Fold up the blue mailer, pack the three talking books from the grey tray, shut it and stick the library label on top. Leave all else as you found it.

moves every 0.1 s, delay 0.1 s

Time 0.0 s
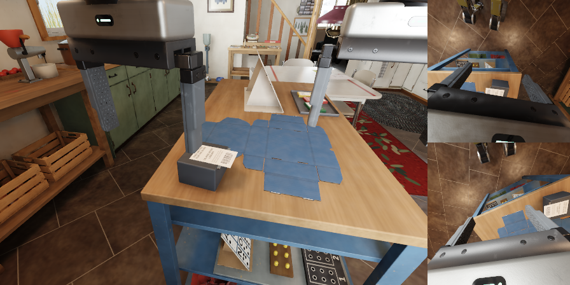C531 R547531306500600500409500541110e590489250 L481531303500600500409500541110e412481284 E524531

hold
R500497500 L500497500
R500492500e500491500 L500491500e500491500
R500486500e500485500 L500486500e500485500
R500487500e501485500 L500487500e500485501
R500493500 L500494500e500492501
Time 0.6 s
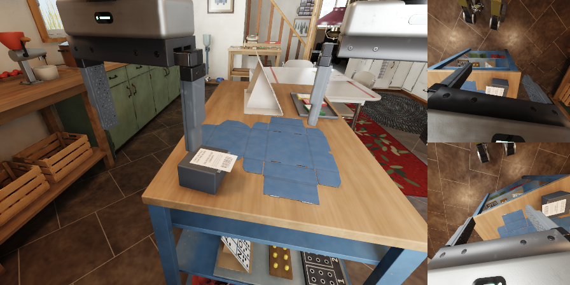C531 R547531306500600500409500541110e590490250 L481530303500600500409500541110e412482284 E524531

hold
L500500500
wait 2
R500500500
B501500497
B503500492
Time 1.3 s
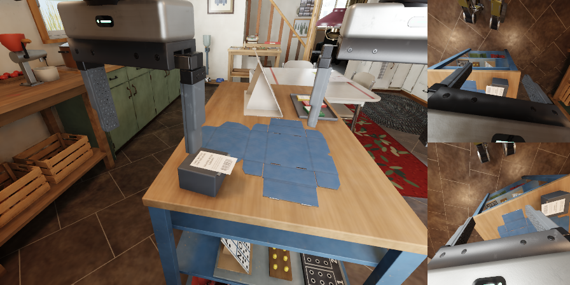C531 R547531306500600500409500541110e590489250 L481531303500600500409500541110e412481284 E524531

B506500485
B509500478
R501500500 B511500471
B514499465
L501500500 B516499458
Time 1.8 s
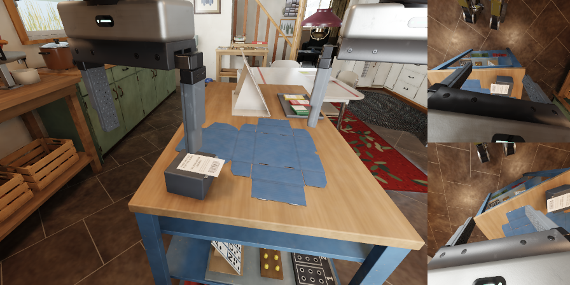C531 R547531306500600500409500541110e591489249 L481531303500600500409500541110e413481286 E524531

B519499452
B521499447
B523499442
R501500500 B525499436
B526498432
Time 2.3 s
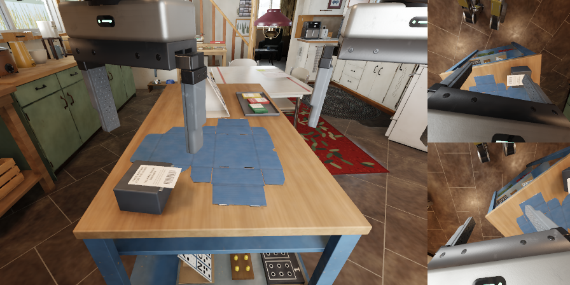C531 R547531306500600500409500541110e591489250 L481531303500600500409500541110e412481284 E524531

B528498428
L501500500 B529498424
B531498421
B531498419
B532498418
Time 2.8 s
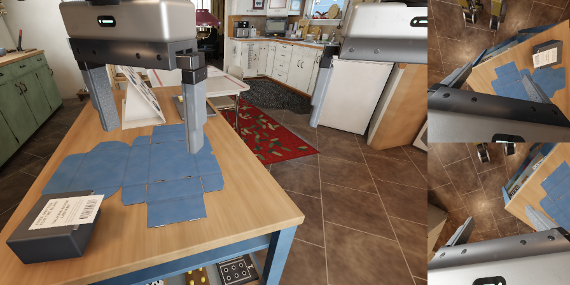C531 R547531306500600500409500541110e592489248 L482531303500600500409500541110e415481288 E524531

B533497416
B533497415
B533497415
R501500499 B533498415
B533498416
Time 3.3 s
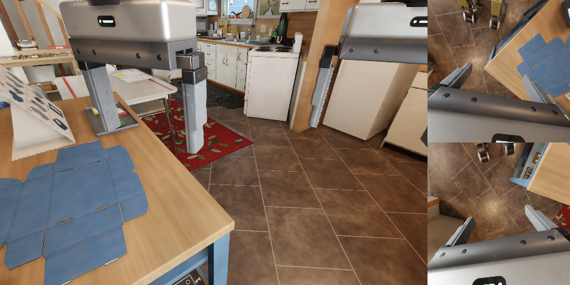C531 R547531306500600500409500541110e591489250 L482531303500600500409500541110e412481284 E524531

B532497418
R500500500 B531497420
B530498422
B529498425
B527498429
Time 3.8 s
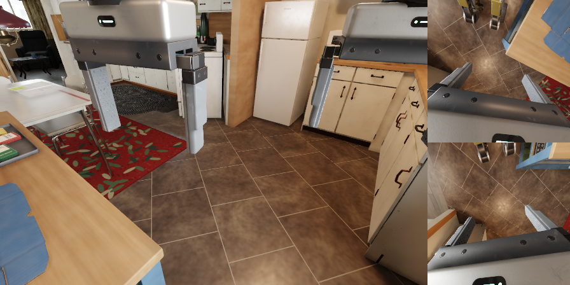C531 R547531306500600500409500541110e592490249 L482531303500600500409500541110e415481288 E524531

B526498433
B524499438
R499500500 B522499443
B520499449
B518499454
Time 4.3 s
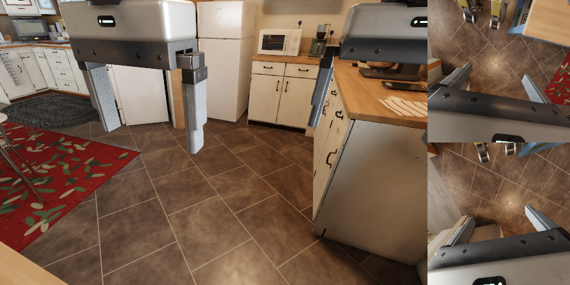C531 R547531306500600500409500541110e592489249 L482531303500600500409500541110e414481286 E524531

B516500460
B513500466
B510500473
L499500499 B508500480
R499500500 B505500487
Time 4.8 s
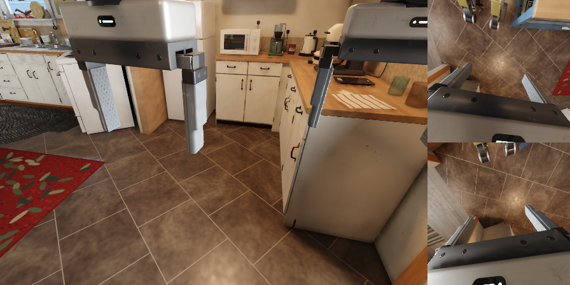C531 R547531306500600500409500541110e591490250 L482531303500600500409500541110e412481284 E524531

B503500494
B502500500
B504500506
B509500512
B514500517
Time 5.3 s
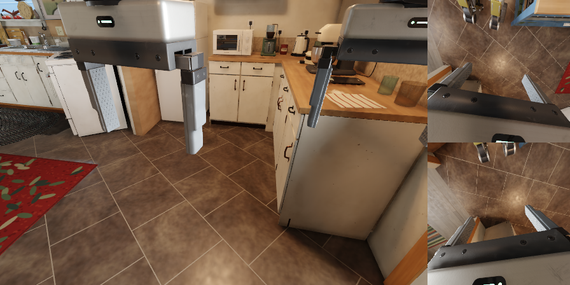C531 R547531306500600500409500541110e590490250 L481531303500600500409500541110e412481284 E524531

L500500501 B519500522
R500500501 B523501528
L499500500 B527501533
B531501538
B535501543
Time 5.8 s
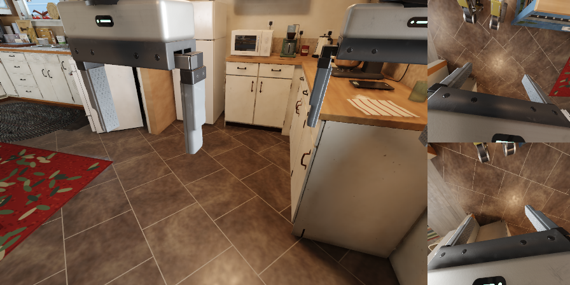C531 R547531306500600500409500541110e590490250 L481531303500600500409500541110e412481284 E524531

B539502548
B542502552
R499500501 B545502557
B549503561
B552503565
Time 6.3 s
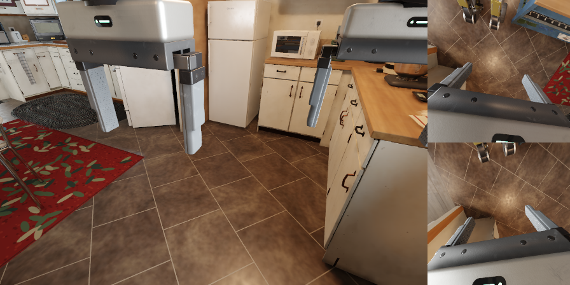C531 R546531306500600500409500541110e590489255 L481531303500600500409500541110e411481285 E524531

B555503568
B558504571
L499500500 B560504574
B562505578
B564505580
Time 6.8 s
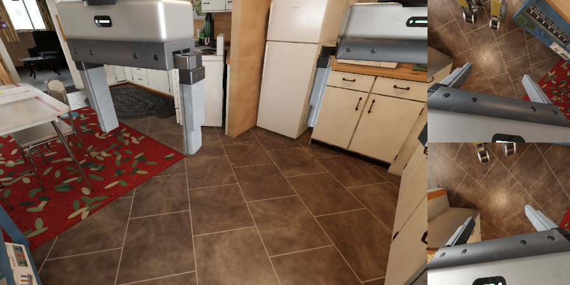C531 R546531306500600500409500541110e590489256 L481531303500600500409500541110e411481284 E524531

R499500500 B566505582
B567505583
B568505585
B569505586
B570506587
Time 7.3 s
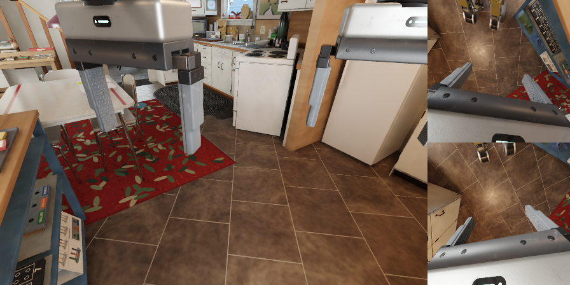C531 R546531306500600500409500541110e590489251 L481531303500600500409500541110e411481284 E524531

B570506587
B570506587
R499500500 B570505586
B569505585
B568505585
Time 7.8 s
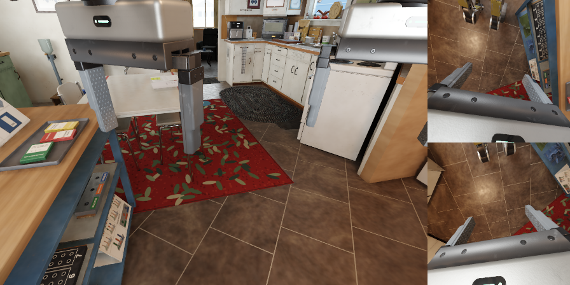C531 R546531306500600500409500541110e590489251 L481531303500600500409500541110e411481284 E524531

B567506584
B565505582
B564505579
B562504577
B560504574
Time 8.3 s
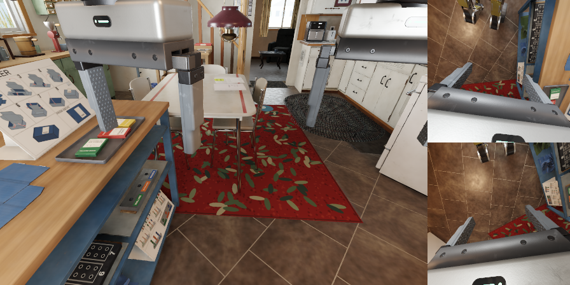C531 R546531306500600500409500541110e590489256 L481531303500600500409500541110e411481284 E524531

B557504571
B555503568
B552503564
B548503560
L500500500 B545503556
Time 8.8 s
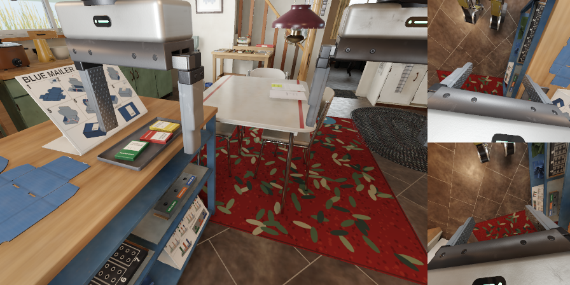C531 R546531306500600500409500541110e590489250 L481531303500600500409500541110e411481284 E524531

B542502552
B538501548
R501500499 B534501543
B530501538
B527501532
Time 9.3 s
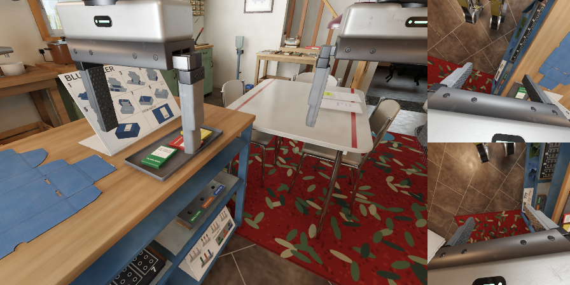C531 R546531306500600500409500541110e590489253 L481531303500600500409500541110e411481284 E524531

B522500527
B518500522
B513500517
L501500500 B509500511
L501500500 B505500506
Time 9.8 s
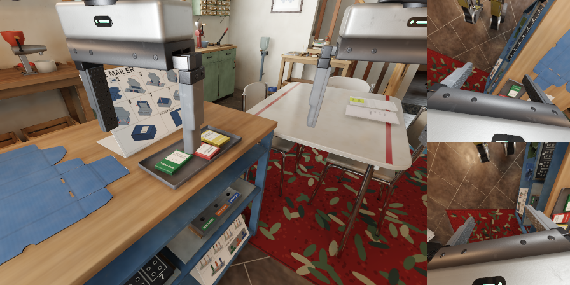C531 R546531306500600500409500541110e590489250 L481531303500600500409500541110e411481284 E524531

R501500499 B502500504
B501500508
B501500516
B503500525
R499500501 L499500500 B505500534
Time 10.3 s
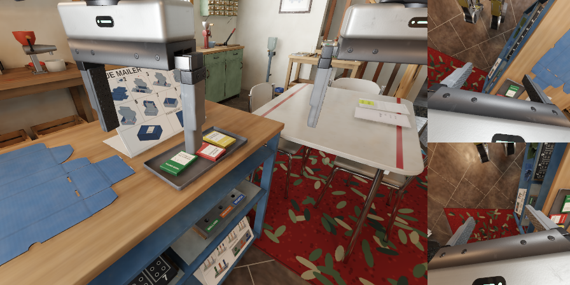C531 R547531306500600500409500541110e590490250 L481531303500600500409500541110e412481284 E524531

B506500541
B506501548
B507501555
R499500500 B508500561
B509500567
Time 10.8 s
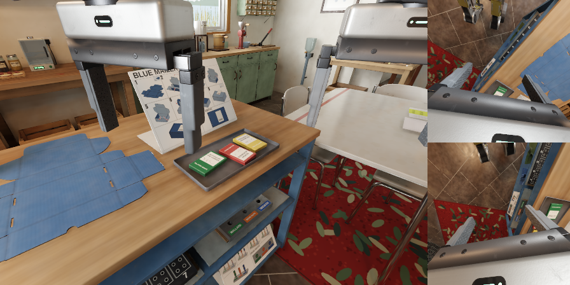C531 R547531306500600500409500541110e590490253 L481531303500600500409500541110e410481282 E524531

L500500500 B510501572
B510501576
B510501578
B510501581
B511501583
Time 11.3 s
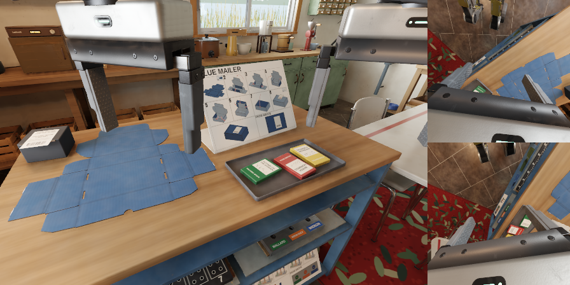C531 R546531306500600500409500541110e590490250 L481531303500600500409500541110e411481284 E524531

B511500584
B511500583
R500500500 B511501582
B510501580
B510501577
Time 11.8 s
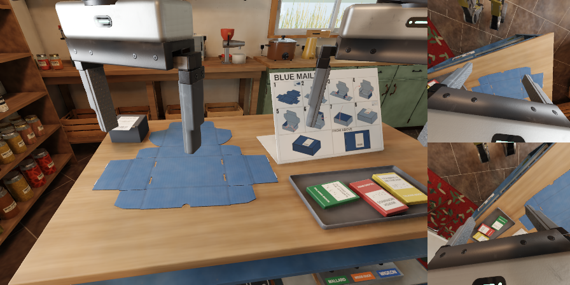C531 R546531306500600500409500541110e590490251 L481531303500600500409500541110e411481284 E524531

B510501574
B509501570
B508500565
B508500559
B507500552
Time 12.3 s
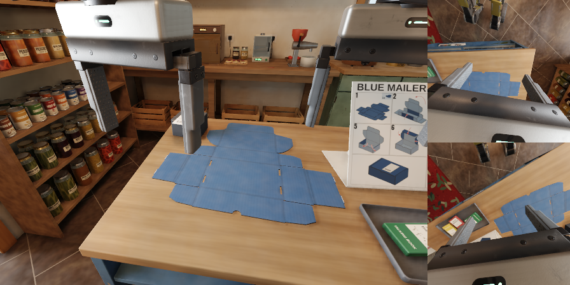C531 R546531306500600500409500541110e590490253 L481531303500600500409500541110e410481282 E524531

R501500500 B506501545
B505500538
B504500530
L501500500 B503500522
B502500514
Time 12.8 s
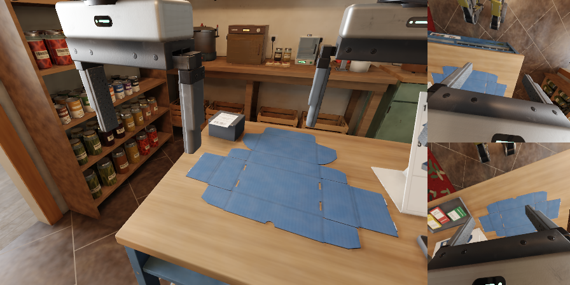C531 R546531306500600500409500541110e590490251 L481531303500600500409500541110e411481283 E524531

R501500499 L501500500
R501500499
hold
hold
hold
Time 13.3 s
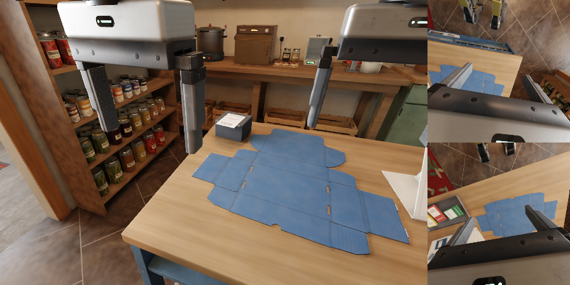C531 R547531306500600500409500541110e590490250 L481531303500600500409500541110e412481284 E524531

E491504
E468516
E438531
E417542
E416542
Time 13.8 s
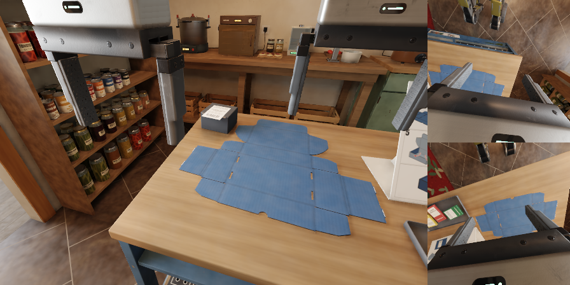C534 R538530311500600500405500531110e588488260 L473530301500600500405500531110e406480274 E518534

E438531
hold
hold
hold
hold
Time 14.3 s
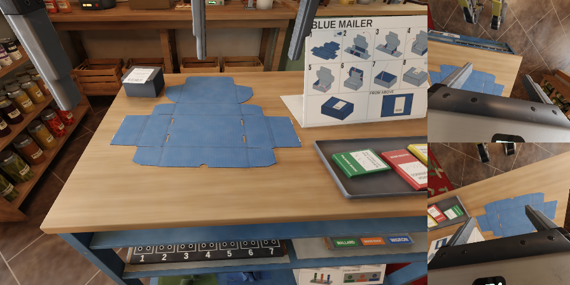C543 R511527320500600500400500501110e574485286 L453526291500600500400500501110e397477245 E500543

hold
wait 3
L499499502501497498500
L498498506501493496500
L495497509502489494500
L493496512503485492500
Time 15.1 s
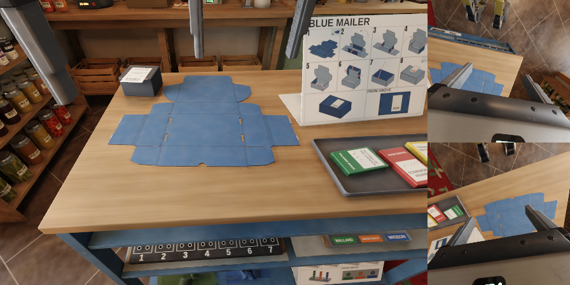C543 R511527320500600500400500500110e574485287 L452526292504600501400504494110e395478244 E500543

L491495515503480490500
L488494519503476487500
L485494522503473484500
R500500500 L481493525502470482500
L476493527501466480500
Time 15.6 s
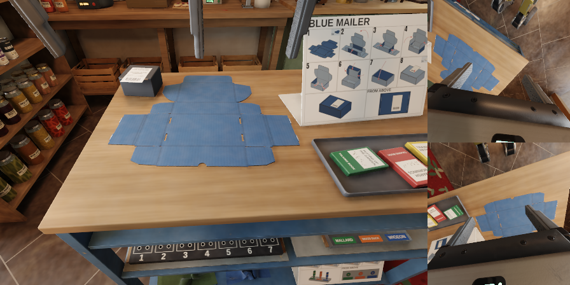C543 R511527320500600500400500500110e574485287 L445523302525596513416528454110e386486239 E500543

L471495529500463478500e482524487
L465498531499462476500e482527487
L459502531497461475500
L455508530495460474500
L453515528493461475500
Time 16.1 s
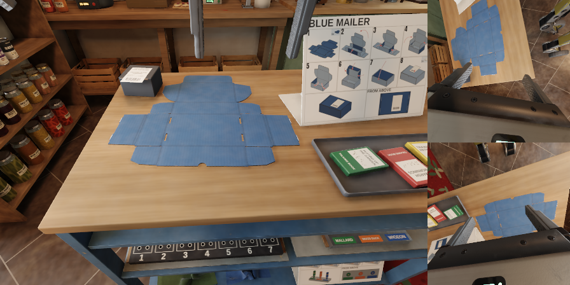C543 R511527320500600500400500500110e574485287 L427522318547580536483549414110e376503233 E500543

L454522526491464477500
L457529524490467479500
L462535523489469480500e491539502
L469540523488472482500e493540508
L478543524487475484500e496537514
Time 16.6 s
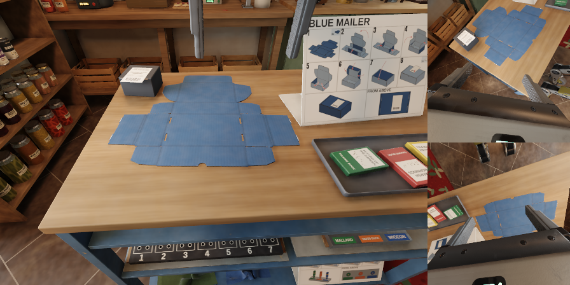C543 R511527320500600500400500500110e574485287 L406535330550568553549528418110e371520233 E500543

L488546526487477485500e499535517
L497546528487479487500e501533523
L506544529487481488500e504528527
L515540531488483490500e507523532
L522538531488484493500e509518534
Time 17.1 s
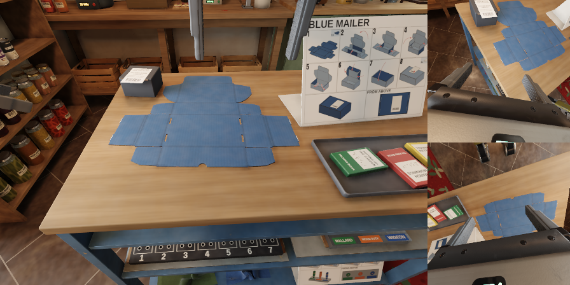C543 R511527320500600500400500500110e574485287 L401559345545569557582493443110e371539244 E500543

L527533532489486495500e511511535
L530527531490487497500e514508538
L532522530492488499500e515504536
L533517529494489501500e516498535
L531511528497490503500e517496533
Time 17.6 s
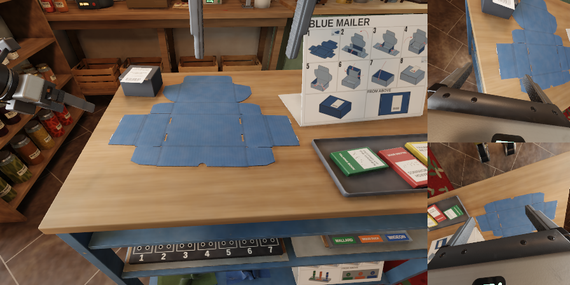C543 R511527320500600500400500500110e574485287 L417576363536577553593476471110e380544267 E500543

L529506526498491505500e518492531
L526502524500492505500e518489529
L523497523502492506500e517486525
L520495521503492506500e517485523
L518492519504493506500e516482520
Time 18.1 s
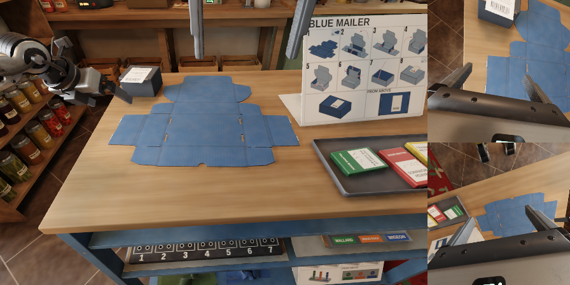C543 R511527320500600500400500500110e574485287 L432577377520580557598485486110e389538282 E500543

L514490518504494506500e516483518
L511489516505495506500e513485514
L509490513505496505500e513486512
L508490511505496504500e510486508
L506491509504497503500e508490506
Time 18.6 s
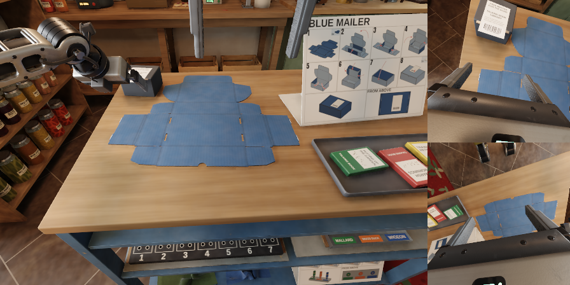C543 R511526320500600500400500500110e574485287 L438573385507576564600495495110e395531289 E500543

L504492507503498503500e506493504
L502495505502499502500e505495504
L501497502501499501500
hold
hold
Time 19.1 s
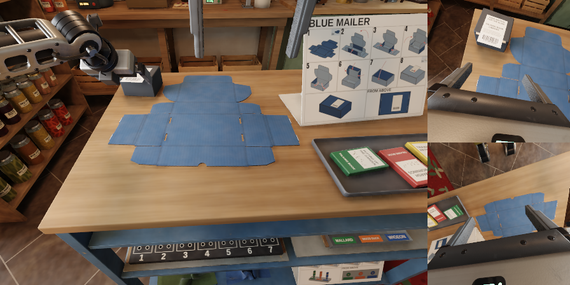C543 R511527320500600500400500500110e574485287 L440569388501573568600500498110e399527291 E500543

hold
R506502509500521500500 L500505502500500500490
R511504518500543500500 L500509503500500500480
R513504522500551500500e500495496 L500511503
R513504521500551500500e499494495 L500510503500500500490
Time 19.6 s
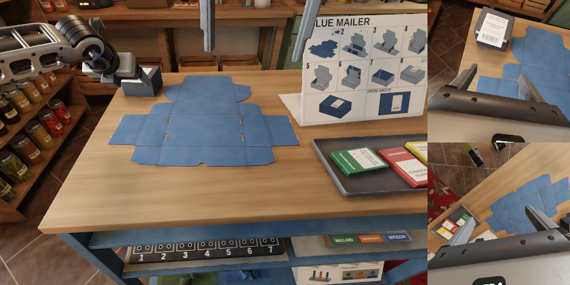C543 R514528325500600500408500540110e574485286 L440571389501573568600500499090e399528291 E500543

R514505521501552501500e499496496 L500511503
R515508523501552502491e501499498 L500511503500500500490
R516511526502551504500e504500499 L500510503
R517514529504551506484e508501499 L500510503500500500490
R519521534506550509500e514505499 L500511503
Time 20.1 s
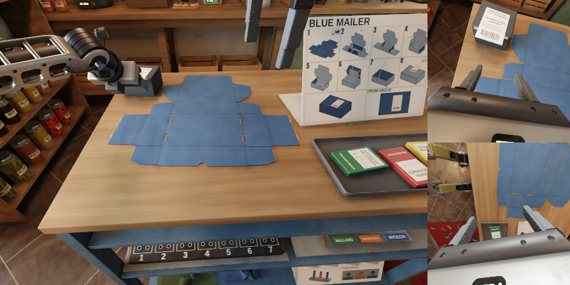C543 R522532338497600503480496598088e574483285 L440577390501573568600500498060e400531292 E500543

R521527539509549512476e519507499 L500511504500500500490
R524533544513547515500e526513500 L501510504
R526536548516546517476e530520502 L501510503500500500490
R528539550517545518500e528527505 L500511503
R528539550518545517476e524532508 L500511503500500500490
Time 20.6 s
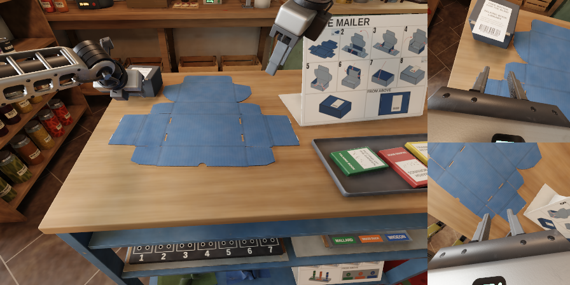C543 R536551363485592537572485568037e588492286 L440583393501573568600500499040e402534294 E500543

R528540549518544517500e516533512 L499510503
R528539547518541516488e508533514 L500510503500500500490
R523541541515533513500e502538517 L500511503
R517543534511525510500e496538518 L500510503500500500490
R510543526507515506500e490530516 L500510503
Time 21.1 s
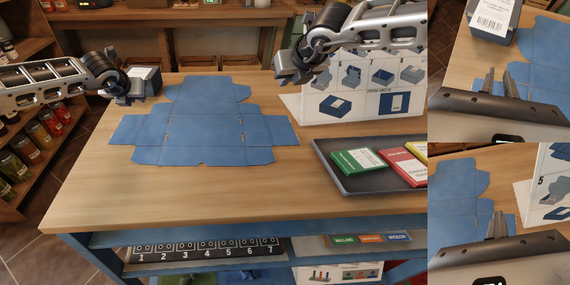C543 R550573386499575566600498505000e591511294 L440589394501573568600500499010e404536295 E500543

R504543519503507502500 L500511503500500500490
R501544515501502500500 L500511503
R500542513 L500509503
R500527508 L500506502
R500510503
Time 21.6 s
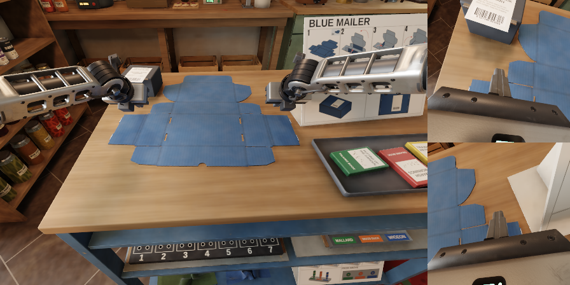C543 R551593393501573568600500498000e586523299 L440594396501573568600500499000e406539296 E500543

hold
hold
R496508500 L496508500
R493515499 L492516499
R492515495 L492516494
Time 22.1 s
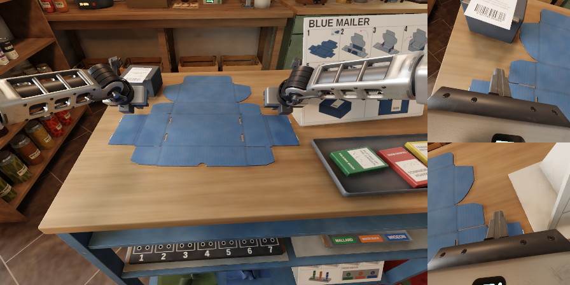C543 R549597394501573568600500499000e584527301 L439597395501573568600500499000e406541296 E500543

R495509488 L495509487499500500500
R497505479497500500500 L497504477497500500500
R498505470493500500500 L498505469494500500500
R498505467492500500500 L498505466492500500500
R498505465492500500500 L498505465491500501500
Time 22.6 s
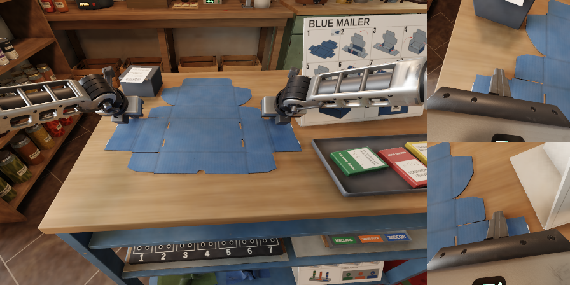C543 R548599385501576565600500499000e587526299 L437599386501576565600500498000e400540292 E500543

R499505465491499500500 L498505464491499501500e486492489
R499505464491499500500 L498505464491499500500
R498505464491500500500 L498505464491500500500
R498505464491500500500 L498505464491500500500
R498505464491500500500e510492492 L498505463491500500500
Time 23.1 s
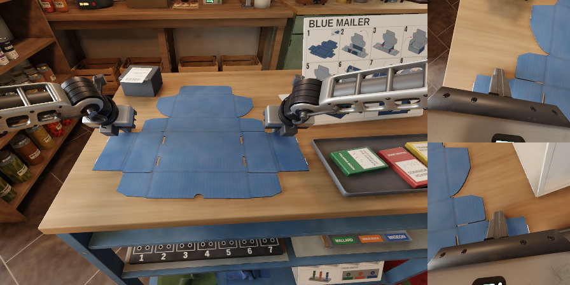C543 R546599366500584554600500499000e595521294 L436599367501584554600500499000e390537283 E500543

R499505464491500500500 L498505462491499500500
R498505463491500500500e512502492 L498505463491499500500
R497503467492499500500e511504493 L498503466491500500500
R494492487494499501500e504499497 L500494481493500500500
R489481511 L502484501496500500516
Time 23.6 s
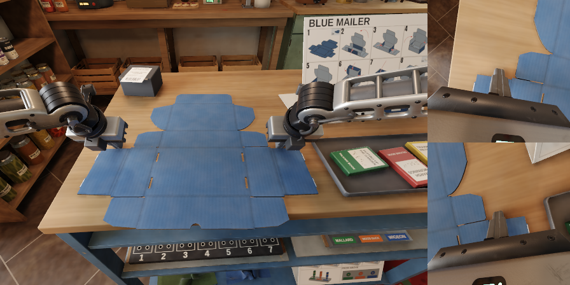C543 R545598352499590543600501500000e599520291 L435599351500590544600500500000e385535277 E500543

R476481532499500504500 L510483522497500499500
R465490542500500506500 L517490534497500498526
R460496547501500506500 L521495539498500498500e529496531
R458495547502500506500 L522497539498500497516
R458495546502500507500 L522497539499500497500
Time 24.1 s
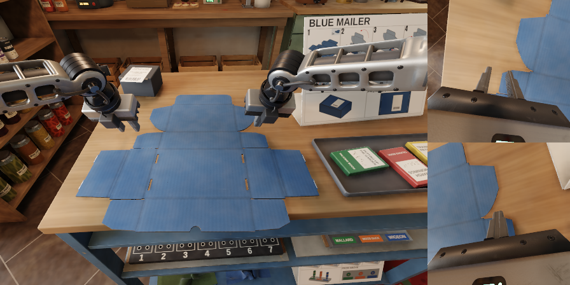C543 R530592371492590543600509500000e587521299 L442593366503592540600497500045e394533287 E500543

R460497545502500507500 L522498538499500497515
R471508534501500505500 L521499538499500498500
R482517520501500503500 L519501535499500498500
R493521510 L513508524499500498500
R498519503 L506514512
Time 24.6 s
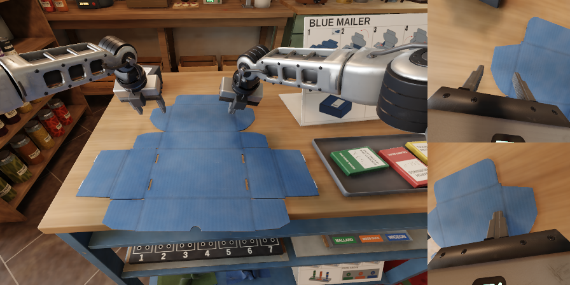C543 R514596388484588544598518500000e564532306 L454593385508593537600492500063e414535300 E500543

R500512501 L500511504
L499505501501500500503
L499502501
hold
hold
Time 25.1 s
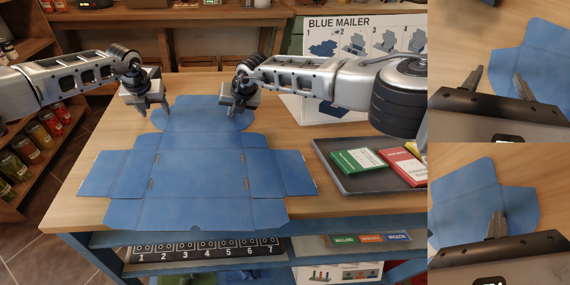C543 R514598389484588546598518500000e563534307 L454597387508592538600491500066e418538302 E500543

hold
hold
hold
L500501502
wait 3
L501506506
L503510509
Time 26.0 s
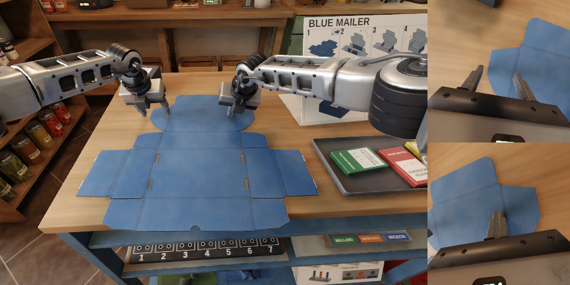C543 R514598389484588546598518500000e563534307 L454597388508592538600491500066e419538302 E500543

L506508507
L507503503
L506503502
L505502501500500500497
L504499501500500499500
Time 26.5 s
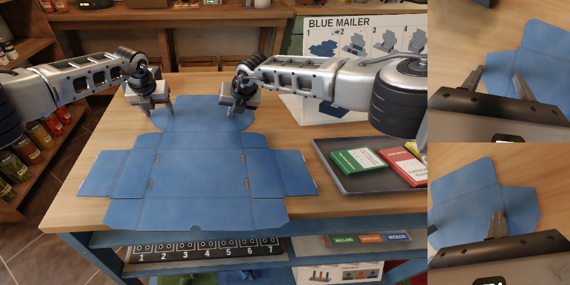C543 R514599389484588546598518500000e563534307 L457599390507592538600492500064e424539304 E500543

L505496501500501497494
L504493501500501494500
L504490501500501492491
L503488501500501489500
L505487501500501485489
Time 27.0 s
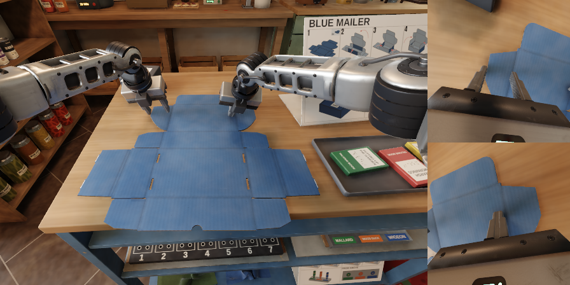C543 R515598389485588546599517500000e563534306 L456595390514592538599485500051e422539303 E500543

L504489501500500479500
L507491502499501472488
L508494504500501467500
R498505496499499501510 L511499505500501465487
R510494485499496501507 L513505506500501470500
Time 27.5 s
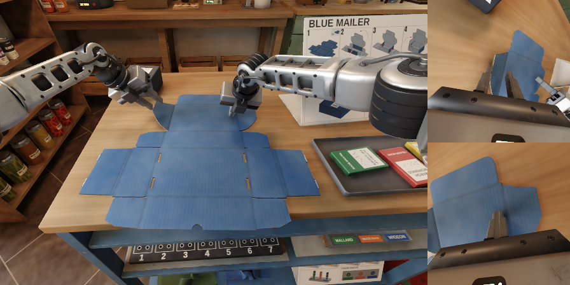C543 R516598390486588546599517499000e563534307 L455590391551577538583444500020e415544300 E500543

R525483473500491500529 L515509505500501477481
R537480461503477500500e571479479 L503507503501499487500
R533487447505460499536e576491469 L496506500
R530495442506452499500e571502462 L495505500
R529497443507452499500
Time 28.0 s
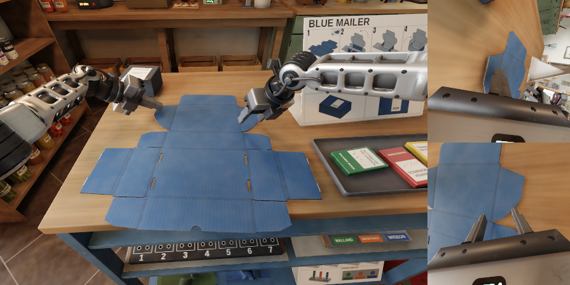C543 R530592367464585538586514549054e597528294 L458594392571559537564423500000e420551300 E500543

R529497442507452499525e550520459 Le500501500
R530497440507450498500e541530459
R532500440506450498515e532530461 L499499500501500500500
R530507446506456499500e523521467 L499494499505500497500
R524514457505465499500e514510478 L498487497512501493500
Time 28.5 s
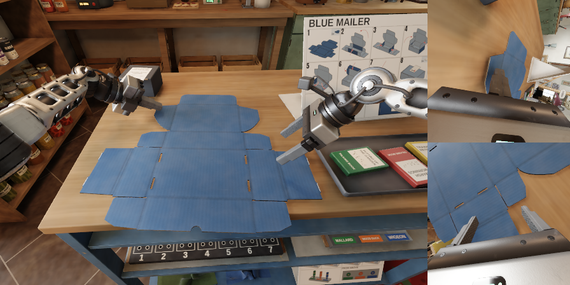C543 R546593337446583509519502598095e617540273 L457593392572557539563422497000e418553299 E500543

R514520475502479499500 L498478493521502489500
R505522490 L498469488528504485500
R500514498 L498461481535507482500
R500506500 L497457475541510481500
L496460470542512482500
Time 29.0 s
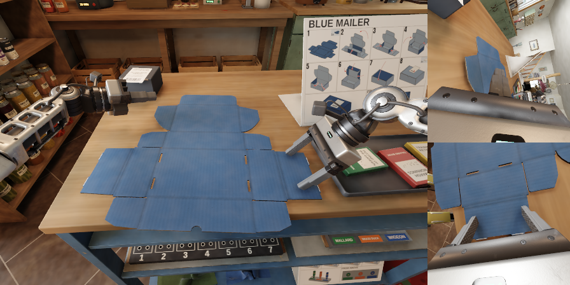C543 R549599331445584500500500600095e619542271 L456578386585516550542421455000e406564288 E500543

L498464465541514484500
L499469458541516487500
L500473453542518490500
L500480449543519493500
L501486447543519496500
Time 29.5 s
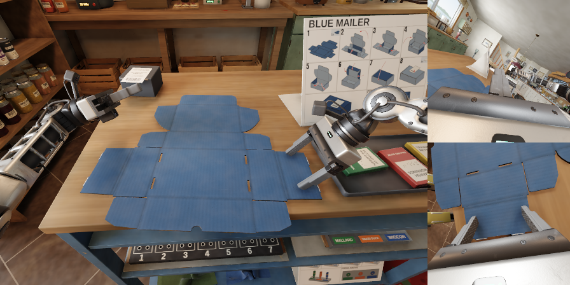C543 R549599331445584500500500600095e619542271 L455560361593465510503479402000e411574284 E500543

L502495445543518499500
L502503444542516501500
L501511445541514503500
L500518447540510504500
L501525452538506503500e481510476
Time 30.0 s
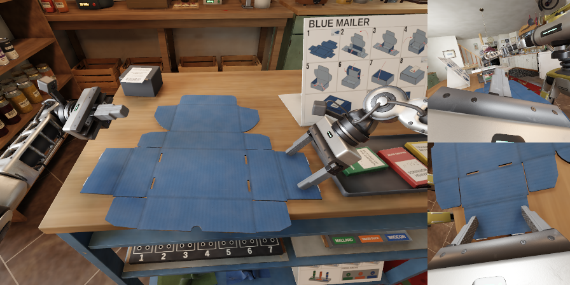C543 R549599331445584500500500600095e618542271 L455562332591479463478552417000e408576281 E500543

L501530458536503502500e476507472
L500532465532501501500e480507473
L500532472528501500500e487508476
L500526481522501500500
L500519488515501500500
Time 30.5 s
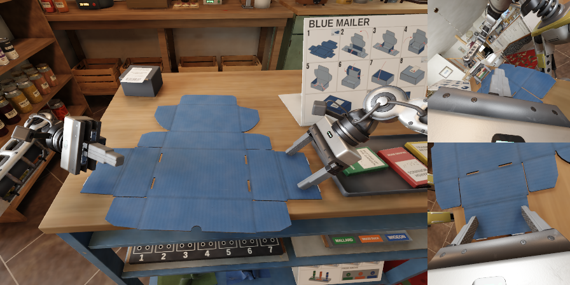C543 R549599331445584500500500600095e619542271 L455578315590504457476587457000e399581267 E500543

L500510495508501500500
L500501501500500500500
L501488509488500500500
L501477518476500500500
L500467530464497497500
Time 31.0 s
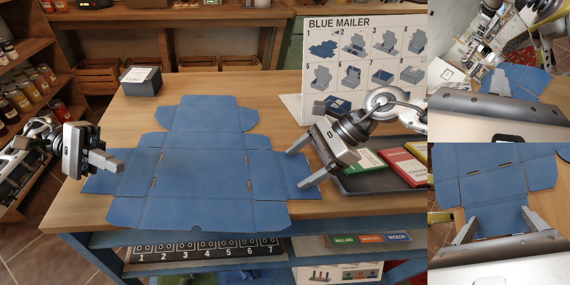C543 R549599331445584500500500600095e619542271 L455576316590501456476585453000e399581267 E500543

L500463541455494495500
L500467550450492494500
L500474555449490495500
L500483557449488497500
L500492556451488499500
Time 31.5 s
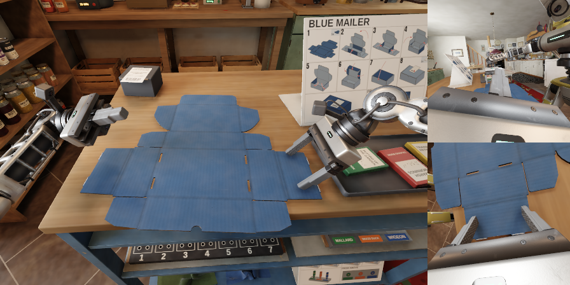C543 R549599331445584500500500600095e619542271 L455560340593466484491521403000e405578276 E500543

L500501553455489500500
L500506546462491501500
L500505531477493502500
L500503517492495503500
L500502508499497502500
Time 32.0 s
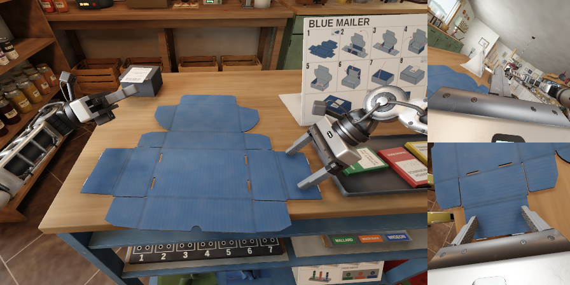C543 R549599331445584500500500600095e619542271 L455560362593468520506459409000e404575278 E500543

L500502503
hold
hold
hold
L500500499501500500540
L501497492503499500500
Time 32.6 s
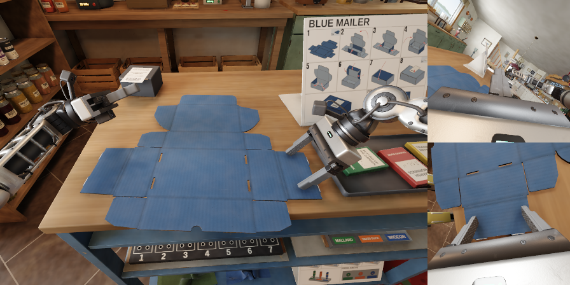C543 R549599331445584500500500600095e619542271 L455560363593469522508460409000e404575279 E500543

L501494484505498501535
L495497483505498501500
L487502487503498501500
L475508490501498501500
R500504498 L468510486501498501474e483496483
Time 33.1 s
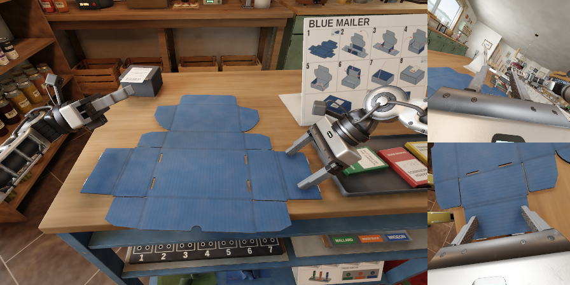C543 R549599331445584500500500600095e618542271 L451559356592469523512466407050e399577272 E500543

R500496492 L476505469503501502500
R498486484500500499489 L492497453507505505477
R489481479501500496500 L512498457518513512500
R480485476500500493476 L525505472529521519497
R473492476499500490500 L532511486535525524500
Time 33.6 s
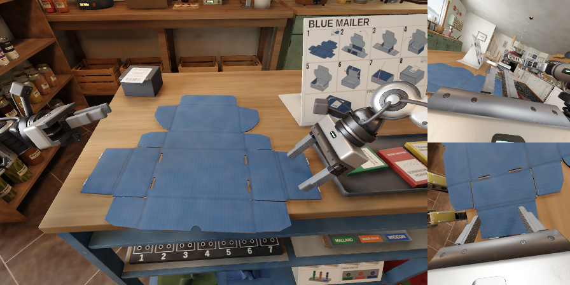C543 R546593324449586501500499600071e620540269 L447561338597479507504486401013e389574260 E500543

R470495475500500489486 L533513491537526525497
R468496474500500488500 L532513493537526525500
R468496475500500488486 L531514495536525525500
R468496475500500489500e475491531 L530515497536525526500
R468496474500500489485 L528515499536525526497
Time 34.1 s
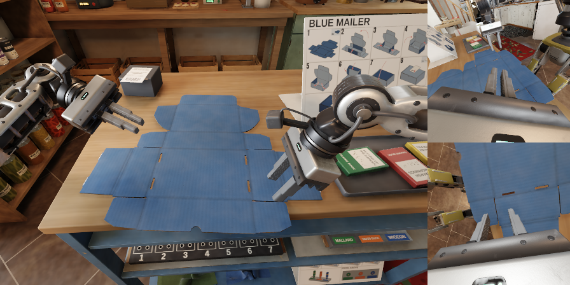C543 R530590310468595500500500600041e614537278 L464568333587535465452540422010e400566282 E500543

R468496474500500489500 L527514501537525525500
R468496474499500488486 L527514503536525525495e515471522
R468495474499501488500 L529519505535524524500e516474519
R469496475500501489488 L530525508532522521500
R472500478500500490500 L528531510521515514500
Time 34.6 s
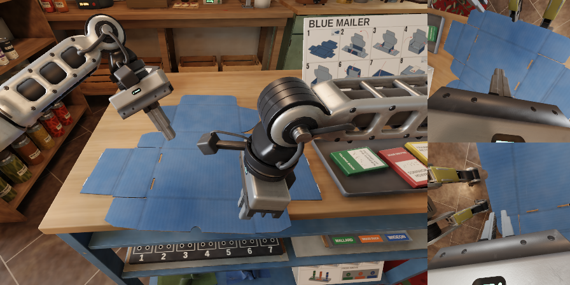C543 R511588295491600500500500600000e588531299 L481579335538590480407537491000e413552297 E500543

R476505481500500492500 L524536511511507507500
R484511488500500495500 L520539510
R493515494500500498500 L518538508
R498518498 L511531505500500500500
R499517499499500500500 L504523502
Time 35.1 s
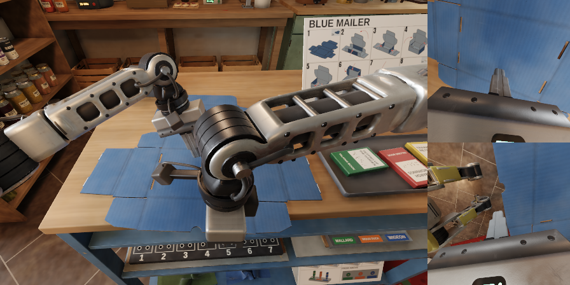C543 R504593289500600501500499600000e574531304 L491597339531594486405531500000e421556299 E500543

R500511500 L500512501
hold
L499506500
hold
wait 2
R509487511500501500500 L492490508498494500510
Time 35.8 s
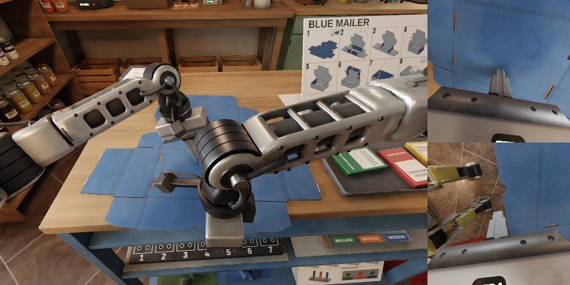C543 R504597289500600500500500600000e574534305 L491600340531594487405531501000e422558299 E500543

R517476525501504501500 L484476516497486499500
R515481541502513504500 L482476523494472497500
R509492552503523507500 L485487525492460495507
R506499559504528509500 L486496528491454494500
R505500560505529509500e513502494 L486498528490452494508
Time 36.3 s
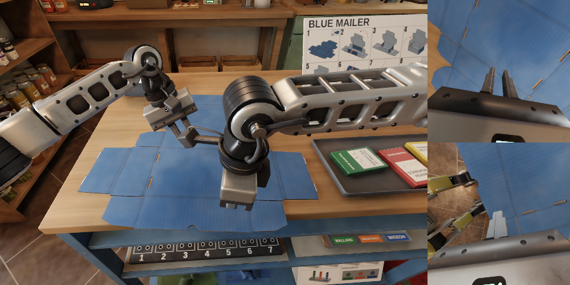C543 R510590308493600504525498597000e586532300 L484592350540591494417534455017e417556298 E500543

R505501560505530509500e507502497 L486498527490452494500
R505501561505530509500 L485498527491453494508
R505501561505530509500 L485498528491453494500
R505501561505530509500 L485499528490453494507
R505501561505529509500 L484499527490453494500
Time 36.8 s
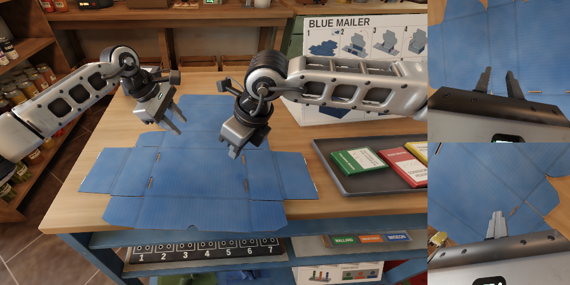C543 R512590338484597517568498573000e588534299 L477591363546588515479527406033e414557296 E500543

R505501561506529509500 L483498527491452494508
R505501561506530509500 L482498527491452495500e506500503
R506501561505530510500 L483499526490453494508
R506502561505530510500 L483500525490453494500
R505503558505528509500 L482500525491453495507
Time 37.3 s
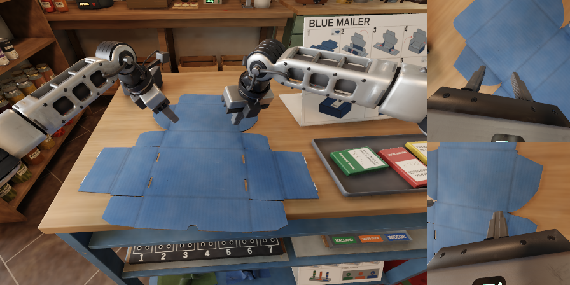C543 R517590374482591537597510521000e576538303 L467590379531588535569505427056e417555298 E500543

R503511541504520506500 L482501524491453495500
R501520522503511503500 L483504523491456495500
R500523509 L488512516494468496500
R499519503501501500500 L493519508497481498500
R498511500 L497515503499492499500
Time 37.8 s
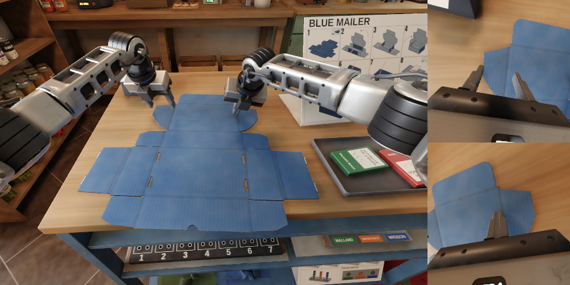C543 R518597389486588545598517496000e567542305 L459592390511592537599492489063e427551302 E500543

L500505501500498500503
hold
hold
hold
hold
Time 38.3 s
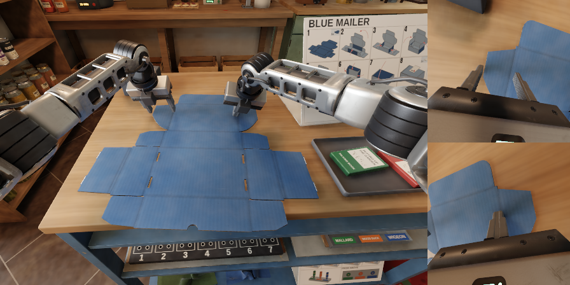C543 R518599390487588546598517496000e566543305 L459596391509592537600492496066e429552303 E500543

L498502502
L497504504
L500506505
L503507504
L505505502
L505503501500500500497
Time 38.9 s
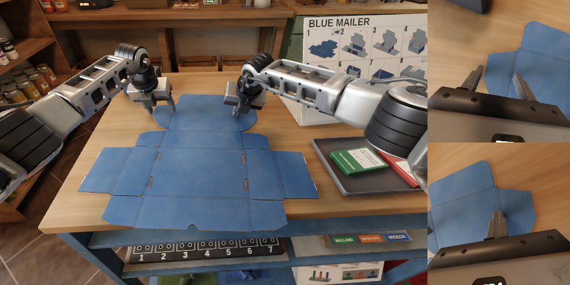C543 R518599390487588546598517496000e566543305 L459598392509592537600492496066e431552303 E500543

L504501501500500499500
R498506499 L504499501500500497496
L505496501500500496500
L506492501500501494495
L507488501499501491500
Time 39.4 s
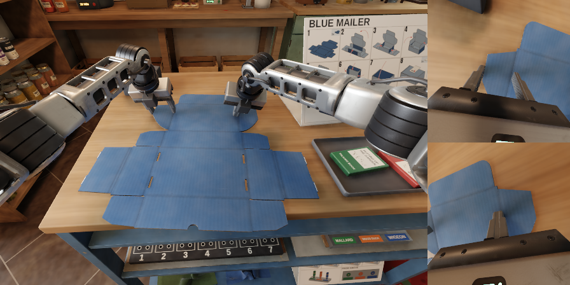C543 R519599390487588546598517496000e567543305 L459598392511592537599490497061e431551303 E500543

L508485501499501488495
L510484501500501486500
L512484500500501485497
L513485500499501486500
L513486500499501487500
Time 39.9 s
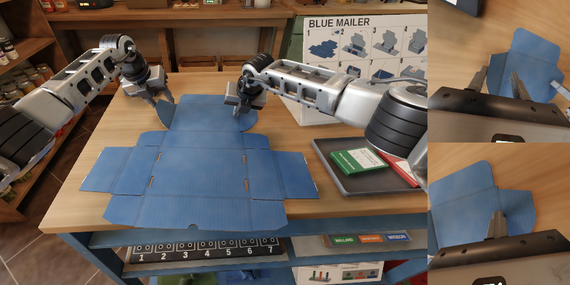C543 R519599390487588546598517496000e567543305 L462589393531588537595468496050e428550303 E500543

L514488500500500489500
L511490499500500491500
L500490497500500492500
L488491496499500492500
L479497496499500492500
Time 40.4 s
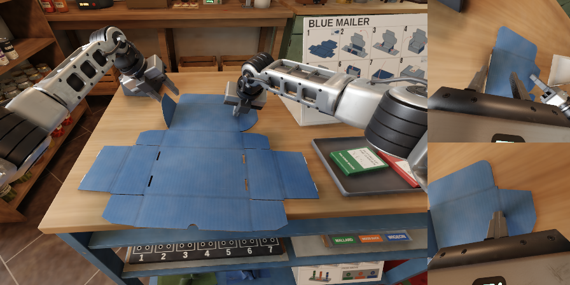C543 R518599390487588546598517496000e566543305 L464583391546581536588452497050e424551302 E500543

L477504498500500491500
L479517501500500491500
L484527504499500491500
L492520503
L497508502500500498500
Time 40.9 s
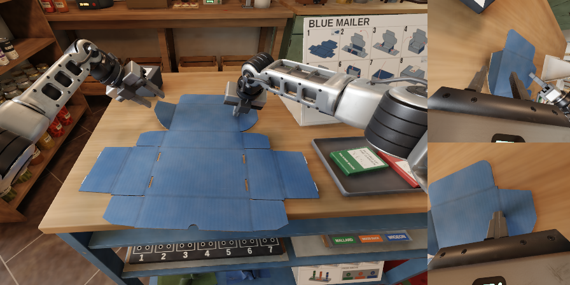C543 R519599390487588546598517496000e567543305 L455588391557574535580440497050e421554300 E500543

L499501501
hold
L501501501500500500495
L506505503502498496500
L511508506503497493488
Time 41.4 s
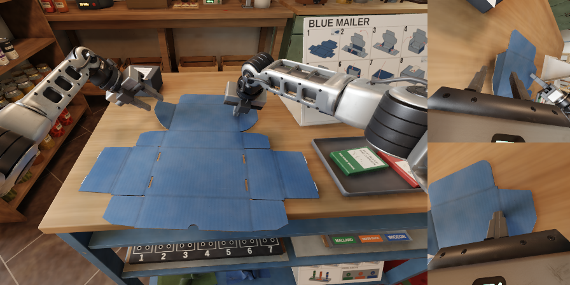C543 R519599390487588546598517496000e566543305 L454590391559573535579438497048e422554300 E500543

L511510507502497492500
L510508506501499492490
L508505504500500493500
R498504497 L508500504500500493490
R504493492 L507498503500500494500
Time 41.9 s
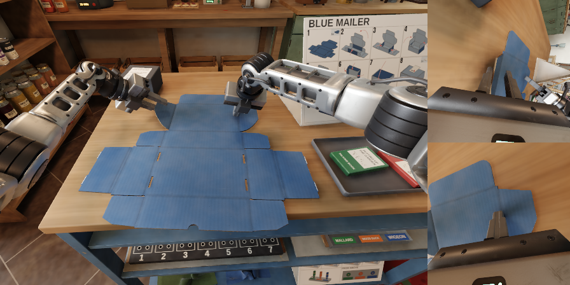C543 R519599390487588546598517496000e566543305 L460594394567563539570428497026e425557300 E500543

R511482483499499500510 L504498502500500495483
R523477471500494500509 L500500500
R531481459502486500530e563489479 L497503500
R532490450504470499500e569495468 L496504500
R527497444505455498528e565501460
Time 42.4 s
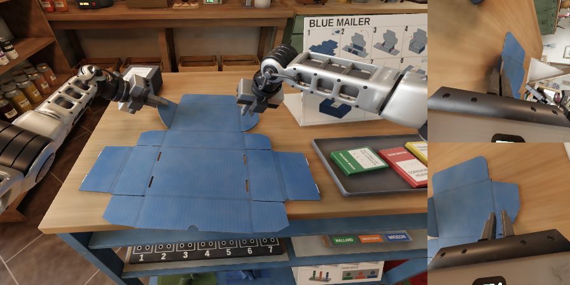C543 R527591378482587546598517506028e586539300 L461594394571558539564423497002e428555301 E500543

R524501442506449498500e555505458
R523500444507449499524e545503459
R524500445507449499500
R524501444506449498500
R523505448506454498514
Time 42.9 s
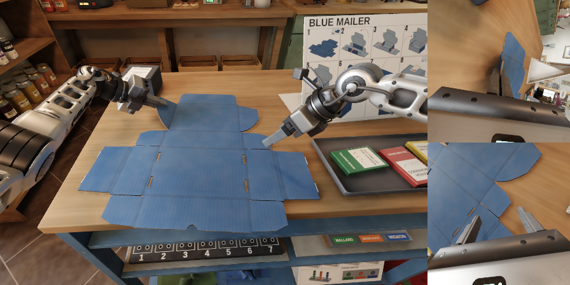C543 R541590348452584527559508580081e613540278 L461594395571558539564423497002e427555301 E500543

R520513456505461499500
R514520470503472500500
R506523486501487500500 L500501500
R501519496
hold
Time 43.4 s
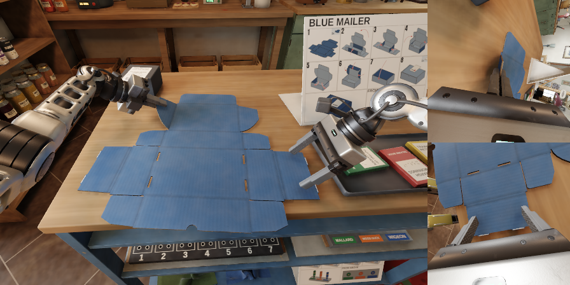C543 R550597329445584503505500600095e620543268 L460594395571558540564423497002e427555301 E500543

R500506500
hold
R500506500500500499500
hold
Le499496501
hold
Le496493501
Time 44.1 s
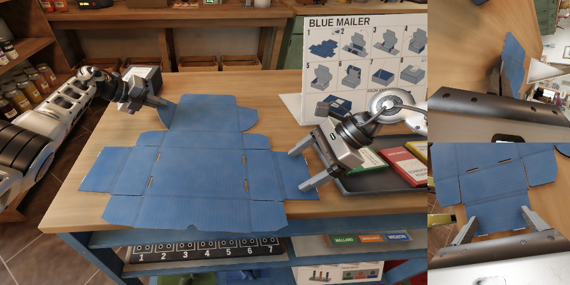C543 R550598329445584503504500600095e620543269 L461594395571558540564423497002e427555301 E500543

hold
Le495493501
hold
Le497493501
hold
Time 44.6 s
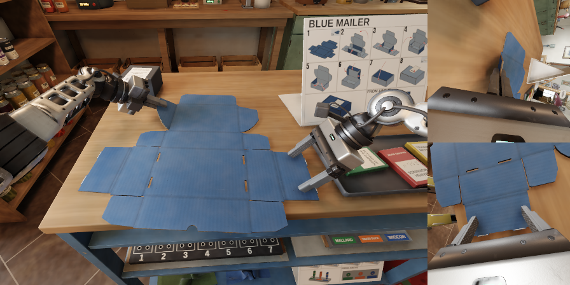C543 R550599329445584503504500600095e620543269 L461594395571558540564423497002e425553302 E500543

Le498492502
hold
Le499492502
hold
Le500492502
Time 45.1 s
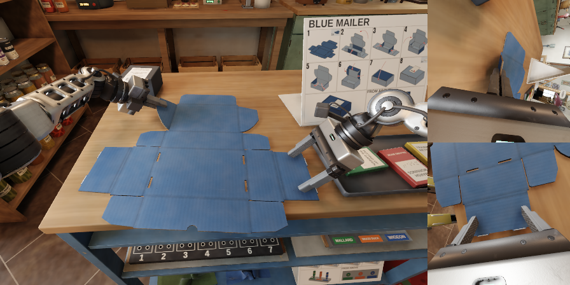C543 R550599329445584503504500600095e620543269 L461594395571558540564423497002e424549302 E500543

hold
Le501492502
hold
Le502493502
hold
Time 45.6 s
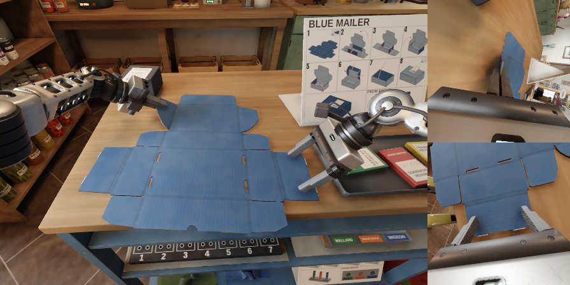C543 R550599329445584503504500600095e620543269 L460594395571558540564423497002e424545303 E500543

Le503493502
hold
Le505494503
hold
Le505494502
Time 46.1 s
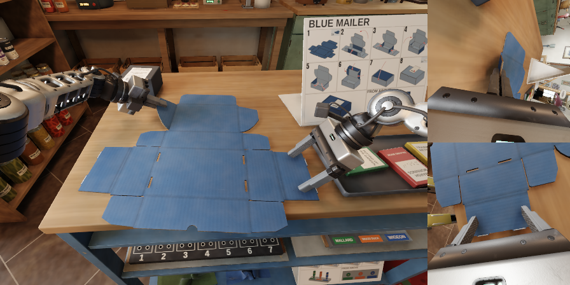C543 R550599329445584503504500600095e620543269 L461594395571558540564423497002e425543304 E500543

hold
hold
hold
L500496499504501497500
L501489497510501493500
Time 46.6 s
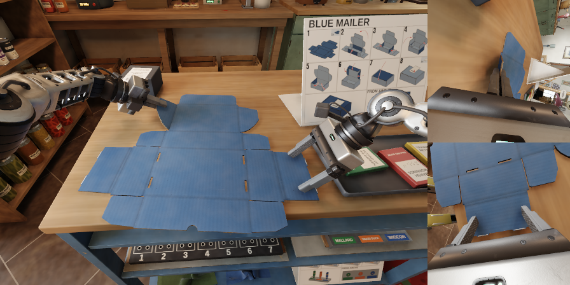C543 R550599329445584503504500600095e620543269 L461594395571558540564423497002e426541304 E500543

L501478493519502489500
L500468488527504486500
L500460480535507484500
L500457473540509483500
L499457466541511484500
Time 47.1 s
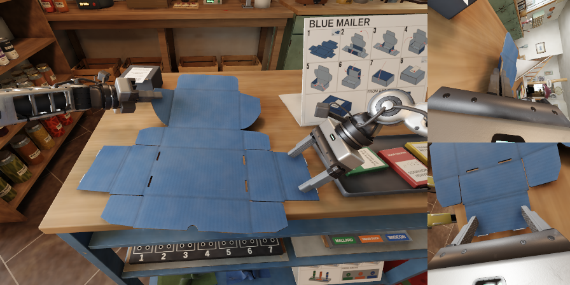C543 R550599329445584502504500600095e620543269 L459581390581524553548420463002e405540295 E500543

L499461461541513485500
L499467455541515487500
L499474450542516489500
L500482445542518492500
L500489443542519495500
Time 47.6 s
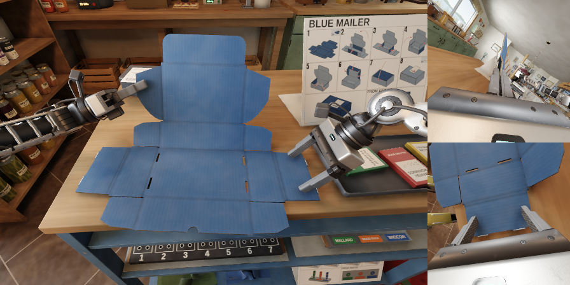C543 R550599329445584502503500600095e620543269 L457560367590465525514470406002e398555286 E500543

L501499442543519499500e510503507
L501507442543519501500e508497507
L502516444542518505500
L502522448540517507500
L502529454538513508500
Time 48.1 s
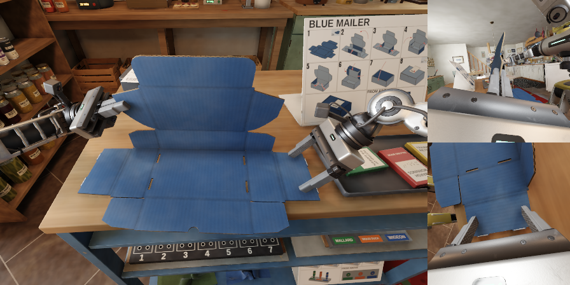C543 R550599329445584502504500600095e620543269 L456559340589464472487539409002e400555288 E500543

L502533460536510508500
L502534467533508509500
L502533474529506509500
L502528482523503506500e487493489
L502524487516501504500
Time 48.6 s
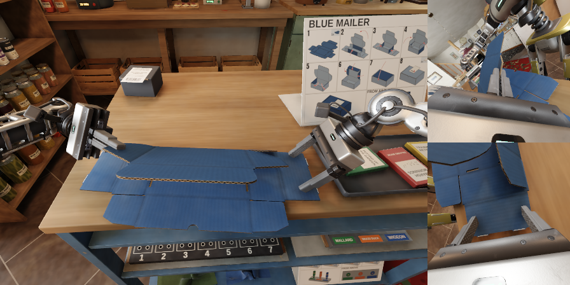C543 R550599329446584503504500600095e620543269 L455573319583502445467582454002e393552283 E500543

L502517492507501503500
L503508498499501503500
L503495506487501503500
L504483516475500503500
L504474528462495497500
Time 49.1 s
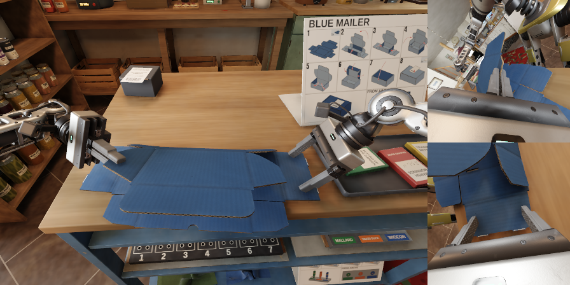C543 R550599329446584503504500600095e620543269 L455576317583509445466586463002e391551281 E500543

L504470540453489492500
L504472549449484493500e510511505
L504478555447485496500e505505501
L505487559446489500500e507503505
L505495560447494503500
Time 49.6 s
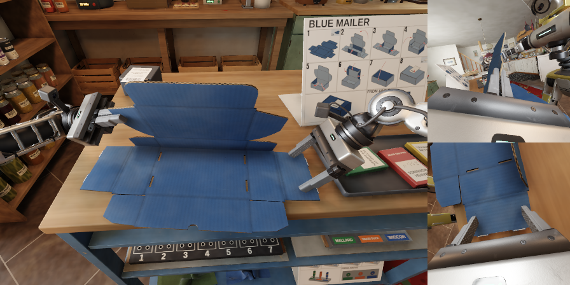C543 R550599329446584503504500600095e620543269 L456559341589460478488526404002e399555287 E500543

L505504556451493504500
L504510547458489505500
L503510531473490505500
L502508516488493504500
L502506507
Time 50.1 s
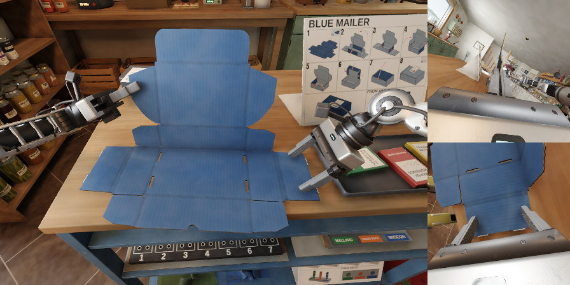C543 R550599329445584502504500600095e620543269 L457559364591463519504462408002e398554287 E500543

L502505502497499502500
hold
L502504499498501501500
L502504498499501501538
L503500491501500501500
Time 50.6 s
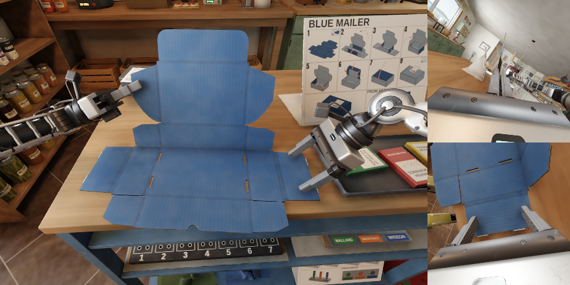C543 R550599329445584502504500600095e620543269 L457559365591464522507461408002e397554286 E500543

L501496483504497502537
L493498483504497502500e481493483
L484504486503498501500e486495487
L473510489501498500500
R499504500 L466512486500498501475
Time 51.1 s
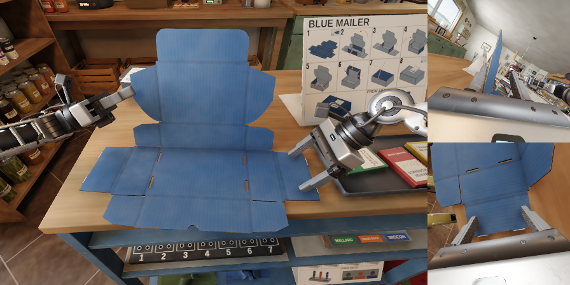C543 R550598329445584502504500600095e620543269 L453559357591465523511466406050e389552278 E500543

R498497499 L473506470502500502500
R498488496 L489498455506504504471
R497479490 L507497458516511510500
R495478484500500498486 L521502472526518517497
R485486479499500495500 L529508485532522521500e518490532
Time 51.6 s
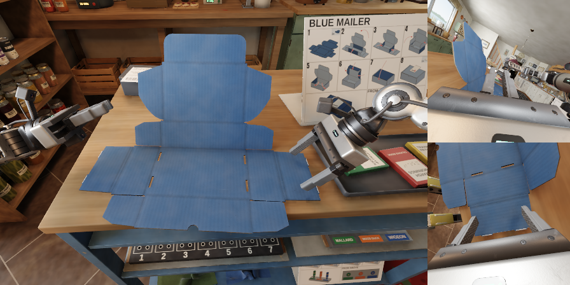C543 R549594327446584503504500600095e621542267 L446561341594470515508478403017e381549268 E500543

R475492477499500492473 L530511490533523523497
R470496475500500489500 L529512492534524523500
R468498476500500489486 L528513494534524523500
R468499476499500489500 L527513496534523523500
R468498476499500489486 L526513497534523523497
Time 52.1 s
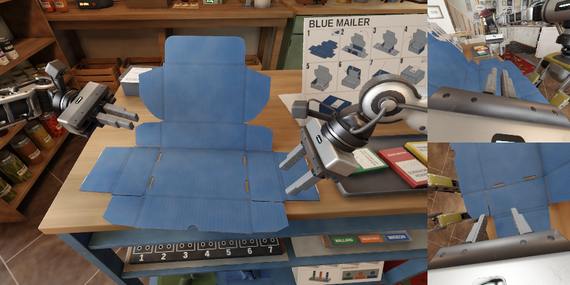C543 R537589315459591502504500600052e618539272 L461566335593516468464532412011e392542284 E500543

R468497476500500489500e472492534 L525513498534523522500e521472518
R468498476499501489486e465491536 L525513500534522522500
R468498476499501489500e460492536 L524514502534522523500
R467497477500500489486e456490535 L525515504533522523494
R468498476499500489500 L526520506530520520500
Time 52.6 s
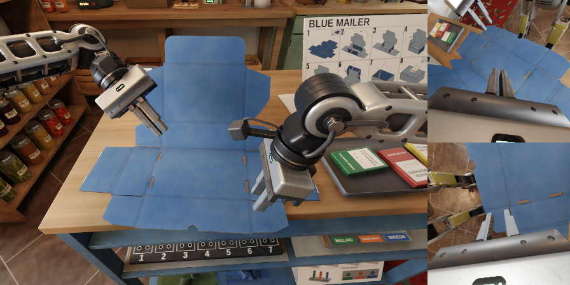C543 R519588302479598501505500600024e602535290 L475573335558573464419548466005e403528294 E500543

R469498477499500489490 L526526508525517516500
R472502480499500490500 L524531509516510510500
R477507483500500492500 L521534509507504504500
R486512489 L518536508502501501500
R494515495500500499500 L516534507
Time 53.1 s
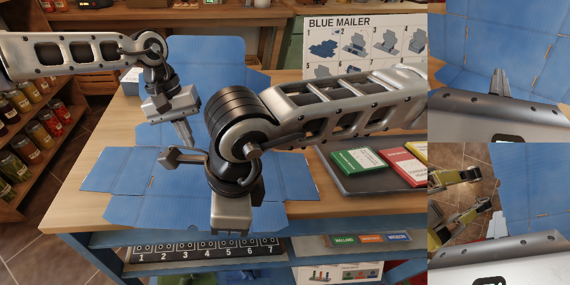C543 R503589290499600501504499600000e574532304 L489589339530594485405531505000e419527302 E500543

R499518499 L510528504
R499517500 L503521501
R499511500 L499511500
R500504500500500500500
hold
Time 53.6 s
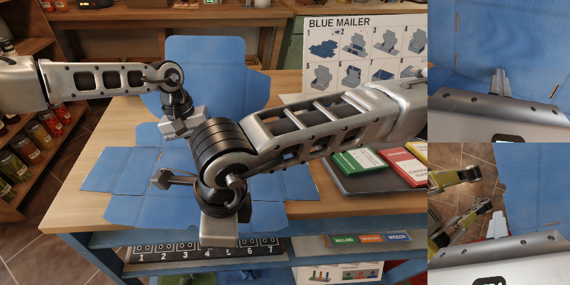C543 R502597289500600500505500600000e573536305 L492599341530594486405531505000e422532304 E500543

hold
R500508503
R501514505500501500500
R501511506
R500504506
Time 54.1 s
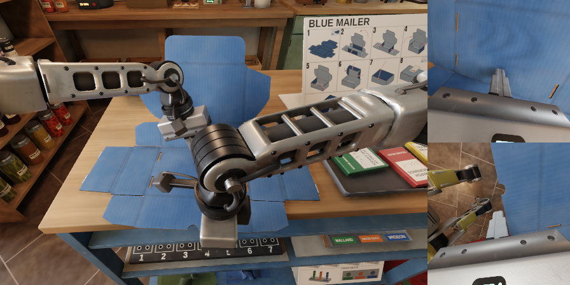C543 R502600290500600500505500600000e573538305 L492599341530594486405531505000e422532303 E500543

R500501506
R500500506
R500498506
R500496505
R500493505
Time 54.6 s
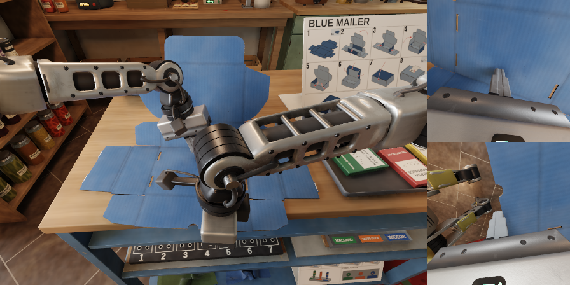C543 R502600292500600500505500600000e573538304 L492599341530594486405531505000e422531304 E500543

R500491504
R499488505501500500500 L500505497
R499486506
R499485508
R499484511
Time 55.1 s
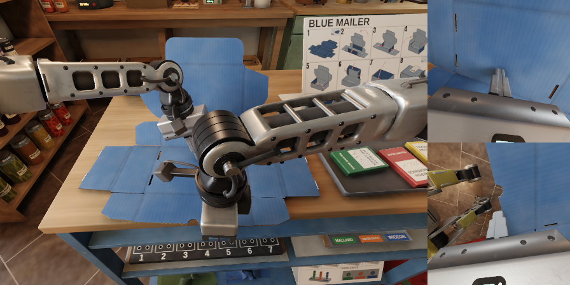C543 R503596293500600499505501600000e574535305 L492599341530594487405531505000e421531304 E500543

R500484514
R499484517
R499484521502501506500
R499486522502501511500
R500489522503500514500
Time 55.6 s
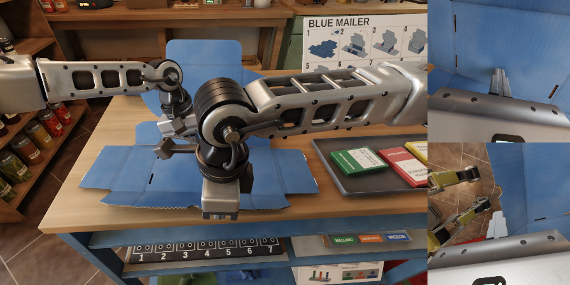C543 R503587299496600499505502600000e579532303 L492599342530594487405531505000e422531303 E500543

R500493522503500516500
R500498523502500517500
R501504525502500517500
R501508526502501515500
R502508526502501513500
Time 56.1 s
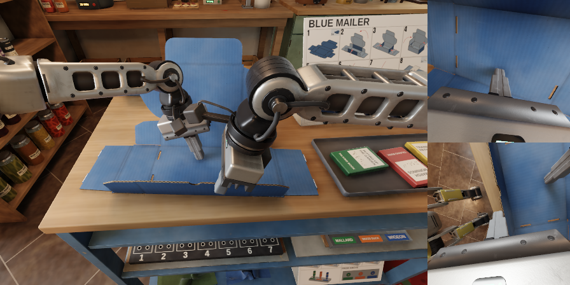C543 R503585309467594501505501600000e593539296 L492599342530594487405531505000e422531303 E500543

R502510525501501508500
R502513524
R502516520
R502518515500500500500
R501517510
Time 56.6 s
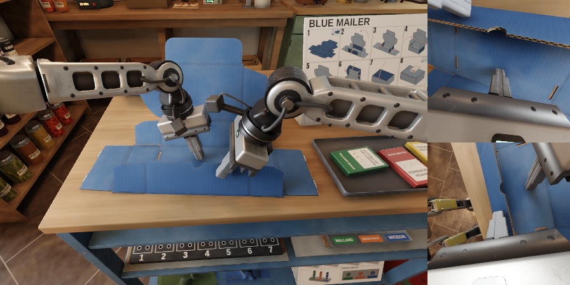C543 R504590320458591502505500600000e595543294 L492599341530594487405531505000e422531303 E500543

R501516507
R501514505
hold
hold
R501510501
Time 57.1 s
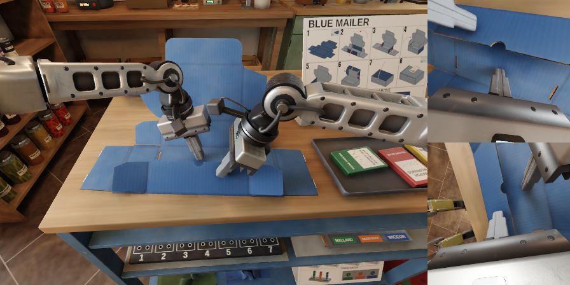C543 R504592322457590502505500600000e595545295 L492599342530594487405531505000e422532304 E500543

R501502498
R501494492
R500488484e504491499
R501486478501497499500e506489498
R509492474508484500500e514494491
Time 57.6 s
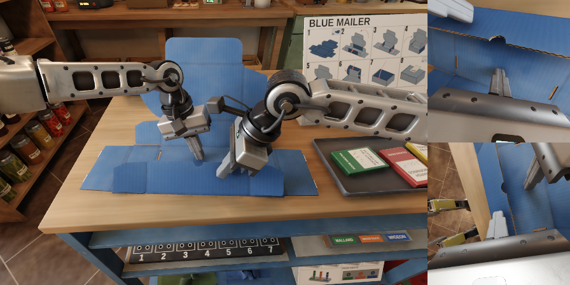C543 R504588317458590503505500600000e596541294 L492599341530594487405531505000e422531303 E500543

R519499473515471502500e525500481
R524503473518464502500e529502476
R524505475519462502500e530502473
R524507481519462502500e527501472
R524509488520463502500
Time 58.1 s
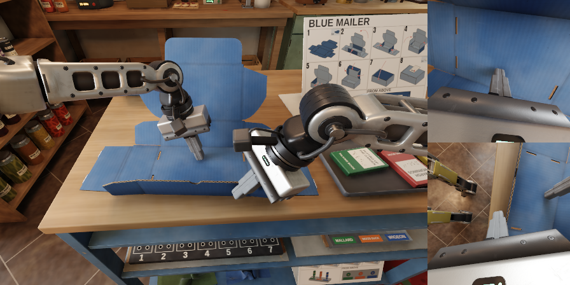C543 R513588305454589504458474587000e608542284 L492599341530594487405531505000e422531303 E500543

R523510493520463502500
R524510495521463501500
R524510497521463501500
R522510497520465502500
R514507499513478501500
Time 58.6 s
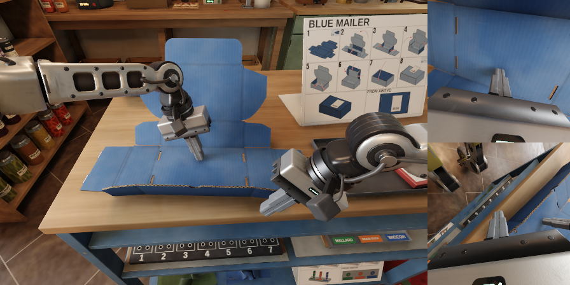C543 R527594300448585503417448520000e621543266 L492600341530594487405531505000e422532303 E500543

R505503500505492500500
hold
hold
R507492513500498500500
R512485525500497500500
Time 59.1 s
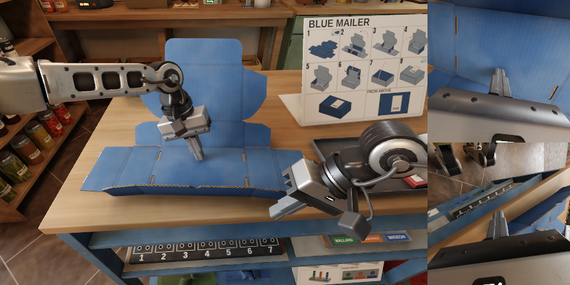C543 R529595300447585503415447504000e622543265 L492600341530594486405531505000e422532303 E500543

R509486529500498502500
R502492528500499505500
R496495528500500506500
R490496526500500506500
R484496523500500506500e490501517
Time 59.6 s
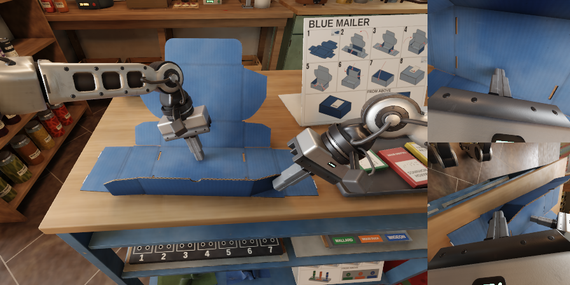C543 R531589315441581501419441502000e619543270 L492600341530594487405531505000e421532303 E500543

R479498519501501506500e488501518
R476500513501501505500e488505516
R473502507500500505500
R473504501500500504500
R473506495
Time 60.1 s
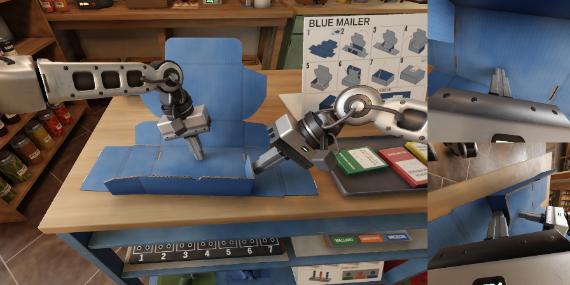C543 R521588322434575501425434502000e614544277 L492599341530594487405531505000e421531303 E500543

R476509489
R480510486
R488507490
hold
hold
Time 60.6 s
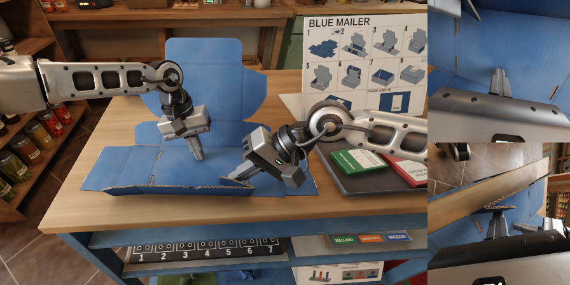C543 R509592318433574502426433502000e609547282 L492599341530594486405531505000e422531303 E500543

R501500500
hold
hold
hold
R502500502
R510498509
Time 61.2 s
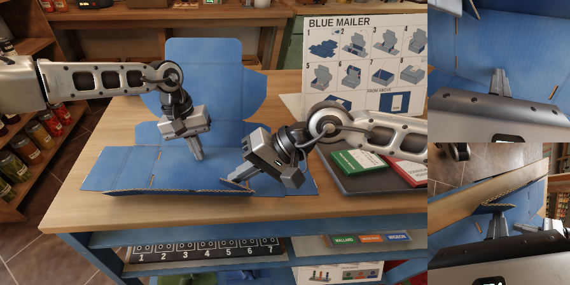C543 R509592317433574502426433502000e609547282 L492599341530594486405531505000e422531303 E500543

R519495516
R527495514500500499500
R533497510499501498500
R535499511492509500500
R534500515484517503500
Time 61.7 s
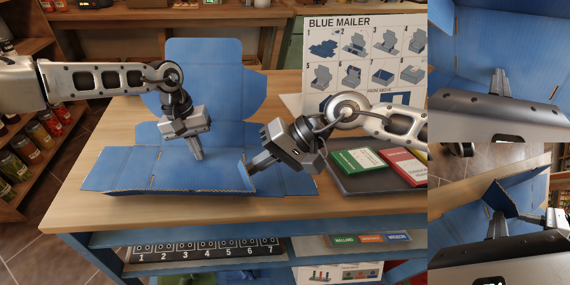C543 R520590323434575502425434502000e613546277 L492599341530594486405531505000e422531303 E500543

R534502519481520505500
R534502524482520505500
R531503531488516505500e500499500
R525504539494511506500
R519504544500505506500
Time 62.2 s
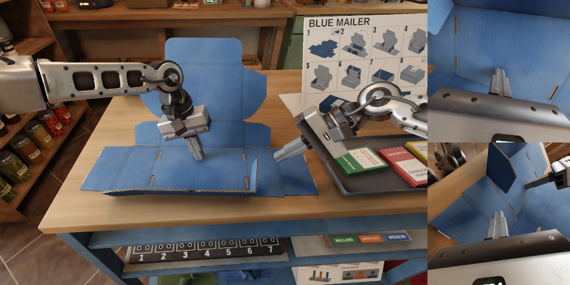C543 R539591334429570503438435544000e617546273 L492599341530594486405531505000e421531303 E500543

R515505546503502506500
R509505548505501505500
R502506548505501504500
R488506542
R474505533
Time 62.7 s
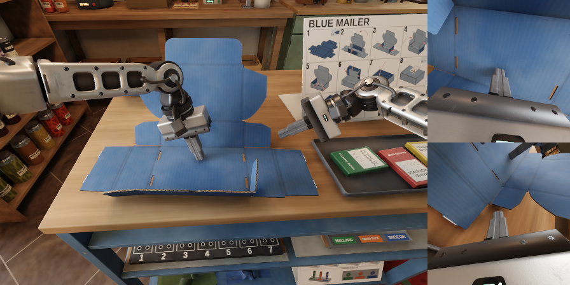C543 R545593359422562509448427544000e605551284 L492599341530594486405531505000e422532303 E500543

R467503514501501500500
R469502495
R486498482
R502493478500500499500e523493485
R507489476500501497500
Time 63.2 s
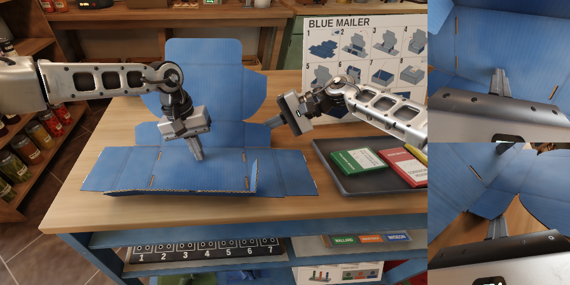C543 R532594363422561510449426544000e599553290 L492599341530594486405531505000e422532303 E500543

R501487476499502496500
R494488476498502495500
R488489478498502495500
R483491481498502495500
R478493484498501495500
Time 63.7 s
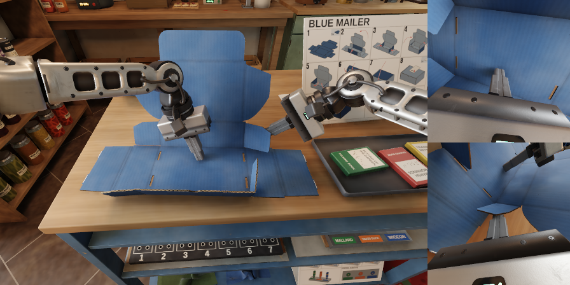C543 R531588351427567512445431547000e609546283 L492599341530594486405531505000e422532303 E500543

R475496489498501494500
R473499494499502495500
R472504499499501497500
R473508504
R476512510
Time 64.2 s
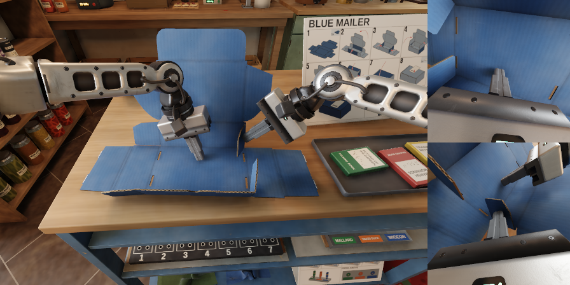C543 R517587346434574512440438550000e603543289 L492599341530594486405531505000e422532303 E500543

R481514512e482504513
R489510509
R498502503
R509495493
R519491486
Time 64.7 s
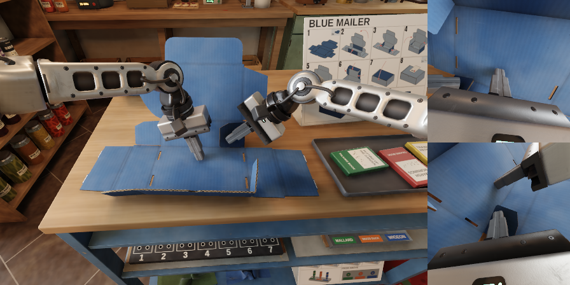C543 R510591350434574512440438550000e598544293 L492599341530594486405531505000e422531303 E500543

R528491488500500501500
R533495493501499502500
R534502501501498504500
R532504506502496505500 L500501498
R523493501505489499500 L500482499
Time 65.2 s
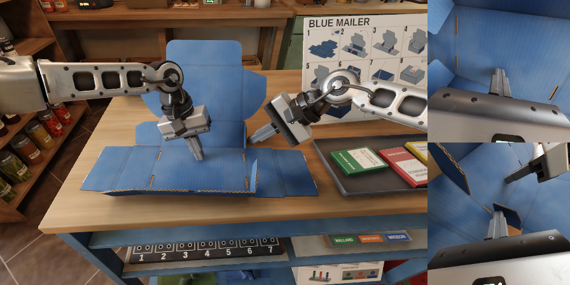C543 R525588345431572512441435549000e609544283 L492599341530594486405531505000e422531303 E500543

R514479492509482491500 L500460500499499500500e498477498
R507470487511478486500 L497446499500498499500
R503471487511478485500 L492449493500498499500
R487475491508480485500 L482464481501498497500
R471480494504484485500e472476528 L471481469502498495500
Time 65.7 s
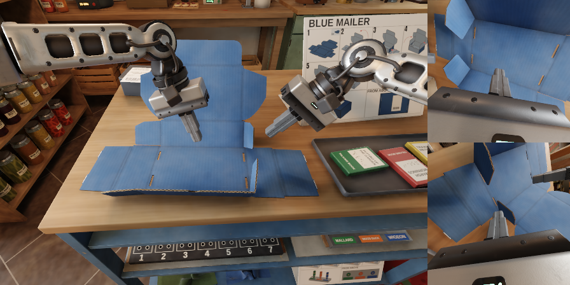C543 R532578342440580503421441518000e609538283 L491580340531594487405532503000e418521301 E500543

R456488498500490487500 L465493462503498493500
R449495501497495489500 L465498460503499493500
R446499502495498491500 L466499459502499493500
R446501503495498492500 L465500460502499494500e455507453
R451510502496498492500 L465500459502499494500e459509448
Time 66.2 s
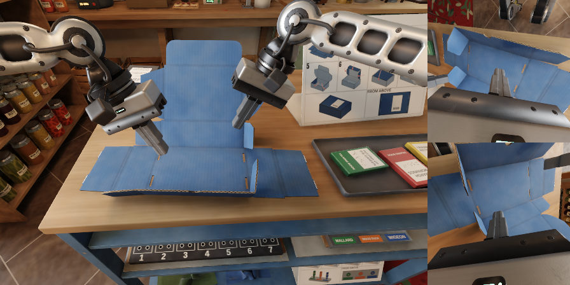C543 R507572341461592492408461503000e581529302 L472575318543590493410543502000e386522278 E500543

R459521502497499493500 L465501460502499494500e463513443
R476533501 L467506464502499494500e469517442
R490541500500500499500 L470515471502499494500e479517447
R499544501 L481526487
R500541500 L491535503500500499500
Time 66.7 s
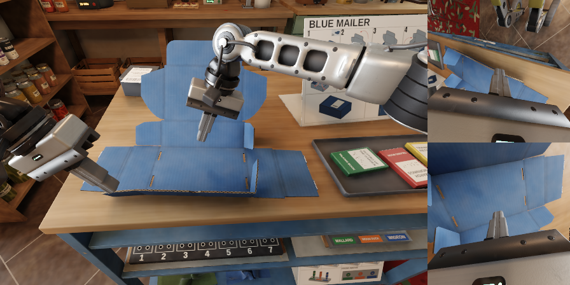C543 R492585341469594488405470503000e567533306 L456578301552585498415552502000e373529254 E500543

R500532500 L496540511500500500500
R501522500 L498537512
R500511500 L499523507
hold
hold
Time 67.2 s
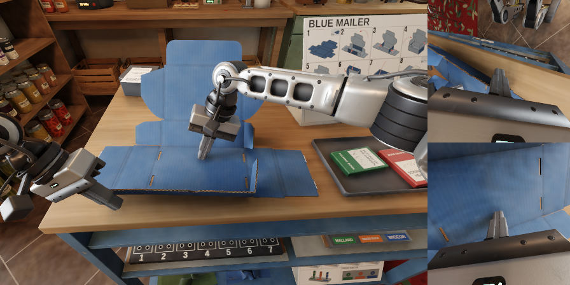C543 R492599342469594488405469502000e567540306 L453595304553585499415553502000e373532256 E500543

hold
hold
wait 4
L493493508500501500500
L488487516500502500500
L491487523500502498500
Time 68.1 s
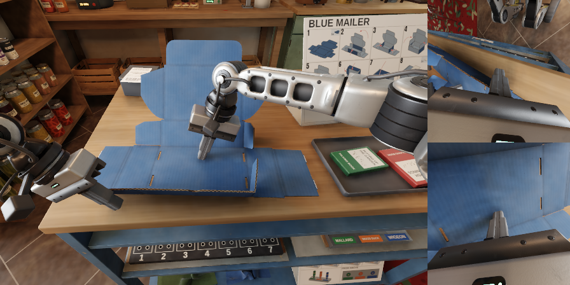C543 R492599342469594488405469502000e567540305 L452594305553585498415553503000e374532256 E500543

L499490526500501495500
L506493526500500494500
L512493524500499494500
L518494521500500494500e510498521
L522495517500500494500e510498520
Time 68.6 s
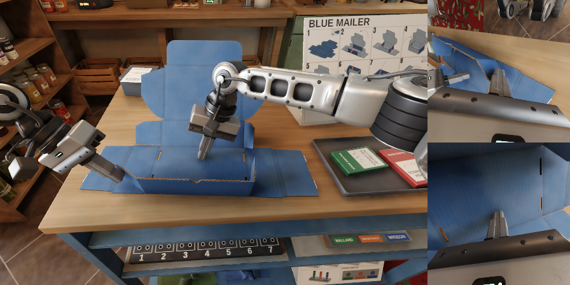C543 R492599342469594488405469502000e567540305 L452588318559580497420559503000e376532263 E500543

L525498512500500494500e509499517
L527501506500499495500
L527504500500499497500
L526507494500500498500
L523510489
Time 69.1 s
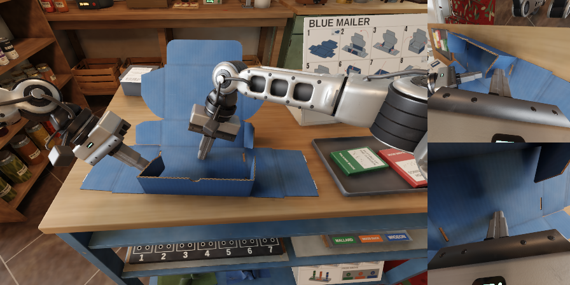C543 R492599342469594488405469502000e567540305 L465588323566575497425566503000e381532272 E500543

L520512486
L511508490
hold
L500500500
hold
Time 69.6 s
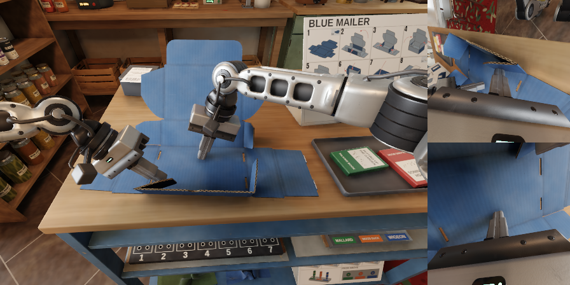C543 R492599342469594488405469502000e567540305 L473592318567574497426567503000e383533275 E500543

hold
hold
L498500502
L491497509
L482494516
L473493515500500501500
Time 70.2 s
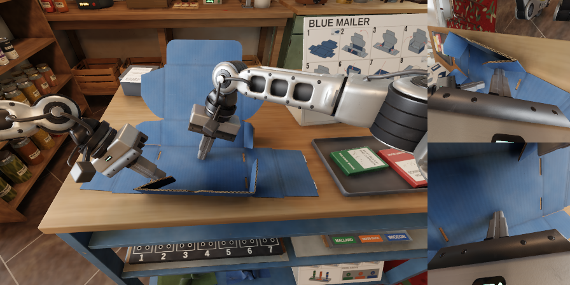C543 R492599342469594488405469502000e567540305 L471591320567574497426567503000e382533274 E500543

L467496512498499502500
L466499514492491501500
L467502519484483498500e497500496
L466504524481480497500e501500502
L467504528482480496500e504502507
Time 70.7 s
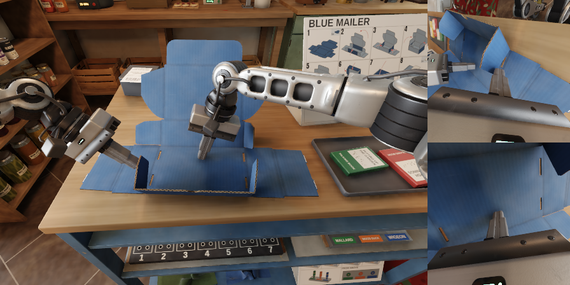C543 R492599342469594488405469502000e567540305 L456589328567574497426566486000e380533271 E500543

L472505535487484495500
L477506542493489495500
L483506547500494495500
L488505548504498494500
L494505545505499495500
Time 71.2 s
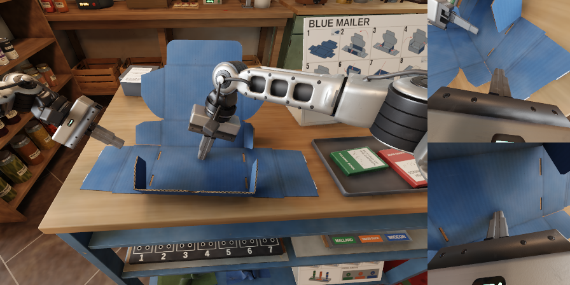C543 R492599342469594488405469502000e567540305 L441592350575566501441568456000e389539282 E500543

L498505543504499496500
L507505538503499497500
L520505533502500499500
L529504524
L530503507
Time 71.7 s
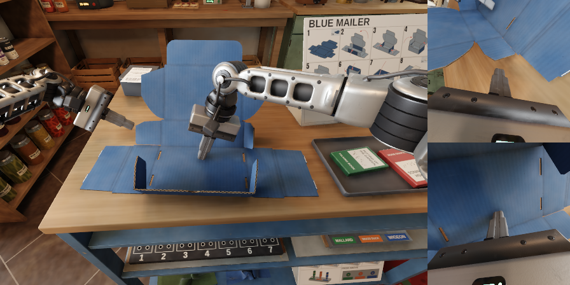C543 R492599342469594488405469502000e567540305 L444594369579561505446574460000e408545296 E500543

L525502492e480493489
L510498482e468489482
L496495477
L491490476500499502500
L496488475499498504500
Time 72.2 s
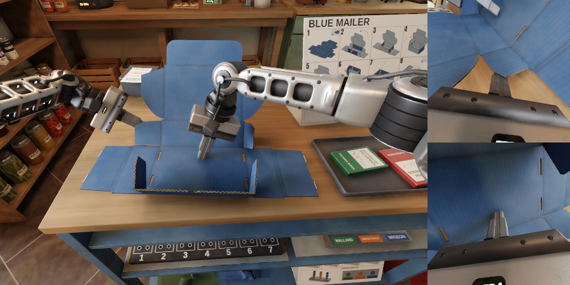C543 R492599342469594488405469502000e567540305 L453594364579562505445573460000e401542292 E500543

L504486476499498505500
L510487478498498505500
L516490480498498506500
L520492483499498506500
L524495487499499505500
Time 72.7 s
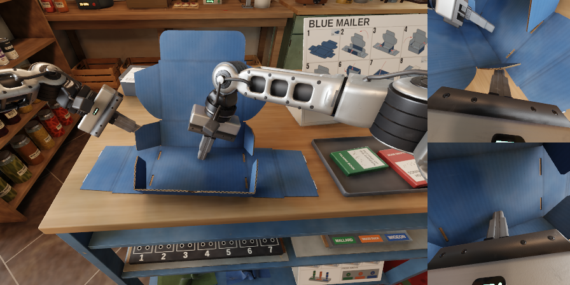C543 R492599342469594488405469502000e567540305 L455587352572569507440567456000e390534283 E500543

L526499492499499505500e507487507
L528504497499499503500
L527507501
L524512506499500500500
L521514510
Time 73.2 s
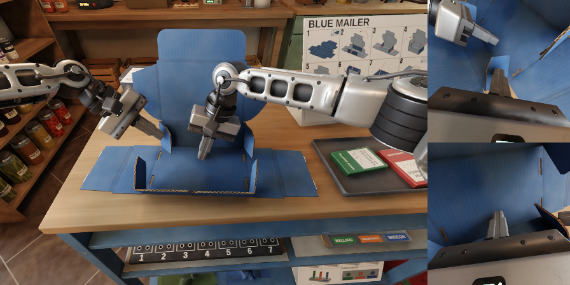C543 R492600342469594488405469502000e567540305 L469588348567574508437562454000e393529286 E500543

L513511509
L503504503
L491496495
L481490489
L472490489500500499500
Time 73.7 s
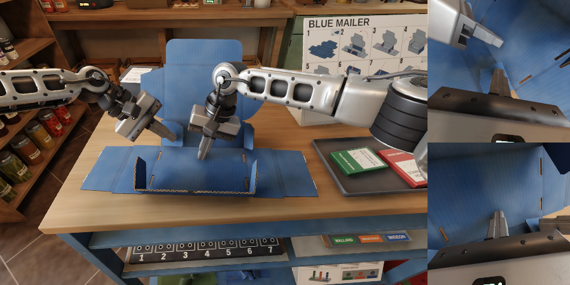C543 R492600342469594488405469502000e567540305 L473591350567574507437562454000e396531289 E500543

L467494494501501498500
L466501502501502496500
R500501499 L468506508501503494500e494510494
R500480499499500500500 L473506503503508499500
R501455499 L480501494507513506500
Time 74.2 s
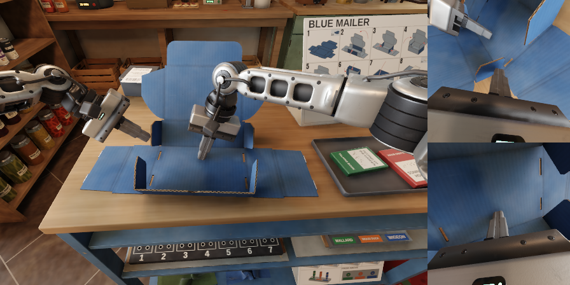C543 R492599342469594488405469502000e567540305 L457589349571570507439566456000e388533282 E500543

R506440498500501500500 L484497488509515509500
R514443496501502498500 L484498487509516510510
R532461493502502495500e526472493 L483499488508516511506
R550481488503501492500 L482499488508515512514
R560494485504501491500 L481499488507513514500
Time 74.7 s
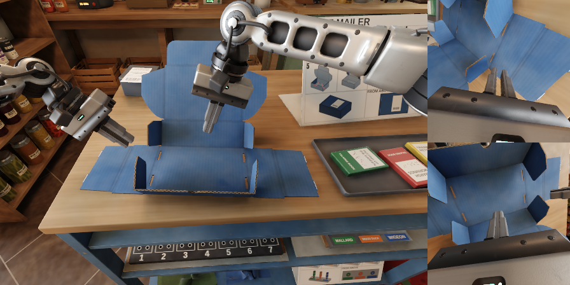C543 R502574339474596491404474504000e579525302 L446588343559581499420558488002e386530278 E500543

R562499485505501491510 L481500489505511516522
R562504486504501491508 L480502490503507518500
R562508487504501492533 L481503492502504519520
R558518490503500494500 L481504493501501520500e502485500
R553528493501500496538 L482505493501500520508
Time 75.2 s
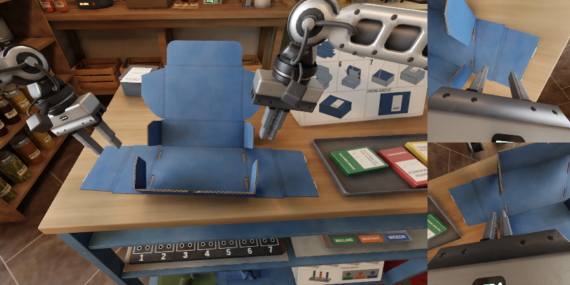C543 R532574332487599499401487504020e599523292 L436589338534594499406534504052e384525276 E500543

R545536496500500497500 L486508495500500517500
R536538498 L490512496500500512500
R522535500e511511489 L495514498500500506500
R509530500e504507496 L498514499
R501518500 L499509500
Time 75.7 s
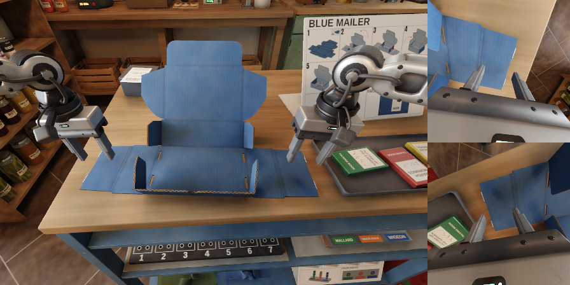C543 R553592330491600500400491504058e611530281 L430594335508600500400509504060e386522277 E500543

hold
R500500500
hold
L500501500
hold
hold
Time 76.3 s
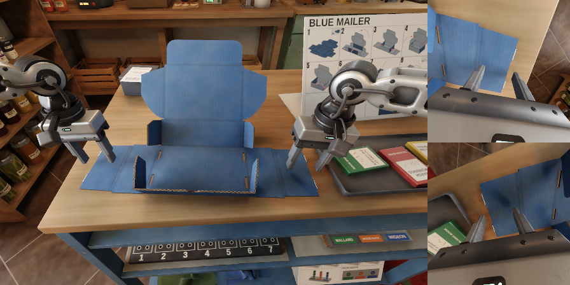C543 R554596330492600500400492504058e611531281 L430596335509600499400509504060e386523278 E500543

L500501499
hold
hold
hold
R498508501 L502508500
R496514502 L504514499
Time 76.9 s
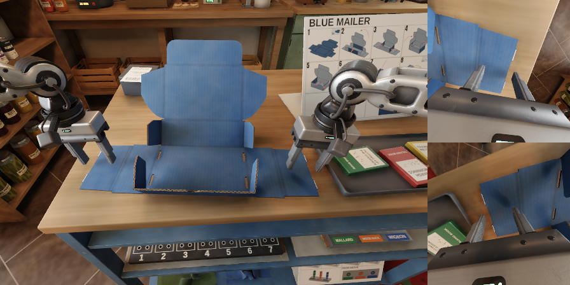C543 R554596330492600500400492504058e611531281 L430596335509600499400509504060e386523278 E500543

R494512501 L505511499
R493504500 L506504500
R493502500500499501500 L507503500
R494501500 L507502500
R495499500 L506500500
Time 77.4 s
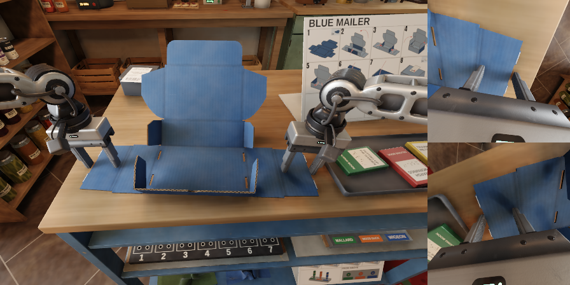C543 R551600330492600500400492504059e609533284 L432600335507600500400507504061e387524280 E500543

R496497500 L505497500
R496491500500500503500 L505492500500500496500
R495486500501500506500 L506487500500500494500
R493483500501500509500 L507483500500500491500
R490481500501499512500 L510480500500500488500
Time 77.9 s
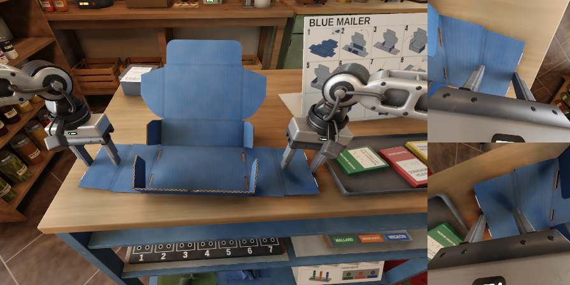C543 R551596330489599501401489504060e611532282 L432596335511599499401511503062e386523278 E500543

R487479501501499515500 L513479500500501485500
R484479501500499515500 L516479500500501485500
R481481501500500513500 L520480499500501487500e498497497
R477483501500500509500 L523483499500501491500
R474487501500499504500 L526488499500501496500
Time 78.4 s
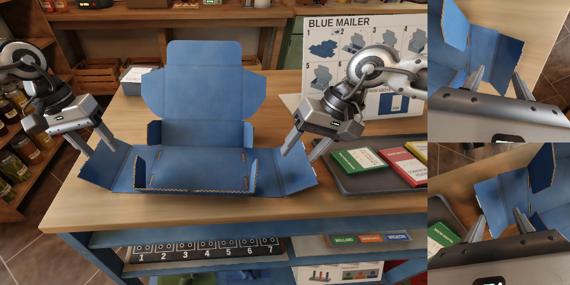C543 R546585331470595501405469504060e613531280 L437585335530595499405530504061e384522275 E500543

R475491501500499500500 L525491499499500500500
R490491500500500498500 L511491500499500502500
R508491500500500497500 L493491500500500503500
R521496499500500496500 L479496501501500504500
R527505499500500494500 L473505501500500506500
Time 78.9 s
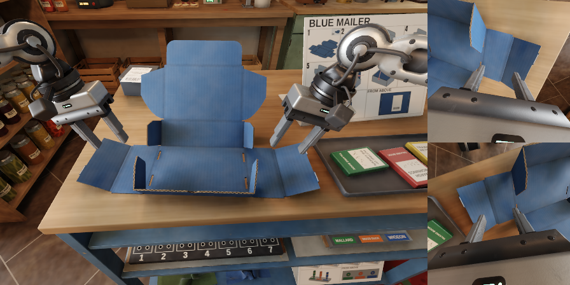C543 R541580331473596501404473504058e610528282 L442580334527596499404527503060e386520276 E500543

R526516499500500493500 L475517501500500507500
R520521499500500494500 L480521501500500506500
R511515499500500496500 L489515500500500504500
hold
hold
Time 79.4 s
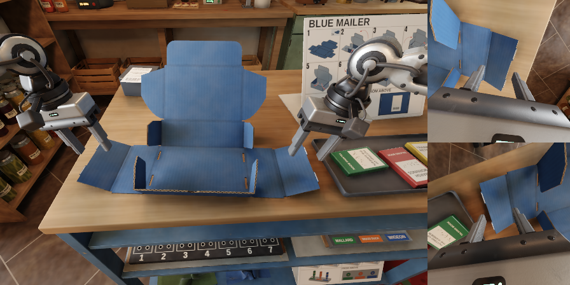C543 R552586330482598501402482504058e614530279 L431586335517598499402517503060e384522275 E500543

R500500500 L500500500
R500502500 L500502500
R498514500 L501512500e501499501
R496525500 L503522500
R494523501500500502500 L506521501500501498500
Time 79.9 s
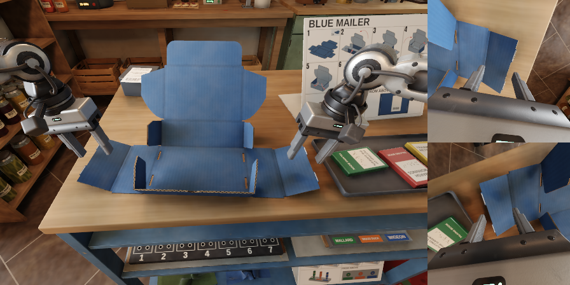C543 R552590330483598501402483504058e613531279 L431590335517599499402517503060e384522275 E500543

R491513501500500504500e499502502 L508513500500500495500
R488499500500500508500e501499499 L512499499500500492500
R486488500500500510500 L514489499500500490500
R488485501501500512500 L513485500500500488500
R490487501501500511484 L509487500500500489482
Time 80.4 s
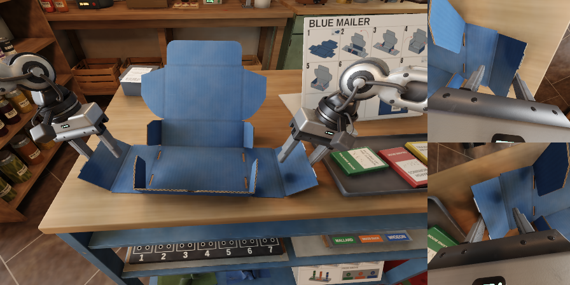C543 R546591331469595501405469504059e614533279 L437590335531595499405531504060e384524275 E500543

R492490500500500507500 L507491500500500493500
R493493500500500502478 L506495500500500498479
R497498500500500495500 L503499500500500505500
R501501500500500489478 L499502500500500511477
R500501500499500486500 L500502500500500514500
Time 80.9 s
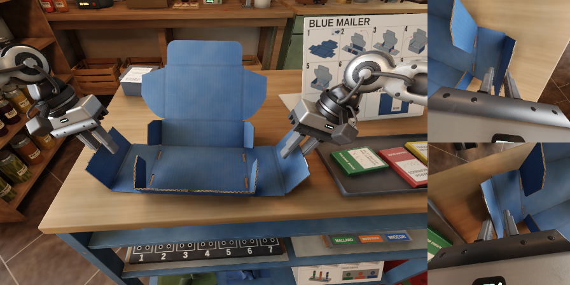C543 R544588330470595502405470504003e613532280 L439588335530595499405530504002e384523275 E500543

R496500501499500485500 L504500500500500515500
R494498500499500484500 L505498500500500517500
R493494500499500483500 L506495500501500517500
R493488500500500485500 L507489499501500515500e518482514
R492482500500500489500 L508482500500500511500e517481511
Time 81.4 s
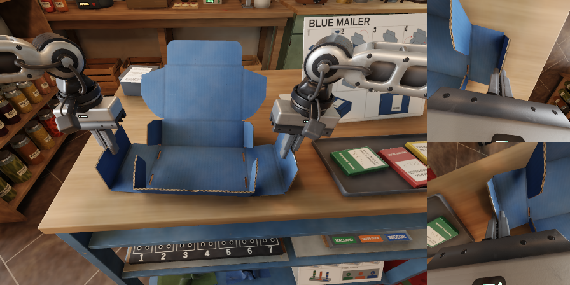C543 R541585330499600500400499504002e601526290 L442586335501600500400501504002e393516283 E500543

R488476501499500492500 L512476500500500508500
R482473501499500493500 L518472499500500507500
R475473501500500496500 L525472499500500504500
R471475501500500498500 L530475499500501502500
R468481501 L533482499
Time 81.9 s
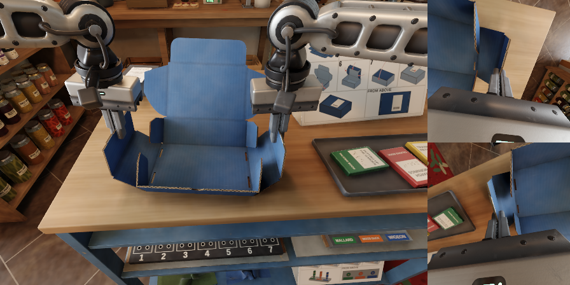C543 R530572331511599499401511504002e588518297 L452572334489599500401489504002e403507289 E500543

R466488501e472490510 L534488499500500500500
R468495501 L531495499
R474499501 L525499499
R485501501 L515501499
R496500500500500500500 L504502500500500499500
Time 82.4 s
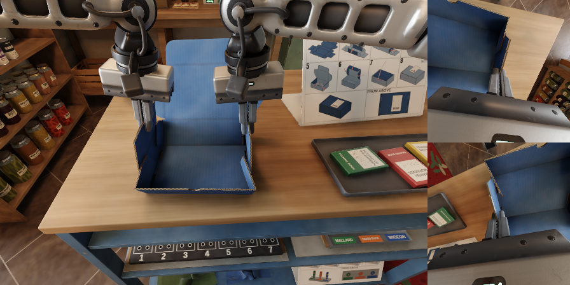C543 R517569332512599500401512504002e576515302 L466569334488599500401488504002e413505294 E500543

R510501500500500496500 L490502500500500504500
R523503499500500490500 L477503501500500510500e500495498
R531510499499500486500 L469511502500500514500e501496499
R532517499499500484500 L467519501500500516500
R528525499499500485500 L471526501500500515500
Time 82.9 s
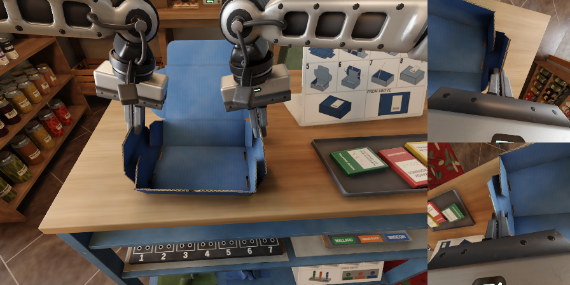C543 R526572331527596499404527504002e577515301 L457572334473596501404473504002e413504294 E500543

R522528500499500487500 L477529501500500512500
R514526500499500492500 L485526500500500508500
R507521500500500496500 L491520500500500505500
R503512499 L496511500
R500503499500500504500 L498503500500500497500
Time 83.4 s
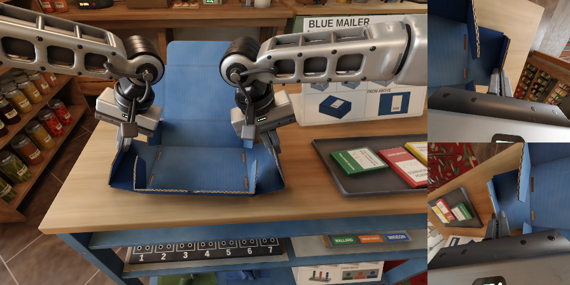C543 R535584331543590499410543504002e576520303 L448584334457590502410457503002e415509296 E500543

R505495500500500519500 L494494500499500481500
R509488500501500535532 L490487501498500466532
R511482499501501539500 L489482501498500462500
R511478499501501532535 L490479500499500468534
R506468500501500519500 L495467501500499481500e478500477
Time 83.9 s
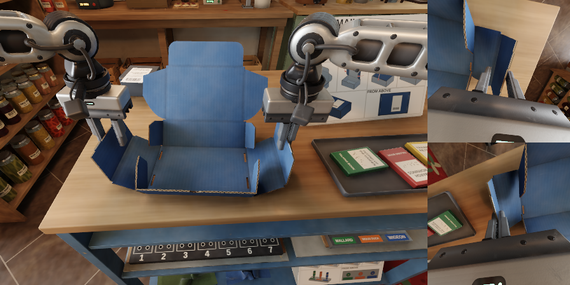C543 R539577331492600500400492504002e603523289 L443577335508600500400508504037e391514281 E500543

R498459501500500507531 L500457500499496493509e497487491
R483462501e487480507 L508461500496484500500e508482501
R467474502500500501490e477483514 L515475499493469501511e513483506
R454491502500500501500e469491520 L519488499492458502500e515485509
R447506502500500501488e463497523 L521496499491453502513e515488509
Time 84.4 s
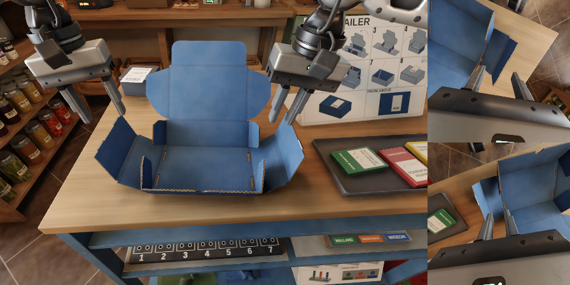C543 R530561331484599501401484504023e600517290 L447561334514599498405513472057e393508280 E500543

R446515502500500499500 L522501500491451501500e516490510
R447519502500500498489 L521504503490450501524e516491510
R447520502500500498500 L519508509490450501500e518494513
R451519502500500498500 L516515516491452501514e519499515
R470512501 L511526517493461501500e516506515
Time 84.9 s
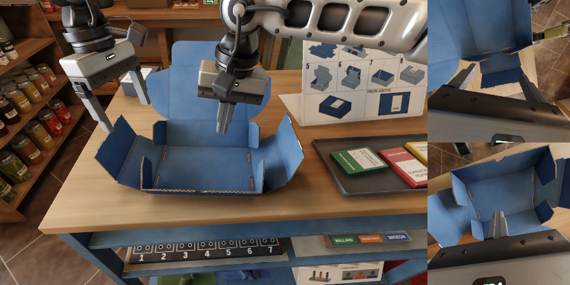C543 R501570332487599500401487504000e577517302 L458563337515599493464499407107e402503286 E500543

R490504501 L507532514495473501500e512510513
L504522507498486500500
R501500500 L502507503500495500500
hold
hold
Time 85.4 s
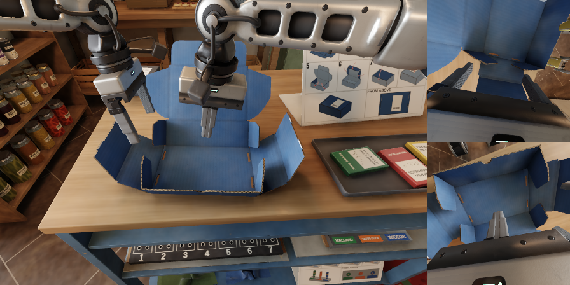C543 R496572332488599500401488504000e570518304 L461573342517598492498493400108e407506291 E500543

L500500500
R500500500
hold
L500499500
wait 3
R503524500 L505506500
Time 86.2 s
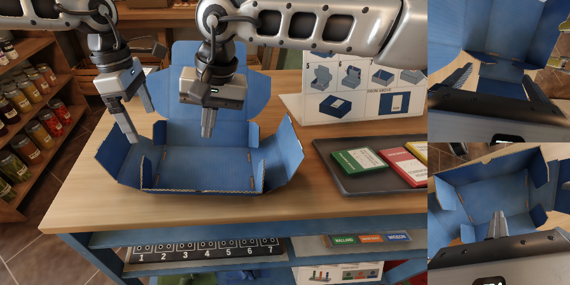C543 R496572332487599500401487504000e570518304 L461573342517598493498493400108e407506291 E500543

R506548501 L510511501500501500500
R508559501 L509514501
R507554501 L504512500
R504541499 L501507499
R501526500 L500502499499500500500
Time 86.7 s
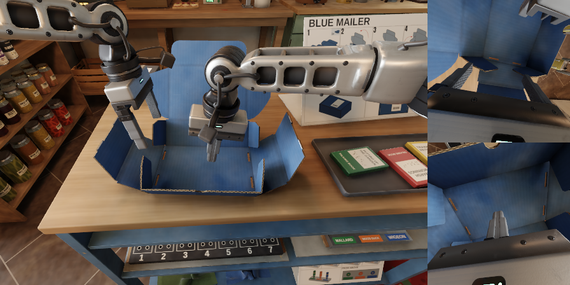C543 R499594333487599500401487504000e572529305 L464578342517598492497493400108e409508293 E500543

R500512500 L500501493496500500500
R500505500 L499502486494500500500
L499503484494500500500
L499505485
L499510486503499500500
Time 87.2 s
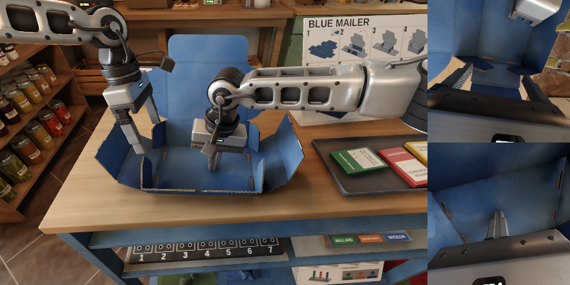C543 R499600333487599501401487504000e572533305 L464578337517598487497487401108e407508292 E500543

R501501500 L498514488510499500500
R505479500 L499512493508500500500
R510454500 L500509499503501500490
R517441500 L501508502501501501500
R525444499 L500508502501501501485
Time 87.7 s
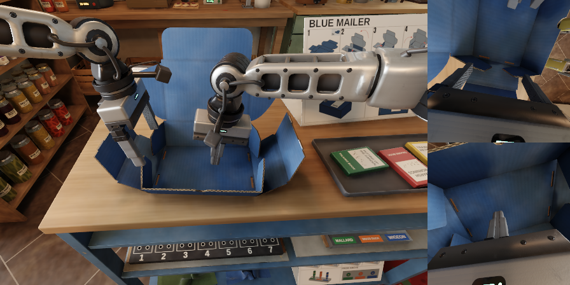C543 R502591333487599500401487504000e574528304 L464580334518598498497499400104e402506288 E500543

R538453499e532476485 L500508501
R550462499500500500500e541481479
R558471499
R561477499500500499500 L500506499500500500500
R563484502501500496500
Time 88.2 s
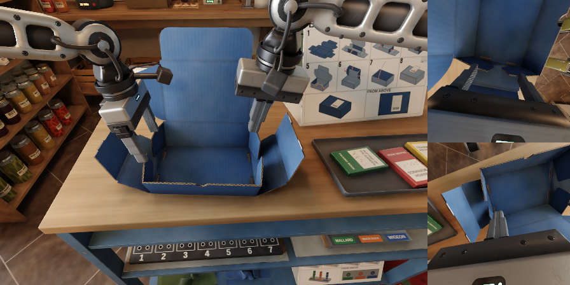C543 R527566332487599501401487504000e597517292 L464581334517598499497500400088e403507289 E500543

R562493504503500493500
R553510506505501491500
R541526507505501491500
R521539507505500494500e508510494
R504546506504500497500 Le502498501
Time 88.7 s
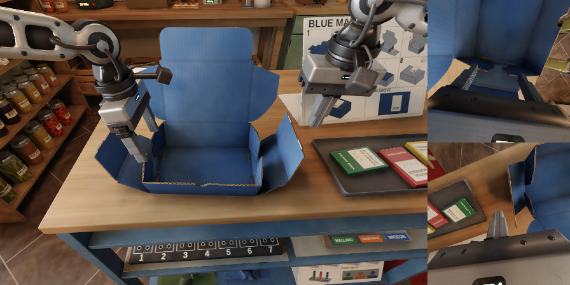C543 R554570334499600508400499504000e609520282 L464581334518598499497500400088e403507289 E500543

R496549506504500499500
R495546505503500500500
R495527503502500500500
R493506502
R484495501 L500507501502499500500
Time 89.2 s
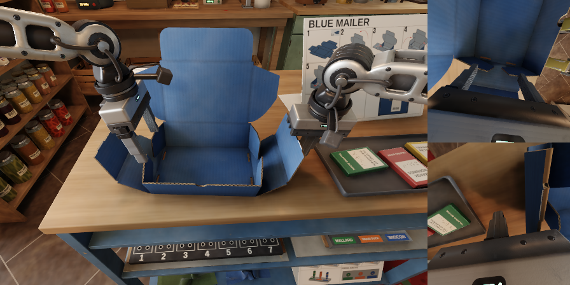C543 R553590336501599514400500504000e608526285 L464581334518598499497500400088e403506289 E500543

R476494501 L500508504504498500490
R475494501 L500509505505497500500
R478494501 L501509505506497501488
R487496501 L501510503507497501500
R494498501 L501510503508498500492e496503498
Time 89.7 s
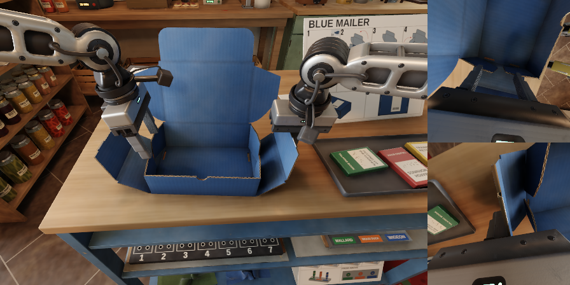C543 R542587336501599514400500504000e602525290 L464582336517598507500508400068e403505288 E500543

R493494502 L500509501505499500500
R487488502 L500508502502499500500
R483485502
R481484501
R479486501 L499508499499500500500
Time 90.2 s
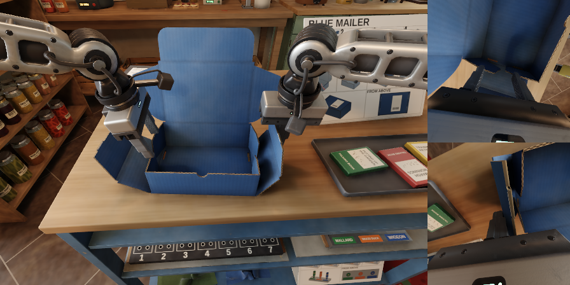C543 R536582337501599514400500504000e598523293 L465583337518597515502515401060e401505287 E500543

R477488502 L499508497498501501492
R476492502
R477495501
R485498501
R494500501
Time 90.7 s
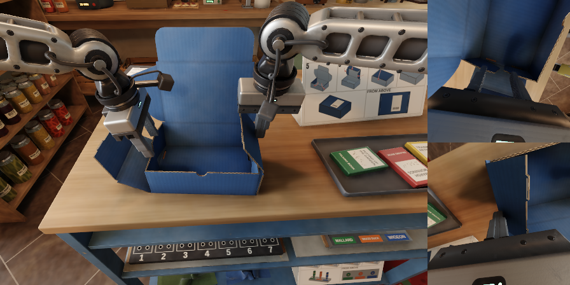C543 R525576337501599514400500504000e589520298 L465583336517598514501514401051e402506287 E500543

L500507499500500500500
hold
R500501500
hold
R501503503 L499508499497501501500
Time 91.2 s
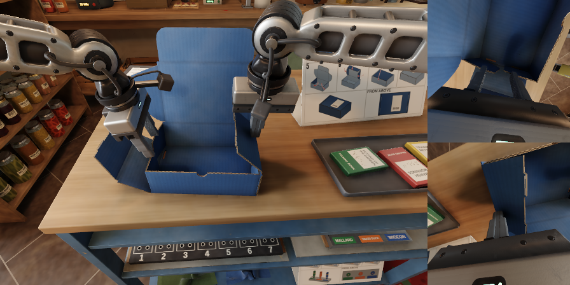C543 R523576337501599514400500504000e588520298 L465583337518597514501514401051e401506287 E500543

R502506505500500500538 L499509499494502501490
R501511505 L500510498491503501500
R497515503500500500540 L500509498490504500492
R489517501500500500516 L500509497492503500500
R486518501
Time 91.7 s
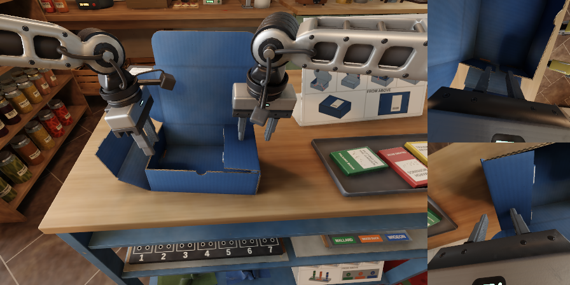C543 R522581339501599514400500504053e586523299 L465584336518598500497501400033e403509290 E500543

R490519501500500500494
R498519501500500500490
R503518500e501504500
R505516500500500500489
R507511501
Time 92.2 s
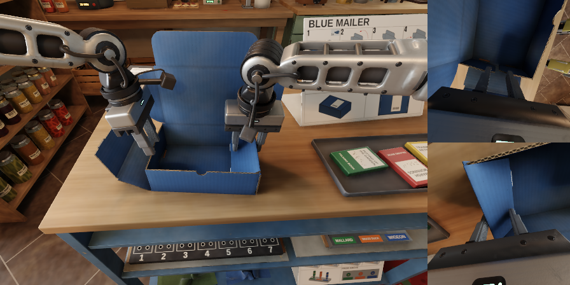C543 R521589339501599514400500504035e584526301 L465584336518598500496501400033e404509290 E500543

R505509500500500500495 L499504498
R504505501 L498488493
L496469487500503502491
L485459489503515503500
L472462492505529504482e484488480
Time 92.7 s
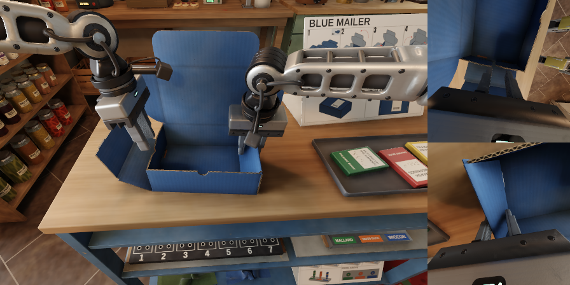C543 R522591339500599514400500504029e586526300 L464575332516599500492501400023e402506288 E500543

L462471497506540506500
L458479501507546507489
L458488505507548507500
L460496508506548507500e486507488
L465508512505549507500e491509494
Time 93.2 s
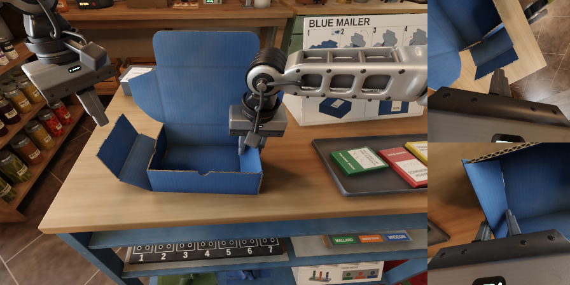C543 R522592339500599514400500504029e586527300 L443563332506600503424507435000e392505278 E500543

L471520516504548507500e494513500
L480535518504540506500e496517505
L488545517505530504500e498518507
L497550513505517502500
L504548508505506501500
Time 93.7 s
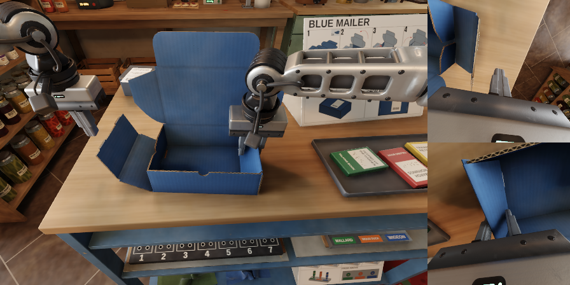C543 R522592339500599514400500504029e586527300 L432580340501600510400500501000e389512278 E500543

L505531504504501500500
L502511501502500500500
hold
hold
L511497502
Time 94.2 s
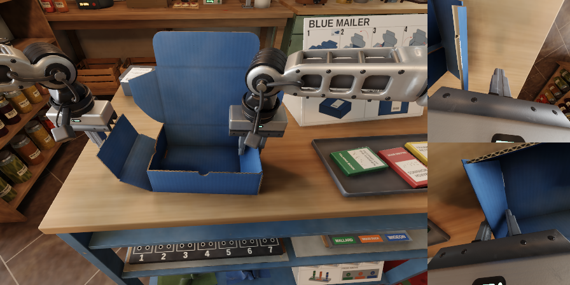C543 R522592339500599514400500504029e586527300 L433590342500599514400500504000e389517280 E500543

L521495503
L527495502
L527495500
L526494499e514493511
L523493499e513492509
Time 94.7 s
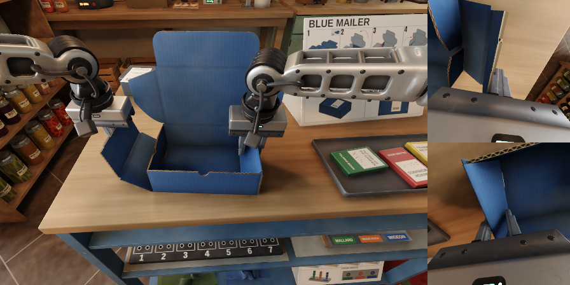C543 R522592339501599514400500504029e586527300 L444588342500599514400500504000e394516285 E500543

L520490500e511492507
L518487500
L518484500
L519483499
L521485499
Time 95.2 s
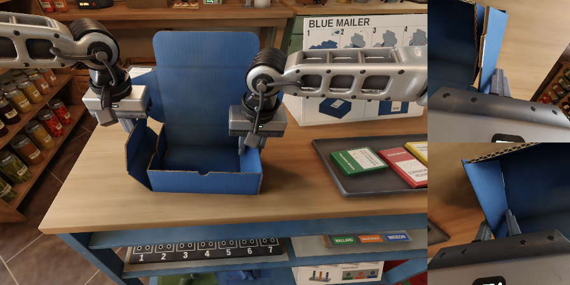C543 R522592339501599514400500504029e586527300 L455581342500599514400500504000e400511289 E500543

L523488500
L524492500
L522495499
L513500499
L503505500500500500538
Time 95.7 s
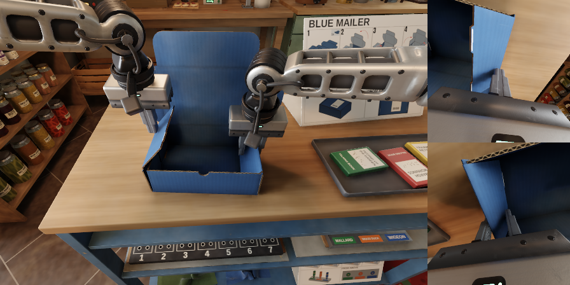C543 R522592339500599514400500504029e586527300 L467576341500599514400500504000e409508293 E500543

L500510500
L503515500500500500540
L510517500500501499516e508504506
L513518500
L508519500500500500494
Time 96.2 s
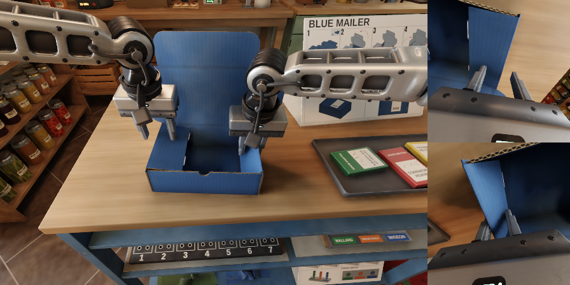C543 R522592339501599514400500504029e586527300 L469582341501599514400500504053e410510295 E500543

L502520500500500501490
L497517500
L494514500500500500489
L493511500
L494508500500500500495
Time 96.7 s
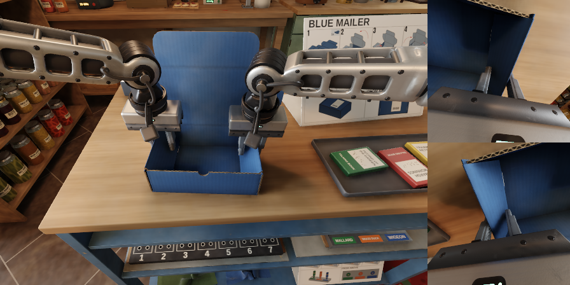C543 R522592339501599514400500504029e586527300 L469590341501599514400500504033e411514297 E500543

L496504500
R502501500501500499506 L495503501501500502506
R507502501509501494500 L492504501509499506500
R512503501518502490507 L490504500519497509507
R514503501522504488500 L488505499523496511500
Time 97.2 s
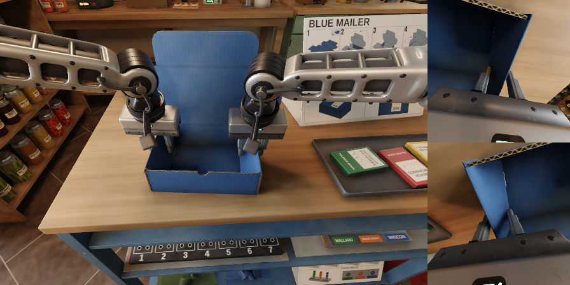C543 R524592339505597523400504505043e586526300 L467592342497597523400496503043e410513296 E500543

R514503501523505487500 L488504500523496512500
R513503500523506488500 L488503500523495511500
R512502500521506490500 L488502500522494509500
R511503500513504493500 L489503501514496505500e502510504
R510505500505502496500 L489506501505498503500e494513501
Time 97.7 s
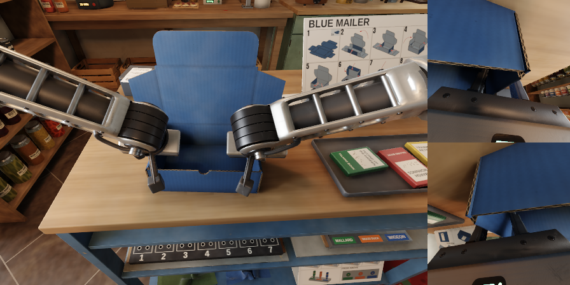C543 R528592339524577559403517518044e582524302 L464592341481577561402483490044e414512297 E500543

R509510501 L490510501
R508515501 L491515501
R507517501 L492517501
R506520501498501497503 L493520501
R505522501 L494522501
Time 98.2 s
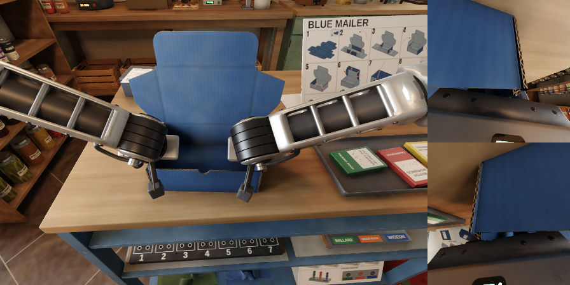C543 R529595339525577559403517518044e582526303 L463595342481577561402483490043e413515299 E500543

R503521501 L495522501
R503519502 L495520502500499503503
hold
hold
hold
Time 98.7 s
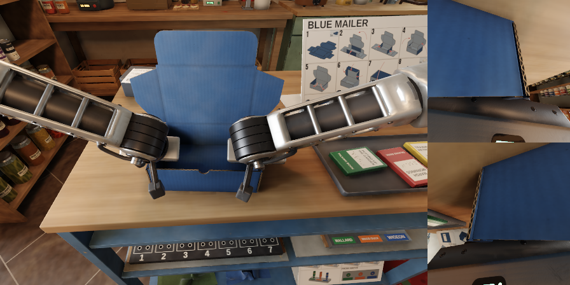C543 R529596339525579556403518518046e581526303 L463596342480579559402483491046e413515299 E500543

hold
hold
hold
R500507504503499498496 L499508503503499502496
R497498505502499499494 L503499503502499501494
R494488506501498499500 L505489502502499501500
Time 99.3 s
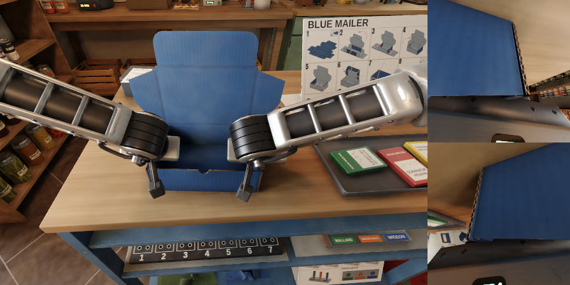C543 R528596338525579555403518517042e582526302 L463596341480580557402482491043e414515299 E500543

R494479503500498500500 L506478500501499501500
R495467494496498501500 L505467493496500500500
R498461486491498502500 L503460486491501498500
R498458484489499503500 L501458483489501497500
R501461484489502504516 L499458485489499496500
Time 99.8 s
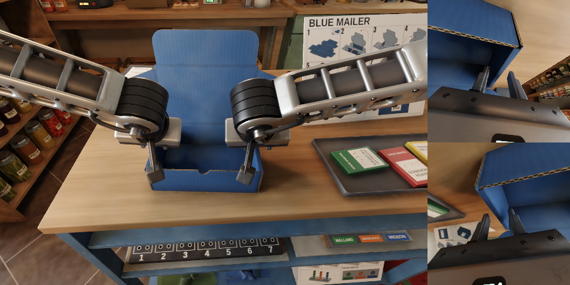C543 R526583336521584550402517512040e584518300 L465583337481584551402483492040e412507294 E500543

R518476486488515510500 L492454492488488492500
R535491489487530516525 L485450500487475486500
R543499491487539518500 L481447504486465481500
R545500491487540518513 L478447506485460479500e488491485
R549501494487539518500 L479451509484458478500
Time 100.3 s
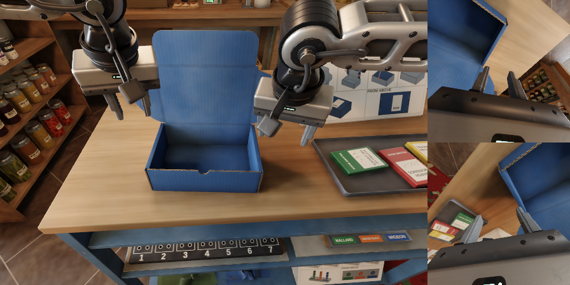C543 R538571329514596523411502545073e598516291 L460557334489596525407499464040e403500285 E500543

R556502500488538517504 L484458513483459478500
R562506507489534515500e533511464 L491475523483459478500
R564509514491528513500 L497491534483459479500
R565511518492523511500 L502506543483459479500
R563514519493519508500 L506513545485461480500
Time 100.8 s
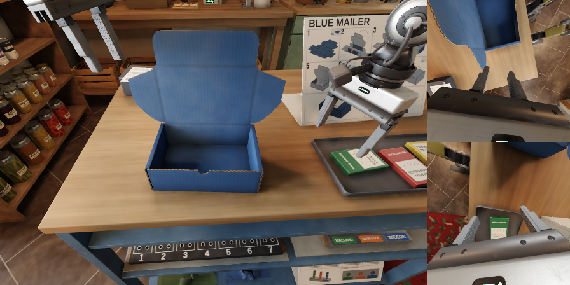C543 R572574331488599499462496592090e619525271 L453539347526596496468504405040e406502289 E500543

R547523514496513505500 L504511530491475488500
R528530508498508503500 L501504511498491496500
R513522503499504501500
hold
L499501501
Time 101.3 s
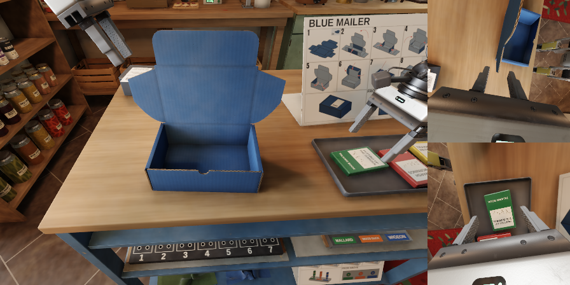C543 R590584336479598496480500598090e620529269 L455542357542591496498496400040e408506292 E500543

hold
R500503501
R502517502
R503532502
R502534501
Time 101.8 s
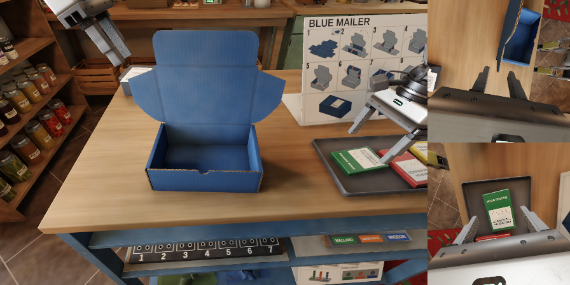C543 R591589337480598496480500598090e620531270 L454542357542591496498497400040e408506292 E500543

R501527500500500500495
R500515500
R500505500500500500495
hold
R500500500500500500495
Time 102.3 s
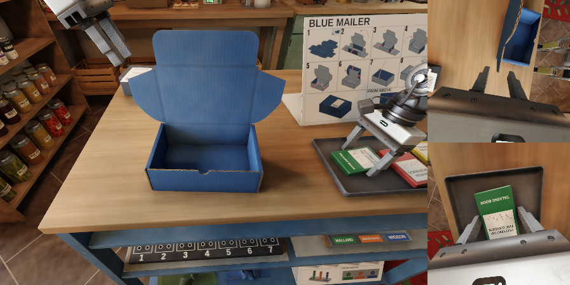C543 R591598337480598495480500598080e620534270 L454542357542591496498497400040e408506292 E500543

hold
R500500500500500500495
hold
R500500500500500500495
hold
R500496500
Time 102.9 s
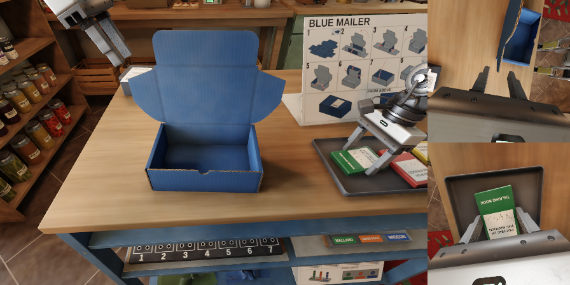C543 R591598337480598496480500598072e620534270 L454542357542591496498497400040e408506292 E500543

R500478500
R499458500e501484497
R494450498
R485452495500501500500
R467465490500503500500
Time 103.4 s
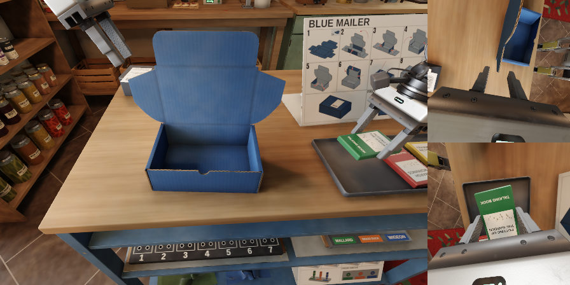C543 R588579336480598496480500598072e620527269 L454542357542591496498497400040e408506292 E500543

R450478485500504500500
R440489482500504500500
R437494483500504501500e490492514
R436497486499504501500
R436498491499504501500
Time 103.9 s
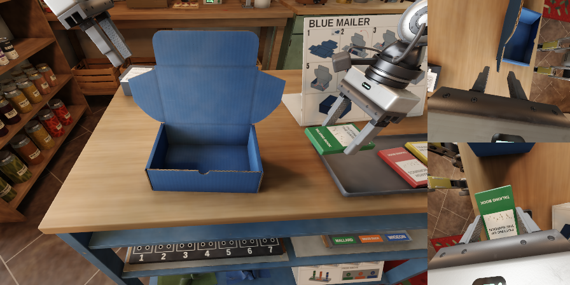C543 R561572328480598498487500599071e618524272 L454542357542591496498496400040e408506292 E500543

R437501498500504500500
R439502503500505500500
R440503507500505501500e462493533
R440503511500505501500e459494531
R440504512501505501500e453495530
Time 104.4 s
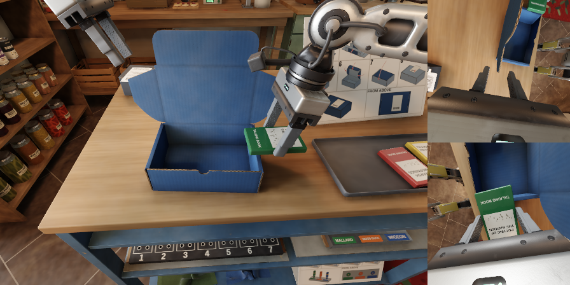C543 R527573329480598499495501600071e602521289 L454542357542591496498497400040e408506292 E500543

R441505511501505500500
R446506510501504500500
R454508509500503501500
R473506506500502501500
hold
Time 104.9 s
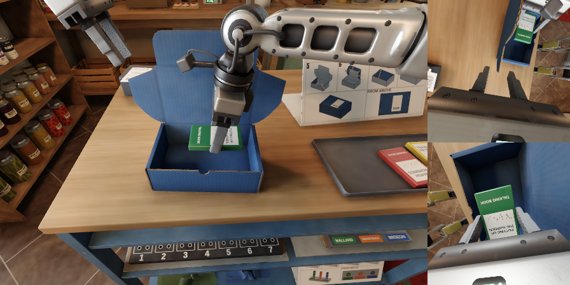C543 R499576334479598500503501600071e577520302 L454542357542591496498497400040e408506292 E500543

hold
hold
L500500500
hold
R500510500
R500529500
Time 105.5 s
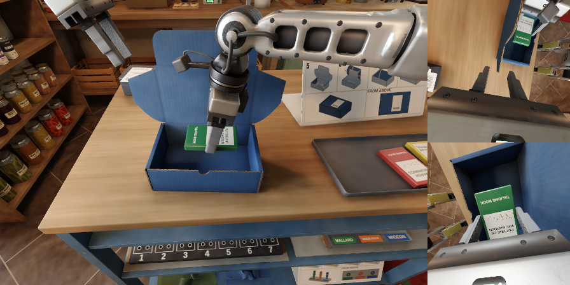C543 R499577335479598501503500600072e575521303 L455542357542591496498497400040e408506292 E500543

R500541500
R501541500
R501534499
R500525499
R500515500
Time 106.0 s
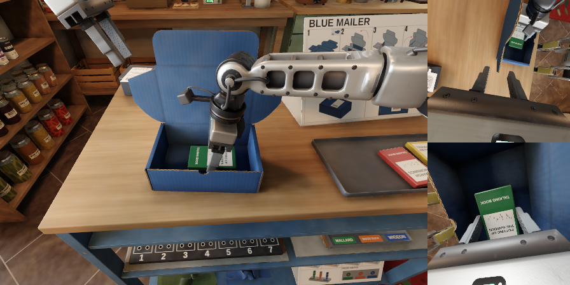C543 R499596334479598500503500600072e575531304 L455542357542591496498497400040e408506292 E500543

R500507500
hold
hold
R500500500500500500513
hold
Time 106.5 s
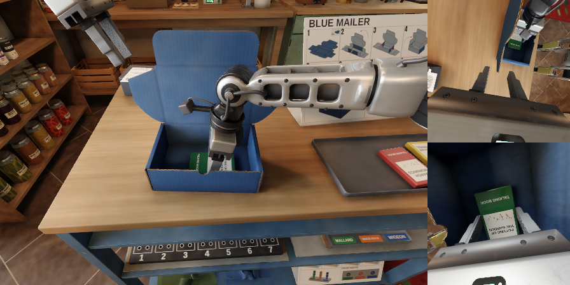C543 R499599334479598501503500600072e575532304 L455542357542591496498497400040e408506292 E500543

hold
hold
R500486500
R500462500
R504446500500502500500e506469496
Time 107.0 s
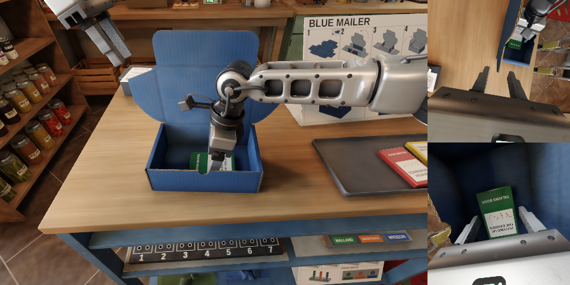C543 R499591334479598501503500600085e575528304 L455542357542591496498496400040e408506292 E500543

R510444498500504500500
R528457496500510500500
R552478492500518500500
R569492489500524500500
R573496488499526500500
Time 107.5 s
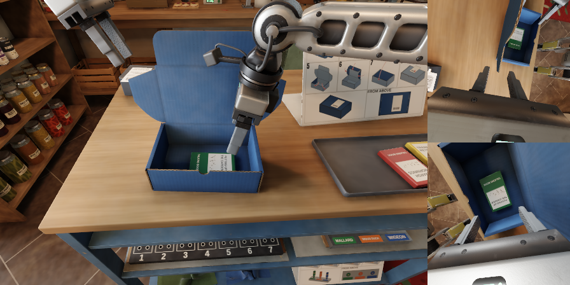C543 R515573332480598505523499597085e587518298 L455542357542591496498496400040e408506292 E500543

R573498489499526500500
R574499492500526499500
R575501496499525499500e541505453
R575502502499524500500e533506455
R575504508500524500500
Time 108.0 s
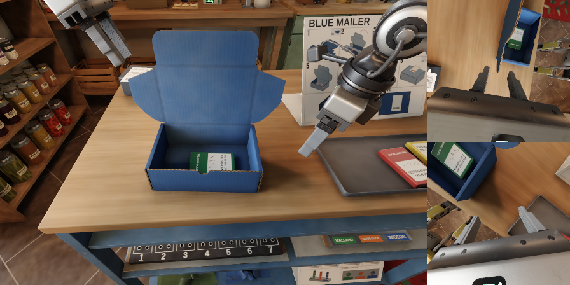C543 R555572328484598514565500576085e615520275 L454542357542591496498497400040e408506292 E500543

R574505512500523499500
R574506514499522499500
R573506515500522499500
R573506515500522499500
R573506515500522499500
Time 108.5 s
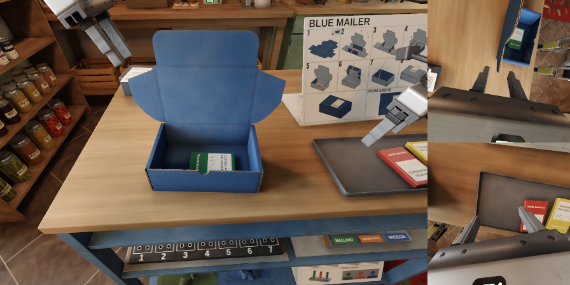C543 R594575334491598519591500542085e625526258 L455542357542591496498497400040e408506292 E500543

R563513512500519500500
R544525509500513500500e500502499
R524526505500507499500
R508513503
R501503501
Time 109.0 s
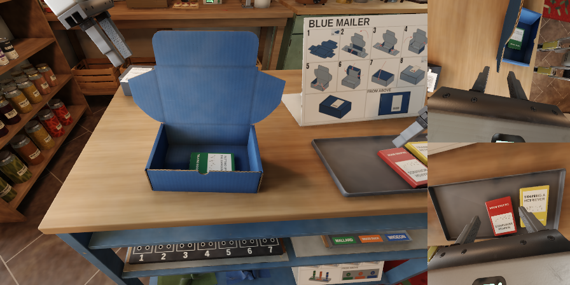C543 R619584339496598520598501518085e626528256 L455542357542591496498497400040e408506292 E500543

hold
hold
R498517501500499500500
R498532501500498500500
R499535500
R499527500501500500495
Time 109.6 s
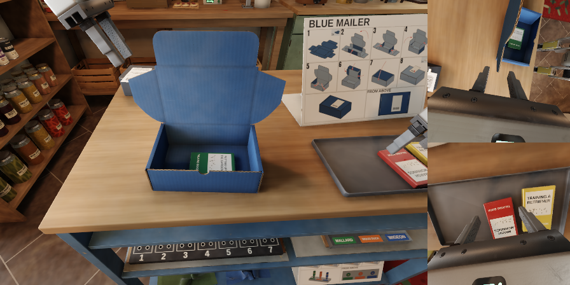C543 R618593339496598520598500520085e626530257 L455542357542591496498497400040e408506292 E500543

R499515499
R500505499500500500500
R500500500500500500495
hold
R500500500500500500495
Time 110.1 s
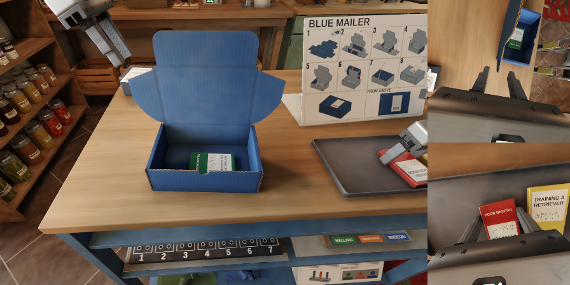C543 R618599339496598520598500520075e626531257 L455542357542591496498497400040e408506292 E500543

hold
R500500500500500500495
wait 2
R500496500
R500477500
R499457500500499500500
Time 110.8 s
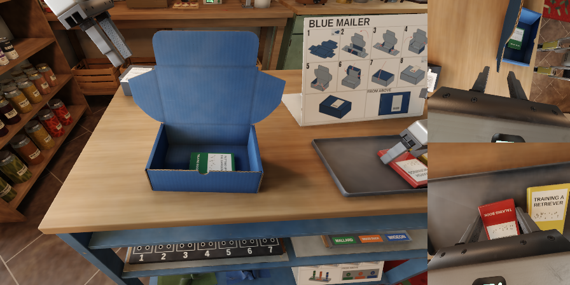C543 R618597339496598520598500520072e626531257 L455542357542591496498497400040e408506292 E500543

R492449499500497500500
R482452497500495500500
R463466493499489500500
R445480489499483500500e498491503
R435491487500480500500
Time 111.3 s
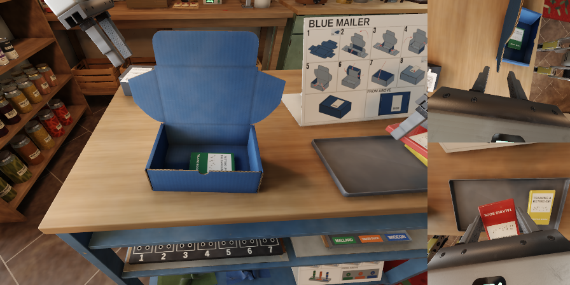C543 R607575337494598520595500532072e626527256 L455542357542591496498497400040e408506292 E500543

R433495487500479500500
R433498486499479501500
R433498486499479501500
R433498488500479501500e486490526
R433498490500479500500
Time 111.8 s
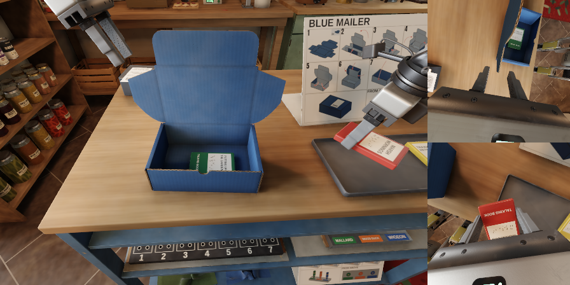C543 R571572330487598516576500565072e623524263 L455542357542591496498497400040e408506292 E500543

R434499494500479500500
R434501498500480501500
R436502502500481501500e466493539
R438502505500481501500e459492539
R438503508500481500500
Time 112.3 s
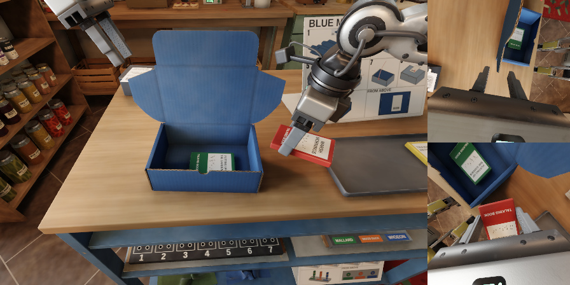C543 R535572328482598510546500589072e609519282 L455542357542591496498497400040e408506292 E500543

R438503509500482500500
R438503509500482501500
R439504509501482501500
R444506509501483500500
R453507508501486500500
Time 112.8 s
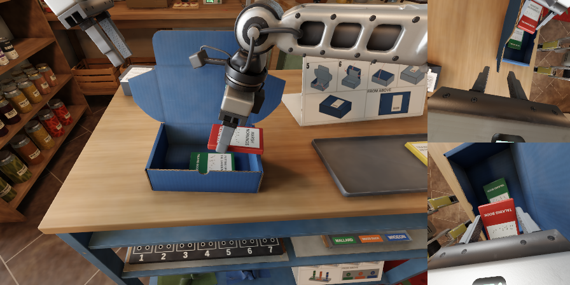C543 R502575333480598502513500599072e582519300 L455542357542591496498497400040e408506292 E500543

R473505505500492501500
R492502503
R501500501
R501500500501500500500
hold
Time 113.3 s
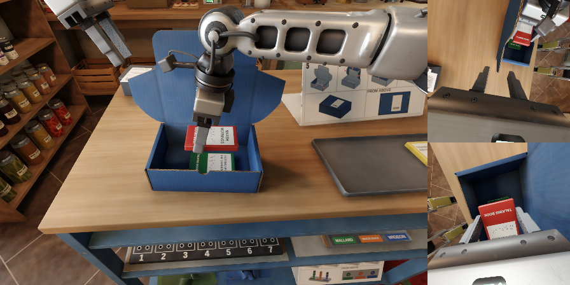C543 R492577335479598500503500600072e569521304 L455542357542591496498497400040e408506292 E500543

hold
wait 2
R501517500
R501534500
R501538499e499515502
R500530499
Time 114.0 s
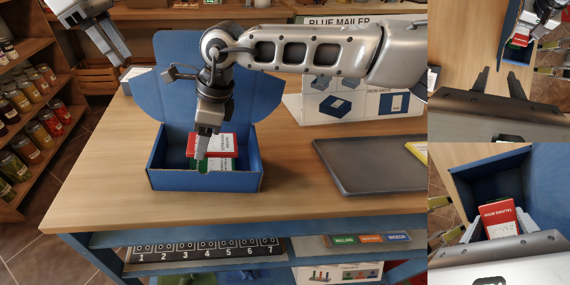C543 R493586335479598501503500600072e570526305 L455542357542591496498497400040e408506292 E500543

R500523499
R500517500
R500508501
R500503500
R500500500
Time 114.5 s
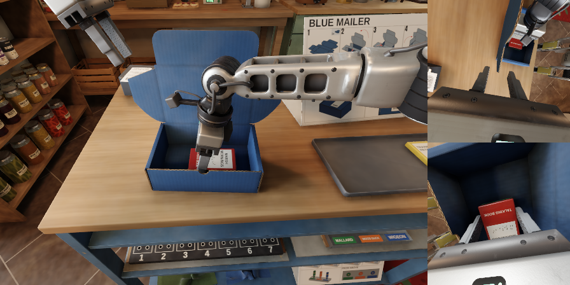C543 R493595334479598501503500600072e569529305 L455542357542591496498497400040e408506292 E500543

hold
R500500500500500500513
hold
hold
hold
R500496500
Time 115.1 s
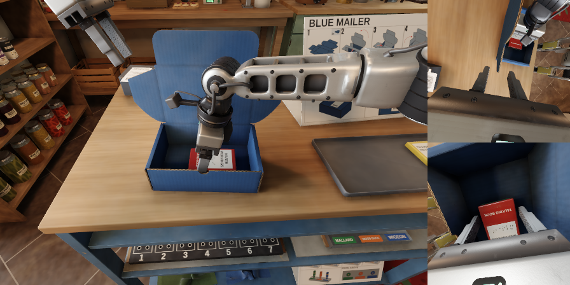C543 R493595334479598501503500600085e569529305 L455542357542591496498497400040e408506292 E500543

R500476500
R502455500
R513449498500504500500
R528458496500508500500
R547475494501513501500
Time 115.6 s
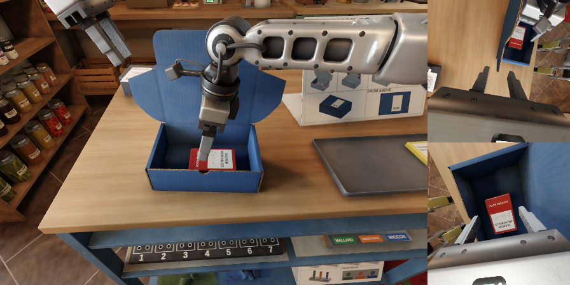C543 R499576334479598503509499600085e576520303 L455542357542591496498497400040e409506292 E500543

R562489491501517502503
R570497490501519502500e562497467
R571498490501520501500e558499461
R570498491501520501500e554503456
R571499493500520501500e548507453
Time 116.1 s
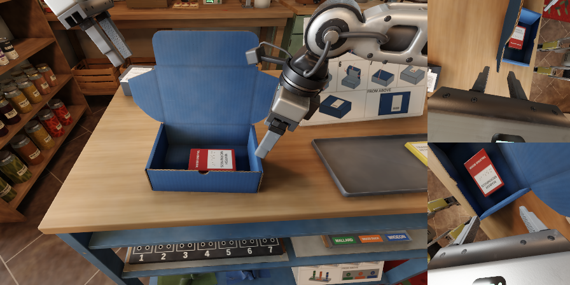C543 R530572329478597512539497592088e602518289 L455542357542591496498497400040e408506292 E500543

R571500497501520501500
R571501500501520501500
R571502505501520501500
R572503509501520501500
R572505510501520501500
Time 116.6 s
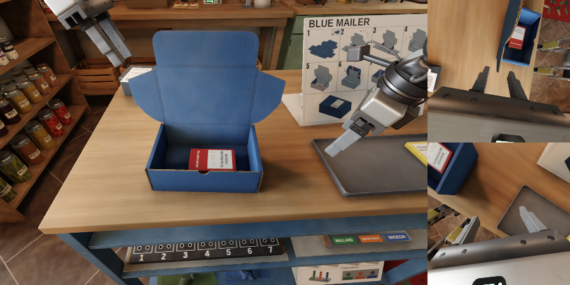C543 R569573329482596522570497571088e623524263 L455542357542591496498497400040e408506292 E500543

R571505511501520501500
R571504512501521501500
R571504512501521501500
R571504511502520501500
R571504511502520501500
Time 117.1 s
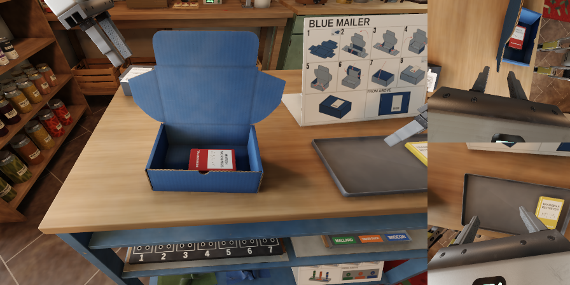C543 R607575335488595529592499540088e628529249 L455542357542591496498497400040e408506292 E500543

R571504511502520501500e499498501
R567507511502519500500e498496507
R550517509501515500500
R531526506501509500500
R514520503501504499500
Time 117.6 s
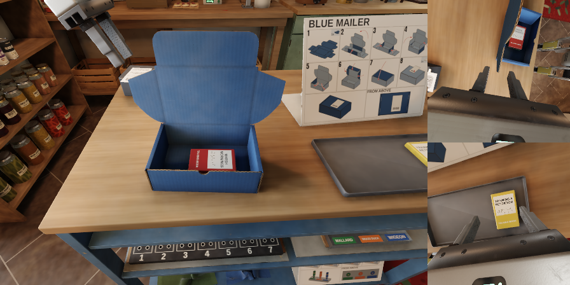C543 R640581339496594533600501509088e628529250 L454542357542591496498497400040e408506292 E500543

hold
hold
R499499501500500500500
R500500501
hold
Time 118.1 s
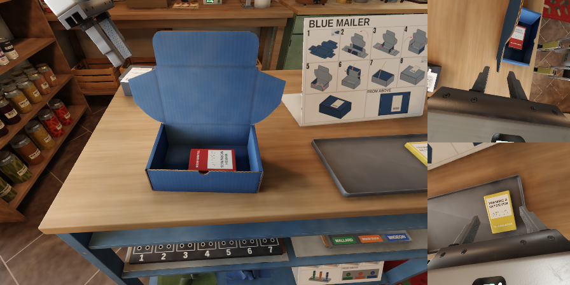C543 R642584340498594534600500507088e628530250 L455542357542591496498497400040e408506292 E500543

R500503500
R500516500
R501531500
R501533500
R500526500500500500495
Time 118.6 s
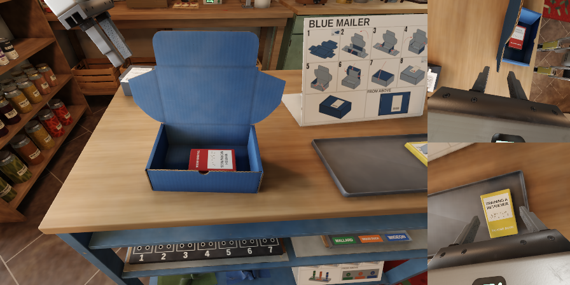C543 R642593340498594534600500507088e628531251 L455542357542591496498497400040e408506292 E500543

R500514500
R500505500500500500495
hold
R500499500500500500495
hold
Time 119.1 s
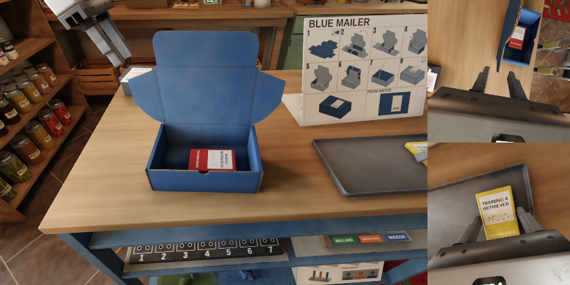C543 R642598340498594534600500507072e627533252 L455542357542591496498497400040e408506292 E500543

R500500500500500500495
R500500500
R500496500500500500495
R500478500
R499457500
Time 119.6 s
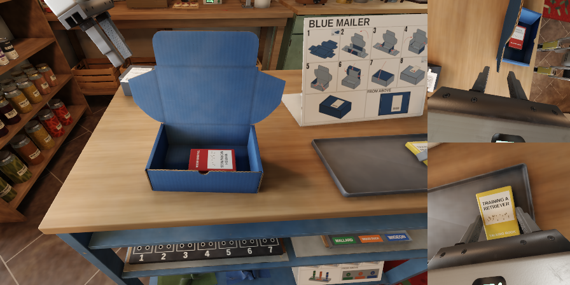C543 R642597340498594534600500507072e627533252 L455542357542591496498497400040e408506292 E500543

R491448499500498500500
R480452497500495500500
R461467495500489500500
R443482492500484500500
R433493490500482500500
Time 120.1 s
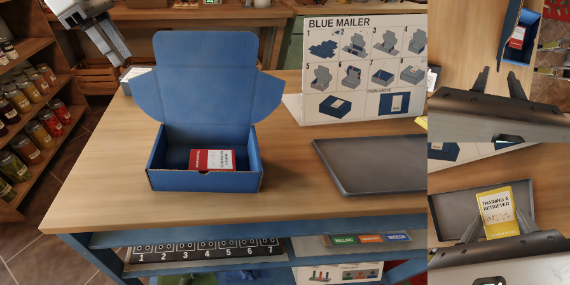C543 R630575338494594534598499518072e628529248 L455542357542591496498497400040e408506292 E500543

R431497490499481501500
R431499490499481501500e498496504
R431499490500481501500e497494510
R430498489500481501500e496494514
R431498489500481501500e494495520
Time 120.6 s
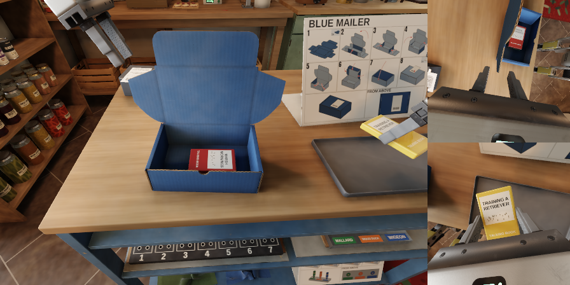C543 R590572332482594529584500554072e628527250 L454542357542591496498496400040e408506292 E500543

R432498490500481500500e492491524
R432499490500480500500
R431499492500480501500
R432500495499480501500
R434501499500480501500
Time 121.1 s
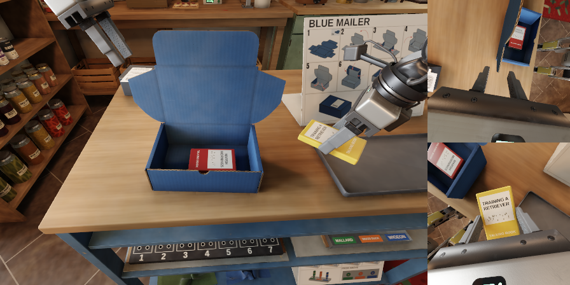C543 R556572328474594522563500578072e623524263 L455542357542591496498497400040e408506292 E500543

R436502503500480500500
R437503506500480500500e463492544
R437503508500480501500e458493542
R438503509500480501500
R439504509500480500500
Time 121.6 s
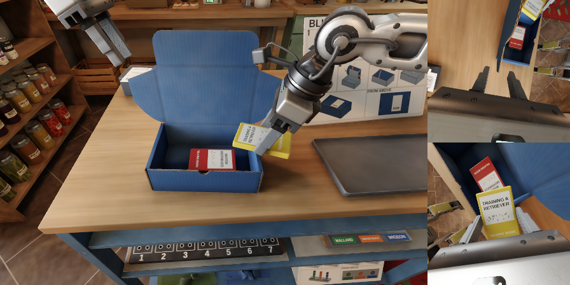C543 R522574331467594509529500596072e605520287 L455542357542591496498497400040e408506292 E500543

R444507509501481500500
R452508508501484501500
R472505505501491501500
R491502502
hold
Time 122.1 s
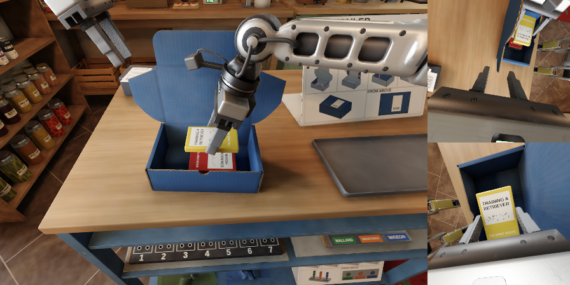C543 R498577334466594501503500600072e582523301 L455542357542591496498497400040e408506292 E500543

hold
hold
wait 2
R501499501
hold
hold
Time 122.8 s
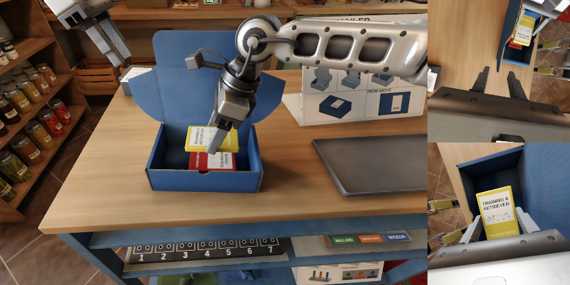C543 R499576334466594501503500600072e582523301 L455542357542591496498497400040e408506292 E500543

hold
R500515499
R500530499
R500532499
R500523500
R500516500
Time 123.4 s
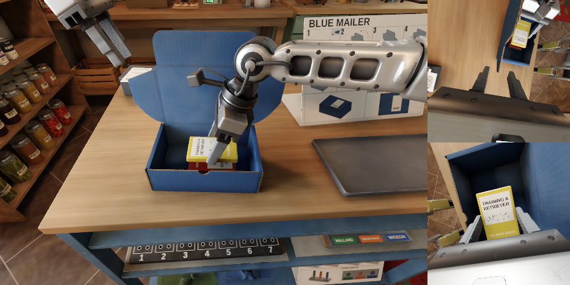C543 R499587334466594501503500600072e582528301 L455542357542591496498496400040e408506292 E500543

R500512500
R500507500
hold
hold
R500500500500500500513
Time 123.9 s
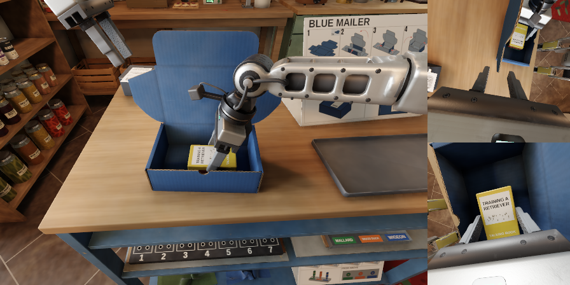C543 R499591334466594501503500600072e582530302 L455542357542591496498497400040e408506292 E500543

hold
hold
hold
R507491499
R520475497e519484491
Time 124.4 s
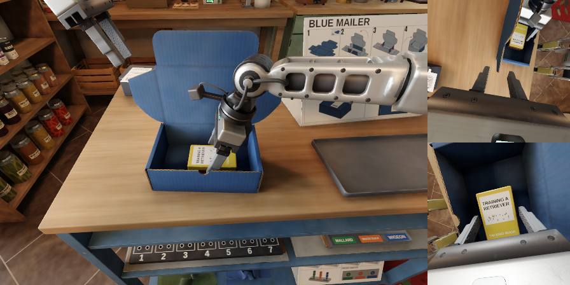C543 R500590334466594501503500600085e583529301 L455542357542591496498497400040e408506292 E500543

R530462495
R532459494
R532457496499500500492
R532456498
R532453500500499501480
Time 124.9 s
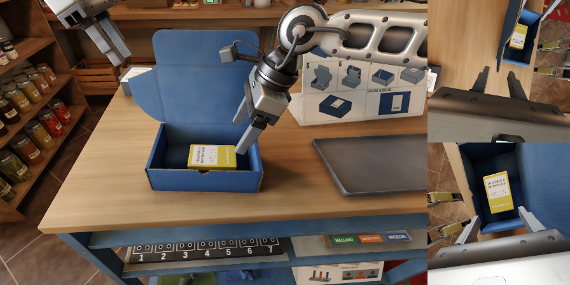C543 R517568332465594501504500600077e597519293 L455542357542591496498497400040e408506292 E500543

R532451502500499502500
R532450505500500502486
R532450506500500502500e511484486
R529458513500500502491e505486491
R524471526500500503500
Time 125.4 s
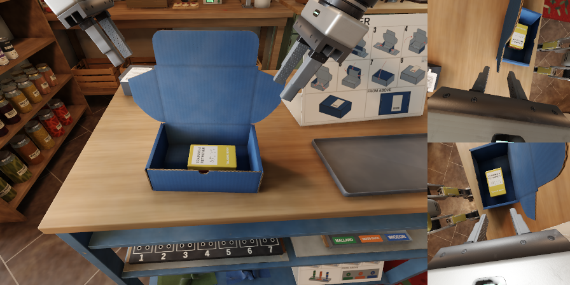C543 R534542335462592502503499600040e604512285 L455542357542591496498497400040e408506292 E500543

R516489539500500503500
R507505546501500502500
R501512537501500502500
R500509519
hold
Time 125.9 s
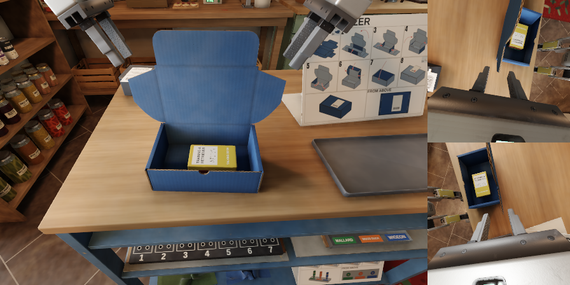C543 R538542352457590502502499600040e596514292 L455542357542591496498497400040e408506292 E500543

hold
hold
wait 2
R499500500
hold
R499500500
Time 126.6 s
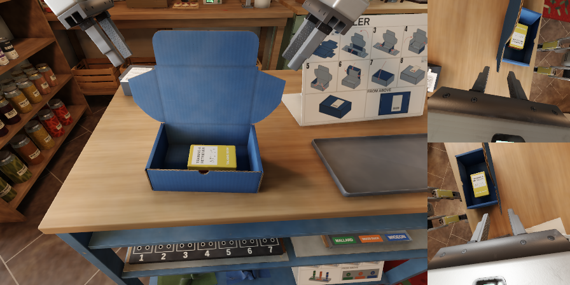C543 R538542353457590502503499600040e596514292 L455542357542591496498497400040e408506292 E500543

hold
hold
R495510501499500500496 L505510498501499500496
R490520503498501500491 L509520497502497500491
R489524503 L509524497e491504496
R490521502499500500494 L509521498501499500494
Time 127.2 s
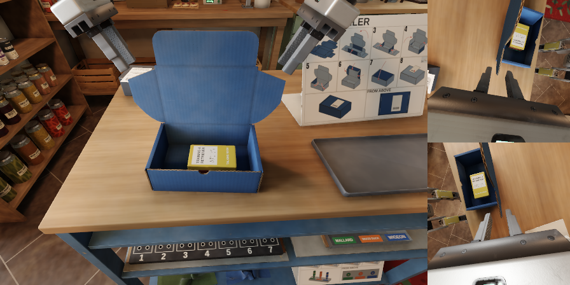C543 R535548353458591501504501600031e595516293 L457548356542591498500498400031e406508291 E500543

R491519500 L509519499
R492517500500500500475 L508518500500499500475
R495511500 L505511500
hold
L502505501500501500500
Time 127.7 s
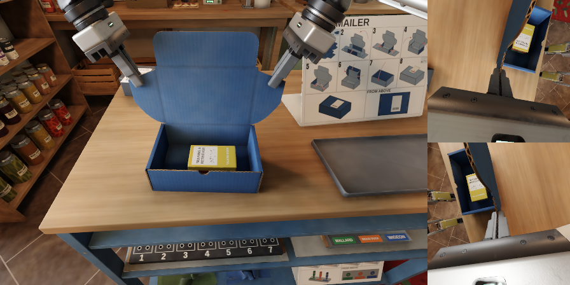C543 R532555354458591501504501600002e594519295 L460555356542591500501499400002e405510292 E500543

R498506500500503500500 L503505500500498500500
R497506495501519500500 L503505495501483500500
R495506489502535500500e524489480 L504505489502467500500
R493506486502543500500e521482479 L506505486502459499500e480479472
R491506486501544501500e511481485 L508505487502457499500e491473476
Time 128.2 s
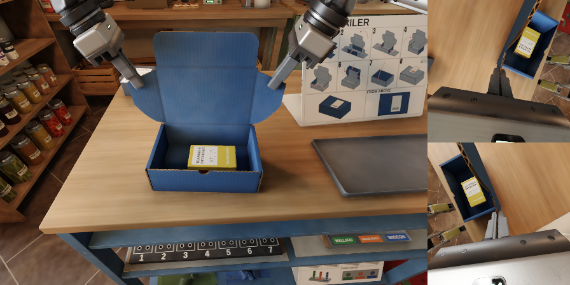C543 R531554352460590514530498595002e600517290 L460555354540591512526502403002e399508286 E500543

R490506489500543501500 L510505489501457499500e502471483
R488506491499543501500 L511505491500457499500e513470491
R487506493499543501500 L512505493499457498500e525467497
R486506495498543501500 L513505495498456498500
R486505496498544502500 L513504497498455499500
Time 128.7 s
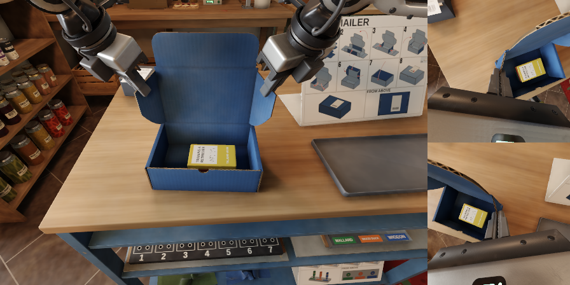C543 R527555346481589543590498544002e599506287 L465555347521589541587502451002e401492278 E500543

R485505499498545502500 L513504500498454499500e541485515
R486505500499542502500 L511504502499458499500e531502522
R491505501499526501500 L506504503499474499500e517507517
R498505501499504500528 L499504503499495500528
R506505500498477499500 L492504502499521501500
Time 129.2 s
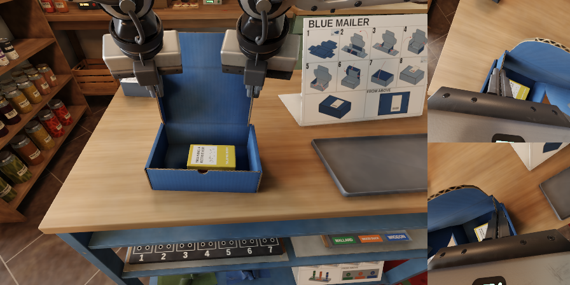C543 R521555345511588545597501474002e581498293 L471555346492589545598499520002e418485284 E500543

R512503500499458499527 L487502501499541501527
R515495499500453499500 L486496500499547501500e446539492
R515491499500455499500 L486491500500545502500e454543493
R520482496499467499500 L478482497500532501500
R526472491498483499510 L473472492498517501510
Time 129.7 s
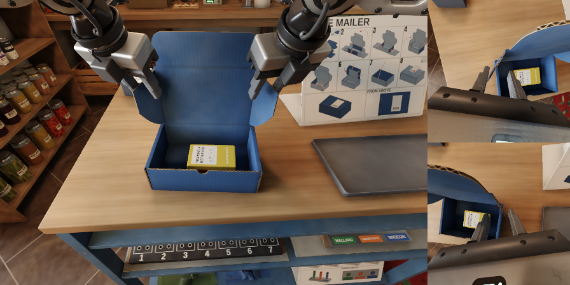C543 R526554344484589542593499538040e599505286 L465554346518589541591501458040e398499280 E500543

R524475495489504500500 L477475496489496501500
R517488505478522500510 L484488506478478500510
R509500514471532500500e466488522 L492500515471468500500
R504505515470535500510e461493525 L496505515470466501510
R502505514471534500500e459500526 L499505514471467502500
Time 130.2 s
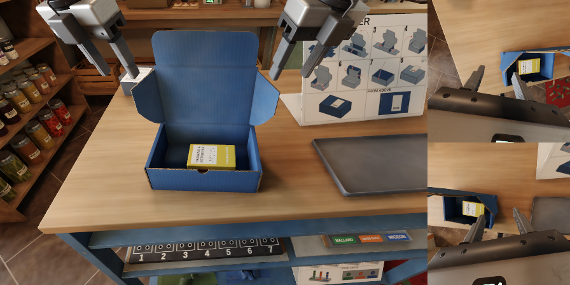C543 R537545345485597518597510524060e597503286 L455545347516597517595489472060e401498282 E500543

R501504514473533500510 L500504514473467502510
R500503512478527500500 L501503512478473501500
R500502508485519500500 L500502509485481500500
R500501506489514500500 L500501506489486500500
R500501506490512500500 L500501505490488501500
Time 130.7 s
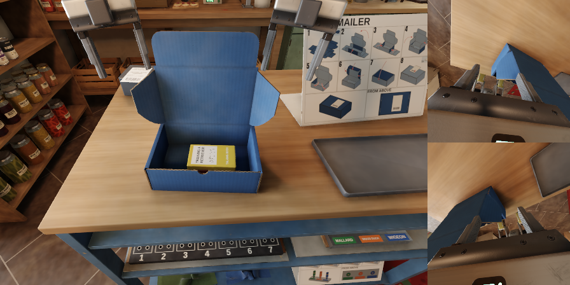C543 R537547351484597480593508465080e575506299 L455548354516596479595491530080e425504298 E500543

R500501507490512500500 L500502506489488501500
R500501506491512500500 L500502506490488501500e540518513
R499501503494507500500 L500500504494492500500e530512507
R500501501498502500500 Le514503501
hold
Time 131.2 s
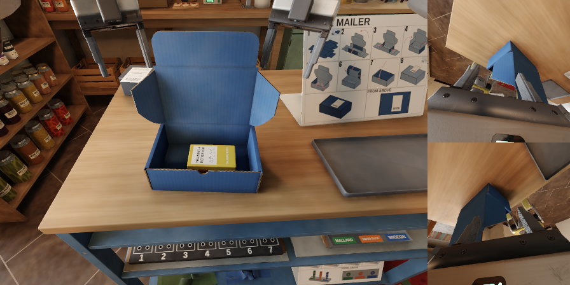C543 R537548354479593468585502448080e566510302 L455548356520592467588498548080e439510303 E500543

L500500500
hold
hold
R491505499500501500500 L509505500500501501500
R483511497500502500500 L519511500e502504501
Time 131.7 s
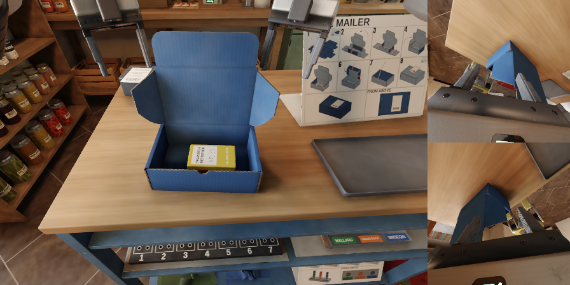C543 R537548354479593469585502448080e566510302 L455548356520592467588498548080e440510303 E500543

R482515497 L520515499
R486514498 L515514498500501500500
R486509493500500501500 L513509493501501499500
R485505488501500502500 L515505488501500497500
R483502487501500503500 L516502486501500496500
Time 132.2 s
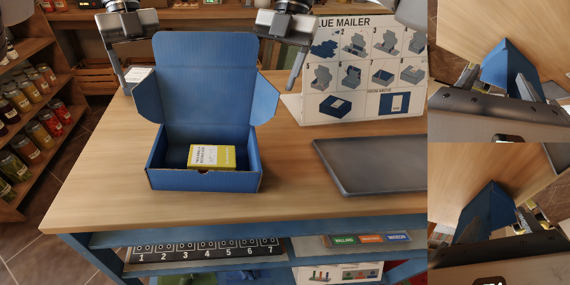C543 R528554351478592469585502447080e569511302 L465554354519593467589498546080e434508302 E500543

R482501490501500504500 L517502488501500496500
R481502493501499504500 L518502491501500496500
R481503494501499504500 L519502493501500496500
R479504494 L521503493500501497500
R481509494500499501500 L520508493500502499500
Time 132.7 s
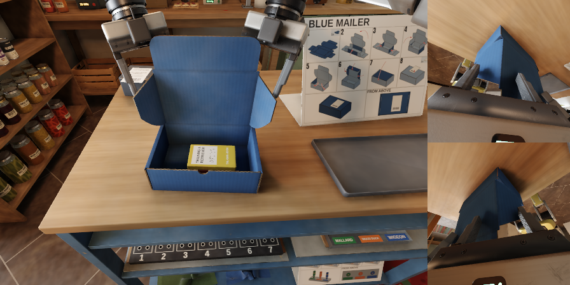C543 R520554347471591471584510447080e573511302 L471554349527591469588490546080e429505300 E500543

R488514490502498504500 L512514489501502497500
R493519483503497508500 L506519482502503493500
R497520479503495510500 L502520479503505490500
R498519478504493512500 L501519478503507488500
R498520481504492511500 L500520480503508488500
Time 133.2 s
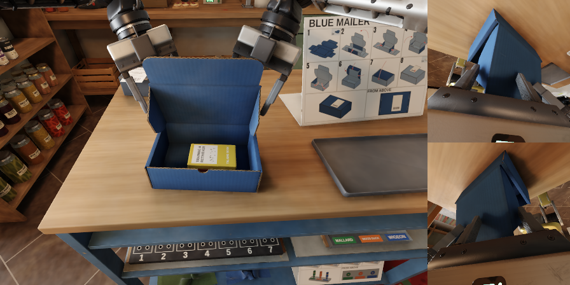C543 R515561339460587473585525454081e586517298 L477561340538588470589475539080e415507296 E500543

R498519484504492510500e520512493 L500519483503508490500e480510494
R499516488503493507500 L500516487502507493500e487508496
R500512491502495505500 L497511491501506495500e491507497
R500507496501497503500 L482499496500503497500
R500503498 L466486499499500496491
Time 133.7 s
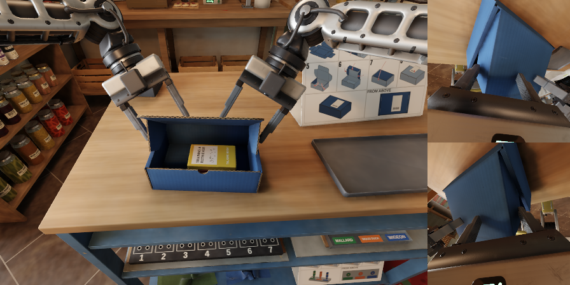C543 R514569332451583473585539466081e592521296 L476569333547583469588461527080e408511294 E500543

L465479494497493485500
L473480487494487473491
L480482483492483465500
L485482482491481461491
L486482482490481460500e464533453
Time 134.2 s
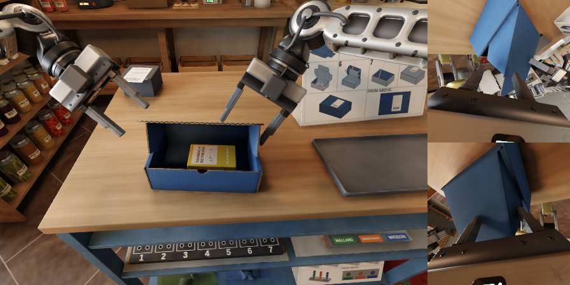C543 R514569331450582472585540467081e593522296 L461559327582552475557432547053e383523274 E500543

L488482483491482462497e473528456
L500486488493486471500e485518470
L512492492495491482500
L512496497497496492500
hold
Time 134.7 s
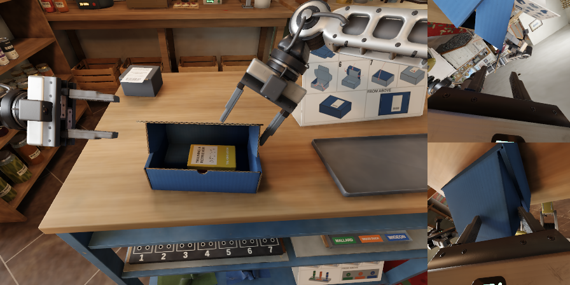C543 R514569331450582472585540467081e593522296 L460552321600503495505423564050e375532261 E500543

hold
hold
L513502497504500499490
L525504495507500499480
L531504494508500500500
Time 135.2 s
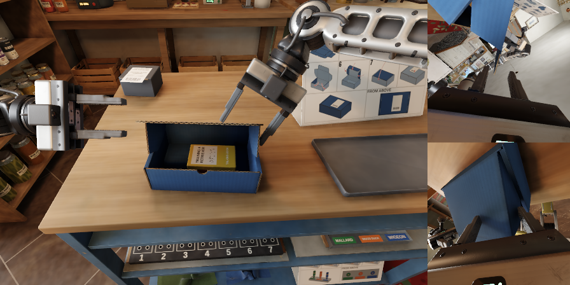C543 R514569331450582472585540467080e593522296 L465552320600500496502421562030e376533261 E500543

L528504495508500500470
L517503497
L506502499502500500500
hold
R500497501 L501501499504500500500
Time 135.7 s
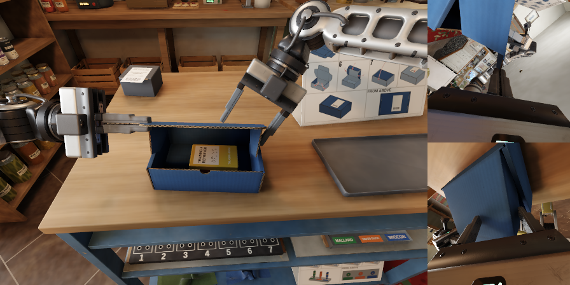C543 R514570331451582472585540467081e593522296 L474554318600500496502416554002e377534265 E500543

R508479509 L501509495521500499500
R515459516501498500503 L500518491539500499500
R514455514505490499500 L500520492545500499500e499509497
R507464507509479497505 L500516498545500499500
R495480498515466495500 L500514502544500499500
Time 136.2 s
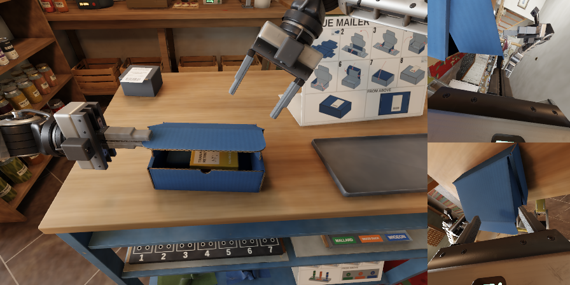C543 R519553337457585471590540483089e588515297 L474561315600500496500400496002e377538263 E500543

R486493492520456493506 L499514504544500498500
R482500489522452493500 L500513505544500498500
R482500489522452493506 L500512507544500499500
R481500490522452493500e480484501 L500510509543500499500e504509506
R480499491522452493505 L500508510540500499500e504508505
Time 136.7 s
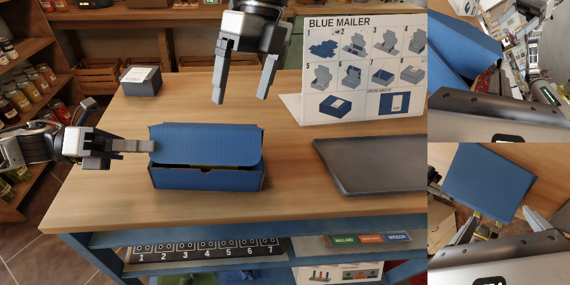C543 R511551332490598485569518570101e575507299 L474568319600500496497433426002e379545265 E500543

R478502491522451493500 L500505507526500499500e503505504
R477507491521453494500
R479518490516465495500
R482529490510479497500
R485538492504490499500
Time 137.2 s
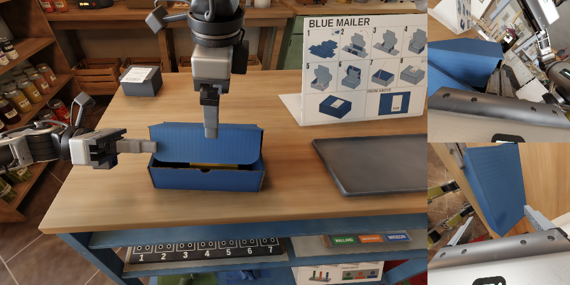C543 R500556327501599515509485599106e570504300 L474569320600500496496451413002e380546267 E500543

R488540493501497500472
R493528499
R498513505 L500500500501499500511
R501503506
R501501503 L500500500
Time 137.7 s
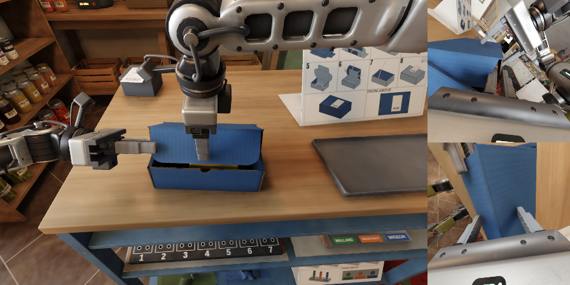C543 R496570326500599517503483598078e566511303 L474569320600500496497451413013e379546267 E500543

hold
L497500500
L483500501
L468500504499500501509
L463501515494498506500
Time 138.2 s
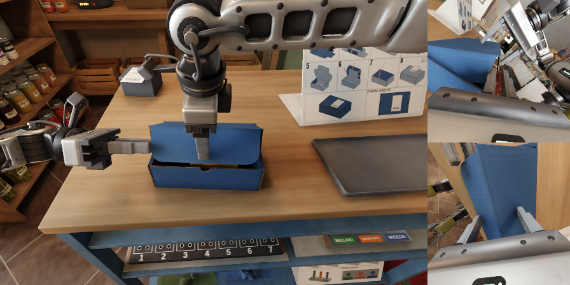C543 R496570327500599517503483599078e566511303 L469569321600500497497451413015e379545265 E500543

L466501530488494513518
L473502548481490523500
L481503561475487530521e515473534
L489505566471485534500
L498509562470484535517
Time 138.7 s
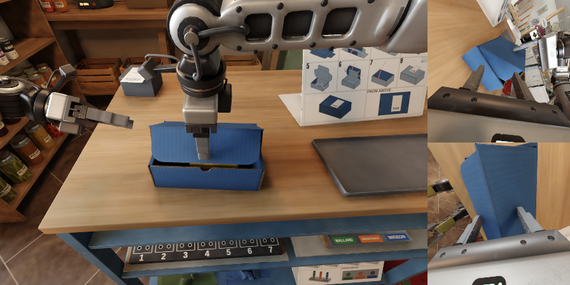C543 R496570327500599517503483599078e566511303 L454570343593537506532432434061e380537270 E500543

L519515547472484534500
L540520530474486532514
L552523517476487529500
L555523511479488526508
L551523506483491521500
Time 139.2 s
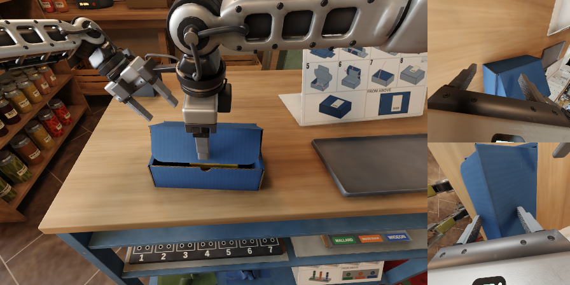C543 R496570327500599517504483599078e566511303 L470579362556583495581444482100e408522297 E500543

L545524503487493515500
L537525499493496508500
L529522496e525510505
L516514493e505501501
L505505490e491493498
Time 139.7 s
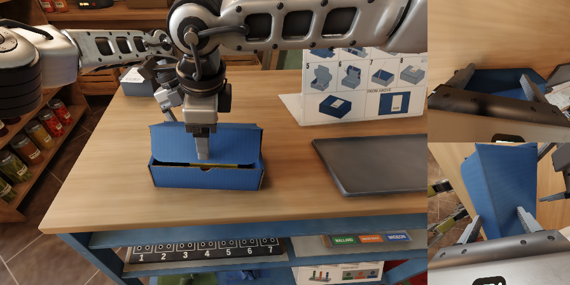C543 R496570327500599517504483599078e566511303 L491591362540591485591459497100e438526306 E500543

L499500489
R501501501500500500496 L499500489
R500503503502500500500 L500500492
R500503504504500500493
R500505504504500500500
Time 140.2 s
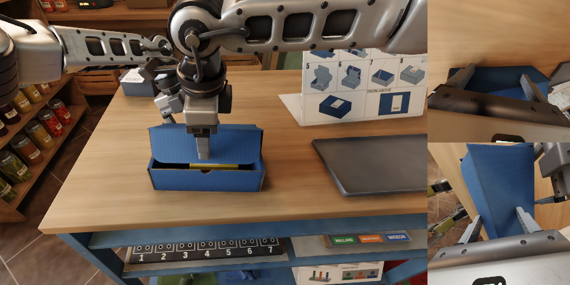C543 R496571327500598518503482598071e566511303 L491591358540591486591459497100e433523305 E500543

R500506503504501500497
R500507502504501500500
R500509502503500500503
R500510501
R500511500
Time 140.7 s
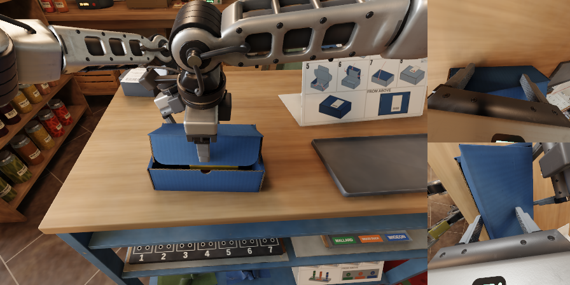C543 R496574328501597524503476597071e567512303 L491591358540591486591459497100e433522305 E500543

R500510499
R500510499500500500500
hold
hold
R500504501
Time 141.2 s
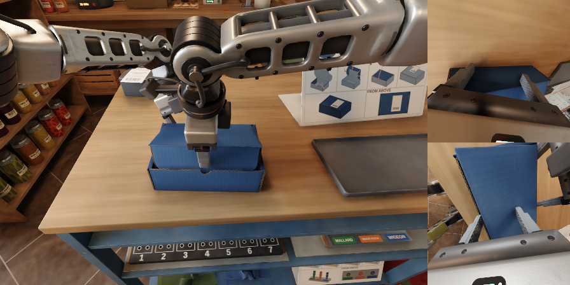C543 R496576327501597525503475597072e566513303 L491591358540591487591459497100e433522305 E500543

hold
R500503500498500500523
R500502495490500500500
R499501489483499500521
R499502487483499501500
R500505488487500501500
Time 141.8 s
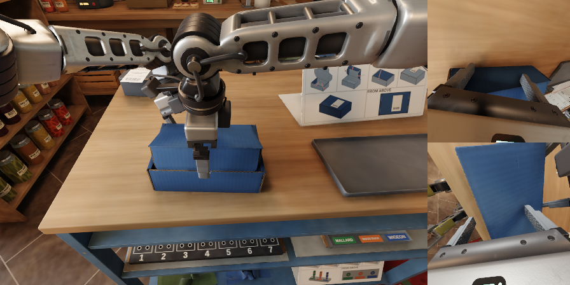C543 R496577325501599513503487599110e566515304 L491591357540590486591459497100e433522305 E500543

R500510491492500500500
R500513495
R500514497
R500513498
hold
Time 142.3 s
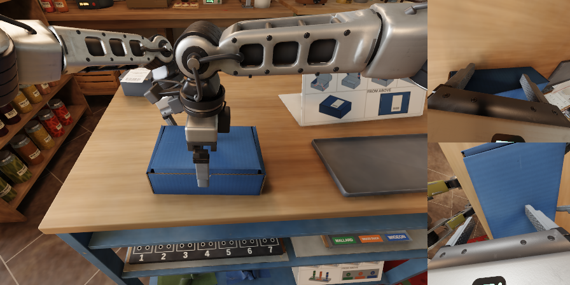C543 R496581322500600501503499600110e566519305 L491591357540590485591459496100e433523305 E500543

hold
hold
R500492499 L498488509
R501480499 L495475517
R504471500 L486464516
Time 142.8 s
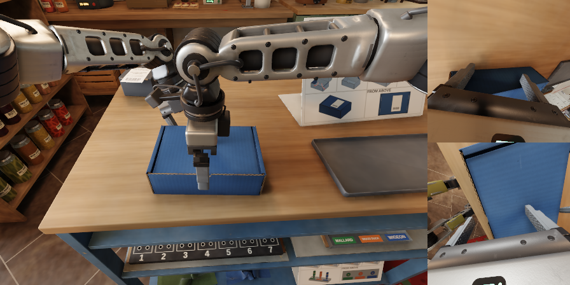C543 R496580321500600501502499600110e566518304 L490588359540590485591459496100e435522306 E500543

R510470499 L477459509
R516470499e514483493 L471455506
R521471500e518482491 L470456504
R524471500e520486491 L470456504
R524473500500501500492 L470460504500499500493
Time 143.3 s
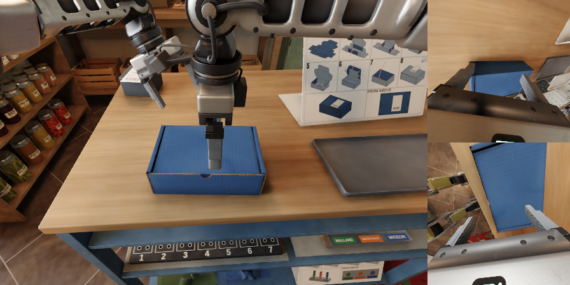C543 R502566321500600500503500600110e572511301 L479567364540590486591459496100e432515304 E500543

R523485504499507500500 L467478501503493498500
R522497508499514500500 L463499497505487496500
R523503510500518499492 L459510495506484495494
R527504513500521499500 L453512494507480494500e440495466
R532505515500524500491 L446513493509477493493e439498458
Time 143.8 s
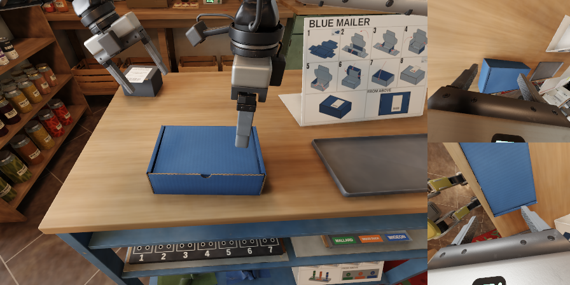C543 R515559324500600500520500598094e582509297 L460559364546589498589454508087e413509296 E500543

R534505515500526500500 L441514493509476493500e442508454
R534504515500526500492 L440514493509476493493e447519452
R534504516500526500500 L440513493509476493500e454525451
R534504516500526500492 L440513493510475493494e462527452
R534504515500526499500 L439513493510475493500
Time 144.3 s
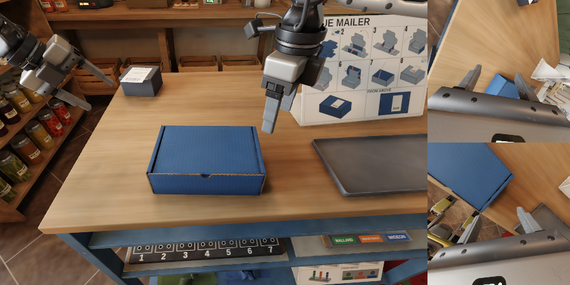C543 R533561332499600500562501578077e593510292 L429566360550580535572440535073e384515272 E500543

R534504515500526499492 L438513493509476492493
R534505515500526500500 L437513493509476492500
R533505516500526500492 L437513492509475493493
R533505516500525499500 L437513491509475493500
R534505515500525499491 L436513491510476493494
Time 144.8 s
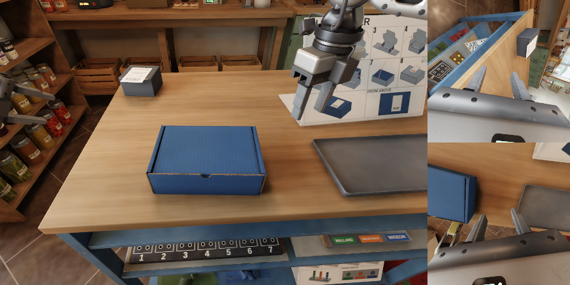C543 R551564340499600500592501539053e601513288 L395573356536564568542424550053e372528247 E500543

R534505515501526500500 L436513491510476493500
R534504515501526500492e506500495 L436512491509475493493
R532504515500524500500 L439511491509476494500
R529503514500523500500 L443511492508478494500
R520503509500516499500 L460509494505485496500
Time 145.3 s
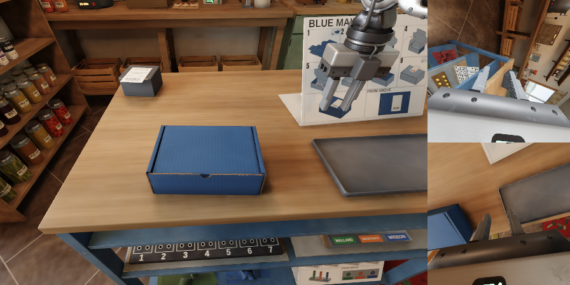C543 R569566348500600500600500493036e604514285 L362579351507547588508412546040e370535234 E500543

R509502504 L482504497
L497500500501499500500
hold
hold
hold
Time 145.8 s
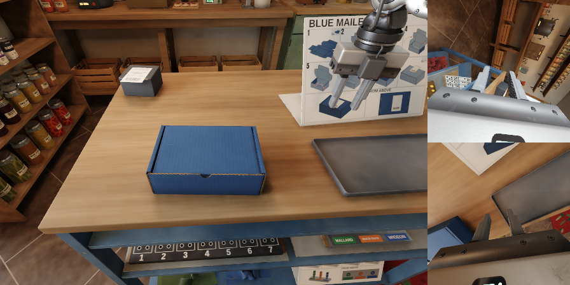C543 R575567351500600500598500479036e605515285 L351581350497542591499409542040e370535234 E500543

hold
B500500498
B500500489
L500500500 B500500474
R501500499 L501500501 B500500458
R502500499 B500500445
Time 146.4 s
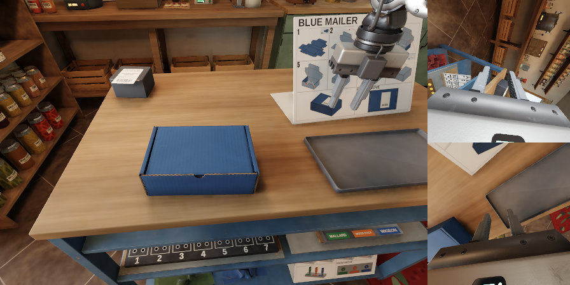C543 R575567350501600500598499479036e605515285 L351581350497542591499409542040e370535234 E500543

L501500501 B500500436
R501500500 L501500501 B500500431
B500500430
B500500434
R500500500500501500500 B500500441
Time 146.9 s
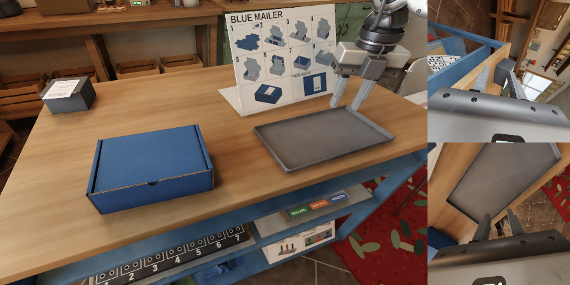C543 R575567350500600500598500479036e603515288 L352581350497542591499409542040e370535231 E500543

B500500452
R499500500500500500500 L499500499 B500500466
B500500483
R498500500 L498500498
hold
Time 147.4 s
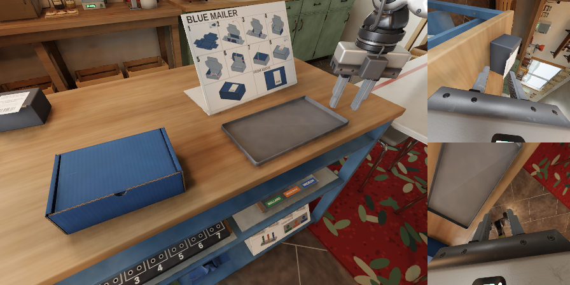C543 R575567350500600500598500479036e605515285 L351581350497542591499409542040e370535234 E500543

hold
hold
L500500500
hold
hold
L500500502
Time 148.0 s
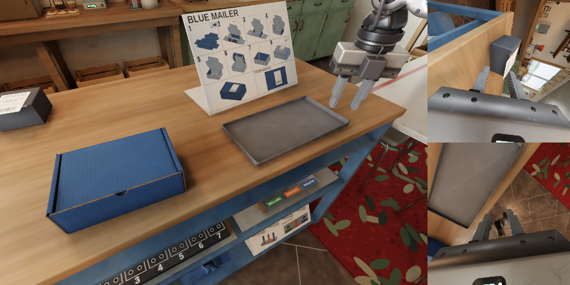C543 R575567350500600500598500479036e605515285 L351581350497542591499409542040e370535234 E500543

L502502510
L504504518500501500500
L505505523
L504506523500501500497
L503504522
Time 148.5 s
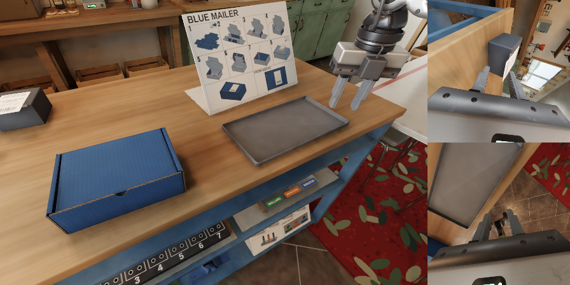C543 R575567350500600500598500479036e605515285 L352582356498542591499409542040e370533241 E500543

L501502522500500500497
L500500522
L500500519500500500466
L500499512
hold
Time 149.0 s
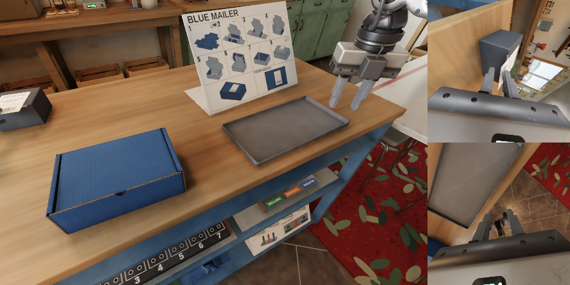C543 R575567350500600500598500479036e605515285 L353583368498541591499409541007e373533254 E500543

hold
L500509504
L499503504
L499496506
L499492507
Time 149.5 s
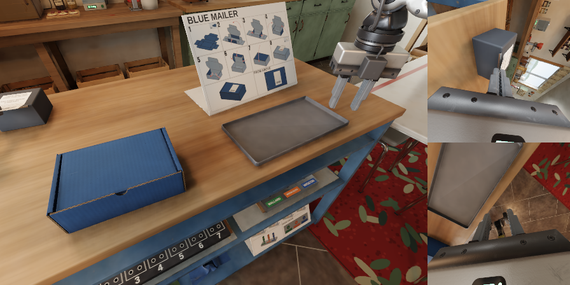C543 R575567351500600500598500479036e605515285 L353579369499540592499408540001e373532254 E500543

L498486508
L498482510
L497480508
L496478508e502494506
L496478510e503496505
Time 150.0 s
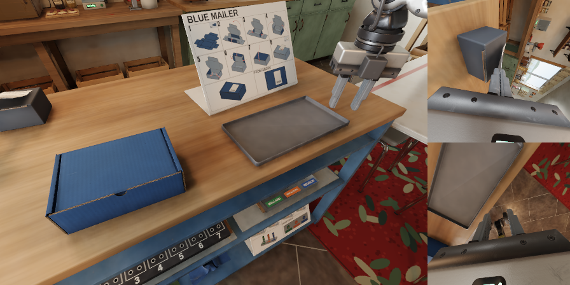C543 R575567350500600500598500479036e605515285 L352571373498542591500409542000e374527258 E500543

L496478511e504495509
L497474511e504494509
L498464508e503490505
L502456504e501488499
L516457499501502500500e498489490
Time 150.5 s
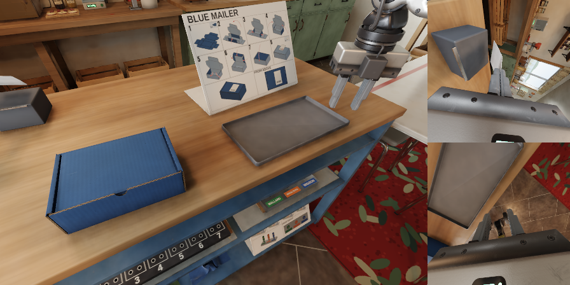C543 R575567350500600500598500479036e605515285 L350558377499542591500409542000e376524261 E500543

L532466495502503499500e494496483
L548479492502504499500e492505478
L558490488502505499500e492508478
L563496487503506499500e494508482
L565498487503506499500e496507487
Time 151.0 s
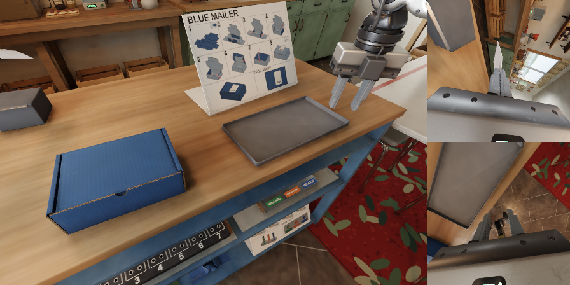C543 R575567350500600500598500479036e605515285 L373542374505539592501408539000e373524250 E500543

L565498487503506499500
L564497486503506499500
L564498486502506499500
L564497487502506499500
L565498487503506499500
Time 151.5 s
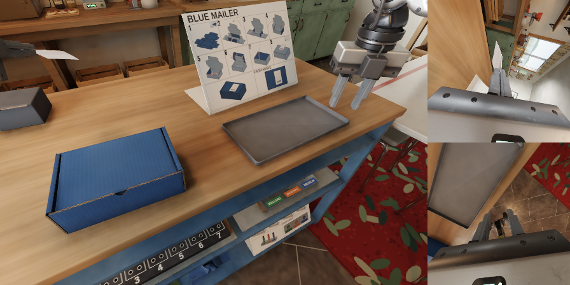C543 R575566350500600500598500479036e605514285 L404540367515535593504406535000e372525248 E500543

L565498487503506499500e504492514
L564497487503506499500
L564496487503506499500
L564498486502506499500e511503530
L564497486502506499500e513512535
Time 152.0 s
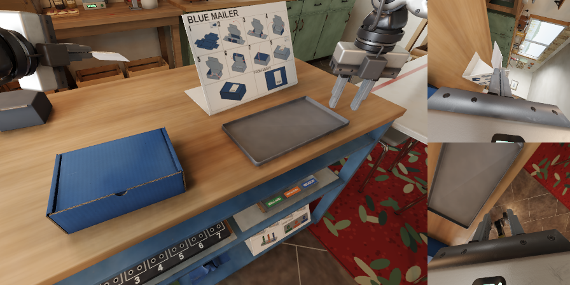C543 R575567350500600500598500479036e605515285 L442539359526529592506404528000e376523260 E500543

L563498486502506499500e516516538
L564497487503506499500e523519543
L564497487503506499500e530525546
Re500499500 L564497486503506500500e537530546
L564497486503506500500e544535544
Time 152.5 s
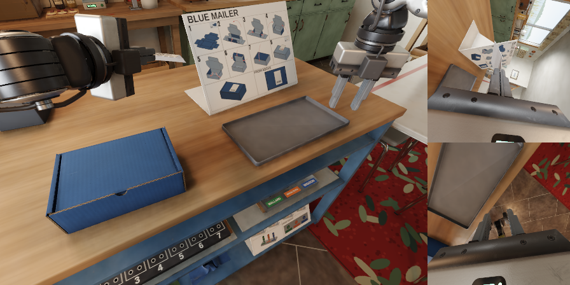C543 R575567350500600500598500479036e605514285 L477537351536525590508403523000e390534284 E500543

L564497486503506499500e552537540
L563497486503506499500
L563496486503506499500e551491530
Re500501501 L563496486503506499500e545455525
Re500501501 L558496487502505500500e543455519
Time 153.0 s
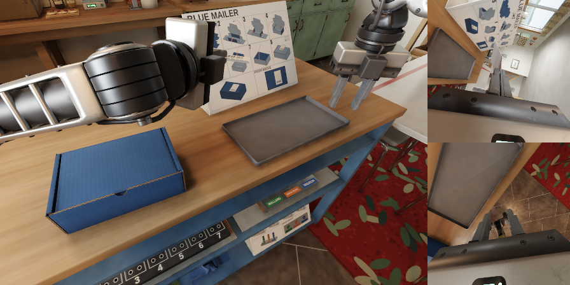C543 R575566350500600500598500479036e605514285 L511535344546519587509402517000e417536302 E500543

L537498491501504500500e531477510
L514500497
hold
L499500500
hold
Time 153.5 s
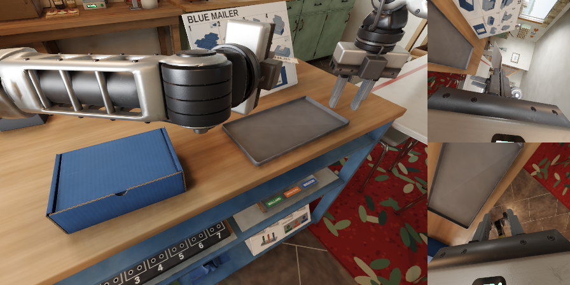C543 R575567350500600500598500479036e605515285 L524535341550518585509402515000e425530304 E500543

B499500505
B496500516
B493500530
R498499500 B491500542
L498500500 B488499553
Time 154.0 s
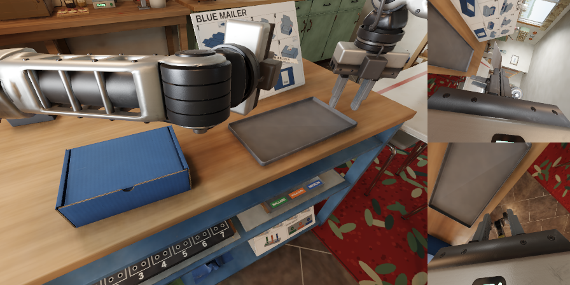C543 R575567350500600500598500479036e605515285 L524535341550518585509402515000e425530304 E500543

B486499562
R500500500 B484499569
R499500500 L500499500500499500500 B483499574
B483499576
B483499576
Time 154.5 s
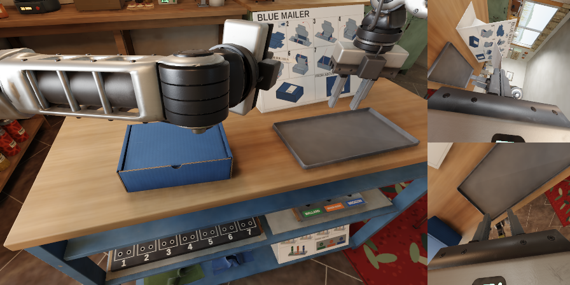C543 R574567351500600500598500479036e603515287 L524535341549518585509402516000e423530301 E500543

L499500500 B484499573
B485499567
B487499559
B489499550
R501500500 L502500500 B491499539
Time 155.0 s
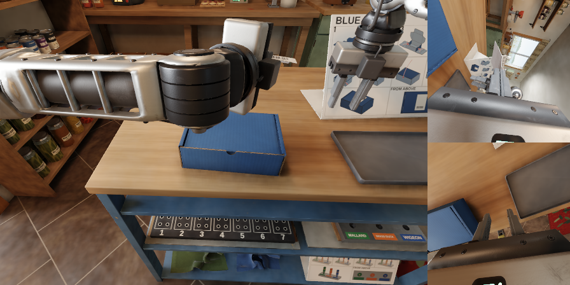C543 R574567351500600500598500479036e603515287 L523535341549518585509402516000e424530303 E500543

B494500526
R502500500 B497500512
R502501500 L501501500
hold
L501500500500501500500
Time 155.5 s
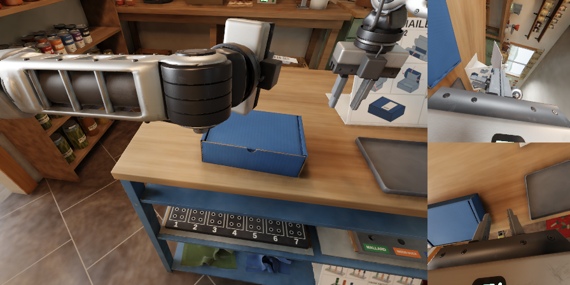C543 R575567351500600500598500479036e605515285 L524535341549518585509402516000e426530304 E500543

hold
L499500500500500500500
hold
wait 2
L500501500
R500499500e500502500 L500504500e500504500
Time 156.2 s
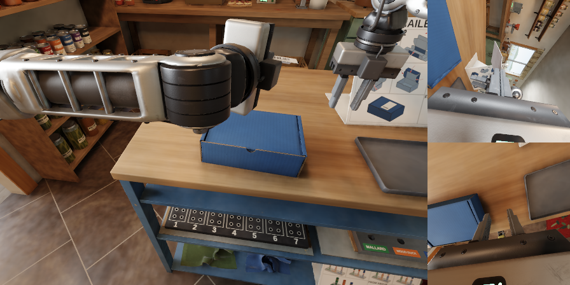C543 R575567351500600500598500479036e605515285 L524535341550518585509402516000e425530304 E500543

Re499504500 L500507500e500507500
Re498507500 L500510500e500510500
Re498508500 L500513500e500513500
Re498509500 L500515500e500516500
Re497510500 L500517500e500518500
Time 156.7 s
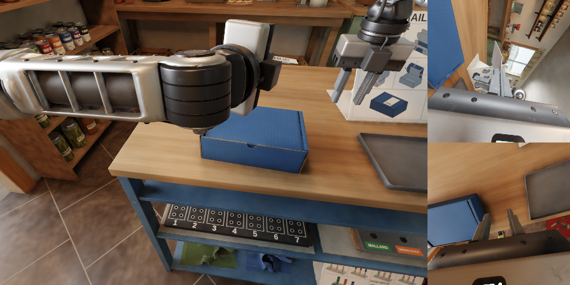C543 R575562351500600500598500479036e604514285 L524535341550518585509402516000e425532304 E500543

Re496512500 L500519500e500519500
Re496513500 L500520500e500520500
Re496512500 L500521500e500521500
Re495512501 L500521500e500521500
Re495512501 L500520500e500520500
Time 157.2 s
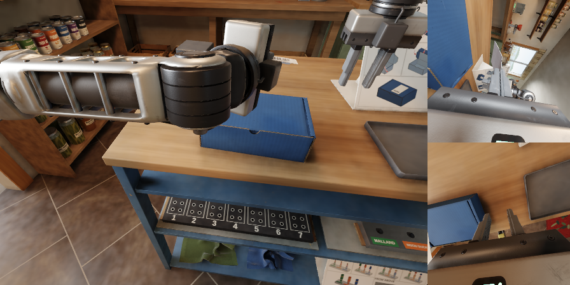C543 R575551351500600500598500479036e602509285 L524535341550518585509402516000e425532304 E500543

Re495512501 L500518500e500519500
R500500500e495511501 L500517500e500517500
Re495509501 L500515500e500515500
Re496507500 L500512500e500512500
Re497506500 L500509500e500509500
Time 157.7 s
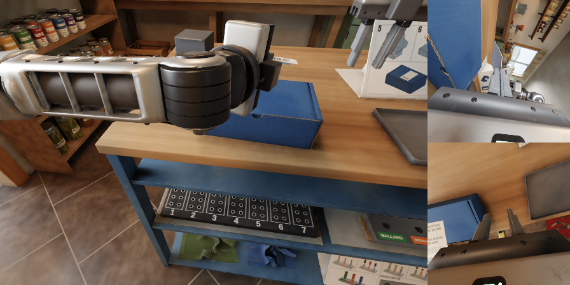C543 R574541351500600500598500479036e599505285 L524535341550518585509402516000e425531304 E500543

R500501500 L500506500
hold
hold
hold
R479502507 L503511505493500504500e505509502
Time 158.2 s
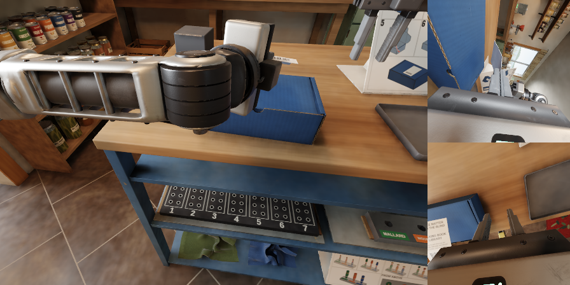C543 R574540351500600500598500479036e599504286 L524535341550518585509402516000e425531304 E500543

R458504514 L505520509487501508500e510517502
R448505518 L503523507489501506500e509523501
R449504518 L501519502e502517500
R450505517500501500500 L500518497e500513499
R450505516 L498515495
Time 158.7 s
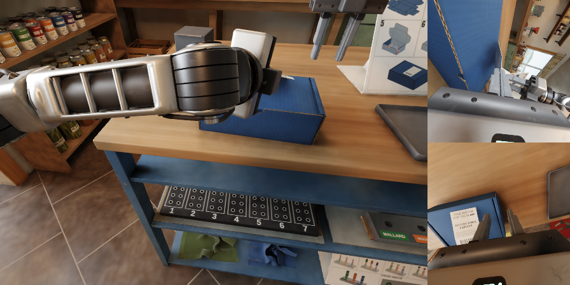C543 R555541357500600500598500479036e585503294 L525543343549533581517406528000e428538305 E500543

R455509512 L499512495
R462516506 L499511496e500515498
R477523497 L500507498e500510499
R490526491 L500502499e500505499
R499523492
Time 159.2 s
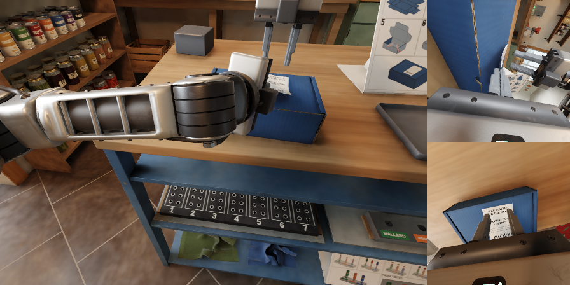C543 R533549361501600500598499478036e571507300 L525549341549533581517405528000e428544304 E500543

R500516496
R499509499
R500506500
hold
R500506500499500500500
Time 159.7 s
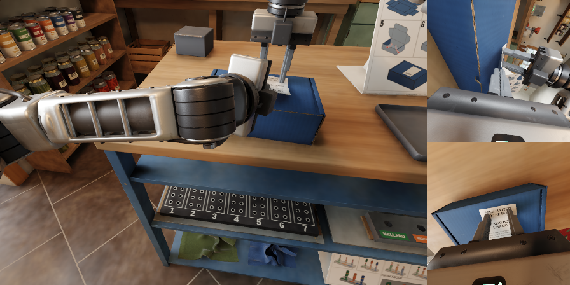C543 R533555360500600501597500478036e573509301 L525550341549533581516405528000e427545304 E500543

L500500500500500501513
L500498499
L499496498
L499497498
L499498497
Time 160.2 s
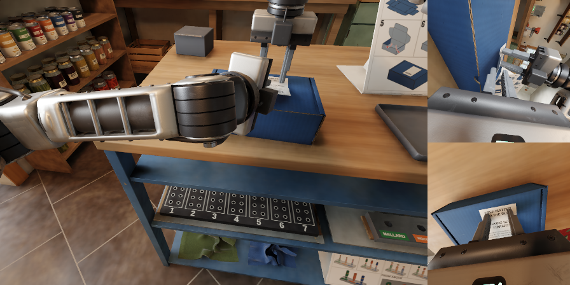C543 R533555360500600500597500478036e573509301 L525549341549533581517406528013e427544304 E500543

L497499493
R500504500 L495498485
R500499500 L492496479e496497500
R500495499 L488493476500500500507e495494499
R498495490 L479488475
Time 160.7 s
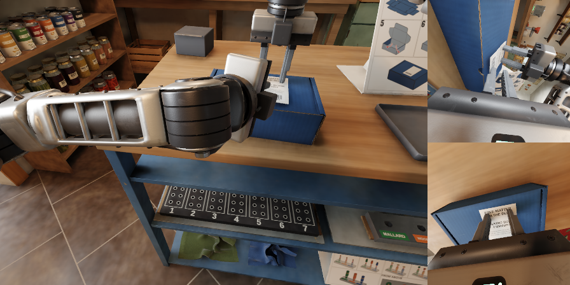C543 R533554360500600500597500478036e573509300 L523547334549533581517406528013e426543304 E500543

R496498482 L469483478500500500519e477503493
R497506487 L459483490e465505486
R499510496 L456485502e456500481
R500503500 L470490504e468497485
R500496498 Le489499494
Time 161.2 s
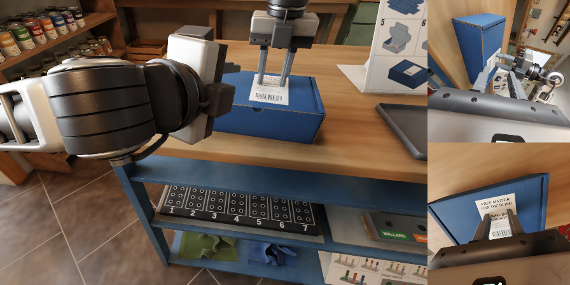C543 R532554355500600501597500478036e577508299 L503538327548533581517405528039e409542297 E500543

R498495490 L500500501
R496498482
R497506486
R499510495
R500503500
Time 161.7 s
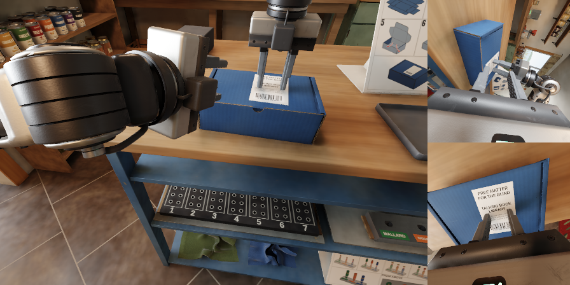C543 R531554349500600500598500478036e580507298 L502538327549533581517406528039e408542297 E500543

R500496498
R498495490
R496498482
R497506486
R499510495
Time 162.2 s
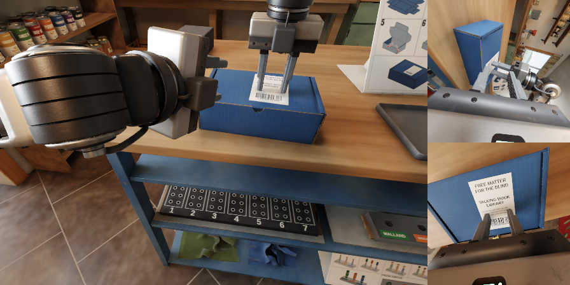C543 R530554345500600500597500478036e582506296 L502538327549533581517406528039e408542297 E500543

R499503500
R499496499
R497495490
R496498482
R497506487
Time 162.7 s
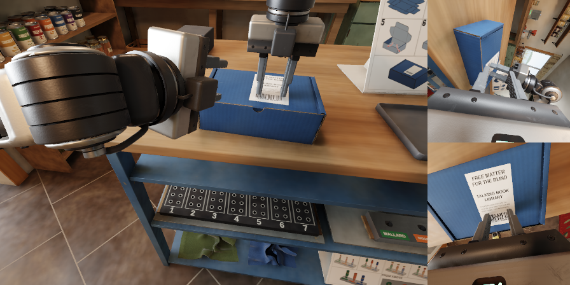C543 R529554342500600500597500478036e584506296 L502539327549533581517406528039e408542297 E500543

R499511496
R500509500
R501504500
R501491499
R504476497499500500504e499487494
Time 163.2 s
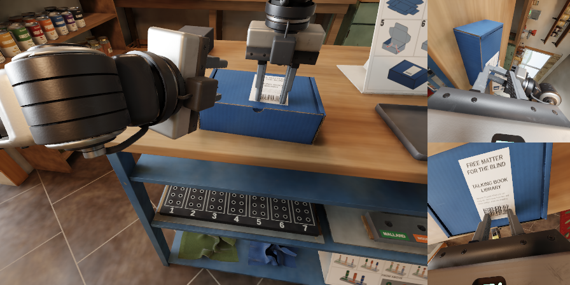C543 R528555339500600501597500478036e585506295 L502538327549533581517406528039e408543297 E500543

R516467490
R530470482500500500508
R540476477
R543479475500500500505
R543480474
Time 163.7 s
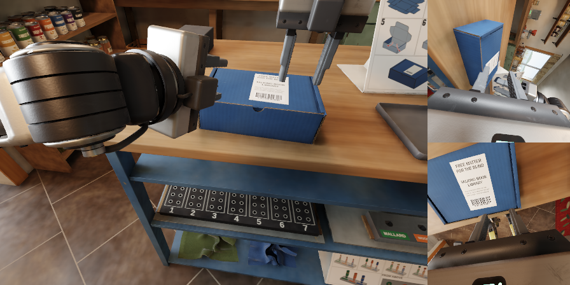C543 R539541332500600500597500478046e594500287 L502538327549533581517406528039e408542297 E500543

R540481475
R525488484
R509496495
hold
hold
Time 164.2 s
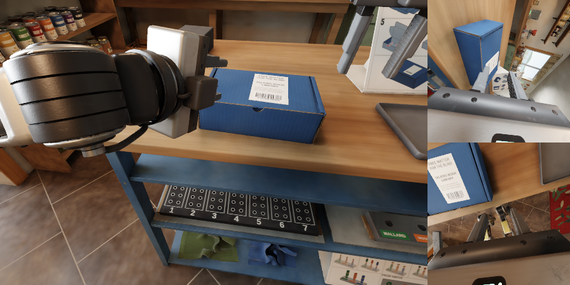C543 R555534322500600500597500478051e607501276 L502538327549533581517406528039e408542297 E500543

hold
hold
hold
hold
hold
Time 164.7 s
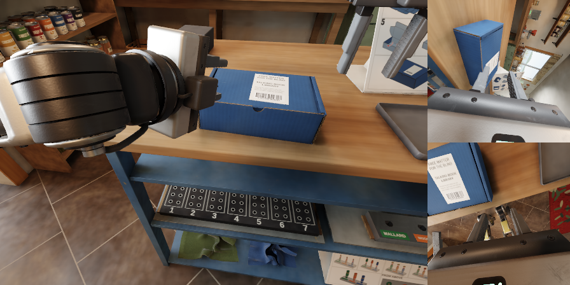C543 R555534322500600500597500478051e606501277 L502538327549533581517406528039e408542297 E500543

hold
hold
hold
hold
hold
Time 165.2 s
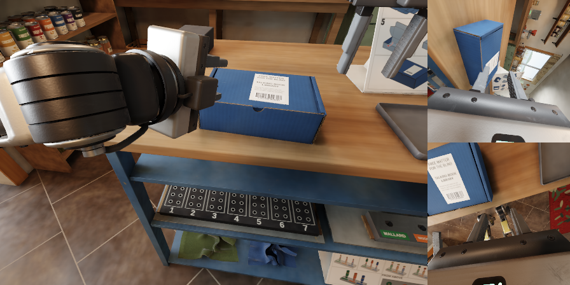C543 R555534322500600500597500478051e606501277 L502538327549533581517406528039e408542297 E500543

done
